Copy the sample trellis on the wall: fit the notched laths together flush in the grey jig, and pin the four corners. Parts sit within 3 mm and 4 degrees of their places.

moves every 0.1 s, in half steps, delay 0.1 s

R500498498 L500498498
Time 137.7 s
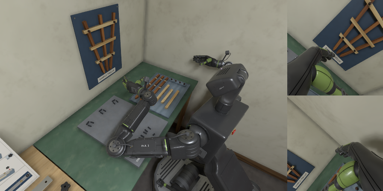C542 R611647518402512488488501599096t515488623i521606624m504606625r487607622l472604602e652710466 L490645447506512599600491495096t515512623i521394624m504394625r487393622l472396602e476668340

R500492498 L500494498
R498480498e500484500 L500482498e500484500
R498466498e498468498 L498466498e500466498
R500452498e500456500 L498452498e500454500
R500444498e503450507 L498446498e499452504
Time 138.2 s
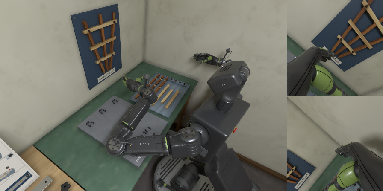C542 R611642518402512488488501599096t515488623i521606624m504606625r487607622l472604602e653706466 L490639447506512599600492495096t515512623i521394624m504394625r487393622l472396602e476664340

R499448496e501454504 L500450498e500456502
R501456496e500460500 L500458498e500458500
R500460498e500462498 L501460496e500460500
R500458498e500460500 L501458496e500460500
R500458498e500460500 L500458498e500460500
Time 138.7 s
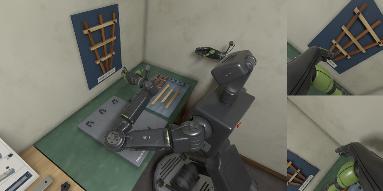C542 R611629518402512488488502599096t515488623i521606624m504606625r487607622l472604602e653694467 L490627447506512599600491495096t515512623i521394624m504394625r487393622l472396602e476652340

R500464498e499466496 L500466498e500464498
R501478496e495478491 L500480498e501476496
hold
L501498496
hold
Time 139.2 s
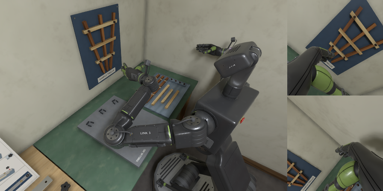C542 R611624518402512488488502599096t515488623i521606624m504606625r487607622l472604602e652686466 L490622447506512599599491495096t515512623i521394624m504394625r487393622l472396602e476644340

R500496498
hold
hold
Ri501500500r500489501l500498501
Ri502500500m501500500r500458494l502476507
Ri502500500m502500500r502437467l506446496
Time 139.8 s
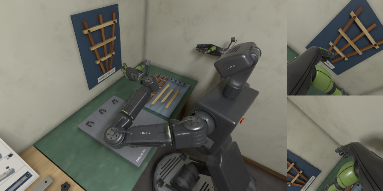C542 R611624518402512488488502599096t515488623i522605624m504606625r487598623l472602604e652686466 L490621447506512599600491495096t515512623i521394624m504394625r487393622l472396602e476644340

Rm502500500r503451448l507440468
Rl505464455
Rl501491466
Rl500501485
Rt500501500i500499500m500499500r500501495l500501494
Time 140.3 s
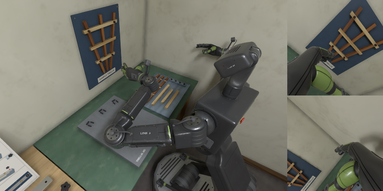C542 R611624518402512488488502599096t515488623i523606624m506606625r490539571l479538563e652686466 L490621447506512599600491495096t515512623i521394624m504394625r487393622l472396602e476644340

Rt500512501i500485501m500488500 L499500494500502500500
L496504489498504500500
Rt500514501i501488500m500488500 L492514478496508499500
Rt500512500i501489500m500488500 L489524468492514499500
Rt500513500i500488500m500488500 L485534457490522500500
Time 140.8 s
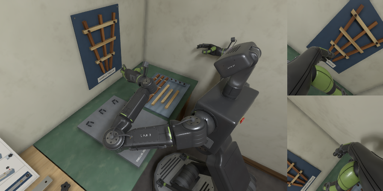C542 R611624518402512488488502599073t515503625i524589625m506592625r490540566l479539559e652686466 L489624445511514598599491490096t515512623i521394624m504394625r487393622l472396602e476644335

Rt500513500i500488500m500488500 L480544448486528500500
Rt500511500i500488500m500488500 L478550439484530499500
Rt500510500i500489500m500488500 L476552437484532499500
Rt500509500i500495500m500493500 L478552439484532497500
Rt500502500i500497500m500495500 L479548444484530497500
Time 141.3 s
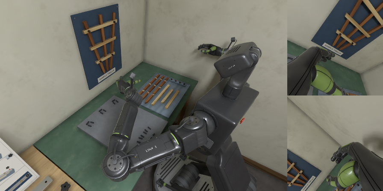C542 R611623517402512488488501599035t515521625i524569625m506572625r490540566l479539559e652686466 L484638430537527589593487466096t515512623i521394624m504394625r487393622l472396602e482638307

Rt500503500m500497500 L480544450486528500500
Rt500503499i500497499m500497499 L480542452488526500500
Rt500501500i500499500m500499500 L481542454488526500500
Rt500504499i500498499m500498499 L482546452486526500500
Rt501508498i499496499m500496499r500500497l500500498 L482550448484530499500
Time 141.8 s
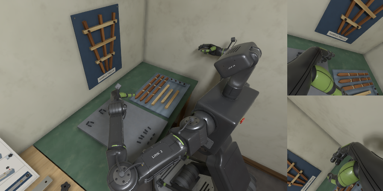C542 R611623517402512488488501599027t515525624i524567625m506568625r490540566l479539559e652686466 L479651416558536573582480446096t515512623i521394624m504394625r487393622l472396602e489632293

Rt500500501i500501500m501500500r500501500l501500500 L484546451486530500500
Rt500497501m500502501r500500501l500500501 L487538457488526498500
L490532466490520498500
L493526472492516501500
L493518481494512501500
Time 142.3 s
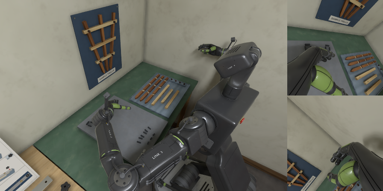C542 R611623517402512488488502599027t515526624i524567625m506568625r490540566l478539560e652686466 L476662404573543554567472431096t515512623i521394624m504394625r487393622l472396602e490633292

L496510487496508499500
L499504494498504500500
hold
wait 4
R502496498
L502498498
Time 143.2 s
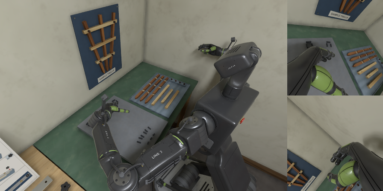C542 R611623517402512488488501599027t515526624i524567625m506568625r490540566l478539560e652686466 L475664401575544549564471429096t515512623i521394624m504394625r487393622l472396602e489633292

hold
hold
hold
B499504502
B496513508
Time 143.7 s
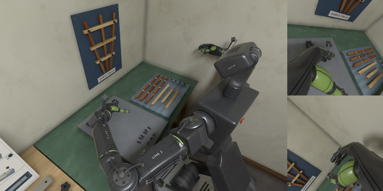C542 R611623517402512488488502599027t515526624i524567625m506568625r490540566l478539560e653686466 L475664401575544549564471429096t515512623i521394624m504394625r487393622l472396602e489633292

B491526517
B486539524
B483548530
B481554534
B480557536
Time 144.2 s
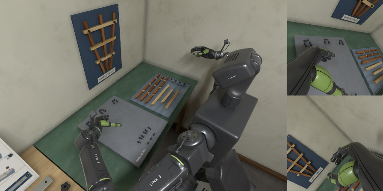C542 R590623499403513480480501598027t515526624i524567625m506568625r490540566l478539560e638686454 L464665372571544555569471434096t515512623i521394624m504394625r487393622l472396602e488633269

B480556535
B481551532
B484544528
L504496503 B488534521
B492523514
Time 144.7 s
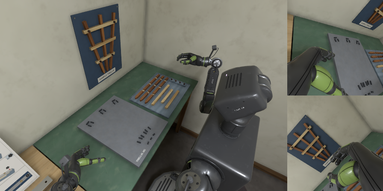C542 R562622470406513468468501595027t515526624i524567625m506568625r490540566l478539560e615686431 L452665328564544563577471443096t515512623i521394624m504394625r487393622l472396602e489633228

B497510507
hold
R501504508
hold
hold
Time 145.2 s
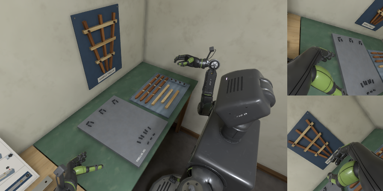C542 R559624467407512466466502594027t515526624i524567625m506568625r490540566l478539560e610686425 L452664324563544564578471444096t515512623i521394624m504394625r487393622l472396602e489633220

L499500492500500500500
hold
hold
L502498502
hold
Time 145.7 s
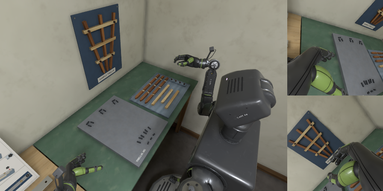C542 R559623466407512466466501594027t515526624i524567625m506568625r490540566l478539560e610686425 L451664323563544564578471444096t515512623i521394624m504394625r487393622l472396602e490633220

hold
R500496498500500502500
R497490495497496506500
R491480490494492511500e502498502
R486468487491490519500e506498501
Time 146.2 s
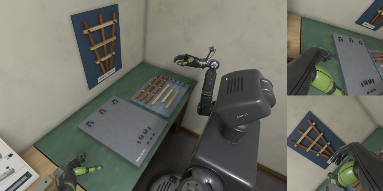C542 R558622466407509464464502593027t515526624i524567625m506568625r490540566l478539560e610686425 L451664323563544564578471444096t515512623i521394624m504394625r487393622l472396602e489633220

R483458483485486526500e504498501
R483448479481480531500e499496504
R484440477474474536500e499496504
R488430478467470541500e499496504
R493426481458466544500e501496504
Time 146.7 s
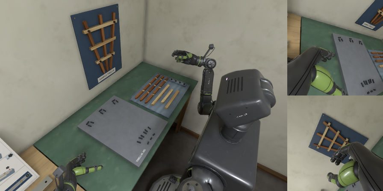C542 R553607460417476449447506584027t515526624i524567625m506568625r490540566l478539560e610685426 L451664323563544564578471444096t515512623i521394624m504394625r487393622l472396602e489633220

R502422488449462548500e501496504
R510422500441456549500e499496504
R516426515431450549500e499496504
R521436534421446547500e501496504
R521450558413442546500e501496504
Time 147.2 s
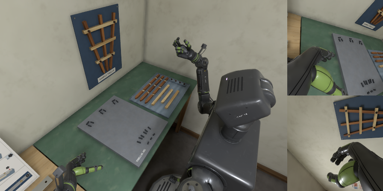C542 R557584460463419454414511550027t515526624i524567625m506568625r490540566l478539560e611684428 L451664323563544564578471444096t515512623i521394624m504394625r487393622l472396602e489633220

R515468580407438547500e501494504
R505492600401438544500e501494504
R491520616396438539500e501496504
R475550622390438538500e501496504
R459582621386440536500e503494505
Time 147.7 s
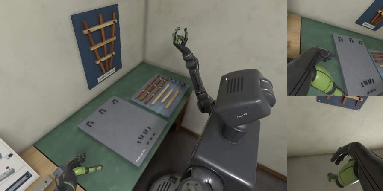C542 R559581489508407535401488491027t515526624i524567625m506568625r490540566l478539560e611682429 L451664323563544564578471444096t515512623i521394624m504394625r487393622l472396602e489633220

R445608610387446532500
R437622595392456528500
R436632576397466523500e494490509
R436640556400472518500
R438646532402476514500
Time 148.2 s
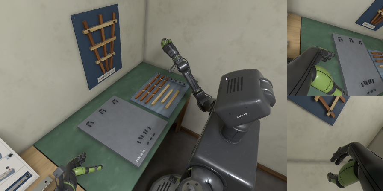C542 R543615518495483598418444486027t515526624i524567625m506568625r490540566l478539560e610680431 L451664323563544564578471444096t515512623i521394624m504394625r487393622l472396602e489633220

R443642511409482511500
R450636494414488506500e496490510
R461624479420490503500e500486512
R471612469429494500500e501488508
R478594464438496498500e499490508
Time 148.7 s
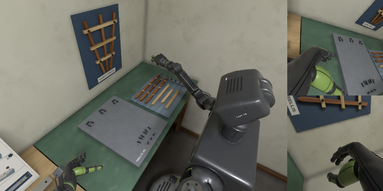C542 R529656518481558579423441525027t515526624i524567625m506568625r490540566l478539560e609678433 L451665323563544564578471444096t515512623i521394624m504394625r487393622l472396602e489633220

R486580463446498497500e497492508
R492566464454500496500e497494506
R495548469464500496500e497494504
R498534475474500496500e497496504
R501520484484500497500e500496502
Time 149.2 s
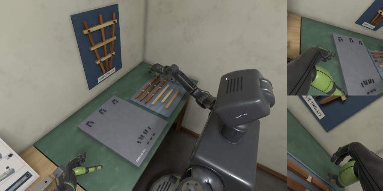C542 R525676508482587546422459546027t515526624i524567625m506568625r490540566l478539560e608676435 L451664323563544564578471444096t515512623i521394624m504394625r487393622l472396602e489633220

R501508492492500499500 L502498498
hold
hold
hold
R498504502
R495512503498500498500
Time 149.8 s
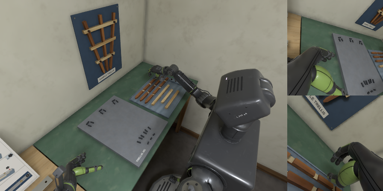C542 R525679507483589542421462549027t515526624i524567625m506568625r490540566l478539560e608675435 L451664323563544564578471444096t515512623i521394624m504394625r487393622l472396602e490633220

R491524507495500491500
R488534510492500486500
R484540513489500482500
R482540513487498480500
R484536511487498480500
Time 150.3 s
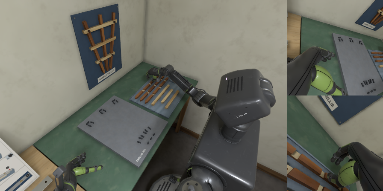C542 R521688509493594535418475551027t515526624i524567625m506568625r490540566l478539560e602674436 L451664323563544564578471444096t515512623i521394624m504394625r487393622l472396602e490633220

R488530510489500482500
R492522509492500485500
R493516505494500489500
R496512501495500493500
R500508502
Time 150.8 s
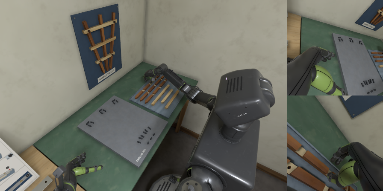C542 R519696511507596525415493552027t515526624i524567625m506568625r490540566l478539560e591669439 L451664323563544564578471444096t515512623i521394624m504394625r487393622l472396602e490633220

R502504500500500498500
hold
hold
hold
R500502500
R500506500
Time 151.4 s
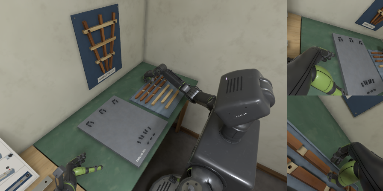C542 R519697512509596525415494552027t515526624i524567625m506568625r490540566l478539560e589668439 L451664323563544564578471444096t515512623i521394624m504394625r487393622l472396602e490633220

R500508498
R502510498498502500500
R502510498
R502508500
R502508500
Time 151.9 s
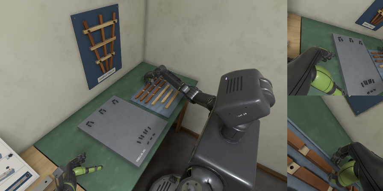C542 R518700512509597524415495553027t515526624i524567625m506568625r490540566l478539560e589669438 L451664323563544564578471444096t515512623i521394624m504394625r487393622l472396602e490633220

R502508498
R502508498
R502508500
R502508500
R500508498
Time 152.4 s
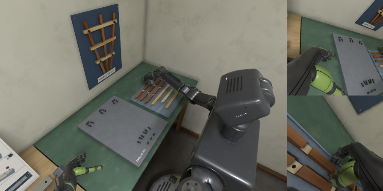C542 R518703512509597524415495553027t515526624i524567625m506568625r490540566l478539560e589670438 L451664323563544564578471444096t515512623i521394624m504394625r487393622l472396602e490633220

R500508498
R502508500
R502508500
R502498498
hold
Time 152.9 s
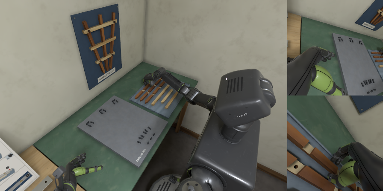C542 R518705511509597525415494553027t515526624i524568625m506568625r490540566l478539560e589671437 L451664322563544564578471444096t515512623i521394624m504394625r487393622l472396602e490633220

hold
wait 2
R502498500i500500501
Rt500505500i500496501m500495500
R502498500
R502498500t500505500i500493500m500495500
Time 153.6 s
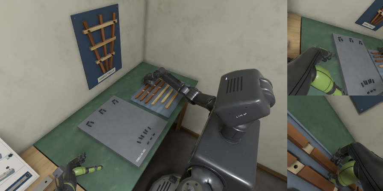C542 R518704512509597524415494553023t515528624i524566626m506565625r490540566l478539560e589671437 L451664323563544564578471444096t515512623i521394624m504394625r487393622l472396602e490633220

Rt500504500i500492499m500495500
Rt500499500i500492499m500499500
Rt500505499i499496499m500498499r500500499
Rt501512496i499495498m500496498r500500497l501500498
Rt501519494i498493497m500493497
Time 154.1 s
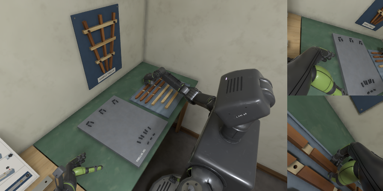C542 R518704512509597524415494553017t515529625i524561626m506562625r490540566l478539560e589670437 L451664323563544564578471444096t515512623i521394624m504394625r487393622l472396602e490633220

Rr500500497l501500497
Ri498491497m500493497r500500497
Rt502516495r500500497l501500497
Rr500500497
hold
Rr500501497l500500498
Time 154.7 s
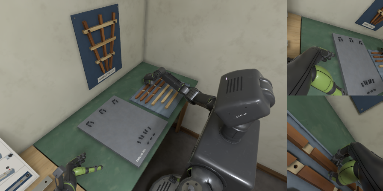C542 R518704512509597524415495553015t515531624i524561626m507561625r491540560l480539555e589671437 L451664323563544564578471444096t515512623i521394624m504394625r487393622l472396602e490633220

Ri499493498r499499501
hold
hold
Rr500499502
hold
Rr500499502
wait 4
R502490498
R502478498502500502500
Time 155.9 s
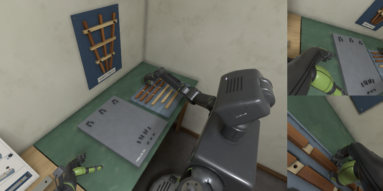C542 R518704512509597524415495553015t515531624i524561626m507561625r490537563l479539553e589670437 L451664323563544564578471444096t515512623i521394624m504394625r487393622l472396602e490633220

R498460498503498507500
R495450491507496509500
R491448480509492516500
R485456469511486520500
R479464458510482524500
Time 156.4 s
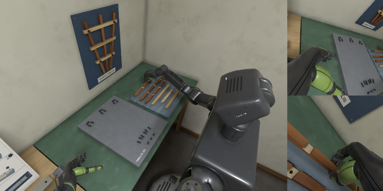C542 R516693509498595530414483548015t515531624i524561626m507561625r490537563l479539553e593671438 L451664323563544564578471444096t515512623i521394624m504394625r487393622l472396602e490633220

R474472447510478526500
R472480440508474524500
R469486434506472523500
R467488430507470521500
R468490424505468519500
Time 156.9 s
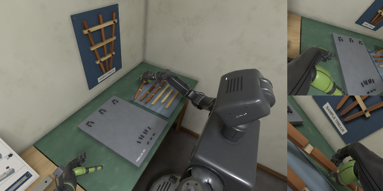C542 R507687493470589535412461525015t515531624i524561626m507561625r490537563l479539553e601678434 L451664323563544564578471444096t515512623i521394624m504394625r487393622l472396602e490633220

R469492422501468518500
R467494419499466516500
R468494415500464514500
R468494411500464510500
R468496411499464506500
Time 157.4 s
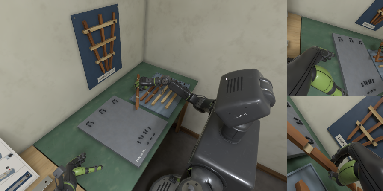C542 R496685471448582524415448496015t515531624i524561626m507561625r490537563l479539553e604682430 L451664323563544564578471444096t515512623i521394624m504394625r487393622l472396602e490633220

R469496410497464504500
R469496410498462502500
R470496412501462496500
R474496414503464492500
R476498415504464490500
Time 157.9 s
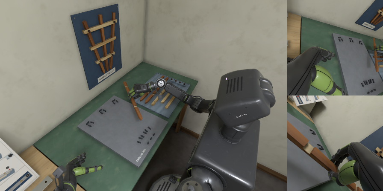C542 R486685446444582505421448468015t515531624i524561626m507561625r490537563l479539553e599683429 L451664323563544564578471444096t515512623i521394624m504394625r487393622l472396602e490633220

R478498417506466489500
R477498421508468487500
R480500426511468486500
R481502430513470486500
R483502434515472484500
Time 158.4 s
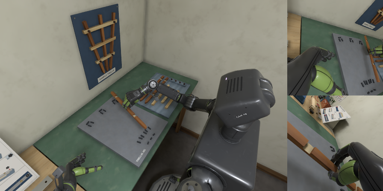C542 R479686423454589495430461440015t515531624i524561626m507561625r490537563l479539553e586680430 L451665323563544564578471444096t515512623i521394624m504394625r487393622l472396602e490633220

R484504438517472485500
R485506445519474485500
R488510451519478485500
R492514464519484485500
R496516475518488487500
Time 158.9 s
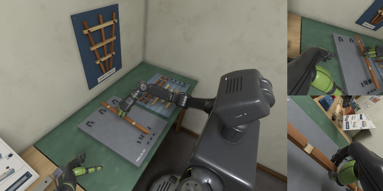C542 R475689408469595502442483420015t515531624i524561626m507561625r490537563l479539553e572674429 L451665323563544564578471444096t515512623i521394624m504394625r487393622l472396602e490633220

R499522484514490490500
R501526492511494494500
R503520496
R502514498
R502506500500500500500
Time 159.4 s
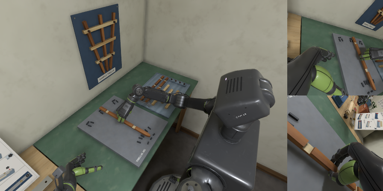C542 R474695405476596510446495416015t515531624i524561626m507561625r490537563l479539553e567673427 L451665323563544564578471444096t515512623i521394624m504394625r487393622l472396602e490633220

hold
hold
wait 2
R504498503
hold
hold
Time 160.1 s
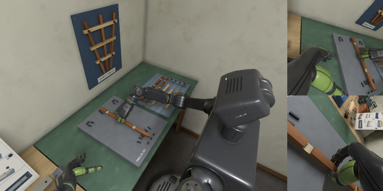C542 R474696405476596510446495416015t515531624i524561626m507561625r490537563l479539553e567673427 L451665323563544564578471444096t515512623i521394624m504394625r487393622l472396602e490633220

hold
R504500501
R506504501498498502500
R506506499
R504508499498498502500
R502508500
R502508500498500500500
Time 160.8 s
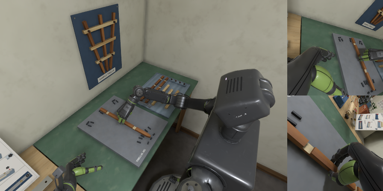C542 R475698405475596509447494415015t515531624i524561626m507561625r490537563l479539553e568674427 L451665323563544564578471444096t515512623i521394624m504394625r487393622l472396602e490633220

R504506499
R504506501
R502506500
R502502500
hold
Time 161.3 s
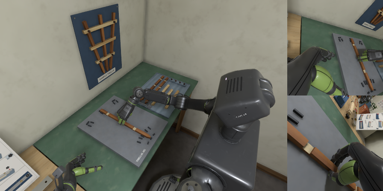C542 R475700405475597508447493415015t515531624i524561626m507561625r490537563l479539553e568675426 L451665323563544564578471444096t515512623i521394624m504394625r487393622l472396602e490633220

hold
Rt501508498i499496499m500496499r500499501
Rt499500500i500499500m500499500r500500501
Rt500498500i500502500m500502500r500501500
Rt500496500i500504500m500504500r500501499
Rt500496500i500505500m500505500
Rt500497500i500505500
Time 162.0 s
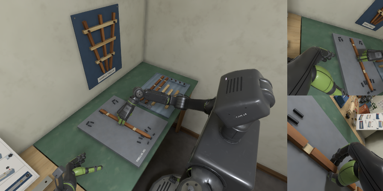C542 R475700405475596508447493415022t515528624i524565626m507565625r490538563l479539553e568675426 L451665323563544564578471444096t515512623i521394624m504394625r487393622l472396602e490633220

Rt500499500r500501501l500500502
Rl499501504
R502494500r500501501l500500504
R502486500i500499499r500501501l500500504
R502472498495500503500r500501501
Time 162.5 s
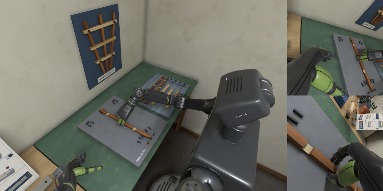C542 R475700405475597508447493415027t515526624i524568626m507567626r490539564l479539557e568675426 L451665323563544564578471444096t515512623i521394624m504394625r487393622l472396602e490633220

R501460496491502507500r500501501
R500454500486508508500r500501501
R499458508482512511500r500501501
R501468518479518515500
R505476529479522517500r500500501
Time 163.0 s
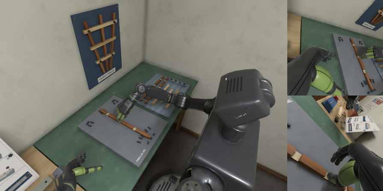C542 R474690406468595499443479421026t515526624i524567625m507567626r490540565l478539559e570675427 L451665323563544564578471444096t515512623i521394624m504394625r487393622l472396602e490633220

R507482542479526517500
R508486550481528517500
R511490557485530518500
R511492565487530516500
R514494571489532514500
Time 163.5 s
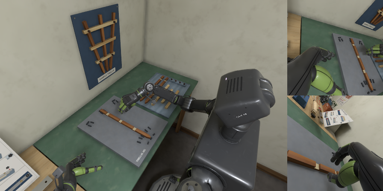C542 R475686419452587494430457443026t515526624i524567625m507567626r490540566l478539559e581680428 L451664323563544564578471444096t515512623i521394624m504394625r487393622l472396602e490633220

R517494578490534512500
R522496585492534511500e539514496
R525496591496536510500e537512496
R529498594499536508500
R532498597499536504500
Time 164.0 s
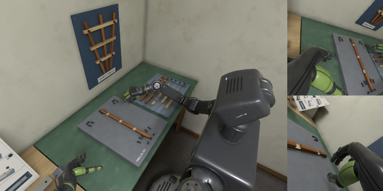C542 R481684442442581505421446471026t515526624i524567625m507567626r490540566l478539559e592684427 L451664323563544564578471444096t515512623i521394624m504394625r487393622l472396602e490633220

R536498597500536500500
R539500596500536498500
R543500596501536494500
R545500593502536490500
R550500590502534488500
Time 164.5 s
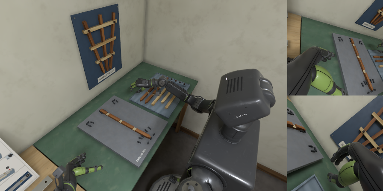C542 R492684469449582524415447499026t515526624i524567625m507567626r490540566l478539559e600683429 L451664323563544564578471444096t515512623i521394624m504394625r487393622l472396602e490633220

R552502588501534484500
R555502584499534482500
R556502578497532481500
R559504571495530479500e498484514
R560506565494528477500
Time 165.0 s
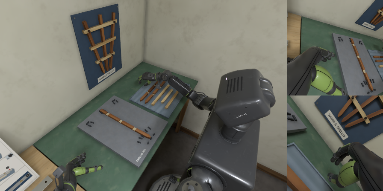C542 R507686492471589535412461527026t515526624i524567625m507567626r490540566l478539559e603678433 L451664323563544564578471444096t515512623i521394624m504394625r487393622l472396602e490633220

R559510557492526476500
R557512546492524474500
R551518533492520476500
R543522521490516478500
R534530512491512482500
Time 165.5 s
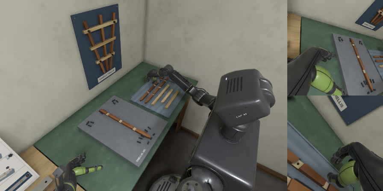C542 R523690505499595530414484548026t515526624i524567625m507567626r490540566l478539559e602673437 L451664323563544564578471444096t515512623i521394624m504394625r487393622l472396602e490633220

R524534504494506487500
R514530498495502491500
R507520497
R502512498
hold
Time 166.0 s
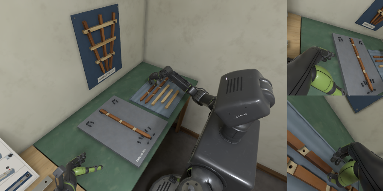C542 R528698506509596525415495553026t515526624i524567625m507567626r490540566l478539559e602672438 L451664323563544564578471444096t515512623i521394624m504394625r487393622l472396602e490633220

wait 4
R500498498
hold
R500498498
hold
hold
hold
R502502500
R502506500
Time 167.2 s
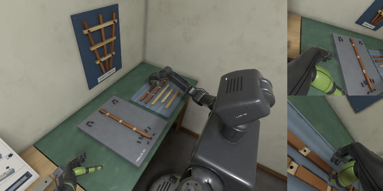C542 R528699505509596525415494553026t515526624i524567625m507567626r490540566l478539559e602673437 L451664323563544564578471444096t515512623i521394624m504394625r487393622l472396602e490633220

R502508498
R500508498
R500508500
R502508500
R502508500
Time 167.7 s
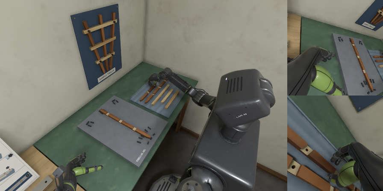C542 R528702506509596525415494553026t515526624i524567625m507567626r490540566l478539559e602674437 L451664323563544564578471444096t515512623i521394624m504394625r487393622l472396602e490633220

R502508498
R502506498
R502506500
hold
hold
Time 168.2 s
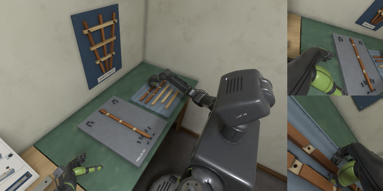C542 R528704506509596525415494553026t515526624i524567625m507567626r490540566l478539559e602674436 L451664323563544564578471444096t515512623i521394624m504394625r487393622l472396602e490633220

R500498498
hold
Rt500505500i500496500m499494500
hold
Rt500505500i500496500m500494500
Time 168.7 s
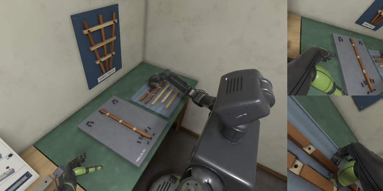C542 R528704505509596525415494553021t515528624i524565625m506564626r490540566l478539559e602674436 L451664323563544564578471444096t515512623i521394624m504394625r487393622l472396602e490633220

Rt500504500i500496500m500499499
Rt500499500i500496500
Rt500501499i500501500m500498499
Rt500508498i499498499m500495499r500500499
Rt501515496i499496498m500493498r500500497l500500497
Rt501517495i499493498m500492497l501500497
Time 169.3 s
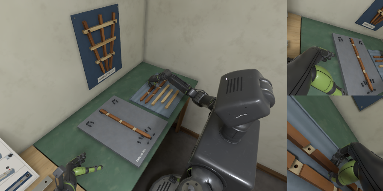C542 R528704505509596525415494553016t515530624i523562625m506562625r490540566l478539559e602674436 L451664323563544564578471444096t515512623i521394624m504394625r487393622l472396602e490633220

Rm499491496r500500497
Rr500500497l501501498
Rr500500497l500501498
Rr500500497l500500498
Rr499498501l500500498
hold
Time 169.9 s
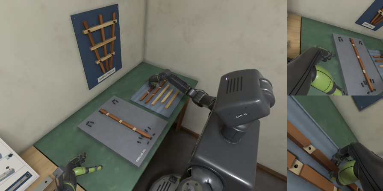C542 R528704505509596525415494553015t515531624i524562625m506561625r490539560l479540554e602674436 L451664323563544564578471444096t515512623i521394624m504394625r487393622l472396602e490633220

hold
Rr500499501
hold
Rr500499501
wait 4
R502488500
R500476500502500502500
R492460499503498507500
R483448495506494511500
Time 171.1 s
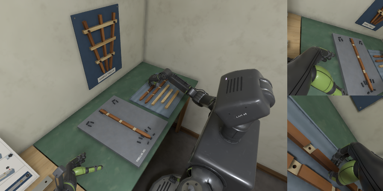C542 R528702506508596525415494553015t515532624i524562625m506561625r490537563l479540553e602674436 L451664323563544564578471444096t515512623i521394624m504394625r487393622l472396602e490633220

R470446485509490516500
R456454472510484522500
R447466456510478524500
R442474446510474524500
R442482435508472524500
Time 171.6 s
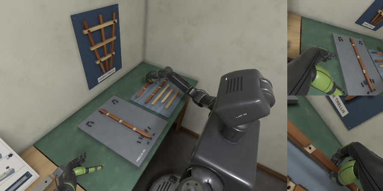C542 R517690500489594533412476541015t515532624i524562625m506561625r490537563l479540553e602675436 L451664323563544564578471444096t515512623i521394624m504394625r487393622l472396602e490633220

R441486427506468523500
R443488419505468521500
R445490416503468519500
R448492412501466516500
R449492408499464516500
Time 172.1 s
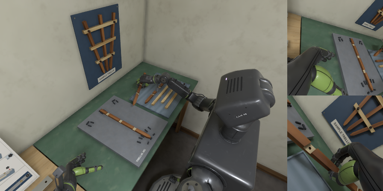C542 R499686480462587532411456513015t515532624i524562625m506561625r490537563l479540553e602681431 L451664323563544564578471444096t515512623i521394624m504394625r487393622l472396602e490633220

R451494405500464514500
R457494406498466510500
R459494404499466508500e474512485
R462494400499464506500
R464496399497464504500
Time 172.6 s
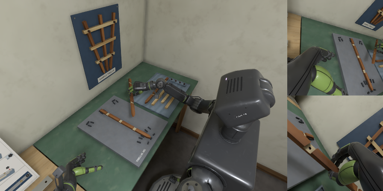C542 R485685454445582516417447484015t515532624i524562625m506561625r490537563l479540553e597684428 L451664323563544564578471444096t515512623i521394624m504394625r487393622l472396602e490633220

R468496401498464502500
R472496402500462498500
R474496402503462496500
R476498405503462494500
R479498407505462493500
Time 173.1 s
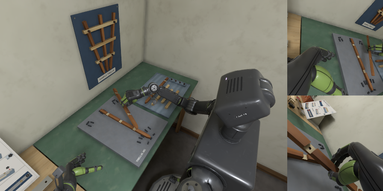C542 R475685426443582497427447457015t515532624i524562625m506561625r490537563l479540553e587684426 L451665323563544564578471444096t515512623i521394624m504394625r487393622l472396602e490633220

R482498414508464489500
R485498418510466490500
R488500427512466490500
R489500433514466488500
R488502439518468489500
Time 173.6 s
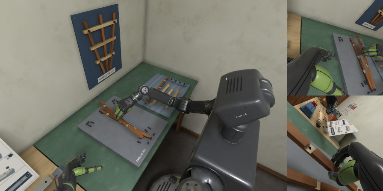C542 R469686402454588486442458430015t515532624i524562625m506561625r490537563l479540553e572680424 L451665323563544564578471444096t515512623i521394624m504394625r487393622l472396602e490633220

R489504445520470489500
R489506456520474489500
R492508466522476490500
R496512477522480490500
R498516488519484493500
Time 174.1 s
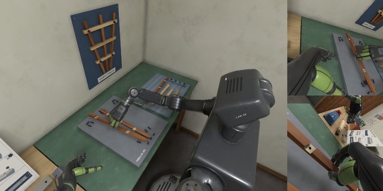C542 R466688388468594492460479411015t515532624i524562625m506561625r490537563l479540553e557672421 L451665323563544564578471444096t515512623i521394624m504394625r487393622l472396602e490633220

R499524496517488495500
R502526502513494496500
R504522503509498497500
R504514503
R502506500
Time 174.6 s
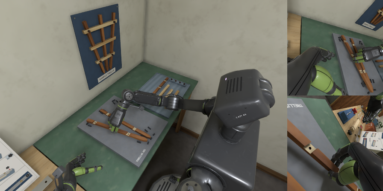C542 R465695387474596503468495405015t515532624i524562625m506561625r490537563l479540553e553669419 L451665323563544564578471444096t515512623i521394624m504394625r487393622l472396602e490633220

hold
hold
hold
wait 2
R504496503
hold
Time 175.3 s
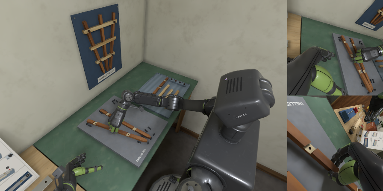C542 R465696387474596504468495405015t515532624i524562625m506561625r490537563l479540553e553670419 L451665323563544564578471444096t515512623i521394624m504394625r487393622l472396602e490633220

hold
hold
R504500501
R504504501500498500500
R502506500
R502506500498498500500
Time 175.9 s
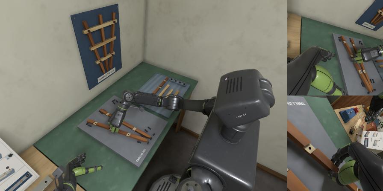C542 R465697388474596503469495405015t515532624i524562625m506561625r490537563l479540553e553670419 L451665323563544564578471444096t515512623i521394624m504394625r487393622l472396602e490633220

R502506500
R502506500
R502506500
R504506501
R504506501
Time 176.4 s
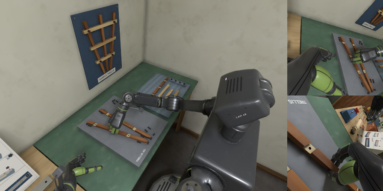C542 R465699388474597502469494405015t515532624i524562625m506561625r490537563l479540553e553671418 L451665323563544564578471444096t515512623i521394624m504394625r487393622l472396602e490633220

R502506500
R502504500
hold
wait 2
Rt500508498i500497499m500496498r500499501
Rt499500500i500499500m500499500r500500501
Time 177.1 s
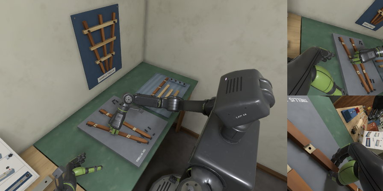C542 R465701387474597503469494405015t515531624i524562625m506561625r490536563l479540553e554671418 L451665323563544564578471444096t515512623i521394624m504394625r487393622l472396602e490633220

Rt500498500i500502500m500502500r500501500
Rt500496500i500504500m500504500r500501499
Ri500504500m500504500
Rm500504500
Rt500499500r500501501l500499503
Rt500499500i500501500r500502502l500499504
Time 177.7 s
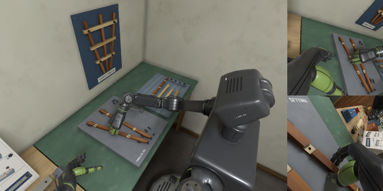C542 R465701387474597503469494405024t515527624i524566625m506566625r490537563l479540553e554671418 L451665323563544564578471444096t515512623i521394624m504394625r487393622l472396602e490633220

R502494500r500502502l500499503
R502484500r500502502l500500502
R503470496496500501500l500500502
R503458492489504502500
R505454497485508506500l500500502
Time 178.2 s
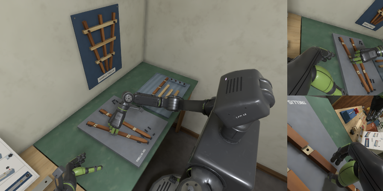C542 R465697387474596501469493405026t515526624i524567625m506568625r490539565l478539558e553670418 L451665323563544564578471444096t515512623i521394624m504394625r487393622l472396602e490633220

R508458503478514508500
R512468512476520510500
R514478525476526510500
R516482535476530510500
R517486545480530513500
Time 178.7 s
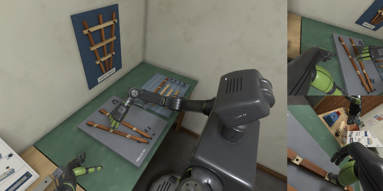C542 R467688389465593488456473414026t515526624i524567625m506568625r490540566l478539560e561675421 L451665323563544564578471444096t515512623i521394624m504394625r487393622l472396602e490633220

R517490556482532513500
R518492562484532511500
R519494570486534512500
R521494579490536512500
R524496583492536511500
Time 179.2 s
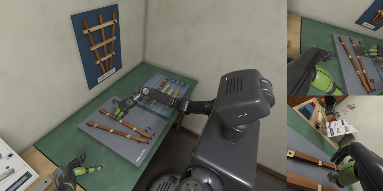C542 R471685404451586486438454437026t515526624i524567625m506568625r490540566l478539560e577682424 L451664323563544564578471444096t515512623i521394624m504394625r487393622l472396602e490633220

R527496590492536509500
R530498596495538505500
R534498599497538504500
R536500599499538504500
R540500598500536500500
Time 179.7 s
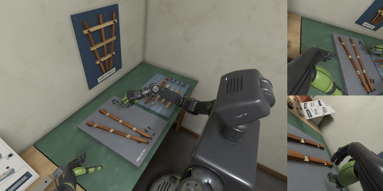C542 R478684430442581501424446464026t515526624i524567625m506568625r490540566l478539560e592685426 L451664323563544564578471444096t515512623i521394624m504394625r487393622l472396602e490633220

R544498599502536498500
R546498599503536496500
R551502596501534492500e528496505
R553500594502534490500
R557502593502534488500
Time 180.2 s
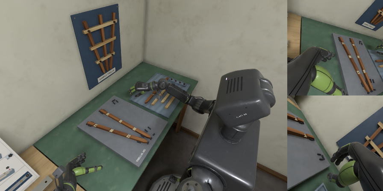C542 R491684458447583520415448491026t515526624i524567625m506568625r490540566l478539560e602684429 L451664323563544564578471444096t515512623i521394624m504394625r487393622l472396602e490633220

R560500591500534486500
R564502588499534484500
R567504582499534482500
R572506577497532479500
R575506574495532479500
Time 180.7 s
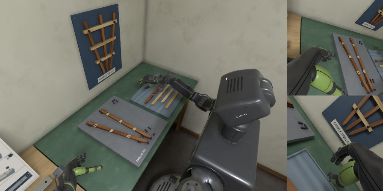C542 R508685482468589533410460520026t515526624i524567625m506568625r490540566l478539560e609679432 L451664323563544564578471444096t515512623i521394624m504394625r487393622l472396602e490633220

R574508563494530477500
R574512553492528476500
R568516540490524476500
R558522526490518478500
R546528514491512482500
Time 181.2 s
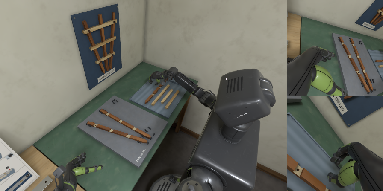C542 R530689498496595531413482546026t515526624i524567625m506568625r490540566l478539560e613673436 L451664323563544564578471444096t515512623i521394624m504394625r487393622l472396602e489633220

R532534503494508487500
R518532499495504491500
R509522497
R503512496500500498500
hold
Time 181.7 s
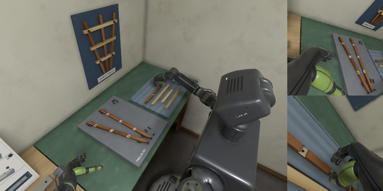C542 R538698500509597525415494552026t515526624i524567625m506568625r490540566l478539560e614673436 L451664323563544564578471444096t515512623i521394624m504394625r487393622l472396602e490633220

hold
R502498500
hold
R502500500
R500504500
R500508498
R500508498
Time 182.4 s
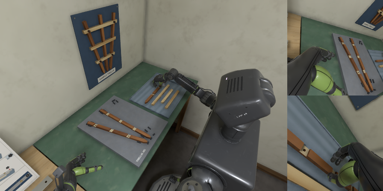C542 R537699500509596525415494552026t515526624i524567625m506568625r490540566l478539560e614673436 L451664323563544564578471444096t515512623i521394624m504394625r487393622l472396602e490633220

R502508498
R502508498
R502506500500500502500
R500506500
R500508498
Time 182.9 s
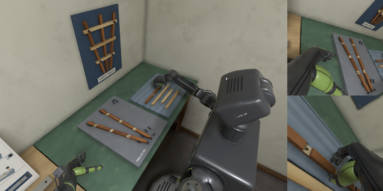C542 R537702500509596525415494552026t515526624i524567625m506568625r490540566l478539560e615674435 L451664323563544564578471444096t515512623i521394624m504394625r487393622l472396602e490633220

R502508498
R502506498
hold
hold
hold
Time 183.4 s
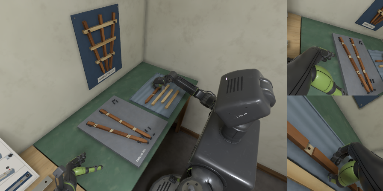C542 R537704500508596525415494552026t515526624i524567625m506568625r490540566l478539560e615675434 L451664323563544564578471444096t515512623i521394624m504394625r487393622l472396602e490633220

Rt500505500i500495500m500495500
hold
Rt500505500i500495500m500495500
Rt500504500i500495500m500495500
Rt500502499i500499499m500499499
R502498500t501508498i499497499m500497498r500501499l501500499
Rt501515495i499495498m500495497r500500497l501500497
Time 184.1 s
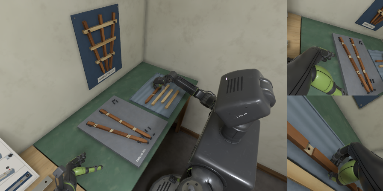C542 R537704500508596525415494552017t515530625i524562626m506562626r490540566l478539560e615675434 L451664323563544564578471444096t515512623i521394624m504394625r487393622l472396602e490633220

Rt502516495i499493498m500493497r500500497
Ri499492497r500500497l501500497
Rt501514496m500492497r500500497
Rr500500497l501501498
Ri499493498r500500497l500500498
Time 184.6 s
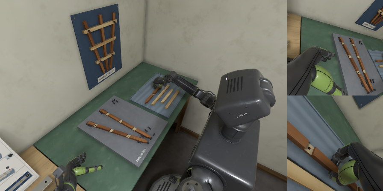C542 R537704500508596525415494552015t515532624i524562625m506562625r490540562l479539556e615675434 L451664323563544564578471444096t515512623i521394624m504394625r487393622l472396602e490633220

hold
Rt501515495r500501497l500500498
hold
hold
R500498498r499501499l500501499
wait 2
R502496498r500502499l500501499
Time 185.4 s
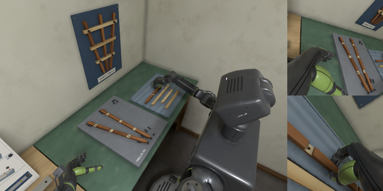C542 R537704500508596525415494552015t515532624i524562625m507562625r490541557l478541552e615675434 L451664323563544564578471444096t515512623i521394624m504394625r487393622l472396602e490633220

Rr500499503
Rr500499503
hold
Rr500499502
hold
Rr500499501
Rr500498501
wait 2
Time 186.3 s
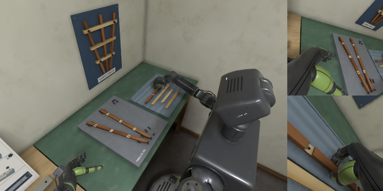C542 R537704500508596525415494552015t515532624i524562625m507562625r490538561l478541551e615675434 L451664323563544564578471444096t515512623i521394624m504394625r487393622l472396602e490633220

hold
R500488498
R498476500
R489458502503498505500
R480446501506496511500
R463446494511490520500
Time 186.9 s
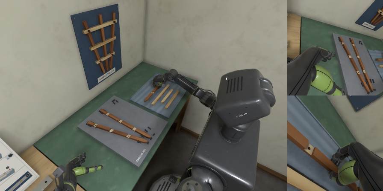C542 R535698500506596527415491551015t515532624i524562625m507562625r490538561l478541551e614674435 L451664323563544564578471444096t515512623i521394624m504394625r487393622l472396602e490633220

R446454485514486525500
R436464473512480526500e482522487
R429472462511476528500
R429480450509474528500
R431486440508472526500
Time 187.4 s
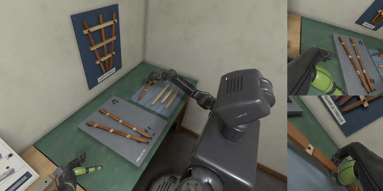C542 R518688494478591536412466534015t515532624i524562625m507562625r490538561l478541551e610677433 L451665323563544564578471444096t515512623i521394624m504394625r487393622l472396602e490633220

R433488428506470523500
R436490422505468521500
R439492415503466519500
R444492411502466514500
R449494406500464510500
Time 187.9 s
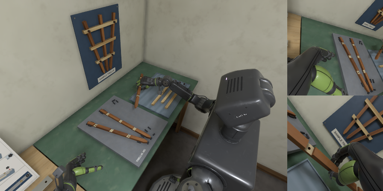C542 R498685473452582530415448506015t515532624i524562625m507562625r490538561l478541551e607682430 L451664323563544564578471444096t515512623i521394624m504394625r487393622l472396602e490633220

R454494403499462506500
R462496402498462500500
R466496403501462494500
R473498406502464490500e464498500
R480498412504464489500
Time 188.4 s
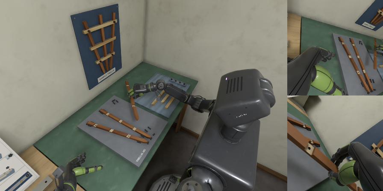C542 R485685446445582512418448476015t515532624i524562625m507562625r490538561l478541551e600682430 L451664323563544564578471444096t515512623i521394624m504394625r487393622l472396602e490633220

R487498421507466485500
R494500430509468481500
R498502441512470480500
R502504450514472478500
R507508461514474478500
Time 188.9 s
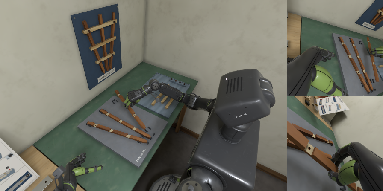C542 R482686426457590504422465448015t515532624i524562625m507562625r490538561l478541551e590679432 L451665323563544564578471444096t515512623i521394624m504394625r487393622l472396602e490633220

R511510473516478478500
R513514486518482479500
R515518494515486482500
R514524500513490486500
R513526506510494490500
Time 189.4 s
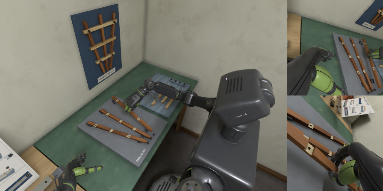C542 R485691421474596511428489431015t515532624i524562625m507562625r490538561l478541551e583674434 L451665323563544564578471444096t515512623i521394624m504394625r487393622l472396602e490633220

R509522506507498493500
R506516503
R504508501
hold
hold
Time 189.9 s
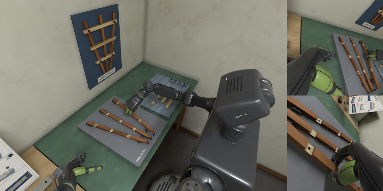C542 R487696422478596515429495430015t515532624i524562625m507562625r490538561l478541551e583674434 L451665323563544564578471444096t515512623i521394624m504394625r487393622l472396602e490633220

hold
hold
hold
R502498502
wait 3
R504500501
R504504501500500502500
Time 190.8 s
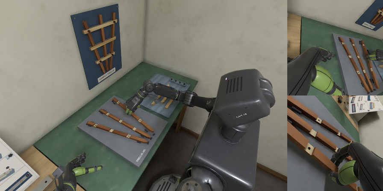C542 R487696422478596515429495430015t515532624i524562625m507562625r490538561l478541551e583674434 L451665323563544564578471444096t515512623i521394624m504394625r487393622l472396602e490633220

R502508500
R502508500
R502508500
R502508500
R502510500
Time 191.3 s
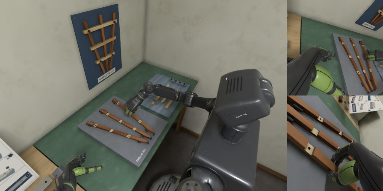C542 R487698422478596515429494430015t515532624i524562625m507562625r490538561l478541551e583675433 L451665323563544564578471444096t515512623i521394624m504394625r487393622l472396602e490633220

R502510500
R504506501
hold
R502498500
hold
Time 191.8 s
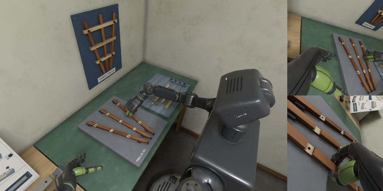C542 R487701422478596515429494430015t515532624i524562625m507562625r490538561l478541551e584675433 L451665323563544564578471444096t515512623i521394624m504394625r487393622l472396602e490633220

hold
Rt500507498i499496499m500496499r500499501
Rt499500500i500499500m500499500r500500501
Rt500498500i500502500m500502500r500501500
Rt500496500i500504500m500504500r500501499
Ri500504500m500504500
Rm500503500
Rt500499500r500500502l500499501
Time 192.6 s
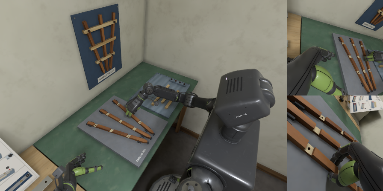C542 R487700422477596515429494430023t515528624i524566625m507566625r490538561l478542551e584675433 L451665323563544564578471444096t515512623i521394624m504394625r487393622l472396602e490633220

Rt500499500i500501500r500501503l501498505
R502494500m500501500r500501503l500499504
R502484500498500502500r500502503l500499503
R500470498495502503500r500501501l501498503
R495456495493504507500i499500500r500501501
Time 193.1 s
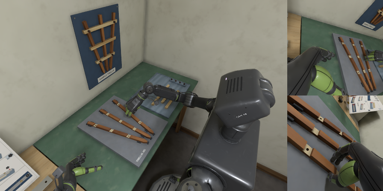C542 R487698422477596514429493430026t515526624i524567625m507568625r490540565l478539555e584675433 L451665323563544564578471444096t515512623i521394624m504394625r487393622l472396602e490633220

R493454495487506514500r500500501l500500502
R494458499483512519500l500500501
R496468510480518521500l500500501
R499476520482522523500l500500501
R505482533482526523500l500501501
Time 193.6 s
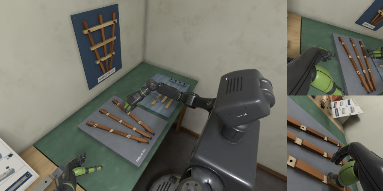C542 R484688422463593505424473441026t515526624i523567625m507568625r490540566l479538558e586676433 L451665323563544564578471444096t515512623i521394624m504394625r487393622l472396602e490633220

R511488544484528522500
R516490551488528520500
R520492562490532521500
R526494571493534517500
R533496579496536513500
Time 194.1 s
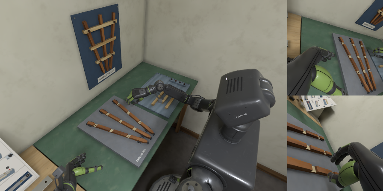C542 R487685436446584507419451467026t515526624i523567625m507568625r490540566l479539559e599681430 L451664323563544564578471444096t515512623i521394624m504394625r487393622l472396602e490633220

R539498584496536511500
R546500589499536506500e540508489
R553498592500538500500e536506490
R560498589501538496500
R567500586501536492500
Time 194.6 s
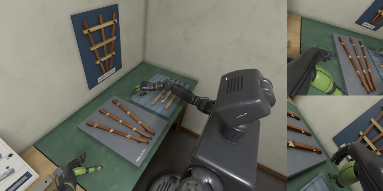C542 R499684461447581524416446497026t515526624i523567625m507568625r490540566l479539559e611683428 L451664323563544564578471444096t515512623i521394624m504394625r487393622l472396602e490633220

R569502583500536488500
R572502577499534484500
R577504572497532479500
R579506562494532477500e521484510
R580508554492530474500e519482509
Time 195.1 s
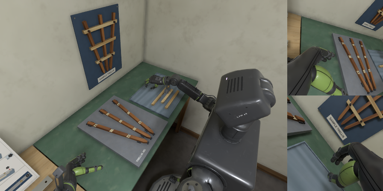C542 R520685482468588536413458525026t515526624i523567625m507568625r490540566l479539559e620680429 L451664323563544564578471444096t515512623i521394624m504394625r487393622l472396602e489633220

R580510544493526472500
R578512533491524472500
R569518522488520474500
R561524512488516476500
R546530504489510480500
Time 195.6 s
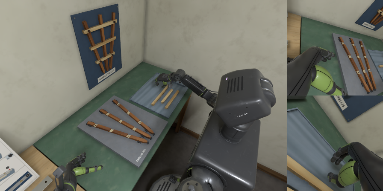C542 R542690491498595531414483548026t515526624i523567625m507568625r490540566l479539559e625674432 L451664323563544564578471444096t515512623i521394624m504394625r487393622l472396602e490633220

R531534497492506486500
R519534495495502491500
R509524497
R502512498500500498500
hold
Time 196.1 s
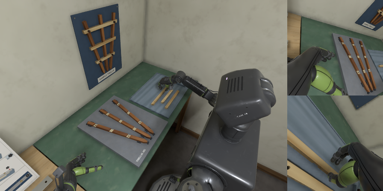C542 R548698491508596526415494552026t515526624i523567625m507568625r490540566l479539559e628673431 L451664323563544564578471444096t515512623i521394624m504394625r487393622l472396602e490633220

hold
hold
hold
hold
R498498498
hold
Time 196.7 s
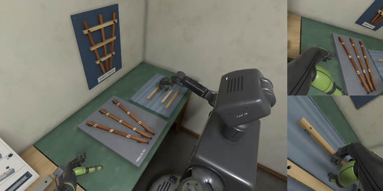C542 R548698491509596526415494552026t515526624i523567625m507568625r490540566l479539559e628674431 L451664323563544564578471444096t515512623i521394624m504394625r487393622l472396602e490633220

hold
hold
R500490502
R499484508
R490480523
R481482539
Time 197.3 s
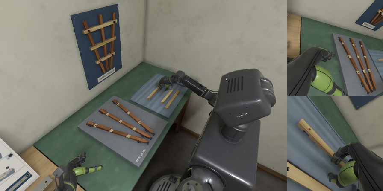C542 R547697491509596526415494552026t515526624i523567625m507568625r490540566l479539559e627673432 L451664323563544564578471444096t515512623i521394624m504394625r487393622l472396602e490633220

R475490551500502500500
R473500552
R479506543
R485512530
R493512517
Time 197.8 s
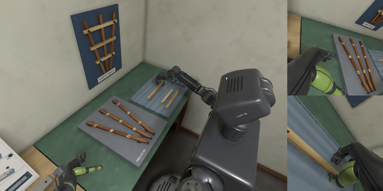C542 R542696504510596525415495553026t515526624i523567625m507568625r490540566l479539559e616671437 L451665323563544564578471444096t515512623i521394624m504394625r487393622l472396602e490633220

R499510506
hold
R502502500
hold
R500498498
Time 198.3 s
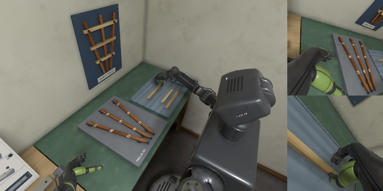C542 R541698506509596525415494553026t515526624i523567625m507568625r490540566l479539559e614671437 L451664323563544564578471444096t515512623i521394624m504394625r487393622l472396602e490633220

hold
R502502498
R502506500
R502508500
R500508498500500502500
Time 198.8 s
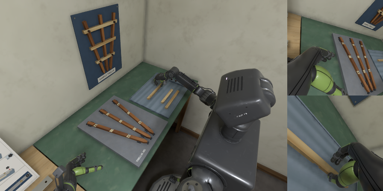C542 R540699507509596525415494553026t515526624i523567625m507568625r490540566l479539559e614672437 L451664323563544564578471444096t515512623i521394624m504394625r487393622l472396602e490633220

R500508498
R502508498
R502508498
R502508500
R500508500
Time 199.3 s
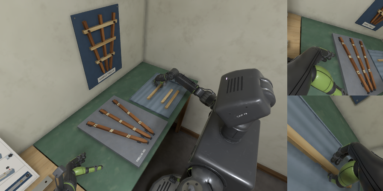C542 R540702506508596525416494553026t515526624i523567625m507568625r490540566l479539559e614673436 L451664323563544564578471444096t515512623i521394624m504394625r487393622l472396602e489633220

R500508498
hold
hold
hold
Rt500504500i500496500m500495500
hold
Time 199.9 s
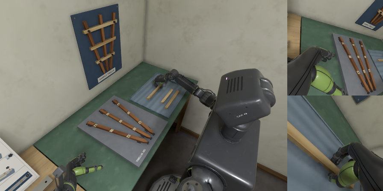C542 R540704506508596525416494553026t515526624i523567625m507568625r490540566l479539559e614673436 L451664323563544564578471444096t515512623i521394624m504394625r487393622l472396602e489633220

Rt500504500i500496500m500495500
Rt500504500i500496500m500495500
Rt500499500i500495500m499499500
Rt500501500i500499500m499499500
Rt501508498i500498499m500497498r500500499
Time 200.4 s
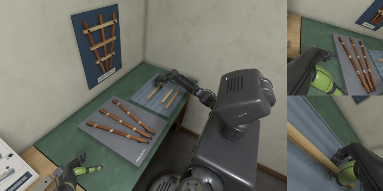C542 R540704506508596525416494553018t515529625i524562626m507562626r490540566l479539559e614673436 L451664323563544564578471444096t515512623i521394624m504394625r487393622l472396602e490633220

Rt502515496i499496498m500494497r500500497l501500497
Rt502516495i499494498m500492497
Rr500500497
Ri499493498m499492497r500500497l500500498
Rl500500498
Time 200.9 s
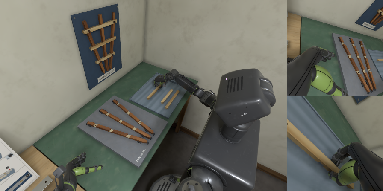C542 R540704506508596525416494553015t515532624i523562625m507562625r491540563l479539556e614673436 L451664323563544564578471444096t515512623i521394624m504394625r487393622l472396602e490633220

Rr500500497l500501498
hold
Rr500500497l500501498
Rr499499502
Rr499499502
hold
Rr500499502
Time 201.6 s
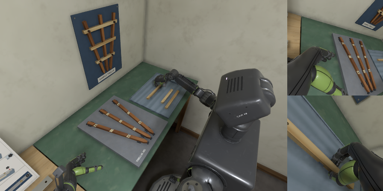C542 R540704506508596525416494553015t515532624i523562625m506562625r490539561l479540553e614673436 L451664323563544564578471444096t515512623i521394624m504394625r487393622l472396602e490633220

hold
Rr500499501
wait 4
R502488500
R498476500
R488458502503500507500
R473448502506500511500
R448446495513500520500
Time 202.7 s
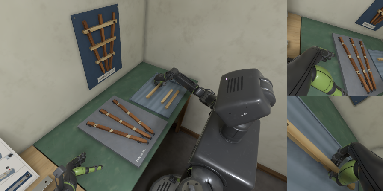C542 R539700507507596526416492553015t516532624i523562625m506561625r490537562l479540553e613672436 L451664323563544564578471444096t515512623i521394624m504394625r487393622l472396602e490633220

R423452487516500527500
R409462476515500529500
R402472467516500527500
R399480459516498525500
R402484455514498525500
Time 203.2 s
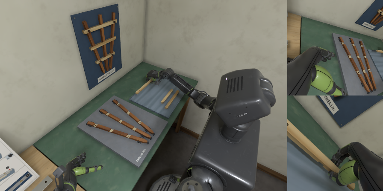C542 R517688503486591538420466550015t516532624i523562625m506561625r490537562l479540553e603677434 L451664323563544564578471444096t515512623i521394624m504394625r487393622l472396602e490633220

R407488450511498520500
R408492444509498518500
R411492440508498515500
R412494434504500511500
R416494431503500507500
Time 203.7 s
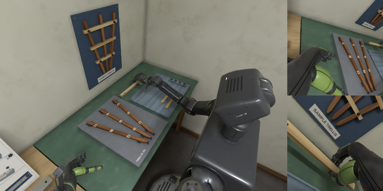C542 R490686490469583547427448544015t515532624i523562625m506561625r490537562l479540553e586685425 L451664323563544564578471444096t515512623i521394624m504394625r487393622l472396602e490633220

R419494429502498502500
R421496426498498498500
R426496421495498495500e434488471
R429496417493498491500e445472491
R433498414490498486500e448456507
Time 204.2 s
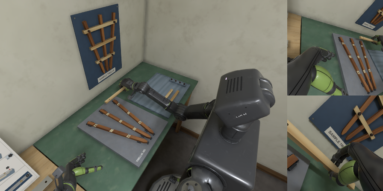C542 R466685470468583546427448544015t515532624i523562625m506561625r490537562l479540553e567685414 L451665323563544564578471444096t515512623i521394624m504394625r487393622l472396602e490633220

R442500411487498482500e444446509
R451504408484498477500e438448496
R460504410482498473500e433454475
R472508412483498471500e435460463
R488512427484500473500
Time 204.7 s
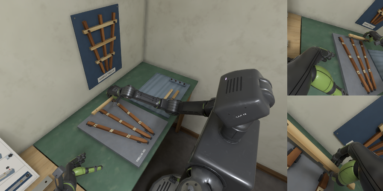C542 R451687445485593534418469548015t516532624i523562625m506561625r490537562l479540553e551673413 L451665323563544564578471444096t515512623i521394624m504394625r487393622l472396602e490633220

R501518447486500475500
R508522465487498480500
R512524478490500486500
R510522490495500493500
R505516495496500497500
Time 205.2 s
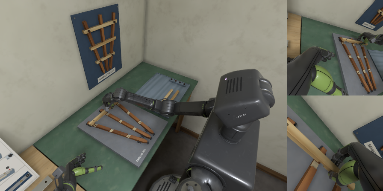C542 R450693431505597522414493550015t516532624i523562625m506561625r490537562l479540553e543668406 L451665323563544564578471444096t515512623i521394624m504394625r487393622l472396602e490633220

R502506498
hold
hold
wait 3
R506496503
hold
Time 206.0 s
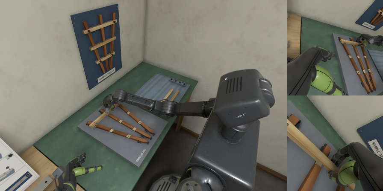C542 R450696430506598520414495550015t516532624i523562625m506561625r490537562l479540553e543669406 L451665323563544564578471444096t515512623i521394624m504394625r487393622l472396602e490633220

hold
hold
R502500500
R502504500500498500500
R502508498500498498500
R502508498
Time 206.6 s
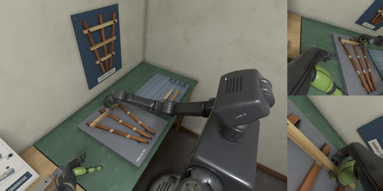C542 R451696430506598520413495550015t516532624i523562625m506561625r490537562l479540553e543669406 L451665323563544564578471444096t515512623i521394624m504394625r487393622l472396602e490633220

R502506500
R504508501500498500500
R504508501
R502508500
R502508500
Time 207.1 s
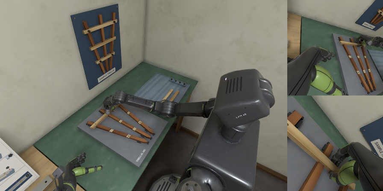C542 R451699430507598521413496549015t516532624i523562625m506561625r490537562l479540553e543670406 L451665323563544564578471444096t515512623i521394624m504394625r487393622l472396602e490633220

R502508500
R502506500
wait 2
Rt501511497i499495499m500494498r500499501
Rt500504499i500498499m500498499
Rt500499500i500501500m500501500r500501500
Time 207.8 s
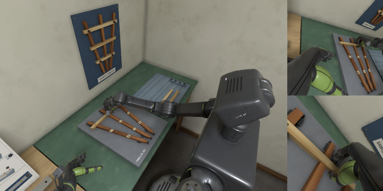C542 R451701430507598521413496549015t516531624i523562625m506561625r490537562l479540553e544670405 L451665323563544564578471444096t515512623i521394624m504394625r487393622l472396602e490633220

Rt500497500i500503500m500503500r500501499
Rt500496500i500504500m500504500
R504498501
Ri500503500m500503500r500501501l500500502
Rm500502500r500502503l500500503
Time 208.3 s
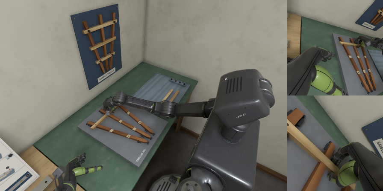C542 R451701430507598521413496549024t515527624i523566625m506565625r490537562l479540553e544670405 L451665323563544564578471444096t515512623i521394624m504394625r487393622l472396602e490633220

R502496500m500502500l500499503
R502488500r500502502l500500503
R502478502502500502500r500501501l500500502
R499462508505500507500r500501501l500500502
R497452518506500511500
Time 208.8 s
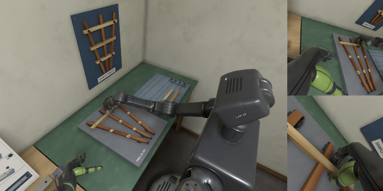C542 R451699430506598521413495549027t515526624i523568625m506568625r490540565l478540557e543670406 L451665323563544564578471444096t515512623i521394624m504394625r487393622l472396602e490633220

R503450533509500520500l500500501
R512458547512502526500l500500501
R528468560513502531500
R545476570515500533500e576536553
R562484575515498533500l501499501e594538556
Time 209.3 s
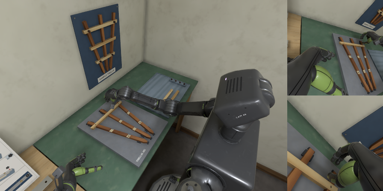C542 R452688441488594531416473548027t515526624i523568625m506568625r490540566l478540559e551674412 L451665323563544564578471444096t515512623i521394624m504394625r487393622l472396602e490633220

R575490574511498528500e600538547
R583492571508500524500e601532539
R588496568505500519500
R591496562504500515500
R594498558502500511500
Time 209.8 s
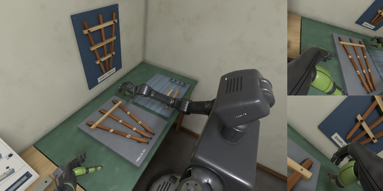C542 R472684461465584540426449543027t515526624i523568625m506568625r490540566l479539560e578683425 L451664323563544564578471444096t515512623i521394624m504394625r487393622l472396602e490633220

R596500555
R597500553498498502500
R597500549494498497500
R600502545493500495500
R601504539491500492500e597446527
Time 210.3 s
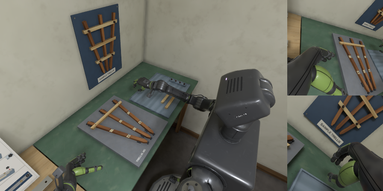C542 R498684475461583540428445543027t515526624i523568625m506568625r490540566l479539560e606680432 L451664323563544564578471444096t515512623i521394624m504394625r487393622l472396602e490633220

R603504538490500488500
R604502534488500486500
R603506530489500484500
R597506525487500482500
R594506520487500482500
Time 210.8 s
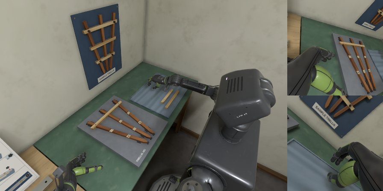C542 R525685484470590532423457547027t515526624i523568625m506568625r490540566l479539560e632661437 L451664323563544564578471444096t515512623i521394624m504394625r487393622l472396602e489633220

R583508514487502484500e550404502
R570510508489500484500e532460491
R566512505489500484500e528508480
R564518503487500482500e526522478
R563524500487500480500
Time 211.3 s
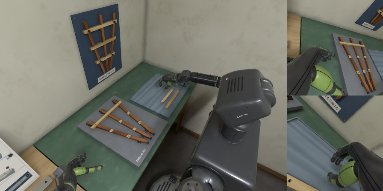C542 R547688486484596521417475551027t515526624i523568625m506568625r490540566l479539560e645645435 L451664323563544564578471444096t515512623i521394624m504394625r487393622l472396602e490633220

R551530498491500482500
R533534495492500486500
R517530495
R507520497
R502512498
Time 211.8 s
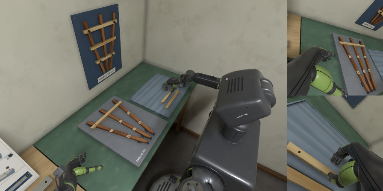C542 R559696486496599513415490552027t515526624i523568625m506568625r490540566l479539560e648649432 L451664323563544564578471444096t515512623i521394624m504394625r487393622l472396602e489633220

hold
hold
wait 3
R498498498
hold
hold
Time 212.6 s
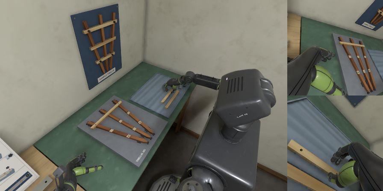C542 R559698485497599513415490552027t515526624i523568625m506568625r490540566l479539560e648649432 L451664323563544564578471444096t515512623i521394624m504394625r487393622l472396602e490633220

hold
R500500500498500498500
R498506500
R498508500
R500508500
R500508500
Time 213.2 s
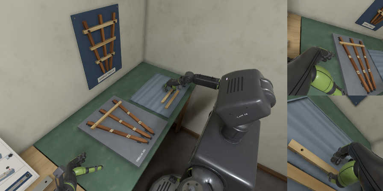C542 R558699485498599512415492552027t515526624i523568625m506568625r490540566l479539560e648648433 L451664323563544564578471444096t515512623i521394624m504394625r487393622l472396602e490633220

R500508498
R500508498
R500510498
R500508500
R500508500
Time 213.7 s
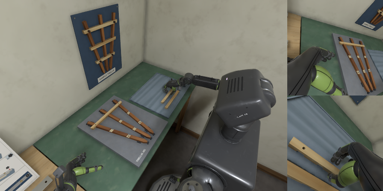C542 R558702485498599512415492552027t515526624i523568625m506568625r490540566l479539560e648649433 L451664323563544564578471444096t515512623i521394624m504394625r487393622l472396602e490633220

Re500494502
hold
hold
hold
Rt500504500i500495500m500495500
hold
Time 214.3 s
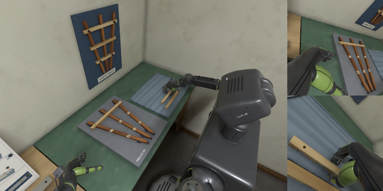C542 R558703485498599512415492552027t515526624i523568625m506568625r490540566l479539560e647648433 L451664323563544564578471444096t515512623i521394624m504394625r487393622l472396602e490633220

Rt500504500i500495500m500495500
Rt500504500i500495500m500495500
Rt500499500i500495500m500495500
Rt500503499i500498499m500499499
Rt501510497i499497498m500497498r500500498l500500498
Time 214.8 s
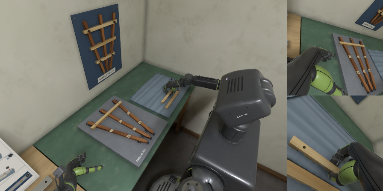C542 R558703485498599512415492552017t515529625i524561626m506561626r490540566l479539560e647648433 L451664323563544564578471444096t515512623i521394624m504394625r487393622l472396602e490633220

Rt501517495i499495498m500496497r500500497
Ri499494498m500494497r500500497l501500497
Ri499493498m500493497r500500497
Ri499492498r500500497l501501497
Rr500500497
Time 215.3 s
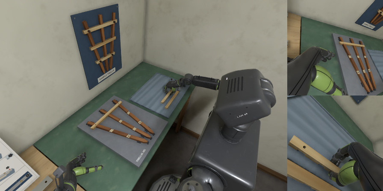C542 R558704485498599512415492552015t515531624i523562625m507562625r490540562l479539556e647648433 L451664323563544564578471444096t515512623i521394624m504394625r487393622l472396602e490633220

Rr500500497l500500498
Rr500498501l500500498
hold
hold
Rr500499501
Rr500499501
Rr500499501
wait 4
R500490500
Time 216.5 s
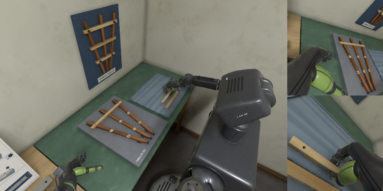C542 R558703485498599512415492552015t515531624i524561625m507562625r491537562l479540553e647648433 L451664323563544564578471444096t515512623i521394624m504394625r487393622l472396602e490633220

R498478500502500502500
R488462502503500507500
R475452504506500511500
R447448501511500518500
R424454495516500525500
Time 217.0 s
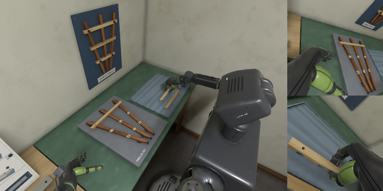C542 R554695486491598516416484552015t515531624i524561625m507562625r491537562l479540553e647648433 L451664323563544564578471444096t515512623i521394624m504394625r487393622l472396602e490633220

R413464487516500527500
R412476481514500525500
R405482472514500525500
R399486461512500524500
R400488453512500522500
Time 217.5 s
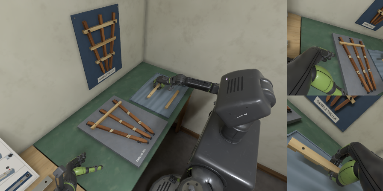C542 R529687482470591529423459548015t515531624i524561625m507562625r491537562l479540553e638657436 L451664323563544564578471444096t515512623i521394624m504394625r487393622l472396602e489633220

R404490445511500520500
R411490438509500518500
R417492429506500513500
R426494421503500507500
R437494414
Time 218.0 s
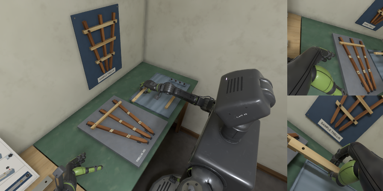C542 R503685466457583535430445545015t515531624i524561625m507562625r491537562l479540553e615681429 L451664323563544564578471444096t515512623i521394624m504394625r487393622l472396602e490633220

R447494406498498500500
R458496402495498495500
R471498398492500488500
R479500395489500484500e434514473
R489500395487500482500
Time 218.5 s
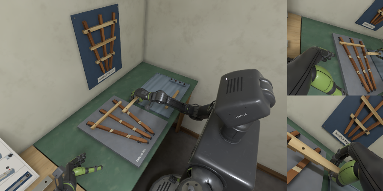C542 R491686439462587531427451547015t515531624i524561625m507562625r491537562l479540553e596691420 L451665323563544564578471444096t515512623i521394624m504394625r487393622l472396602e489633220

R499502396486500477500
R509504396482500475500
R517508401482500473500
R521512414482498475500
R524516431484498477500
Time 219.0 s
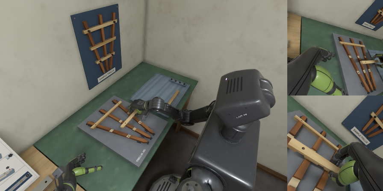C542 R492688411482597517419475553015t515531624i524561625m507562625r491537562l479540553e579694410 L451665323563544564578471444096t515512623i521394624m504394625r487393622l472396602e490633220

R524522453487500480500
R519526471491500484500e492498497
R513524484493500491500e501496506
R509518493497500495500e506500503
R504510499498500498500
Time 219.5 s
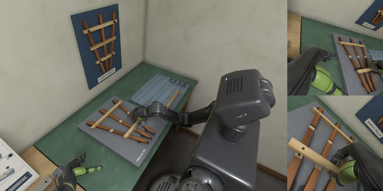C542 R496695400496600508416492554015t515531624i524561625m507562625r491537562l479540553e575695406 L451665323563544564578471444096t515512623i521394624m504394625r487393622l472396602e489633220

hold
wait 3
R504498501
R506498503
hold
hold
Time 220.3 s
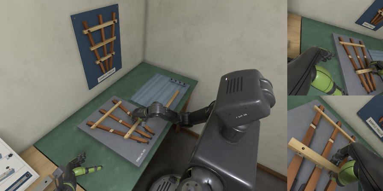C542 R497696400497600508416493554015t515531624i524561625m507562625r491537562l479540553e576695406 L451665323563544564578471444096t515512623i521394624m504394625r487393622l472396602e490633220

hold
R502500500
R502504500498502500500
R502508500
R502508500
R502508500
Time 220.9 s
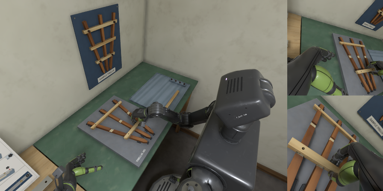C542 R497697401497600507417494555015t515531624i524561625m507562625r491537562l479540553e576695406 L451665323563544564578471444096t515512623i521394624m504394625r487393622l472396602e490633220

R502508500
R502508500
R504508501
R504508501
R502508500
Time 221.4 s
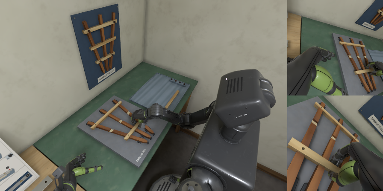C542 R497700400497600507417494555015t515531624i524561625m507562625r491537562l479540553e578696406 L451665323563544564578471444096t515512623i521394624m504394625r487393622l472396602e490633220

R502506500
hold
R502498500
hold
Rt501513496i499493498r500499501
Rt500506498i500497499m500497499
Rt500499500i500501500m500501500r500501500
Rt500498500i500503500m500503500r500501499
Rt500496500i500505500m500505500
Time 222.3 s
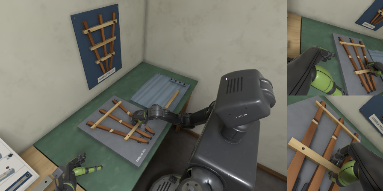C542 R497701401497600507417494555018t515529624i524562626m507563625r491537563l479540553e579697405 L451665323563544564578471444096t515512623i521394624m504394625r487393622l472396602e489633220

hold
Rt500499500i500504500r500501501l500500501
Rt500499500m500501500r499502502l500499503
Rr499502502l500499503
R502492502r500502502l500499503
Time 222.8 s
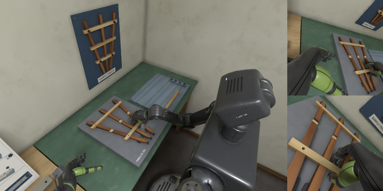C542 R497701400497600507416494555026t515526624i524568625m507567625r490538564l479539555e579697405 L451665323563544564578471444096t515512623i521394624m504394625r487393622l472396602e489633220

R502484502500500502500r500501501
R497468508501500504500r500501501l500500502
R491456517505500509500
R485452540511500516500l500500502
R481456566517502521500
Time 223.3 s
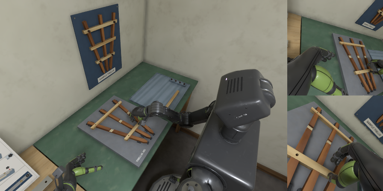C542 R495694403492599509417488554027t515526624i524568625m507567625r490540566l479539558e576695407 L451665323563544564578471444096t515512623i521394624m504394625r487393622l472396602e489633220

R482466584520502526500
R486476595520500526500
R493484600520500524500
R501488602519500521500e558486540
R511490601517502519500e562484539
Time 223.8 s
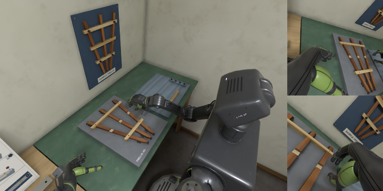C542 R490686429471592528423461550027t515526624i524568625m507567625r490540566l479539559e585692416 L451664323563544564578471444096t515512623i521394624m504394625r487393622l472396602e490633220

R519492603515502517500
R530496598514502513500
R543498594512502510500
R554498590509502506500
R565498582506502501500
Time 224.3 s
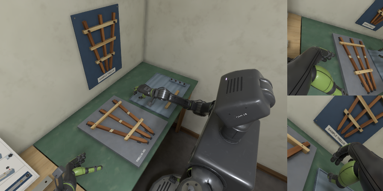C542 R498684456462583540429446545027t515526624i524568625m507567625r490540566l479539559e603687425 L451665323563544564578471444096t515512623i521394624m504394625r487393622l472396602e490633220

R577500574503504496500
R584502565502504490500e584446528
R592502554498502488500
R598502545496502485500
R600504533495502481500
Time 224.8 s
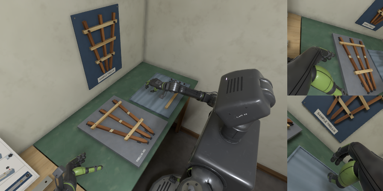C542 R520685474468585542426450546027t515526624i524568625m507567625r490540566l479539559e625674432 L451664323563544564578471444096t515512623i521394624m504394625r487393622l472396602e490633220

R603504528493502479500
R602506521490502476500e572426494
R601508513490502474500e559464477
R600514509488502474500e552486468
R597518504488502474500e542498467
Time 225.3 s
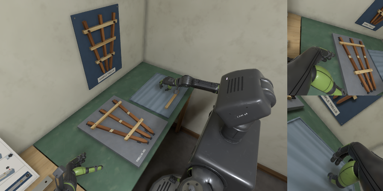C542 R548687479487593536418470549027t515526624i524568625m507567625r490540566l479539559e647655431 L451664323563544564578471444096t515512623i521394624m504394625r487393622l472396602e490633220

R585522500488500474500e533504471
R572530494488500476500e524506476
R550534494491502480500
R529534495494502487500
R515530496497500491500
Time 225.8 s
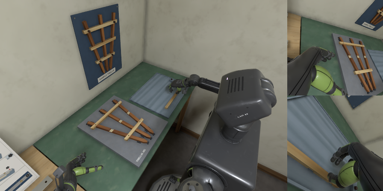C542 R567695478506596526415491552027t515526624i524568625m507567625r490540566l479539559e655655424 L451664323563544564578471444096t515512623i521394624m504394625r487393622l472396602e489633220

R507520497
R502510498
hold
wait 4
R498500498
hold
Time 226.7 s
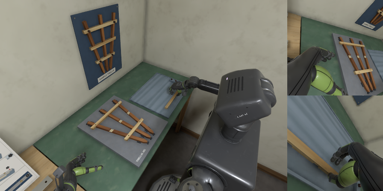C542 R568698477509596526415494552027t515526624i524568625m507567625r490540566l479539559e655656423 L451664323563544564578471444096t515512623i521394624m504394625r487393622l472396602e490633220

hold
R500498500
R500502500
R500506502
R500508502
R500508500
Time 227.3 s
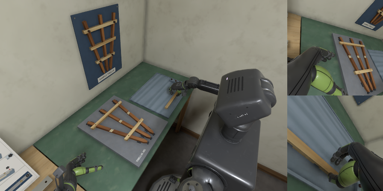C542 R568699477509596526415494552027t515526624i524568625m507567625r490540566l479539559e655656424 L451664323563544564578471444096t515512623i521394624m504394625r487393622l472396602e490633220

R500508500
R500508500
R500510500
R500510500498500500500
R500508500
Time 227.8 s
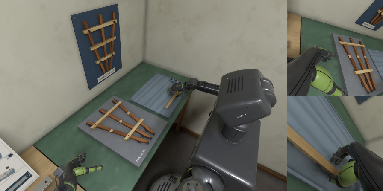C542 R568702477509596526415494552027t515526624i524568625m507567625r490540566l479539559e655656423 L451664323563544564578471444096t515512623i521394624m504394625r487393622l472396602e490633220

R500508500
hold
hold
hold
R500500498t500504501i500495500m499496501
hold
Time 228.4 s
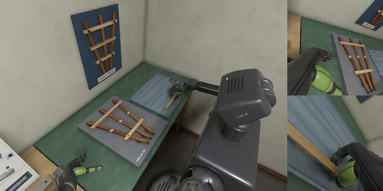C542 R568704477509596525415494552027t515526624i524568625m507567625r490540566l479539559e655657424 L451664323563544564578471444096t515512623i521394624m504394625r487393622l472396602e490633220

Rt500504500i500494500m500495500
Rt500506500i500494500m500494500
Rt500503500i500494500m500494500
Rt500503499i500498499m500498499
R502500500500500500500t501509497i499496498m500497497r500500499l500501499
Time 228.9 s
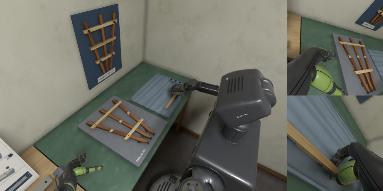C542 R568704477509596525415494552017t515529625i524561626m506561627r490540566l479539559e655657423 L451664323563544564578471444096t515512623i521394624m504394625r487393622l472396602e490633220

Rt502516495i499494498m500495497r500500497l501501498
Rt502517495i498492498m499493497l501501497
Rm499492497r500500497
Rr500500497l500500498
Rt501516495i499492497r500500497l500500498
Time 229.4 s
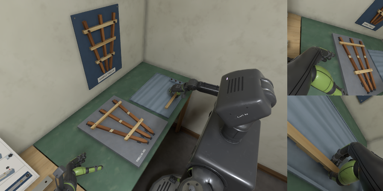C542 R568704477508596525415494552015t515531624i523561626m506561625r490540563l479540556e655657423 L451664323563544564578471444096t515512623i521394624m504394625r487393622l472396602e490633220

Rr500500497l500500498
Rr500498501
Rr500498501
hold
Rr500499501
Rr500499502
Rt502517495r500499502
hold
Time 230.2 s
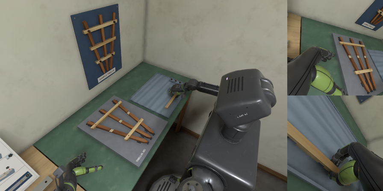C542 R568704477509596525415494552015t515531624i524561625m506561625r491537562l479540554e655657423 L451664323563544564578471444096t515512623i521394624m504394625r487393622l472396602e490633220

hold
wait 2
R500490500
R496478501502500502500
R487462504503500507500
R475450504506500511500
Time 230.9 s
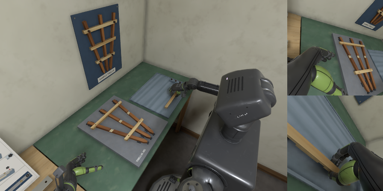C542 R567701478507596526415493552015t515531624i524561625m506561625r491537563l479540554e655657423 L451664323563544564578471444096t515512623i521394624m504394625r487393622l472396602e490633220

R447448501511500518500e485494518
R421452499514500525500
R406464492516500527500
R399474483516500527500
R398482477514500527500
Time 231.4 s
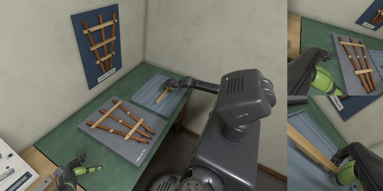C542 R548689477489592537418470549015t515531624i524561625m506561625r491537563l479540554e649656429 L451664323563544564578471444096t515512623i521394624m504394625r487393622l472396602e490633220

R396486470512500524500
R395490464510498522500
R398490458509498520500
R400492453508498515500
R403492449506498511500
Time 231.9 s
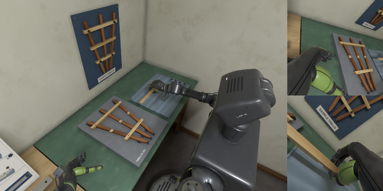C542 R520686469471584546426450546015t515531624i524561625m506561625r491537563l479540554e628674431 L451664323563544564578471444096t515512623i521394624m504394625r487393622l472396602e489633220

R406494446505500509500
R408494442501500504500
R412496434498498500500
R414496431497498495500
R421496426493498491500
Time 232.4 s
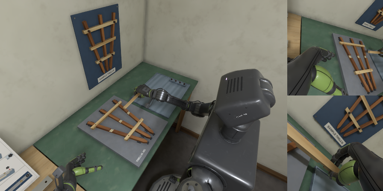C542 R493686454469583546427448544015t515531624i524561625m506561625r491537563l479540554e600688424 L451665323563544564578471444096t515512623i521394624m504394625r487393622l472396602e490633220

R426498423490500486500
R435500418485500479500e394488468
R442502413482498475500e396478466
R457506418482498473500e410472471
R471510422483500471500e426464483
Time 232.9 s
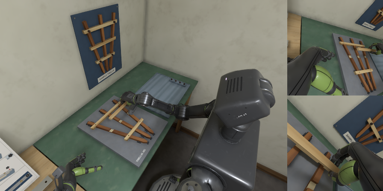C542 R474687431484592535419468549015t515531624i524561625m506561625r491537563l479540554e571687415 L451665323563544564578471444096t515512623i521394624m504394625r487393622l472396602e490633220

R488512437484500473500e446462497
R500516453486500477500e465470502
R507524469487500482500e483480507
R512526480490500488500e494486511
R510522491495500493500e501494508
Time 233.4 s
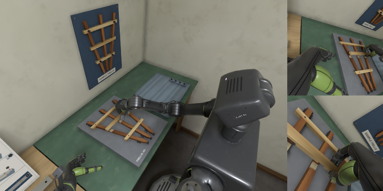C542 R473693417505597522415493552015t515531624i524561625m506561625r491537563l479540554e558679414 L451665323563544564578471444096t515512623i521394624m504394625r487393622l472396602e490633220

R507514497
R504506499498500500500
hold
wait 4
R504496503
hold
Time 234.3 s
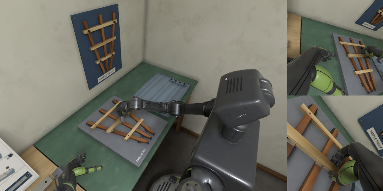C542 R474696416507598520415496552015t515531624i524561625m506561625r491537563l479540554e558679415 L451665323563544564578471444096t515512623i521394624m504394625r487393622l472396602e490633220

hold
hold
R502500500
R502504500500500498500
R502508498
R502508498
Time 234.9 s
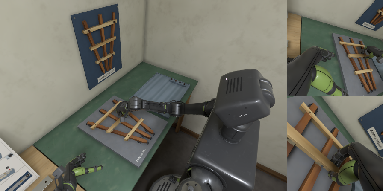C542 R474697416508598520415496552015t515531624i524561625m506561625r491537563l479540554e558679415 L451665323563544564578471444096t515512623i521394624m504394625r487393622l472396602e490633220

R504508501
R504508501
R502508500
R502508500
R502508500
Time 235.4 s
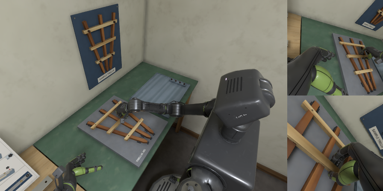C542 R474699416508598520415496552015t515531624i524561625m506561625r491537563l479540554e559680414 L451665323563544564578471444096t515512623i521394624m504394625r487393622l472396602e490633220

R502508500
R502506500
hold
hold
Rt501513497i499494498m500494498r500499501
Rt500504499i500498499m500498499
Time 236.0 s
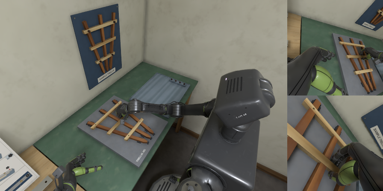C542 R474701416508598520415496552015t515531625i524561625m506561625r491536563l479540554e560680414 L451665323563544564578471444096t515512623i521394624m504394625r487393622l472396602e490633220

Rt500499500i500501500m500501500r500501500
Rt500497500i500503500m500503500r500501499
Rt500496500i500504500m500504500
hold
Rt500499500i500502500m500502500r500501501l500500502
Rr500502502l500499502
R504496501l500499502
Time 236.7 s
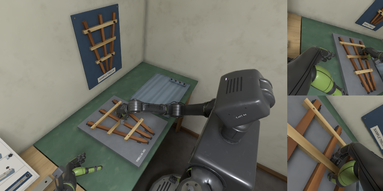C542 R474701416508598520415496552024t514526625i524566625m506566626r491537563l479540554e560680414 L451665323563544564578471444096t515512623i521394624m504394625r487393622l472396602e490633220

R502488502l500500502
R501478504502500500500r499501501l500500503
R498464512505500505500t501501500l500500502
R496452526506500513500r500501501l500500502
R500452551508502522500
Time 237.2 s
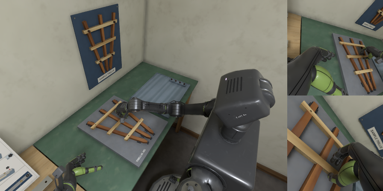C542 R473697417507597522415494552024t515527625i524566625m506566625r490539566l479539558e559679415 L451665323563544564578471444096t515512623i521394624m504394625r487393622l472396602e490633220

R507458576514504527500
R519468592513506529500
R530478598511506528500
R538486600510504524500e578502544
R542490598510504522500e578496540
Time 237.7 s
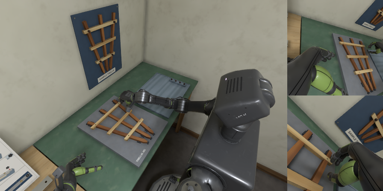C542 R476687438486593533421469553024t515527625i524566625m506566625r490540566l479539559e571679424 L451664323563544564578471444096t515512623i521394624m504394625r487393622l472396602e490633220

R548492597509506520500e578496533
R553494596507506517500
R555496595506504515500
R559496593504504513500
R564498592502504511500
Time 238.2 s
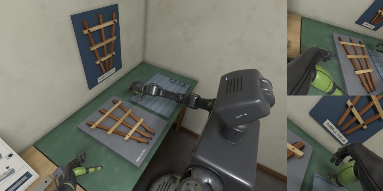C542 R488684464472587541430452553024t515527625i524566625m506566625r490540566l479539559e592678433 L451665323563544564578471444096t515512623i521394624m504394625r487393622l472396602e490633220

R564498588501504508500
R567498586499506506500e563468521
R569498585
R571500585496504501500
R571500583494504501500
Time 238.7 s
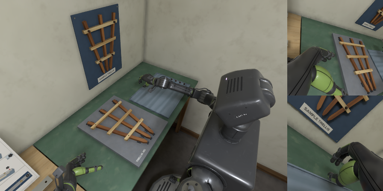C542 R506684489468584543436447556024t515527625i524566625m506566625r490540566l479539559e611670438 L451664323563544564578471444096t515512623i521394624m504394625r487393622l472396602e490633220

R574500579494504499500
R576500578492506497500
R579500574489506494500
R581500571487504492500
R582500569487504492500
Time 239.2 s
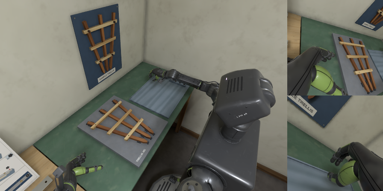C542 R527684510471588538438453562024t515527625i524566625m506566625r490540566l479539559e623658442 L451664323563544564578471444096t515512623i521394624m504394625r487393622l472396602e490633220

R584502567484504489500
R589504564480504486500
R590504558480506486500
R589508550478506484500
R585512539475504482500
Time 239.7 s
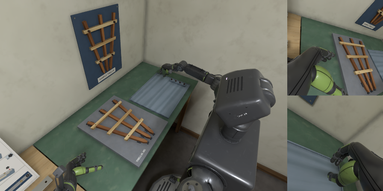C542 R551686528482595524437470571024t515527625i524566625m506566625r490540566l479539559e627648444 L451664323563544564578471444096t515512623i521394624m504394625r487393622l472396602e490633220

R573518525476502484500
R559522512480502484500
R540526503484502487500
R525528496490502490500
R513524494
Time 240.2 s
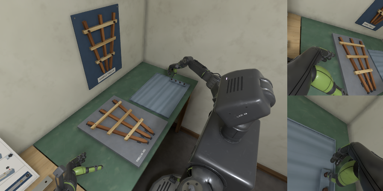C542 R570692533496600504436494577024t515527625i524566625m506566625r490540566l479539559e620647446 L451664323563544564578471444096t515512623i521394624m504394625r487393622l472396602e490633220

R507514495498500498500
R502504498
R500500498
hold
hold
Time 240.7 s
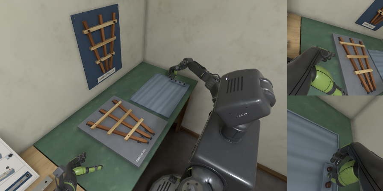C542 R572696533498600501437498577024t515527625i524566625m506566625r490540566l479539559e619649446 L451664323563544564578471444096t515512623i521394624m504394625r487393622l472396602e490633220

hold
hold
R500496498
R501496496
hold
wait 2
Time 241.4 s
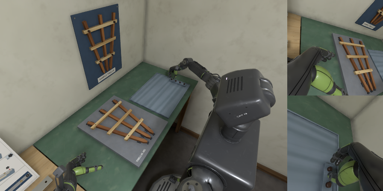C542 R572696532498600501437498577024t515527625i524566625m506566625r490540566l479539559e620648446 L451664323563544564578471444096t515512623i521394624m504394625r487393622l472396602e490633220

R500500498t500504499i500499500m500498499
R500504498t500509498i499496499m500496499r500501498l500500499
R500506498t500504499i500499499m500499499r500500499l501500500
R500506498t500506498i500497499m500497499r500500498l500500499
R500506498t500499500i500501500m500500501r500500501l500500501
R500504498t500503499i500498500m500498500r500500499l500500499
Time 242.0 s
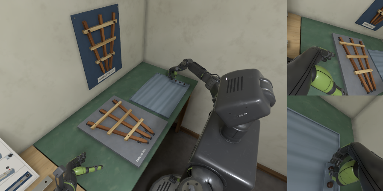C542 R572698532498600501437498577013t515535623i524563624m506563624r490540565l479539559e620649446 L451664323563544564578471444096t515512623i521394624m504394625r487393622l472396602e490633220

R500504498t501507499i499496500m500496499r500500497l501500497
R500506498t500495502i500501501m500501501r500500501l500500501
R500504498m500503501l500500502
R500502498t499491502l500500502
Rt499497500
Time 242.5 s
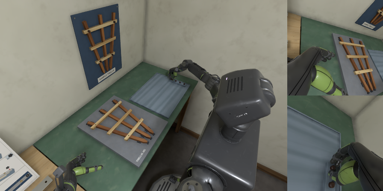C542 R571700532498600501437498577017t515531624i523564625m506563625r490540566l479539559e619650446 L451664323563544564578471444096t515512623i521394624m504394625r487393622l472396602e490633220

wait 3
R502498500t500504500i500495500m500495500
hold
Rt500504500i500495500m500495500
R500498500t500504500i500495500m500495500
Rt500504500i500495500m500495500
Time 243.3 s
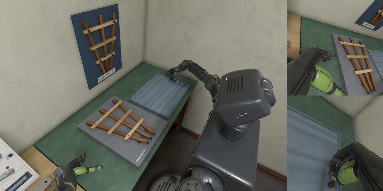C542 R572700533498600501437498577011t515533624i523559626m506559625r490540566l479539559e619650446 L451664323563544564578471444096t515512623i521394624m504394625r487393622l472396602e490633220

Rt499500500i500494500m500495500
Rt500503499i500498499m500499499
Rt501507498i499498499m500498498r500500498l500500498
Rr500500497
Rt501508498i499497499m500497499l501500497
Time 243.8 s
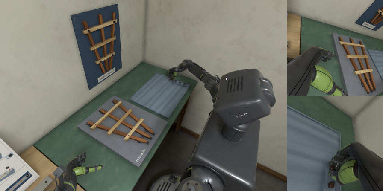C542 R572700533498600501437498577007t515534624i524555626m506556625r490540566l479539559e619650446 L451664323563544564578471444096t515512623i521394624m504394625r487393622l472396602e490633220

Rr500500497
Rr500500497l501501498
hold
hold
R500494498r499501498l500501498
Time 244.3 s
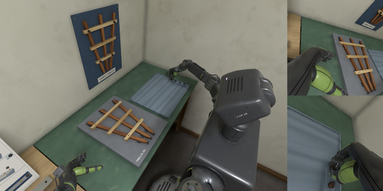C542 R572700533498600501437498577006t515535624i524556626m506556626r491540561l479540555e619650446 L451664323563544564578471444096t515512623i521394624m504394625r487393622l472396602e490633220

R500490498
R502484500
R502480500
R500476498
R498472498
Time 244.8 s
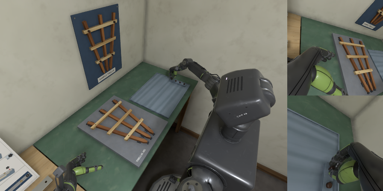C542 R572697533498600501437498577006t515535624i524556626m506556626r490541559l479541553e619649446 L451664323563544564578471444096t515512623i521394624m504394625r487393622l472396602e490633220

R494466501504500503500
R482462501509498506500
R457466493514496513500
R432474482517494517500
R416482470519492517500e517502495
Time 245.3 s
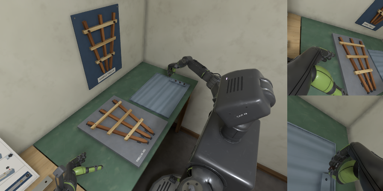C542 R564689532492599509435488575006t515535624i524556626m506556626r490541559l479541553e621648446 L451664323563544564578471444096t515512623i521394624m504394625r487393622l472396602e490633220

R408486458519490517500e515502494
R405490447515488517500e505512495
R406492444513488516500
R409492440513488516500
R409494438512488514500
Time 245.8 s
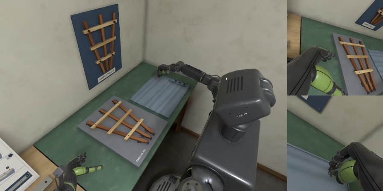C542 R538686521475594523432466565006t515535624i524556626m506556626r490541559l479541553e623650445 L451664323563544564578471444096t515512623i521394624m504394625r487393622l472396602e490633220

R412494434508490512500
R414494435508490512500
R416494433509488510500
R417496429507488509500
R419496427505488509500
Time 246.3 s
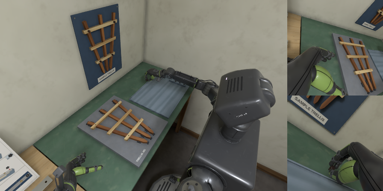C542 R512685504463589528429454554006t515535624i524556626m506556626r490541559l479541553e616659443 L451664323563544564578471444096t515512623i521394624m504394625r487393622l472396602e490633220

R419496427503488507500
R421496426503488505500
R422496424503488505500
R422496422501488504500
R424496422502490502500
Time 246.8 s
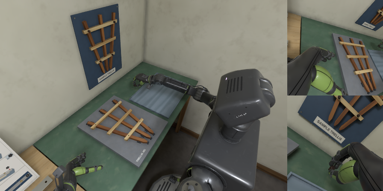C542 R489685483456586526426449544006t515535624i524556626m506556626r490541559l479541553e602668440 L451664323563544564578471444096t515512623i521394624m504394625r487393622l472396602e490633220

R426496421500490500500
R427496419498488498500t500506499r500501500
R429496419498488498500
R429498417498488498500e435502479
R433498418499488496500
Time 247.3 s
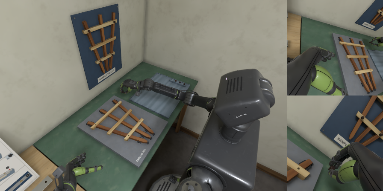C542 R468684461455587520421450537006t515535625i524556626m506556626r490541559l479541553e584673434 L451665323563544564578471444096t515512623i521394624m504394625r487393622l472396602e490633220

R435496416497488493500
R433496414495488491500
R436498412496488489500
R438498410496488487500
R440498411496486485500
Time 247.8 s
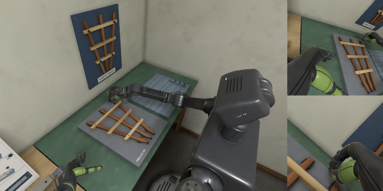C542 R449685438460591512414459529006t515535625i524556626m506556626r490542559l479541553e565671427 L451665323563544564578471444096t515512623i521394624m504394625r487393622l472396602e490633220

R442498409497486483500
R447498408495488481500
R451500405494488477500
R458502410496488475500
R471506422496488475500e439442443
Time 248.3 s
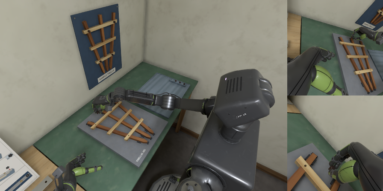C542 R433686412478597503404478519006t515535625i524556626m506556626r490542559l479541553e543662413 L451665323563544564578471444096t515512623i521394624m504394625r487393622l472396602e490633220

R484508437496490475500e451438455
R499512459497494479500e465450470
R506514477499498484500e482468477
R510512491497500491500e490486488
R509512497499500496500e495494495
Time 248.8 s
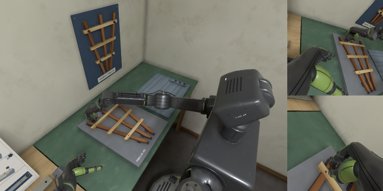C542 R431690399497600500401498513006t515535625i524556626m506556626r490542559l479541553e532649403 L451665323563544564578471444096t515512623i521394624m504394625r487393622l472396602e490633220

hold
hold
R502496498
Rt499507498i500497499
R504498501
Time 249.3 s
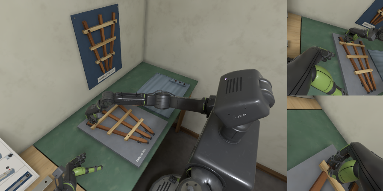C542 R431692398499600499401499513006t515535625i524556626m506556626r490542559l479541553e532648402 L451665323563544564578471444096t515512623i521394624m504394625r487393622l472396602e490633220

R504504503
R506508503
R504506501t500505498i499498499m500497499e500494502
R504504501r500500501l500499501e495488503
R504502503
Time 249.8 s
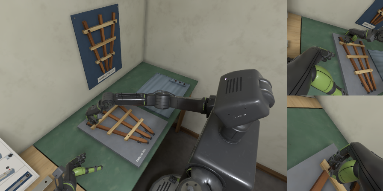C542 R431693399499600499401499513006t515535625i524556626m506556626r490542559l479541553e532649403 L451665323563544564578471444096t515512623i521394624m504394625r487393622l472396602e490633220

R504502501
R504504501
R504506501e496492499
R504496501e499500496
Rt501506499e497504493
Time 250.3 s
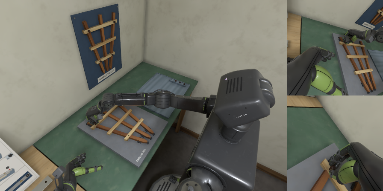C542 R431694399499600499401499514006t514535624i524556625m506556626r490541560l478540554e532647404 L451664323563544564578471444096t515512623i521394624m504394625r487393622l472396602e490633220

R502496498
hold
Rt501506498
hold
hold
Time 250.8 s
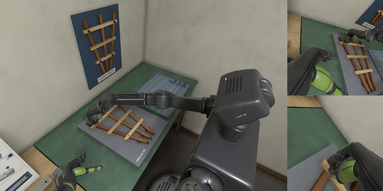C542 R431694399499600499401499514006t515535624i524556626m506556626r490541560l478540554e532648403 L451665323563544564578471444096t515512623i521394624m504394625r487393622l472396602e490633220

R504494501
R504490501
R504488501e495484503
R504488501m500496498r500500499
R504490503t501506498i499497499
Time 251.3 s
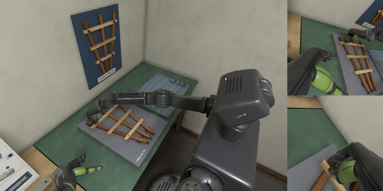C542 R431692399499600499401499513006t515535624i524556626m506556626r490541560l478540554e532647404 L451665323563544564578471444096t515512623i521394624m504394625r487393622l472396602e490633220

Rl500501499
hold
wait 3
R504498501
R506498501
hold
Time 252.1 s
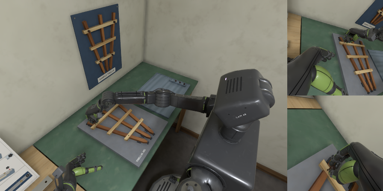C542 R431692399499600499401499513006t515535624i524556626m506556626r490541559l478541553e532646405 L451665323563544564578471444096t515512623i521394624m504394625r487393622l472396602e490633220

hold
hold
R502500500498498498500
R498504500495498493500
R498504500493500491500
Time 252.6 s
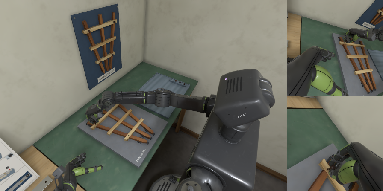C542 R431692399500600498401500513006t515535624i524556626m506556626r490541559l478541553e532646404 L451665323563544564578471444096t515512623i521394624m504394625r487393622l472396602e490633220

R502504500e489482482
R504502501e496488497
R506502503e498494500
R504502501e499496496
R504502501e497496495
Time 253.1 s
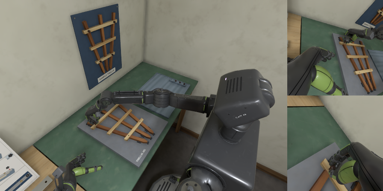C542 R431694399504600496401504513006t515535624i524556626m506556626r490541559l478541553e530643401 L451664323563544564578471444096t515512623i521394624m504394625r487393622l472396602e490633220

R504504499e497498495
R504506501e497498495
R504498501e501498496
Re501498496
hold
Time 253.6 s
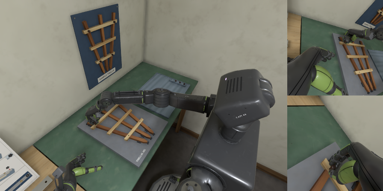C542 R431694399503600496401504513006t515535624i524556626m506555625r490541559l478541553e530642401 L451664323563544564578471444096t515512623i521394624m504394625r487393622l472396602e490633220

R504498501
hold
hold
hold
R504500501
R504504499
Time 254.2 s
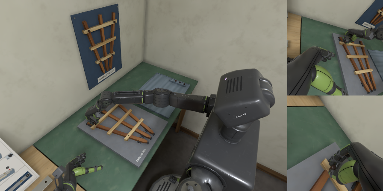C542 R431695399503600496401504513006t516535624i524556626m506555625r490541559l478541553e529642401 L451665323563544564578471444096t515512623i521394624m504394625r487393622l472396602e490633220

R504508499
R504508499
R504496501
hold
Rt500502500i500498500
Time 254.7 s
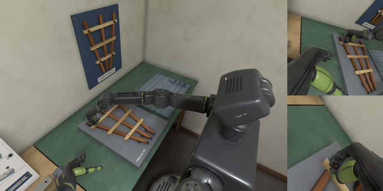C542 R431695399503600496401504513000t516539623i523554625m506553624r490541559l478541553e529642400 L451665323563544564578471444096t515512623i521394624m504394625r487393622l472396602e490633220

hold
hold
Ri500498499
Rt500503499m500499500
R506500499
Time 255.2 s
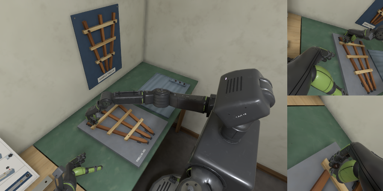C542 R431695399503600496401504513000t516540623i524553625m506553624r490541559l478541553e529642401 L451665323563544564578471444096t515512623i521394624m504394625r487393622l472396602e490633220

R506504499
R506506501e500500498
R504504501e499496496
Re499496496
hold
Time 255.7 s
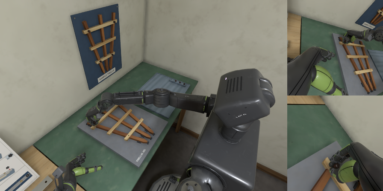C542 R431697399503600496401504513000t516540623i524553625m506553625r490541559l478541553e530642401 L451665323563544564578471444096t515512623i521394624m504394625r487393622l472396602e490633220

hold
hold
Rt500501500i500499500m500500499
Rt500496500i500504500m500504500r500500502l500500502
Rt500491501i501509501m500509501l501498505
R504498501t500490501i501510500m500510501r500499506
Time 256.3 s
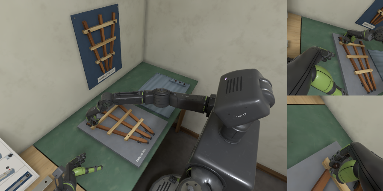C542 R431697399503600496401504513002t515538623i524555625m506555624r490541560l478541555e530642401 L451665323563544564578471444096t515512623i521394624m504394625r487393622l472396602e490633220

Ri500507500l501499504
Ri499503500r500499503l500500502
Rr500500501
Rr500500501
R504492501502500502500
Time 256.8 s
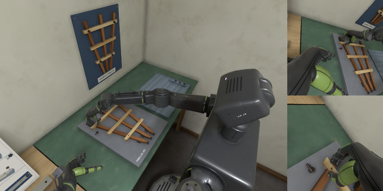C542 R431697399503600496401504513019t516530624i524564625m506564625r490540565l479539560e530642401 L451665323563544564578471444096t515512623i521394624m504394625r487393622l472396602e490633220

R502484500
R501472508501502506500
R499460516502502512500
R506458537503504521500e530484562
R520466560503508529500e550490590
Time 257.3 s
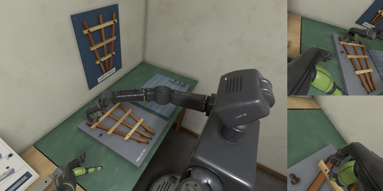C542 R430690401496600498401496514019t516529624i524564625m506564625r490540566l479539560e531641406 L451665323563544564578471444096t515512623i521394624m504394625r487393622l472396602e490633220

R539476582505512531500e568508599
R552482588505514529500e578518590
R560486591504514525500e584514581
R564490590505512521500
R567494586505512519500
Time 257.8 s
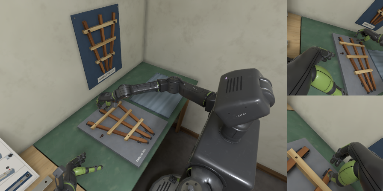C542 R442685424470595505408470524019t516529624i524564625m506564625r490540566l479539560e551642431 L451665323563544564578471444096t515512623i521394624m504394625r487393622l472396602e490633220

R569494587505512517500
R571496585504512513500
R573496583504512511500
R575498584504512511500e580504530
R575498582503512509500
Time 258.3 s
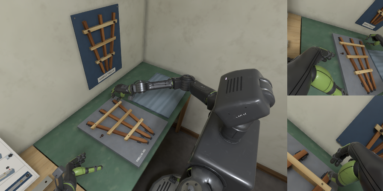C542 R461683448459590514416456533019t516529624i524564625m506564625r490540566l479539560e575647443 L451664323563544564578471444096t515512623i521394624m504394625r487393622l472396602e490633220

R577498582503512507500
R578498580503512505500
R580498578502512502500
R579500574502510502500
R580498576502512502500e566480507
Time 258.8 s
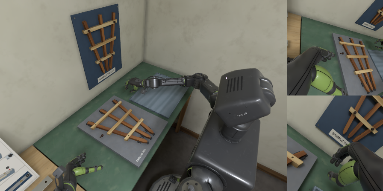C542 R482683470456587522423451541019t516529624i524564625m506564625r490540566l479539560e596646448 L451664323563544564578471444096t515512623i521394624m504394625r487393622l472396602e490633220

R583500575500512500500
R585498573498512498500
R585500571499512496500
R584500569499510496500
R586500567497510495500
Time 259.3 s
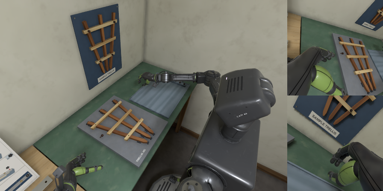C542 R505683490460588526427452549019t516529624i524564625m506564625r490540566l479539560e614641449 L451664323563544564578471444096t515512623i521394624m504394625r487393622l472396602e490633220

R588500568495512493500
R588500566495512493500
R589500564495512491500
R591500560493510491500
R592500558491510490500
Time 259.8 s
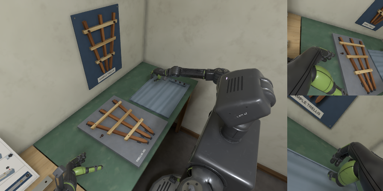C542 R530684508469591526430459559019t516529624i524564625m506564625r490540566l479539560e626635446 L451664323563544564578471444096t515512623i521394624m504394625r487393622l472396602e489633220

R594502556490512488500
R595504551488510486500
R595502549488510486500
R594504546486510485500
R597510541484510485500
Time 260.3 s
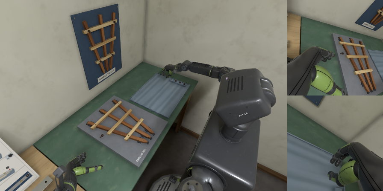C542 R556685522482596519433474569019t516529624i524564625m506564625r490540566l479539560e633632444 L451664323563544564578471444096t515512623i521394624m504394625r487393622l472396602e489633220

R590514531483510483500
R578518519483508483500
R559522510486506485500
R542528501490504488500
R523528496491502492500
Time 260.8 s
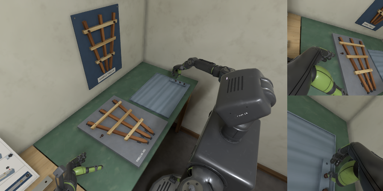C542 R578691528496600505436494577019t516529624i524564625m506564625r490540566l479539560e633632444 L451664323563544564578471444096t515512623i521394624m504394625r487393622l472396602e490633220

R509520495
R502512498
R500504498
hold
hold
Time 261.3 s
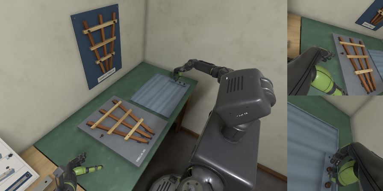C542 R580696527498600502436498577019t516529624i524564625m506564625r490540566l479539560e632633444 L451664323563544564578471444096t515512623i521394624m504394625r487393622l472396602e490633220

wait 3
R498496498
hold
hold
R498498498
hold
hold
R500502498
R503506496
R503508496
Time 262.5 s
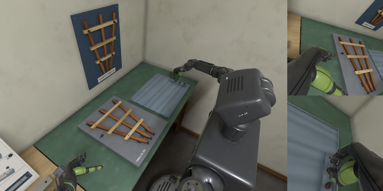C542 R580696527498600502437497577019t516529624i524564625m506564625r490540566l479539560e632633444 L451664323563544564578471444096t515512623i521394624m504394625r487393622l472396602e489633220

R502508498
R500508498
R500508498
R500506498e495496505
R500506498
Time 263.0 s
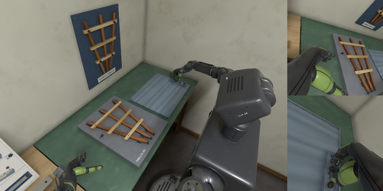C542 R580699527498600502437498577019t516529624i524564625m506564625r490540566l479539560e632634445 L451664323563544564578471444096t515512623i521394624m504394625r487393622l472396602e489633220

R500502500
hold
hold
R502498498t499504500i500495500m500495500
hold
R502498500t499504500i500495500m500495500
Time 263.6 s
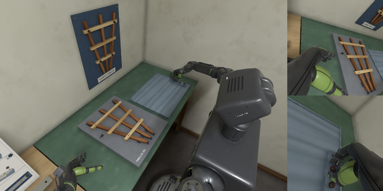C542 R580700527498600502437498577018t516530624i524563625m506563625r490540566l479539560e631633445 L451664323563544564578471444096t515512623i521394624m504394625r487393622l472396602e489633220

Rt500504500i500495500m500495500
Rt500504500i500495500m500495500
Rt500502500i500494500m500495500
Rt500502499i500499499m500499499
Rt501507498i499498499m500497498r500500498l500500498
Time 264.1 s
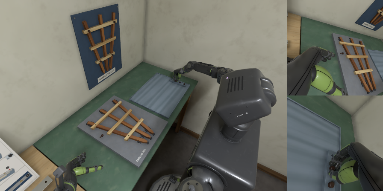C542 R580700527498600502437498577007t515534625i524555626m506556626r490540566l479539560e631633445 L451664323563544564578471444096t515512623i521394624m504394625r487393622l472396602e489633220

Rm500498498r500500497l501500497
Ri499497499m500497499r500500497
Rr500500497l501500497
hold
Rr500500497l500501498
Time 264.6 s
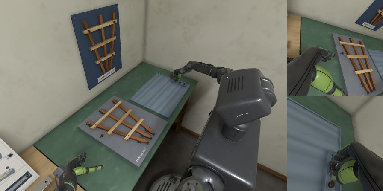C542 R580700527498600502437498577006t515535624i524556626m507556626r490540563l479539556e631633445 L451664323563544564578471444096t515512623i521394624m504394625r487393622l472396602e489633220

R500494498
R500490498
R500484498t500506498r499501499l500501499
R500480498
R502476498
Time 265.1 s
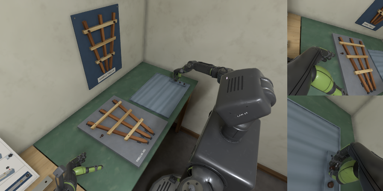C542 R580699527498600502437498577006t515535624i524556626m507556626r490540560l479540554e632633445 L451664323563544564578471444096t515512623i521394624m504394625r487393622l472396602e489633220

R500472500
R493466503504500503500
R483462503507500505500
R461464504512498510500
R437470500517496517500
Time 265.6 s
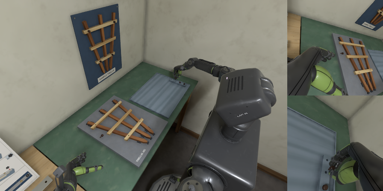C542 R578691528496600504437494577006t515535624i524556626m507556626r490541559l478541554e633632444 L451664323563544564578471444096t515512623i521394624m504394625r487393622l472396602e489633220

R416478492521492520500
R408484482523492520500
R401488473521492520500
R402490467517490517500
R405492464516490515500
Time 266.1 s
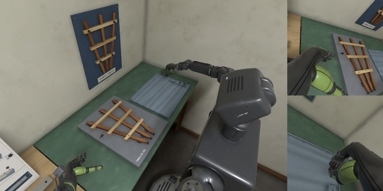C542 R555686526479595522435470570006t515535624i524556626m507556626r490541559l478541554e631633445 L451664323563544564578471444096t515512623i521394624m504394625r487393622l472396602e489633220

R404494457514492515500
R404496453512492514500
R409496452510492512500
R411494450509490510500e462520508
R410494446507490509500e458520507
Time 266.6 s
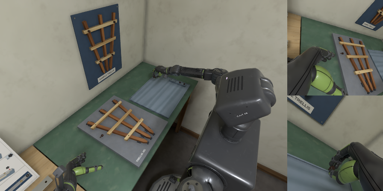C542 R528684515465589531434454559006t515535624i524556626m507556626r490541559l478541554e623637447 L451664323563544564578471444096t515512623i521394624m504394625r487393622l472396602e489633220

R412494445505492507500
R415498441503490505500
R417496439502490502500
R418496435500490500500
R420498434498490498500
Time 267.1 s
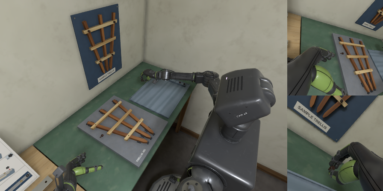C542 R503684500458586530431448551006t515535624i524556626m507556626r490541559l478541554e611643449 L451664323563544564578471444096t515512623i521394624m504394625r487393622l472396602e490633220

R420496434497490495500
R423496430495490493500
R425498428495490491500e430492496
R428498425494490487500
R430496423491490484500
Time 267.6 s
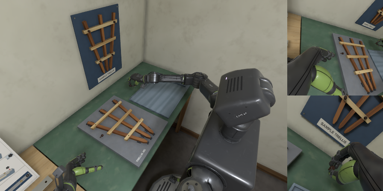C542 R481684482460589523424454546006t515535624i524556626m507556626r490541559l478541554e593645448 L451665323563544564578471444096t515512623i521394624m504394625r487393622l472396602e490633220

R434498420489488482500
R439500417490488478500
R449502418488490474500
R462504425489492472500
R478508437488492474500t499505499m499496498r500501500e440480474
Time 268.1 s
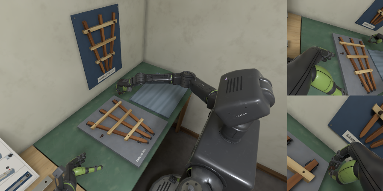C542 R463685459477597510412475541006t515535624i524556626m507556626r490541559l478541554e572641444 L451665323563544564578471444096t515512623i521394624m504394625r487393622l472396602e490633220

R492510454490494478500
R501510470493498483500
R510514479494498485500
R510514490495498491500
R507512497
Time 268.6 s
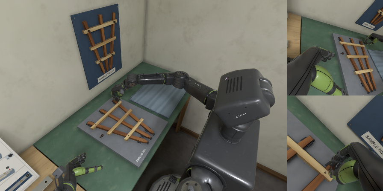C542 R460689447497600500408497538006t515534624i524555625m506555625r490542559l478541554e561638438 L451665323563544564578471444096t515512623i521394624m504394625r487393622l472396602e490633220

hold
R502500500500500500500
hold
hold
hold
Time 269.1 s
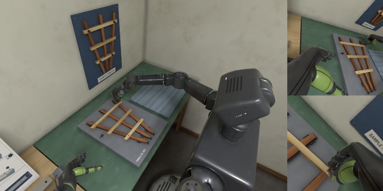C542 R461691446498600499407499538006t515534624i524555625m506555625r490542559l478541554e561639438 L451665323563544564578471444096t515512623i521394624m504394625r487393622l472396602e490633220

hold
R504498501
R506498501
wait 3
R502500502
hold
R502502502
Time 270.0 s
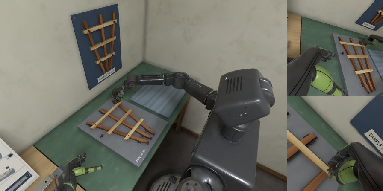C542 R461691447498600500408499538006t515534624i524555625m506555625r490542559l478541554e561639438 L451665323563544564578471444096t515512623i521394624m504394625r487393622l472396602e490633220

R502506500
R502506500
R502504500
R504504501
R504504501
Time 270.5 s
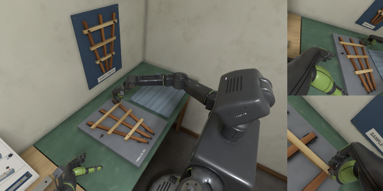C542 R461693447498600499407499538006t515534624i524555625m506555625r490542559l478541554e561640438 L451665323563544564578471444096t515512623i521394624m504394625r487393622l472396602e490633220

R502502500t500506498m500497499
R502502500
R502504500
R504506501
R502508500
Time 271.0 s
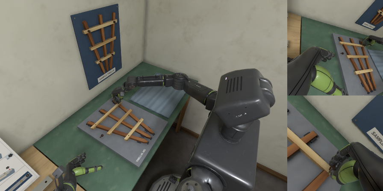C542 R461694447498600499408499538006t515535624i524555625m506556625r490542559l478541554e561640438 L451665323563544564578471444096t515512623i521394624m504394625r487393622l472396602e490633220

R502510500
R502508500
hold
hold
hold
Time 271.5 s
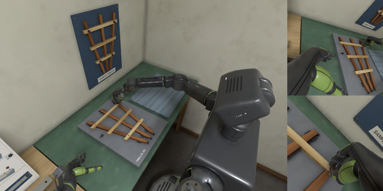C542 R461697447498600500408499538006t515535624i524555625m506556625r490542559l478541554e560642438 L451665323563544564578471444096t515512623i521394624m504394625r487393622l472396602e490633220

Rt500503499i500499499m500498499
Rt500501500i500499500m500499500
Rt500498500i500502500m500502500
Rt500496500i500504500m500504500
Rt500494500i500509500m500508500r500500501l500499501
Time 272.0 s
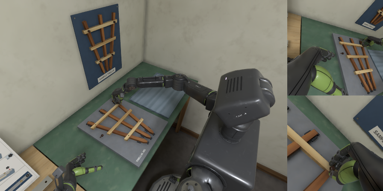C542 R461697447498600500407499538008t515533624i524556625m506556626r490542559l478541554e560642438 L451665323563544564578471444096t515512623i521394624m504394625r487393622l472396602e490633220

Rt500496500i500507500r500500502
R504498501t500499500r500501503l500500503
Rr500501503
R502494500r500500502l500500503
R502486500r500500502
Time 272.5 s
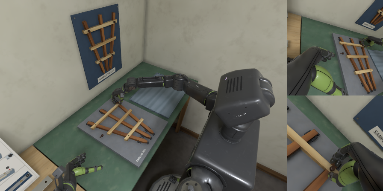C542 R461697447498600500407499538020t515529624i524564625m506564626r490542562l478541556e561642438 L451665323563544564578471444096t515512623i521394624m504394625r487393622l472396602e490633220

R499474506501502504500
R498464514504502511500r500499501l501500501
R501460529507502519500r500499501
R513466545510504526500l501499501
R530474562511508528500r500499501e560502530
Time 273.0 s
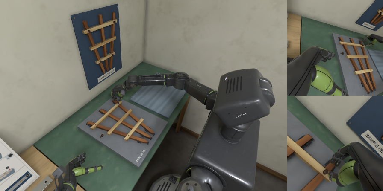C542 R460690450491600503408490539020t515529624i524564625m506564626r490541565l479540559e563640440 L451665323563544564578471444096t515512623i521394624m504394625r487393622l472396602e490633220

R548480575513510531500e576506533
R562486579513510529500
R570492579512510524500
R574494575509512520500
R579496572508512515500
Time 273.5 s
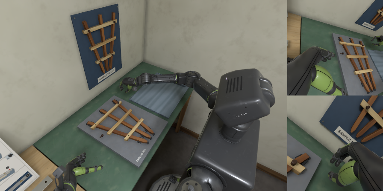C542 R473685470467593517418462544020t515529624i524564625m506564626r490540566l479539559e585643447 L451664323563544564578471444096t515512623i521394624m504394625r487393622l472396602e490633220

R582496569508510514500
R584496567506510511500
R586498565505510509500e571492502
R585498561503510507500
R589500562502510502500
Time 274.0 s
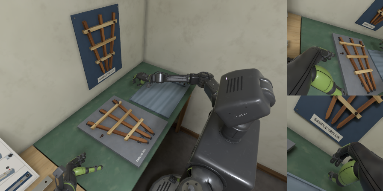C542 R495684489458587527428450548020t515529624i524564625m506564626r490540566l479539559e606644449 L451664323563544564578471444096t515512623i521394624m504394625r487393622l472396602e490633220

R590498558502510500500
R590498556500510498500
R591498552496510497500
R595500551497510495500
R595500549495508493500
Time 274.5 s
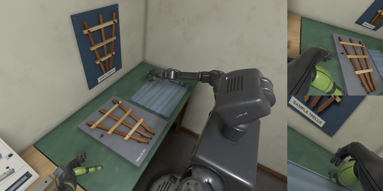C542 R520684505461586531433450555020t515529624i524564625m506564626r490540566l479539559e623639447 L451664323563544564578471444096t515512623i521394624m504394625r487393622l472396602e490633220

R594500544493508491500
R596500543491510490500
R597502539490510488500
R598502535488508488500
R600502531486508485500
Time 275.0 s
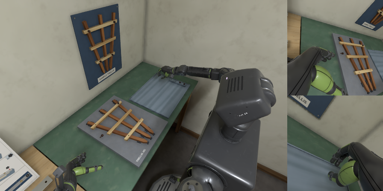C542 R546685517471591529435459564020t515529624i524564625m506564626r490540566l479539559e634632444 L451664323563544564578471444096t515512623i521394624m504394625r487393622l472396602e489633220

R599504527485508483500
R598506523483508483500
R595510516481506483500
R590514509481506483500
R575518501481506483500
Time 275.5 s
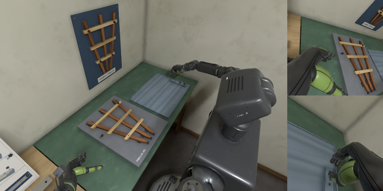C542 R574687524486598516436479574020t515529624i524564625m506564626r490540566l479539559e641630440 L451664323563544564578471444096t515512623i521394624m504394625r487393622l472396602e489633220

R558524496482504485500
R536528492488502488500
R520528491493502493500
R509520495
R503512496498500498500
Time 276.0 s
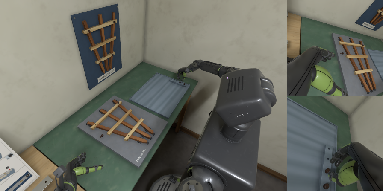C542 R588694522498600502437497577020t515529624i524564625m506564626r490540566l479539559e641630440 L451664323563544564578471444096t515512623i521394624m504394625r487393622l472396602e490633220

hold
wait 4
R498498498
hold
R498498498
hold
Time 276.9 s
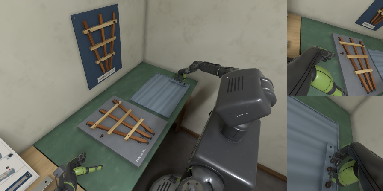C542 R588696522499600501437498577020t515529624i524564625m506564626r490540566l479539559e641630440 L451664323563544564578471444096t515512623i521394624m504394625r487393622l472396602e489633220

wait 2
R500500498
R500504500
R500506500
R500508498
R500508498
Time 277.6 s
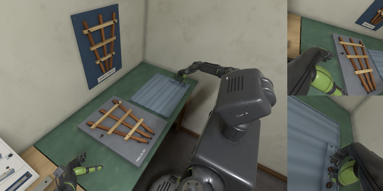C542 R588698522499600501437498577020t515529624i524564625m506564626r490540566l479539559e640630441 L451664323563544564578471444096t515512623i521394624m504394625r487393622l472396602e489633220

R500506498
R500506498
R500506498
hold
R500500498
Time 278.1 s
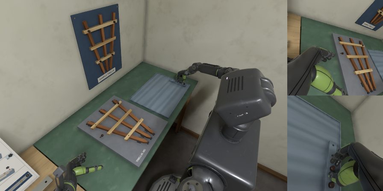C542 R588700522499600501437498577020t515529624i524564625m506564626r490540566l479539559e640631441 L451664323563544564578471444096t515512623i521394624m504394625r487393622l472396602e489633220

Rt501501500
hold
Rt501505500i500496500m501495500
Ri500495500
Rt500505500i500495500m500494500
Rt500504500i500495500m500494500
Rt500505500i500495500m500494500
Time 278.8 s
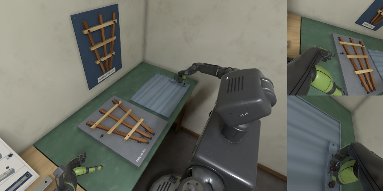C542 R588700522499600501437498577010t515533625i524559625m506558626r490540566l479539559e640631441 L451664323563544564578471444096t515512623i521394624m504394625r487393622l472396602e489633220

Rt500501500i500495500m500499499
Ri500494500
Rt500505498i499499499m500496498
Rt501509497i499498498m500494498r500500498l500500498
Rt501508498i499499499r500500497
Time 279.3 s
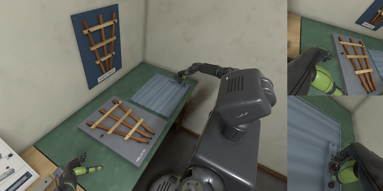C542 R588700522499600502437498577006t515534625i524554626m507556625r490540566l479539559e640631441 L451664323563544564578471444096t515512623i521394624m504394625r487393622l472396602e490633220

Rm499495499r500500497l500500497
Rt500508498i499497499r500500497
Rr500500497l501501498
R500498500r500501498l501501498
R500496500
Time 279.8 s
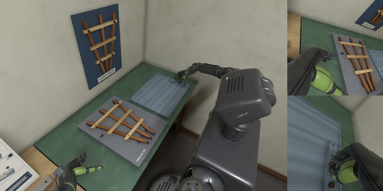C542 R588700522499600502437498577005t515535625i524555625m506556626r490540561l479540555e640631441 L451664323563544564578471444096t515512623i521394624m504394625r487393622l472396602e489633220

R500492500
R500484500r500501499l500500499
R500478498
R500476498
R500474498502500500500
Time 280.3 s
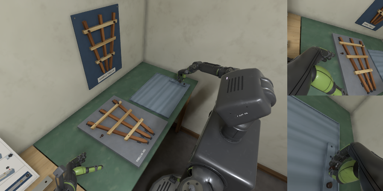C542 R588697522499600501437498577006t515535625i524555625m506556626r490542559l479540554e640630441 L451664323563544564578471444096t515512623i521394624m504394625r487393622l472396602e489633220

R494468501504500503500
R483464503507498507500
R460466497512496512500
R437470491518494515500
R419478478519492517500
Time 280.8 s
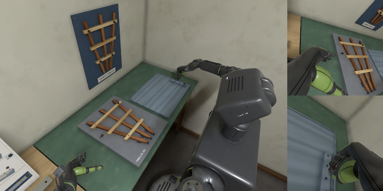C542 R582689522492599509436488576006t515535625i524555625m506556626r490542559l479540554e642629440 L451664323563544564578471444096t515512623i521394624m504394625r487393622l472396602e489633220

R408486466519490517500
R406490458517488517500
R404490453515488517500
R409492448514490515500
R410494444512488514500t499507498
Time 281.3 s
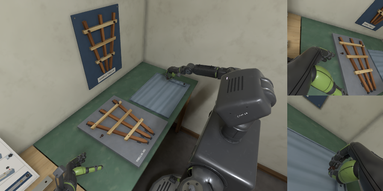C542 R556685513476594523432466565006t515535625i524555625m506556626r490542559l479540554e641630440 L451664323563544564578471444096t515512623i521394624m504394625r487393622l472396602e489633220

R413494441510488514500
R413496437508488512500
R418496433509490510500e471510513
R421496430507490509500e471508513
R423494428507488509500
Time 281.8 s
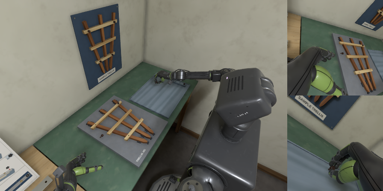C542 R531685496464589528429454554006t515535625i524555625m506556626r490542559l479540554e635633443 L451664323563544564578471444096t515512623i521394624m504394625r487393622l472396602e489632220

R426496425505488507500
R430496421503488507500
R432496420501488504500
R435496416502486502500
R439498415500486502500e452512510
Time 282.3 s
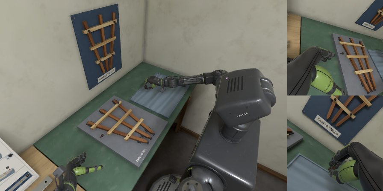C542 R511684475456586526426449544006t515535625i524555625m506556626r490542559l479540554e625638447 L451664323563544564578471444096t515512623i521394624m504394625r487393622l472396602e489633220

R444498411500488500500e454514508
R446496410500488498500e446514507
R451498407497488495500
R453496405497488495500
R457496404497488493500
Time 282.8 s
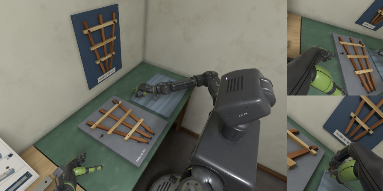C542 R495684451455587519420451536006t515535625i524555625m506556626r490542559l479540554e611642449 L451665323563544564578471444096t515512623i521394624m504394625r487393622l472396602e489633220

R462498402497488491500
R466498401496486489500e434504497
R470498400496486489500e430500494
R475498398496488487500e425500489
R479500397496488485500e421500485
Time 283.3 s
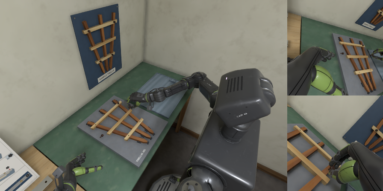C542 R484685423462592511412460527006t515535625i524555625m506556626r490542559l479540554e593644448 L451665323563544564578471444096t515512623i521394624m504394625r487393622l472396602e490633220

R483500396495488481500e418496480
R487502396495488479500e419496476
R493502399496488477500e420490472
R500504405496488477500e424486469
R508506416496490477500e434488469
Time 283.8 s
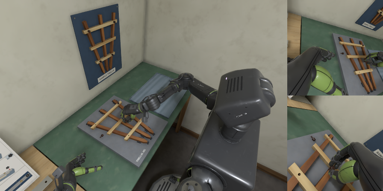C542 R480686394479598504404479518006t515535625i524555625m506556626r490542559l479540554e571643443 L451665323563544564578471444096t515512623i521394624m504394625r487393622l472396602e490633220

R513510433496492475500t499507498m500495497e446492471
R516512454495494479500
R517514472496496485500
R513514486498498489500
R509512495
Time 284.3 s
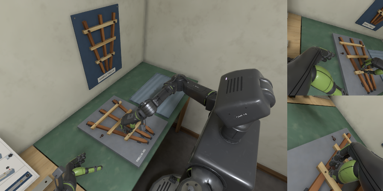C542 R484690380498600499401498513006t515535624i523555625m506556626r490542559l479540554e559642437 L451665323563544564578471444096t515512623i521394624m504394625r487393622l472396602e490633220

R504506499500500498500
hold
R502498500
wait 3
R504498503
R506498503
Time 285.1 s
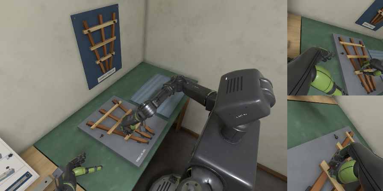C542 R484691379499600499401499512006t515535624i523555625m506556626r490542559l479540554e558642436 L451665323563544564578471444096t515512623i521394624m504394625r487393622l472396602e490633220

hold
hold
hold
R502500502
R502504502
R502506502
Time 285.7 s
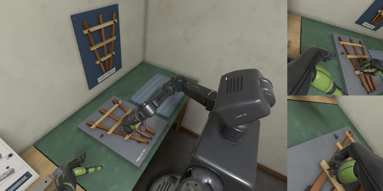C542 R484692380499600499401499513006t515535624i523555625m506556626r490542559l479540554e559643436 L451665323563544564578471444096t515512623i521394624m504394625r487393622l472396602e490633220

R502506500
R502504500
R502504500
R502504500
R502504500
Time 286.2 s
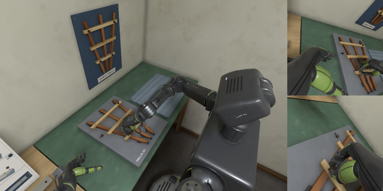C542 R484694380499600499401500513006t515535624i524555625m506556626r490542559l479540554e559644436 L451665323563544564578471444096t515512623i521394624m504394625r487393622l472396602e490633220

R502504500
R502506500
R502508500
R504510501
R504508501
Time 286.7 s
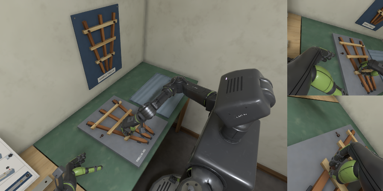C542 R484696380499600499401499512006t515535624i523555625m506556626r490542559l479540554e559645436 L451665323563544564578471444096t515512623i521394624m504394625r487393622l472396602e490633220

hold
hold
hold
Rt499504499i500498499m500497499
Rt500501500i500499500m500499500
Rt500498500i500502500m500502500
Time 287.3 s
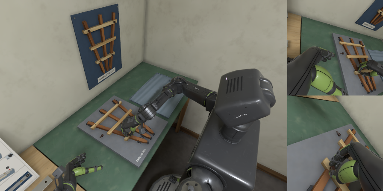C542 R484697380499600499401499513006t515534625i524555625m506556626r490542559l479540554e559646436 L451665323563544564578471444096t515512623i521394624m504394625r487393622l472396602e490633220

Rt500496500i500504500m500504500
Rt500494500i500508500m500508500r500500501l500500501
Ri500507500m500507499r500498503l500500503
Rt500499499m500503499r500499505
Rr500499505l500500503
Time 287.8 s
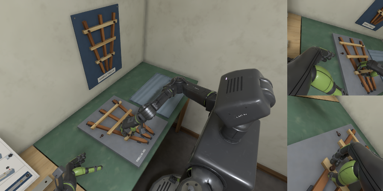C542 R484697380499600499401499513020t515528625i524563625m506564625r490541562l479540556e559646436 L451665323563544564578471444096t515512623i521394624m504394625r487393622l472396602e490633220

R502494500500502502500t500501500r500500502
R500486500r500500502l500500502
R497476506499500504500
R491466517500500510500
R488460536503504519500l500499501
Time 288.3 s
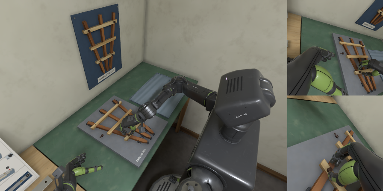C542 R483693381497600499401497513020t515529625i524564625m506564625r490540566l478540559e559645436 L451665323563544564578471444096t515512623i521394624m504394625r487393622l472396602e490633220

R489464565504508525500
R496474586503510529500e565496535
R504482598504510527500l501500500
R509486603506512525500
R515490604505512521500
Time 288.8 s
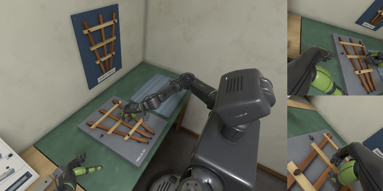C542 R481686402474596505406473521020t515529625i524564625m506564625r490540566l479539559e574643444 L451664323563544564578471444096t515512623i521394624m504394625r487393622l472396602e490633220

R521492603505512519500
R527494604505512517500e580496518
R531496603504512515500e577492513
R536496601504512515500e576492509
R540498600504512513500
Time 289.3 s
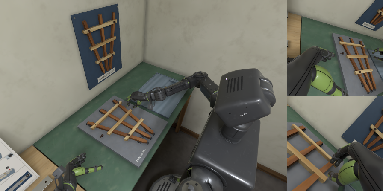C542 R487684431460591513414458529020t515529625i524564625m506564625r490540566l479539559e595643449 L451664323563544564578471444096t515512623i521394624m504394625r487393622l472396602e490633220

R542498598505514509500
R547496595503514509500
R551498594503512507500
R556498591503512505500
R558498589502512502500
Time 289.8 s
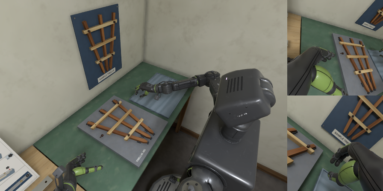C542 R500684458455586521422450537020t515529625i524564625m506564625r490540566l479539559e614641449 L451664323563544564578471444096t515512623i521394624m504394625r487393622l472396602e490633220

R563498586500512502500
R567500582500512500500
R571500581500514498500
R574498577498514498500
R577498572497512495500
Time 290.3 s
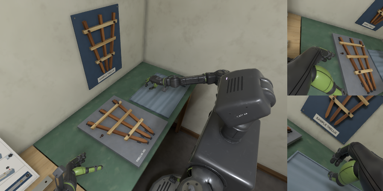C542 R518684481457586527427450546020t515529625i524564625m506564625r490540566l479539559e628637446 L451664323563544564578471444096t515512623i521394624m504394625r487393622l472396602e489633220

R580500568497512493500
R582500567497512493500
R585500563495512493500
R589500560493512491500
R590502556492512488500
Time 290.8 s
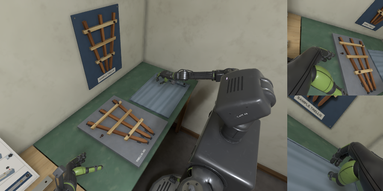C542 R541684499465590528430456556020t515529625i524564625m506564625r490540566l479539559e639631441 L451664323563544564578471444096t515512623i521394624m504394625r487393622l472396602e489633220

R591502552490510488500
R594502546488510488500
R596502543488510488500
R595504538488510486500
R596508534487510484500e518496491
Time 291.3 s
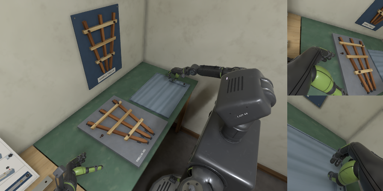C542 R568685513478595522433469567020t515529625i524564625m506564625r490540566l479539559e646627437 L451664323563544564578471444096t515512623i521394624m504394625r487393622l472396602e489633220

R595510528483510483500e514502492
R590512521482510485500
R577518511482508485500
R562524502484506485500
R541528497488504488500
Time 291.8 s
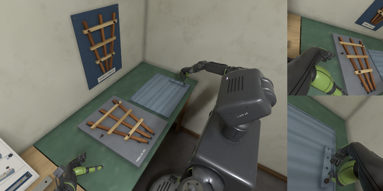C542 R592690518493600507436490576020t515529625i524564625m506564625r490540566l479539559e649626435 L451664323563544564578471444096t515512623i521394624m504394625r487393622l472396602e490633220

R523528496491502490500
R509522495
R503512496
R500504498
hold
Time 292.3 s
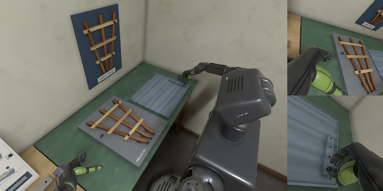C542 R597696517499600502437498578020t515529625i524564625m506564625r490540566l479539559e648626435 L451664323563544564578471444096t515512623i521394624m504394625r487393622l472396602e490633220

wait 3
R498498498
R496498497
hold
hold
R500496498
hold
R500498498
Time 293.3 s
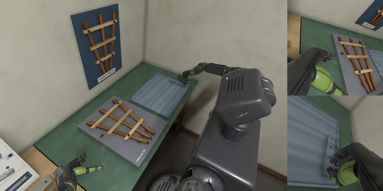C542 R597696517499600502437498578020t515529625i524564625m506564625r490540566l479539559e648626436 L451664323563544564578471444096t515512623i521394624m504394625r487393622l472396602e489633220

R500504498
R500506498
R500506500
R500508500
R500508498
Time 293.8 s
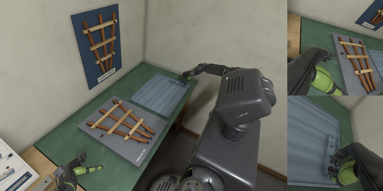C542 R597698517499600502437498578020t515529625i524564625m506564625r490540566l479539559e648627436 L451664323563544564578471444096t515512623i521394624m504394625r487393622l472396602e489633220

R498506498
R498506498
R500506498
hold
hold
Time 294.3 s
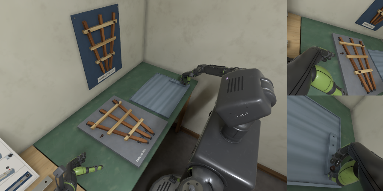C542 R597700517499600502437497578020t515529625i524564625m506564625r490540566l479539559e647627436 L451664323563544564578471444096t515512623i521394624m504394625r487393622l472396602e489633220

Rt500504500i500497500m500497500
Rt500506500i500495500m500495500
Rt500506500m500495500
Rt500501500i500495500m500495500
Ri500495500m500495500
Ri500495500m500495500
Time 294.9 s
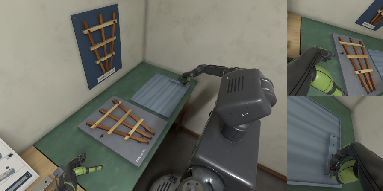C542 R597700516499600502437498578011t515533625i524559625m506558625r490540566l479539559e647627436 L451664323563544564578471444096t515512623i521394624m504394625r487393622l472396602e489633220

Ri500494500m500499500
Rt501504499i500498500m500499500
Rt501509498i499499499m500497499r500500498l500500499
Rr500500497l500500497
Rt501507498m500498499
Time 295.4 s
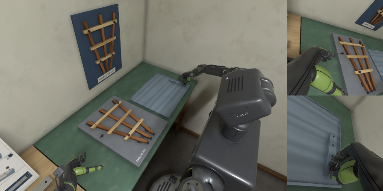C542 R597700517498600502437497578008t514532625i524555626m506555626r490540566l479539559e647627436 L451664323563544564578471444096t515512623i521394624m504394625r487393622l472396602e489633220

Rr500500497l500500498
Rl500501498
Rr499501498
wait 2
R498496500
R498492500i500498499r500500499
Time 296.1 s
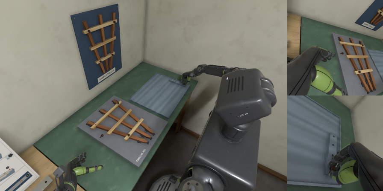C542 R597700516499600502437498578007t515533625i524555626m507555626r490541561l478540555e647627436 L451664323563544564578471444096t515512623i521394624m504394625r487393622l472396602e489633220

R498484500m500497498
R500480500
R500476498r500501499l500500499
R500474498
R495468503502500502500
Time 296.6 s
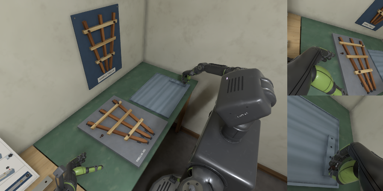C542 R597696516499600502437498578006t515534624i524555625m507556625r490541560l478541554e648626436 L451664323563544564578471444096t515512623i521394624m504394625r487393622l472396602e490633220

R487464506505498505500
R465466504512496510500
R439470502518496515500
R418478494519494517500
R405484484521492520500
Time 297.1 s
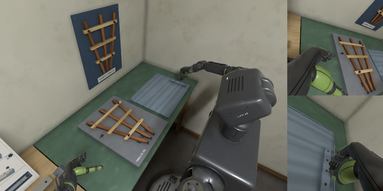C542 R587688518490599512436484575006t515534624i524555625m507556625r490542560l478540554e649626435 L451664323563544564578471444096t515512623i521394624m504394625r487393622l472396602e489633220

R401488475519490519500
R402490469517490517500
R405492464516490515500
R407494460514490515500
R410494456512492514500
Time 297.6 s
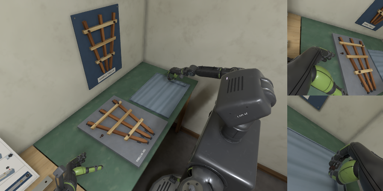C542 R559685511473593526433462564006t515534624i524555625m507556625r490542560l478540554e645628438 L451664323563544564578471444096t515512623i521394624m504394625r487393622l472396602e489633220

R411494450510490512500
R412494445508490512500
R415494439509490510500
R420494436507490507500
R424496432503490507500e465514516
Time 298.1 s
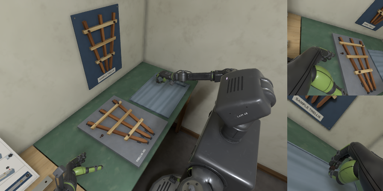C542 R534684497462587530431451554006t515534624i524555625m507556625r490542560l478540554e638632442 L451664323563544564578471444096t515512623i521394624m504394625r487393622l472396602e489633220

R427496427501488504500e461510516
R430496421502488502500
R437498418500488500500
R441498415498488498500
R448498412497488495500
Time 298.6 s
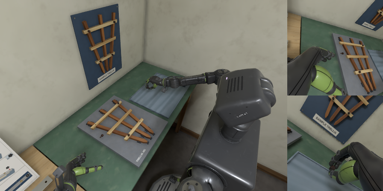C542 R514684476457586526427449546006t515534624i524555625m507556625r490542560l478540554e627636446 L451664323563544564578471444096t515512623i521394624m504394625r487393622l472396602e490633220

R451498407495488493500
R457496406495490491500t500504499r500500501l501500501
R462498402496490489500e448504509
R468500401494488487500e444498509
R472498400492488485500
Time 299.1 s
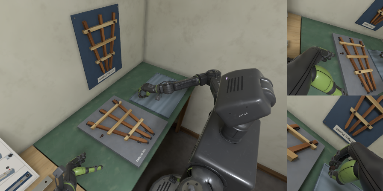C542 R501684450462591518419457540006t515534624i524555625m507555625r490542561l479540555e615639449 L451664323563544564578471444096t515512623i521394624m504394625r487393622l472396602e489633220

R481500399491490480500t500505499
R485500398492490478500
R492502401492490478500
R500504403490490476500t500506498i499497499r500500499l500500499
R506506416492490474500e436490493
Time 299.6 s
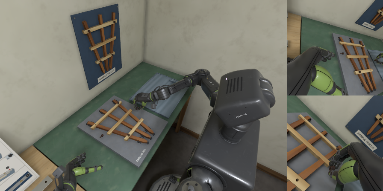C542 R497686422478597507409477534006t515534625i524555625m507555625r490542561l479540555e597639450 L451665323563544564578471444096t515512623i521394624m504394625r487393622l472396602e490633220

R511510433492492476500e448486493
R516512454493496481500t500505499i499498499r500500499e466496494
R517516470495498483500t500504499e475502494
R515514484496498489500
R509512493r500500501
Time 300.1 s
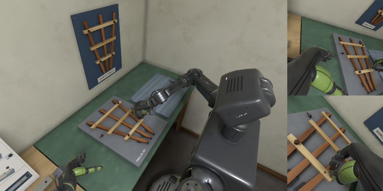C542 R500690407497600500405497530007t515534624i524555625m507555625r490542559l478540554e585638448 L451665323563544564578471444096t515512623i521394624m504394625r487393622l472396602e490633220

R504508499498500498500l500500501
Ri500498500
hold
hold
R504498501
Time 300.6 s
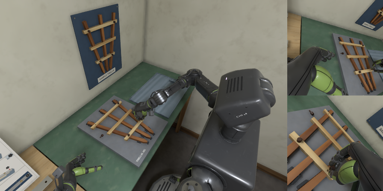C542 R501691406499600499405499530007t515534624i524555626m507555625r490542560l478540555e584639448 L451665323563544564578471444096t515512623i521394624m504394625r487393622l472396602e490633220

hold
R504500501498500500500
R502500500492500499500
R502502502488500498500
R502504502490500498500
R504506503
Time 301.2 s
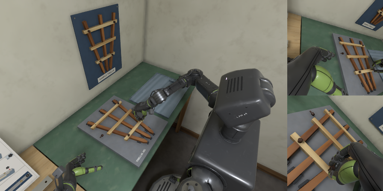C542 R501692406500600493405502530007t515534624i524555626m507555625r490542560l478540555e586639448 L451665323563544564578471444096t515512623i521394624m504394625r487393622l472396602e490633220

R502506500
R502504500
R502502500
R502502500
R502504500
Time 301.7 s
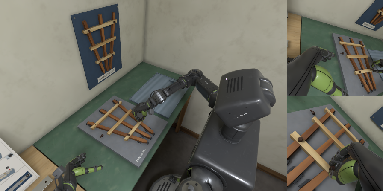C542 R501694407500600492405503530007t515534624i524555626m507555625r490542560l478540555e586640448 L451665323563544564578471444096t515512623i521394624m504394625r487393622l472396602e490633220

R502506500
R504508499
R504510499
R502510500
R502498500t500505499i499497499m499499500l501500500
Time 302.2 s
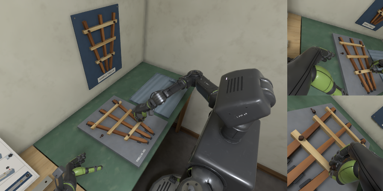C542 R501696406500600492405503530006t515534624i524555626m507554624r490542560l478540555e586641448 L451665323563544564578471444096t515512623i521394624m504394625r487393622l472396602e490633220

Rt501504499
hold
hold
hold
hold
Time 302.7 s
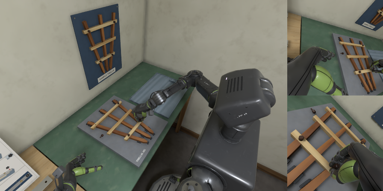C542 R501695406500600492405503530000t515539623i523553625m506554624r490542560l479540555e586641448 L451665323563544564578471444096t515512623i521394624m504394625r487393622l472396602e490633220

hold
R502502502
R502506502
R504506501
hold
hold
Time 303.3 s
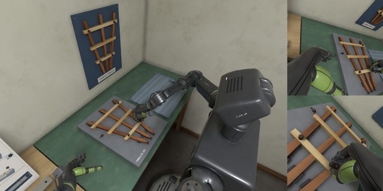C542 R501697407500600492405503530000t516539623i523553625m506554624r490542560l479540555e586641448 L451665323563544564578471444096t515512623i521394624m504394625r487393622l472396602e490633220

R502498500
hold
hold
hold
R504498503
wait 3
Rt500499500i500501500m501501500r500500501
Rt500495501i501506501m501506501r500500502l500500502
Rt500490501i501512501m500512501r500498503l500499504
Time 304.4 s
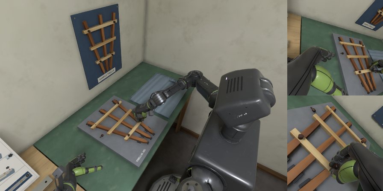C542 R501697407500600492405503530001t515538623i523554625m506554624r490542561l479540555e587641448 L451665323563544564578471444096t515512623i521394624m504394625r487393622l472396602e490633220

Rt500489501i500512500m500512501r500499504l500499504
Rr500499503
Rm500503500r500500502
hold
hold
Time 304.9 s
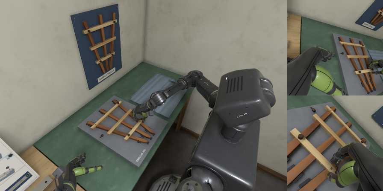C542 R501697407500600492405503530025t515527624i523567625m506567625r490540566l479539559e587641448 L451665323563544564578471444096t515512623i521394624m504394625r487393622l472396602e490633220

R504494501
R504486501
R502470500502500502500
R502450502
R503436505502498502500
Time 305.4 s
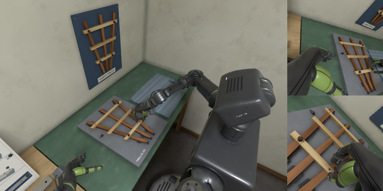C542 R501692407499600493405502530026t515526624i523567625m506567625r490540566l479539559e587640448 L451665323563544564578471444096t515512623i521394624m504394625r487393622l472396602e490633220

R504428511503496505500
R509432520507494509500
R511446528508490514500
R513462541511488520500
R518476552514484525500e574490504
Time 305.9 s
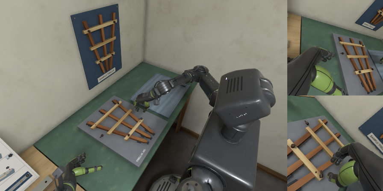C542 R502676412491600499403492524026t515526624i523567625m506567625r490540566l479539559e593633450 L451665323563544564578471444096t515512623i521394624m504394625r487393622l472396602e490633220

R521486558516482525500
R520490560516484527500
R518496560516484525500
R517500558515486521500
R515502553509490518500
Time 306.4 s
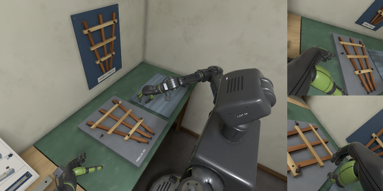C542 R506673428467594511406467505026t515526624i523567625m506567625r490540566l479539559e614633449 L451664323563544564578471444096t515512623i521394624m504394625r487393622l472396602e489633220

R514502547508492514500
R512504537505494509500
R506504523
R504502511502500502500
R502500502
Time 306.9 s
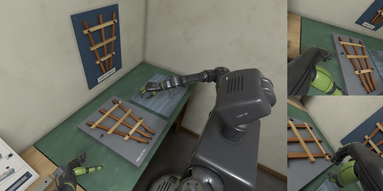C542 R509673439458590514409458498026t515526624i523567625m506567625r490540566l479539559e624633447 L451664323563544564578471444096t515512623i521394624m504394625r487393622l472396602e489633220

R502498500500500500500
hold
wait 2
Rt499499500i500502501
Rt499491502i499512503m499492494
Rt500478502i497525502m499481478
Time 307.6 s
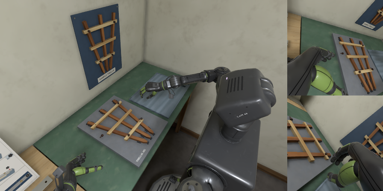C542 R509674439458590514409458498026t515526624i523568625m506567625r490540566l479539559e625633447 L451664323563544564578471444096t515512623i521394624m504394625r487393622l472396602e489633220

Rt500468499i494531498m500480463
Rt500472497i494525496m500489462
Rt500483497i498514497m501496477
Ri497505498m501497490
Rm500499494
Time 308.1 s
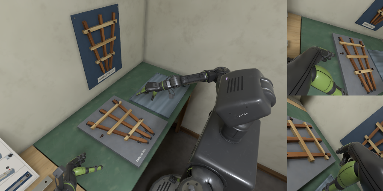C542 R509674439458590514409458498070t515490624i517605624m506545580r490540566l479539559e625633447 L451664323563544564578471444096t515512623i521394624m504394625r487393622l472396602e489633220

Ri498500500m500500496
hold
hold
R501500496498502500500t500515501i500489502
R501502494496506501500t500516501i500489502
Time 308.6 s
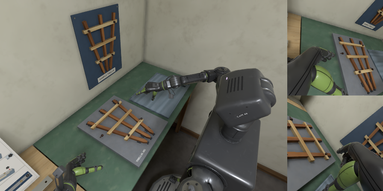C542 R509674439458590514409458499070t515489623i515605624m506544574r490540566l479539559e625633447 L451664323563544564578471444096t515512623i521394624m504394625r487393622l472396602e489633220

R499502492492512501500t500513498i500487500
R498504488488516500500t500509492i500489492
R497508481484522501500t501511484i500489487
R498510477481526503500t501509485i501490484
R496508477479530503500t501511490i501490490
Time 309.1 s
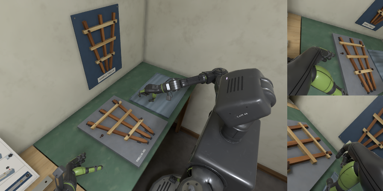C542 R508676435460591510411458517034t516513613i515582615m506544574r490540566l479539559e623635448 L451664323563544564578471444096t515512623i521394624m504394625r487393622l472396602e489633220

R496510475477530502500t501511496i501490495
R496512475477530502500t501511499i501491499
R496510475477530502500i501495500
R498512475477530502500t500501500i500499500e465516502
R498512475480530501500t499495500i500498499m500500498r500500499l500500499e461518502
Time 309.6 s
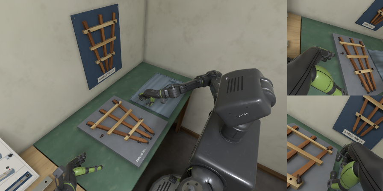C542 R506679428459591501421464549014t517527606i517569608m506544574r490540566l479539559e616640448 L451664323563544564578471444096t515512623i521394624m504394625r487393622l472396602e489633220

R496512475480530501500t500499500i500497500m500499500r500500501l501500500e459520501
R496514475477530502500t500498500i500499500m500500501
R498514475477532502500t500503499i500497499m500500499r500500499l500500499
R498514475478532500500t500501500i500499500m500501500r499500500l500500501
R498514475478530500500t500503499i500497499m500500498r500500498l500500499
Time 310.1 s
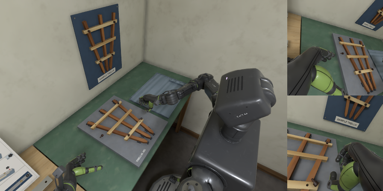C542 R505683421457590494440476577014t517526606i517566607m506543573r490540565l479539559e605646448 L451665323563544564578471444096t515512623i521394624m504394625r487393622l472396602e489633220

R498518475477528502500t500501500i500499500m500500501r500500501l500500501
R498518477479528503500t500503499i500497499m500500499r500501498l500500499
R497518479482526501500t501501501i500501501m500500502r500500501l500500501
R499520482484522501500e467520488
R501524484486518500500t500499501
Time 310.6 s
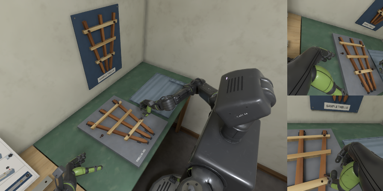C542 R503689415453588488463493593011t517528606i518565607m506543574r490540565l479539559e595654446 L451665323563544564578471444096t515512623i521394624m504394625r487393622l472396602e489633220

R500528488490514500500
R501532494494510501500
R502528498
R502516498
R502506498
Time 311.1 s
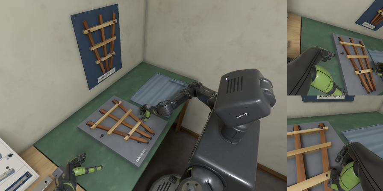C542 R503697413452587487472499596012t517528607i518566608m506543575r490540566l479539560e591660443 L451665323563544564578471444096t515512623i521394624m504394625r487393622l472396602e489633220

hold
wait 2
R504502501
R502506500498502502500
R502508500
R502508500
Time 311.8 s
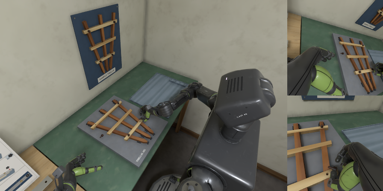C542 R503698412452586486472500596012t517528607i518566608m506543575r490540566l479539560e592661443 L451665323563544564578471444096t515512623i521394624m504394625r487393622l472396602e490633220

R502508500
R502508500
R502508498
R504508499
R504508501
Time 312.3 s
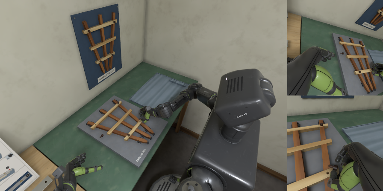C542 R503701412451586486473500596012t517528607i518566608m506543575r490540566l479539560e592662442 L451665323563544564578471444096t515512623i521394624m504394625r487393622l472396602e490633220

R502508502
R502504500
R502498500
hold
hold
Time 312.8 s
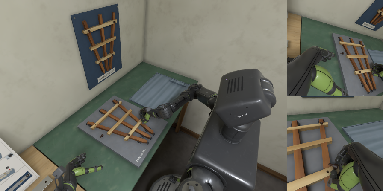C542 R503702412451586486473500596011t518528606i518566608m506543575r490540566l479539560e592663442 L451664323563544564578471444096t515512623i521394624m504394625r487393622l472396602e490633220

hold
hold
hold
hold
hold
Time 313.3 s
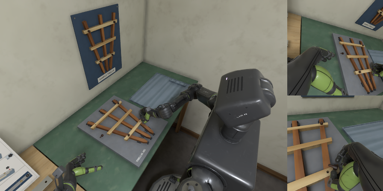C542 R503702412451586486473500596012t517528606i518566608m506543575r490540566l479539560e592663442 L451665323563544564578471444096t515512623i521394624m504394625r487393622l472396602e489633220

hold
hold
hold
Rt500501500i500499500
R504498499t500505500i500495500
R505498497
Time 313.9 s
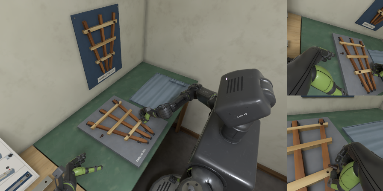C542 R503702412451586486473500596012t517528606i518566608m506543575r490540566l479539560e592663442 L451665323563544564578471444096t515512623i521394624m504394625r487393622l472396602e489633220

Ri501495500
Rt500502500i501495500
Ri501495500
Ri500499500
Rt500500499i500498498m500500499l500500499
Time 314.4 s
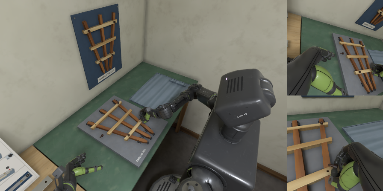C542 R503702412451586486473500596003t517533606i519559609m506543575r490540566l479539560e592663442 L451665323563544564578471444096t515512623i521394624m504394625r487393622l472396602e490633220

Rt500502498i500496497m500500497r500500498l500500498
Rr500500497l501500497
Ri500497499m500500497r500500497
Rt500501500m500500497r500500497l501501498
Rm500500497r500500497l500500498
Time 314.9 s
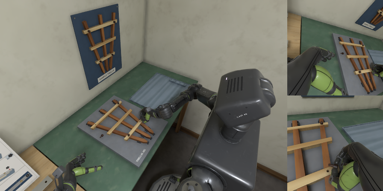C542 R503702412451586486473500596002t517534606i518558607m506543571r490540563l479539557e592663442 L451665323563544564578471444096t515512623i521394624m504394625r487393622l472396602e490633220

Rm500500497r500501498l500500498
R502494500
R502488500
R502482500r500501499l500501499
R504478501
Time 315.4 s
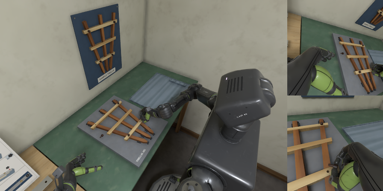C542 R503701412451586486473500596002t517533606i518558608m506544567r490541561l479540555e592662442 L451665323563544564578471444096t515512623i521394624m504394625r487393622l472396602e490633220

R504472501
R502470500
R500476500502498498500
R500486500505496497500
R500490500509492493500
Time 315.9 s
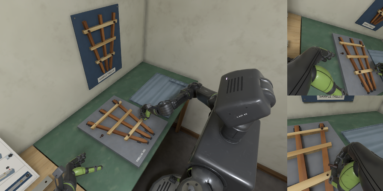C542 R503695412452587487472499596002t517533606i518558608m506544567r490541560l479541554e591660443 L451665323563544564578471444096t515512623i521394624m504394625r487393622l472396602e489633220

R502494498514488492500
R500496498518484491500
R500494498520482489500
R498494500520480489500
R498496498520480489500e485482504
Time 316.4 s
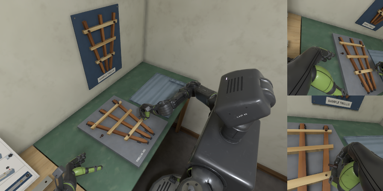C542 R503693411460592494460489591002t517533606i518558608m506544567r490541560l479541554e588658443 L451665323563544564578471444096t515512623i521394624m504394625r487393622l472396602e489633220

R500498498520482489500
R500496498520482489500
R500496498520482489500
R500498498518482489500
R498498498518482489500
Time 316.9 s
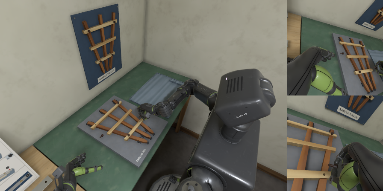C542 R502693411471596505443478579002t517533606i518558608m506544567r490541560l479541554e584655444 L451665323563544564578471444096t515512623i521394624m504394625r487393622l472396602e490633220

R498498498520482489500
R501498496520482489500
R500498498520482489500
R500498498520480489500
R500498498520480489500e486482500
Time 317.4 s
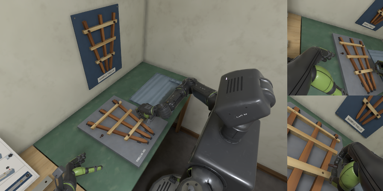C542 R502693411480596519428472563002t517533606i518558608m506544567r490541560l479541554e580652444 L451665323563544564578471444096t515512623i521394624m504394625r487393622l472396602e490633220

R501498496518482489500
R499498496518482489500
R500500498520482489500
R500498498520482489500
R500500498518482489500
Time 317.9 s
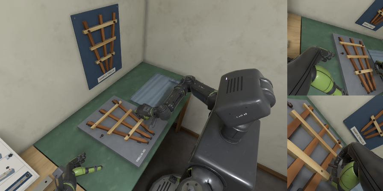C542 R501693411485593534415471544002t517533606i518558608m506544567r490541560l479541554e577648444 L451665323563544564578471444096t515512623i521394624m504394625r487393622l472396602e490633220

R500500498520482489500
R500500498520482489500
R501498496520482489500
R501500496520482489500e486482500
R500500498518480489500
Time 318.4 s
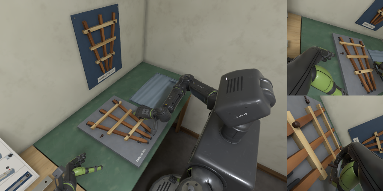C542 R501693410488587549406475523002t517533606i518558608m506544567r490541560l479541554e574646443 L451665323563544564578471444096t515512623i521394624m504394625r487393622l472396602e490633220

R502500498518480487500
R502500498520482489500
R503500496520482489500
R500500498520482489500
R500502498518482489500
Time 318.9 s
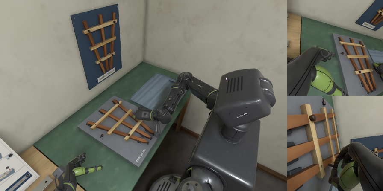C542 R500693410488577562401483501002t517533606i518558608m506544567r490541560l479541554e571642443 L451665323563544564578471444096t515512623i521394624m504394625r487393622l472396602e490633220

R502502498518482489500
R502502498518482489500
R502504498516484491500
R502504498513488494500
R502504498511490496500e490492496
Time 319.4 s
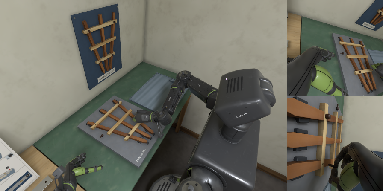C542 R500694410484567572402495483002t517533606i518558608m506544567r490541560l479541554e569640442 L451665323563544564578471444096t515512623i521394624m504394625r487393622l472396602e490633220

R502506500507494497500
R502506500502498498500
hold
hold
R504498501500500500500
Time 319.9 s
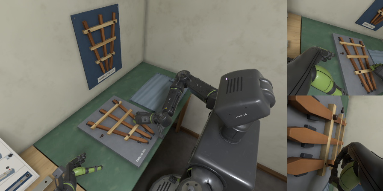C542 R500696410482564575402499478002t517533606i518558608m506544567r490541560l479541554e567639442 L451664323563544564578471444096t515512623i521394624m504394625r487393622l472396602e490633220

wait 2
R502498500t500502498i500497499
R502500500
R502502500
R502504500
R500504500
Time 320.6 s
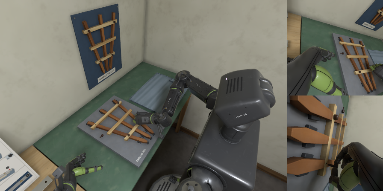C542 R500696410482564575402499478002t518534605i518558608m506544567r490541560l479541554e567639442 L451665323563544564578471444096t515512623i521394624m504394625r487393622l472396602e490633220

R502502500
R502502500
hold
R502500500
hold
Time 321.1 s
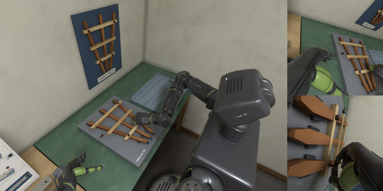C542 R500697409482564575402499478002t518534605i518558608m506544567r490541560l479541554e567640442 L451665323563544564578471444096t515512623i521394624m504394625r487393622l472396602e490633220

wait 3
R502500502
hold
R502502500t500501500i501496498
hold
R502500500
R504502501
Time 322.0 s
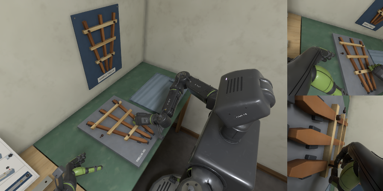C542 R500698410482564575402499478002t517534606i518558608m506544567r490541560l479541554e567641441 L451665323563544564578471444096t515512623i521394624m504394625r487393622l472396602e490633220

hold
R502502500
R502502500
R504504501
R504506501
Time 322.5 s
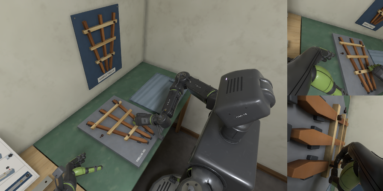C542 R500699410482564575402499478002t517534606i519558608m506544567r490541560l479541554e567641441 L451665323563544564578471444096t515512623i521394624m504394625r487393622l472396602e490633220

R502504500
R502498500
Rt500502499m500501499r499501499
Rm500501498l500500499
Rr500501498
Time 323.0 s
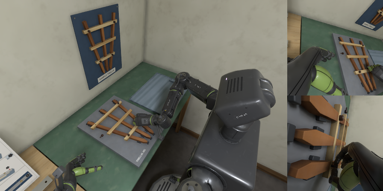C542 R500700409483564575402499478002t517534606i519558608m506544567r490542559l479541554e567642441 L451665323563544564578471444096t515512623i521394624m504394625r487393622l472396602e490633220

hold
hold
hold
Rt500501499i500498499
Rt500499500i500501500
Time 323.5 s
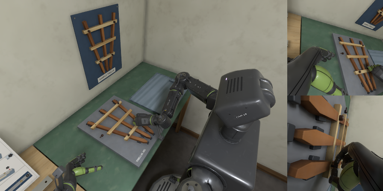C542 R500699410483564575402499478002t517534606i519558608m506544565r490542558l478541553e567642441 L451665323563544564578471444096t515512623i521394624m504394625r487393622l472396602e490633220

Rt500497501i500503500
Rt500495501i500504500
Rt500493500i499507499m500499503r500500502l500500502
Rt500497500m500499505r500500503l500499504
Ri499503500m500500506r500498506
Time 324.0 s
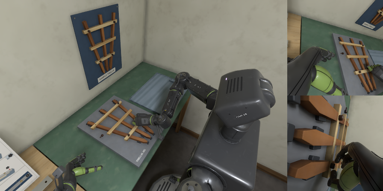C542 R500699410482564575402499478012t517527606i518565608m506544567r490542559l478541554e567642441 L451665323563544564578471444096t515512623i521394624m504394625r487393622l472396602e490633220

Rt500501500m500500505l500500503
R502492500r500500502
R502486500m500500502r500500502l501500502
R504476501
R504470501
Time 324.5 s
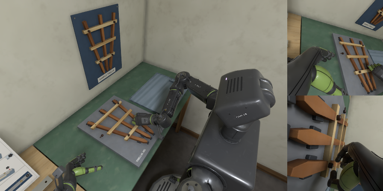C542 R500698409483564575402499478012t517528606i517566608m506543573r490541565l478540558e567641441 L451665323563544564578471444096t515512623i521394624m504394625r487393622l472396602e490633220

R498464500r500499501l500499501
R494462499498502500500
R482466499492506501500
R466470498486512502500
R450478496479516503500e470488485
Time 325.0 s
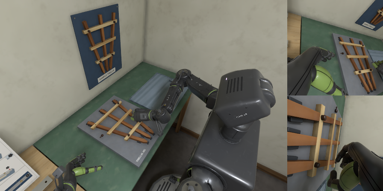C542 R497689409485567573402498481012t517528606i517566608m506544574r490540566l478539560e567637442 L451664323563544564578471444096t515512623i521394624m504394625r487393622l472396602e490633220

R438484494475520504500
R433486491473522506500
R433490487473524506500
R436492485471524505500
R436494481470524507500
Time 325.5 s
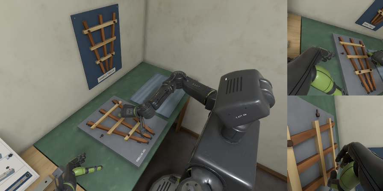C542 R479686406495582557400492503012t517528606i517566608m506544574r490540566l478539560e557637436 L451665323563544564578471444096t515512623i521394624m504394625r487393622l472396602e490633220

R437496477472524507500e456506462
R442498474473522506500e458508460
R443496468473522506500e459514456
R447500465471524505500e461516455
R448502461470524507500e461512453
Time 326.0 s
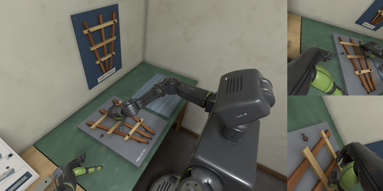C542 R462686398501595532404492528012t517528606i517566608m506544574r490540566l478539560e546640426 L451665323563544564578471444096t515512623i521394624m504394625r487393622l472396602e490633220

R450506457472522507500
R455510456473522506500
R460514459475520506500
R466524464479518505500
R474534471483514505500
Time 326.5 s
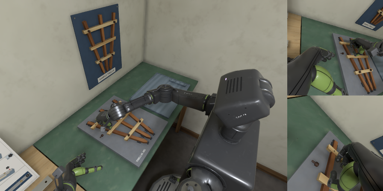C542 R449690386501600507412498548012t517528606i517566608m506544574r490540566l478539560e536644413 L451665323563544564578471444096t515512623i521394624m504394625r487393622l472396602e490633220

R485542481489510504500
R495542491495504503500e494512485
R500534498e495500493
R502518502e495498495
R502508500e497498495
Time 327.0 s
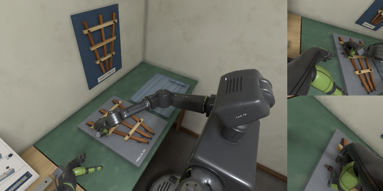C542 R445701382499600500416500554012t517528606i517566608m506544574r490540566l478539560e534648407 L451664323563544564578471444096t515512623i521394624m504394625r487393622l472396602e490633220

hold
hold
R504498501
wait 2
R504502501
R504506499498500500500
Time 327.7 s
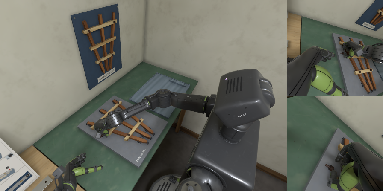C542 R445701382499600500416499554012t517528606i517566608m506544574r490540566l478539560e534648407 L451665323563544564578471444096t515512623i521394624m504394625r487393622l472396602e490633220

R502508498
R502508498
R502508498
R502508500
R504506501
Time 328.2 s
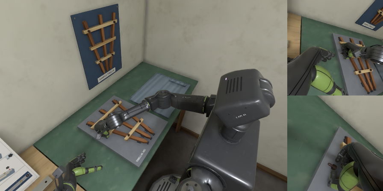C542 R445704382499600499416500554012t517528606i517566608m506544574r490540566l478539560e534649406 L451665323563544564578471444096t515512623i521394624m504394625r487393622l472396602e490633220

R504506501
R502508502
R502508500
R502498500
hold
hold
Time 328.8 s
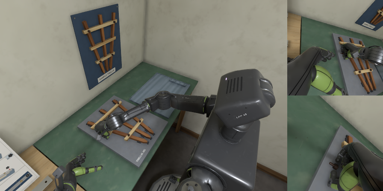C542 R445706382499600499416500554012t517528606i517566607m506544574r490540566l478539560e534651406 L451664323563544564578471444096t515512623i521394624m504394625r487393622l472396602e490633220

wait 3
R504498501t500501500i500499500
Rt500505500i500495500
hold
Ri500495500
Rt500502500i500495500
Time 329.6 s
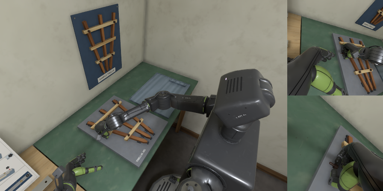C542 R445706382499600499416500554005t517532606i518562608m506544574r490540566l478539560e534651406 L451665323563544564578471444096t515512623i521394624m504394625r487393622l472396602e490633220

Ri500495500
Rt500499500i500499500
Rt500500499i500499499
Rt501503498i501497498m500500497r500500497l501501498
Rt501505497i501495497
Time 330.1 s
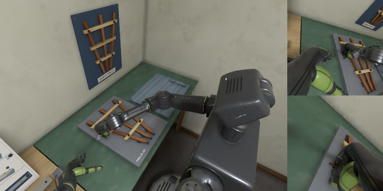C542 R445706382499600499416500554004t517532606i518559607m506544574r490540566l479539559e534651406 L451665323563544564578471444096t515512623i521394624m504394625r487393622l472396602e490633220

Rm500500497r500500497l501500497
Rt501506498i501494498m500500497r500500497l500500498
Rt500505498m500500497r500500497l500500498
Rm500500497r500500497l500500498
Rm500500497r500500497l500501498
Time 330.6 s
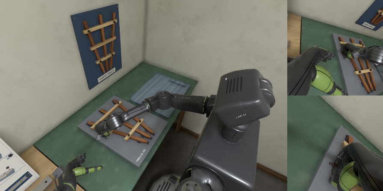C542 R445706382499600499416500554002t518534606i519557607m506544568r491540561l479540555e534651406 L451665323563544564578471444096t515512623i521394624m504394625r487393622l472396602e490633220

hold
R502494500m500500497r500501498l500501498
R502488500
R504480499
R509472495m500501498r499501499l500501498
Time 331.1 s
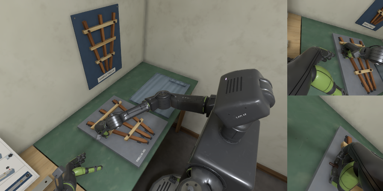C542 R445705382499600499416500554001t518534606i519558608m507544564r491541558l478541553e534650406 L451665323563544564578471444096t515512623i521394624m504394625r487393622l472396602e490633220

R521472485
R537480474
R549488464t501505498r500501499
R556494455
R557498453e503502505
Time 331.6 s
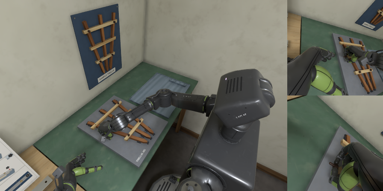C542 R453700375499600499416500554002t518534606i519558608m507545562r490542556l478542551e535649409 L451664323563544564578471444096t515512623i521394624m504394625r487393622l472396602e490633220

R554504458
R542510469
R528518478
R516518489
R509514495
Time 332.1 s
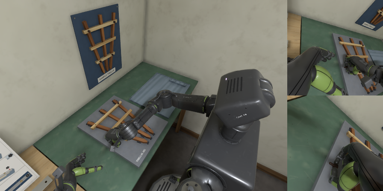C542 R464703365499600499416500554002t518534606i519558608m507545562r490542556l478542551e537652410 L451665323563544564578471444096t515512623i521394624m504394625r487393622l472396602e490633220

R504508499
hold
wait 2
R502498500
R502502502
R502506502
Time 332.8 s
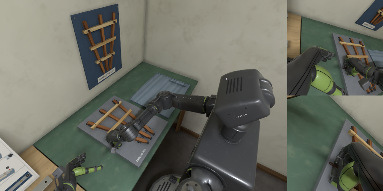C542 R464705365500600499416500554002t518534606i519558608m507545562r490542556l478542551e537654410 L451665323563544564578471444096t515512623i521394624m504394625r487393622l472396602e490633220

R502506502
R502504500
hold
R502498500
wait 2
R504498501
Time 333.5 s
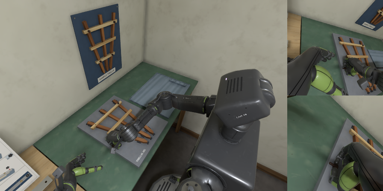C542 R464706365500600499416500554002t518534606i519557608m507545562r490542556l478542551e537654409 L451665323563544564578471444096t515512623i521394624m504394625r487393622l472396602e490633220

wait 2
Rt500503499i500496498r500501500
Rt500501500i500499500r500501500
Rt500498500i500502500r500499500
R502498500t500496500i500504500r500499500
R502498500t500494501i499508500m500500501r500499501l500500501
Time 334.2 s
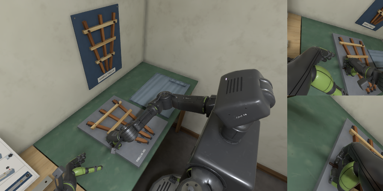C542 R464706365500600499416500554003t518533607i518558608m507545562r490542556l478542551e537654410 L451665323563544564578471444096t515512623i521394624m504394625r487393622l472396602e490633220

Rt500494501i499508500m500499506r500499504l500498504
Rt500498500i499506500m500500507l500499503
Ri499502500m500500506r500499506l501498505
Ri500499500m500500506l500500503
R502494500r500500504l500500503
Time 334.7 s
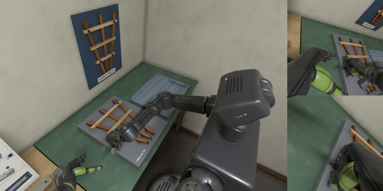C542 R464706365500600499416500554013t518527607i517567608m507544569r490540561l478540555e537654409 L451665323563544564578471444096t515512623i521394624m504394625r487393622l472396602e490633220

R502490500r500500502l500500502
R502486500m500500501r500500502
R502482500
R502478500498500502500l501500501
R504478501493500503500
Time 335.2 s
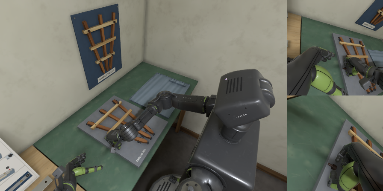C542 R464704365500600499416500553012t518528607i517566608m507544574r490540566l478540558e537653410 L451665323563544564578471444096t515512623i521394624m504394625r487393622l472396602e490633220

R504484501486500508500
R502490502482498511500l500499501
R504494503475498514500
R504496503471500517500
R504500503470500519500
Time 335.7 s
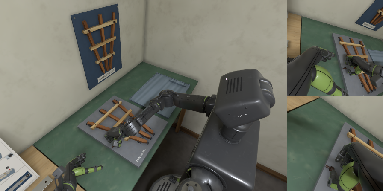C542 R464700365491599485415501553012t518528607i517566608m507544574r490540566l479539560e542655415 L451665323563544564578471444096t515512623i521394624m504394625r487393622l472396602e490633220

R502500502471498517500e538524529
R504502501475498514500
R504502501480500513500
R502504500484500511500
R502504500488500508500
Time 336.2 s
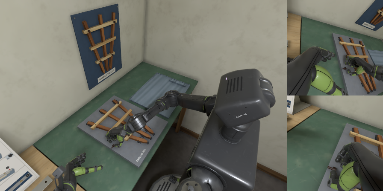C542 R464701364477590462415500552012t518528607i518566608m507544574r490540566l479539560e552663422 L451665323563544564578471444096t515512623i521394624m504394625r487393622l472396602e490633220

R502508500493500505500
R502508500496500501500
hold
hold
R502498500
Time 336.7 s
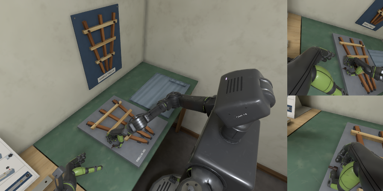C542 R463702364474586457415500552012t518528607i518566608m507544574r490540566l479539560e555666423 L451665323563544564578471444096t515512623i521394624m504394625r487393622l472396602e490633220

R502502500500498502500
R502504500
R504506503
R504508503
R502508500500498500500
R502508500
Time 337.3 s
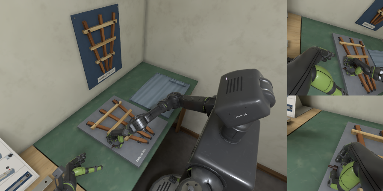C542 R463704364474586456414500551012t518528607i518566608m507544574r490540566l479539560e556667423 L451665323563544564578471444096t515512623i521394624m504394625r487393622l472396602e490633220

R504508501
R504508501
R502498500
Rt499500500
hold
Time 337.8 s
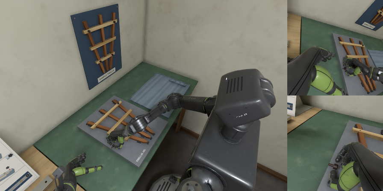C542 R463706364474586456414500550012t518528606i518566608m507544574r490540566l479539560e556667423 L451664323563544564578471444096t515512623i521394624m504394625r487393622l472396602e490633220

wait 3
Rt499501500i500499500
Rt500505500i501495500
Ri500495500
Ri500495500
Rt500502500i500495500
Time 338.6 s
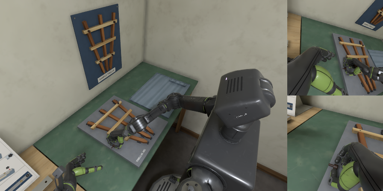C542 R463706364474586456414500551006t518532606i518562608m507544574r490540566l479539560e556667423 L451665323563544564578471444096t515512623i521394624m504394625r487393622l472396602e490633220

Ri501495500
Rt500502500i501498500
Rt500500499i500499499l500500499
Rt500502498i500497498m500500498r500500498l500501498
Rt501504497i501495497m500500497r500500497l501500497
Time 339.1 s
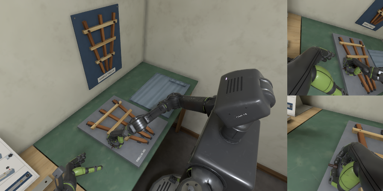C542 R463706364474586456414500551003t518533606i518558608m507544574r490540566l479539559e556667423 L451665323563544564578471444096t515512623i521394624m504394625r487393622l472396602e490633220

Rt500502499i500497498m500500497r500500497l501501497
Rt500501500i501497499m500500497r500500497
Ri500497499m500500497r500500497l500500498
Rm500500497r500501498l500500498
Rl500501498
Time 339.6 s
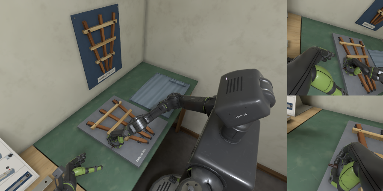C542 R463706364474586456414500551002t518534606i518558608m507544568r490540561l479540555e556667423 L451665323563544564578471444096t515512623i521394624m504394625r487393622l472396602e490633220

hold
R502494500
R502490500
R502484500
R504480501
R504474503
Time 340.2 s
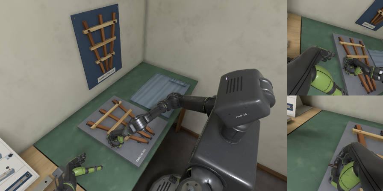C542 R463704364474586456414500550002t518534606i518558608m507544567r490541560l479541554e556667423 L451665323563544564578471444096t515512623i521394624m504394625r487393622l472396602e490633220

R502470502
R502462500
R502456500502500500500
R497454504506496501500
R492454509510492502500e483462507
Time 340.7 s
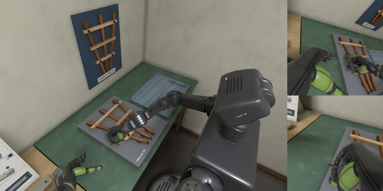C542 R463696364474586457414499551002t518534606i518558608m507544567r490541560l479541554e554663424 L451665323563544564578471444096t515512623i521394624m504394625r487393622l472396602e490633220

R487460514516488503500
R485470518522486502500
R483478517524484502500
R483484519524482504500
R483488519526482504500
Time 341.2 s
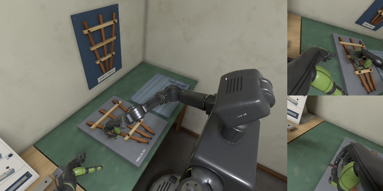C542 R459687368477592468409491540002t518534606i518558608m507544567r490541560l479541554e550653426 L451665323563544564578471444096t515512623i521394624m504394625r487393622l472396602e490633220

R482490521526484504500
R483492519524482504500
R483492519524482504500
R483492519526484504500
R483494519526484504500
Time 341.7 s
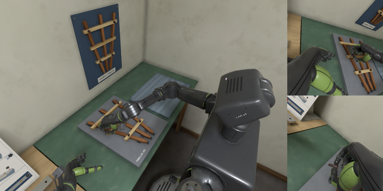C542 R454685374478597487404480520002t518534606i518558608m507544567r490541560l479541554e547647426 L451665323563544564578471444096t515512623i521394624m504394625r487393622l472396602e490633220

R483494519526484502500
R483496517524482502500
R483496519524482504500e490474496
R482498521526482504500e492478497
R483496519526482504500r499501499e493484495
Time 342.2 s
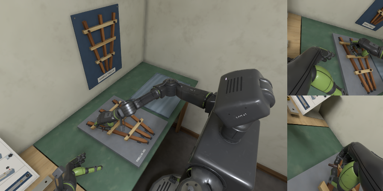C542 R448684380476597507403476499002t518534606i518558608m507544567r490541560l479541554e545641425 L451665323563544564578471444096t515512623i521394624m504394625r487393622l472396602e490633220

R483498517524484504500i501496498
R483498519524484504500m500500499
R484500520524482504500
R484500520524482504500
R484498520526482504500
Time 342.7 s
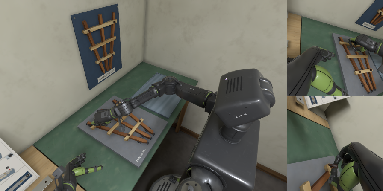C542 R443684386470592525406476477002t518534606i519558608m507544566r490542559l479541554e543637423 L451665323563544564578471444096t515512623i521394624m504394625r487393622l472396602e490633220

R484500520526484502500
R483502519524484504500
R483502519524482504500m500500501
R484502522526482504500
R484504520526482504500
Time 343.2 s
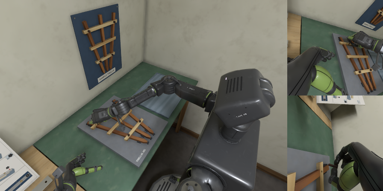C542 R437685392462583540412481457002t518534606i519558608m507544566r490542559l479541554e541635422 L451665323563544564578471444096t515512623i521394624m504394625r487393622l472396602e490633220

R484504520524482502500
R484506522524484502500
R484510520524484504500
R487514518522484504500
R489518516520486503500
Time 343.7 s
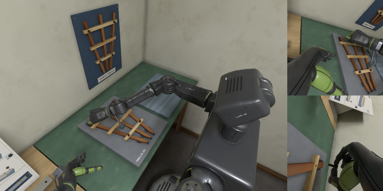C542 R432687398453571552421491440002t518534606i519558608m507544567r490542559l479541554e539634420 L451665323563544564578471444096t515512623i521394624m504394625r487393622l472396602e490633220

R492524513516488503500
R494532509510492502500
R499530506506496501500
R502520500e495510491
R502508500
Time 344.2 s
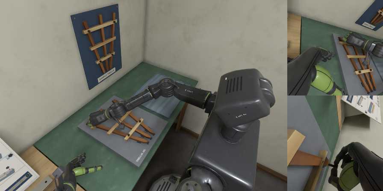C542 R429694402447563556427499432002t518534606i519558608m507544567r490542559l479541554e538638418 L451665323563544564578471444096t515512623i521394624m504394625r487393622l472396602e490633220

R502500500
hold
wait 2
R504498501
R504500499
R503502496
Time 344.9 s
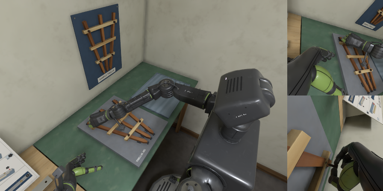C542 R429696401447563556427499432002t518534606i519558608m507544567r490542559l479541554e538638417 L451665323563544564578471444096t515512623i521394624m504394625r487393622l472396602e490633220

R503502496
hold
R504502499
hold
hold
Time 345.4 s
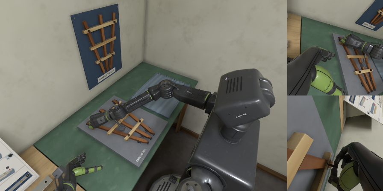C542 R429697401447563556427499432002t518534606i519558608m507544567r490542559l479541554e538639417 L451665323563544564578471444096t515512623i521394624m504394625r487393622l472396602e490633220

hold
R502498500
hold
R502500500
R502502500
hold
R504500501
R504500501
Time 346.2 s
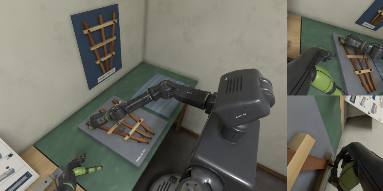C542 R429697401447563556427499432002t518534606i519558608m507544567r490542559l479541554e538640416 L451665323563544564578471444096t515512623i521394624m504394625r487393622l472396602e490633220

R502500500
R502500500
R504502499
R504502501
R502504500
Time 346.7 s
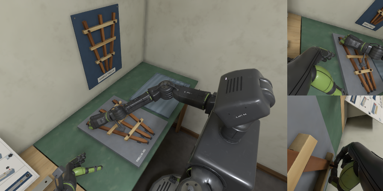C542 R429698401447563556427499432002t518534606i519558608m507544567r490542559l479541554e538641416 L451665323563544564578471444096t515512623i521394624m504394625r487393622l472396602e490633220

hold
hold
R504498501
Ri500498499
Rt500499500i500501500
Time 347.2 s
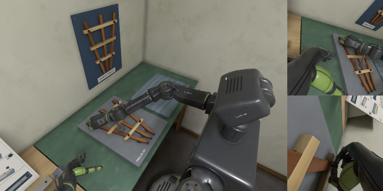C542 R429699401447563556427499432002t518534606i519558608m507544567r490542559l479541554e538641416 L451665323563544564578471444096t515512623i521394624m504394625r487393622l472396602e490633220

Rt500497501i500502500
Rt500495500i500504500
Rt500492501i499509500m500500502r500500502l500500502
Rt499495500i499507500m500500504l500499504
Rt499498500m500500505
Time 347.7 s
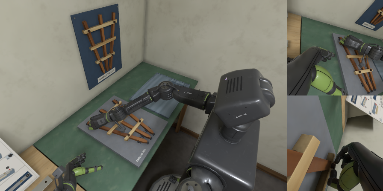C542 R429699401447563556427499432010t518528606i518563608m507544568r490542560l479541554e538641416 L451665323563544564578471444096t515512623i521394624m504394625r487393622l472396602e490633220

Rm500500504r500500502l501499503
R502494500
R502486500m499500502r500500502l500500501
R504476501r500500502l500500501
R504470501m500500501
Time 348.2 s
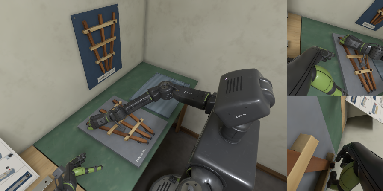C542 R429698401447563556427499432014t517526606i518567608m506544573r490541563l479539559e538641416 L451665323563544564578471444096t515512623i521394624m504394625r487393622l472396602e490633220

R504464501r500499501
R504458503r500499501
R507446505498502500500
R513436506496504499500e508452515 Le498500502
R528436515488506502500r500500501e521458532
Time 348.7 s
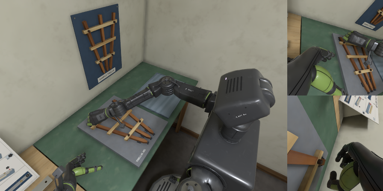C542 R429688401447564556426498432014t517526606i518567608m506544574r490541565l479539559e539633419 L451665323563544564578471444096t515512623i521394624m504394625r487393622l472396602e490633220

R546444528481512503500e541470547
R561458537475516502500
R572472543471518503500
R579480546469520503500
R583486547469520503500
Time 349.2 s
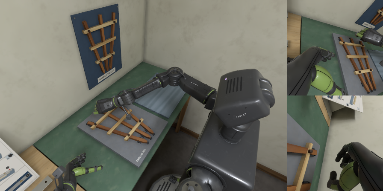C542 R442675408451572549419484443014t517526606i518567608m506544574r490540566l479539559e551627432 L451665323563544564578471444096t515512623i521394624m504394625r487393622l472396602e490633220

R585488547469520503500
R588492545469520503500e586510545
R593496548469520503500
R597496549469518503500
R597498549471518501500
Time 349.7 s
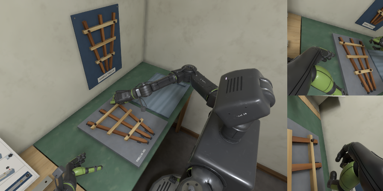C542 R466672420456583535412468466014t517526606i518567608m506544574r490540566l479539559e576631446 L451664323563544564578471444096t515512623i521394624m504394625r487393622l472396602e490632220

R597498549471518501500
R596500545473516502500
R592500544477514502500
R584502541482512501500
R571500534486508502500
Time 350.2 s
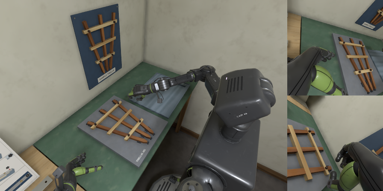C542 R492672432458588520409459489014t517526606i518567608m506544574r490540566l479539559e606633450 L451664323563544564578471444096t515512623i521394624m504394625r487393622l472396602e490632220

R558502526488506500500
R547502520492504499500
R534502516496502499500
R520502512
R510502504
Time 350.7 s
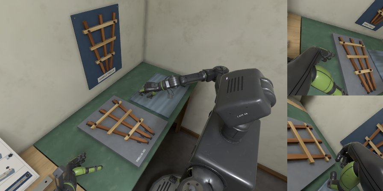C542 R507673439458590514409458498014t517526606i518567608m506544574r490540566l479539559e623632448 L451664323563544564578471444096t515512623i521394624m504394625r487393622l472396602e489633220

hold
R502498500
hold
hold
hold
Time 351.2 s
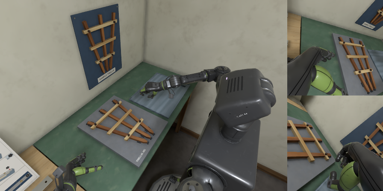C542 R509674439458590514409458498014t517526606i518567608m506544574r490540566l479539559e625632447 L451664323563544564578471444096t515512623i521394624m504394625r487393622l472396602e489633220

hold
hold
R502498498
hold
hold
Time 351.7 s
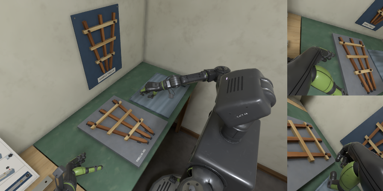C542 R509674439458590514409458498014t517526606i518567608m506544574r490540566l479539559e624632447 L451664323563544564578471444096t515512623i521394624m504394625r487393622l472396602e489633220

done
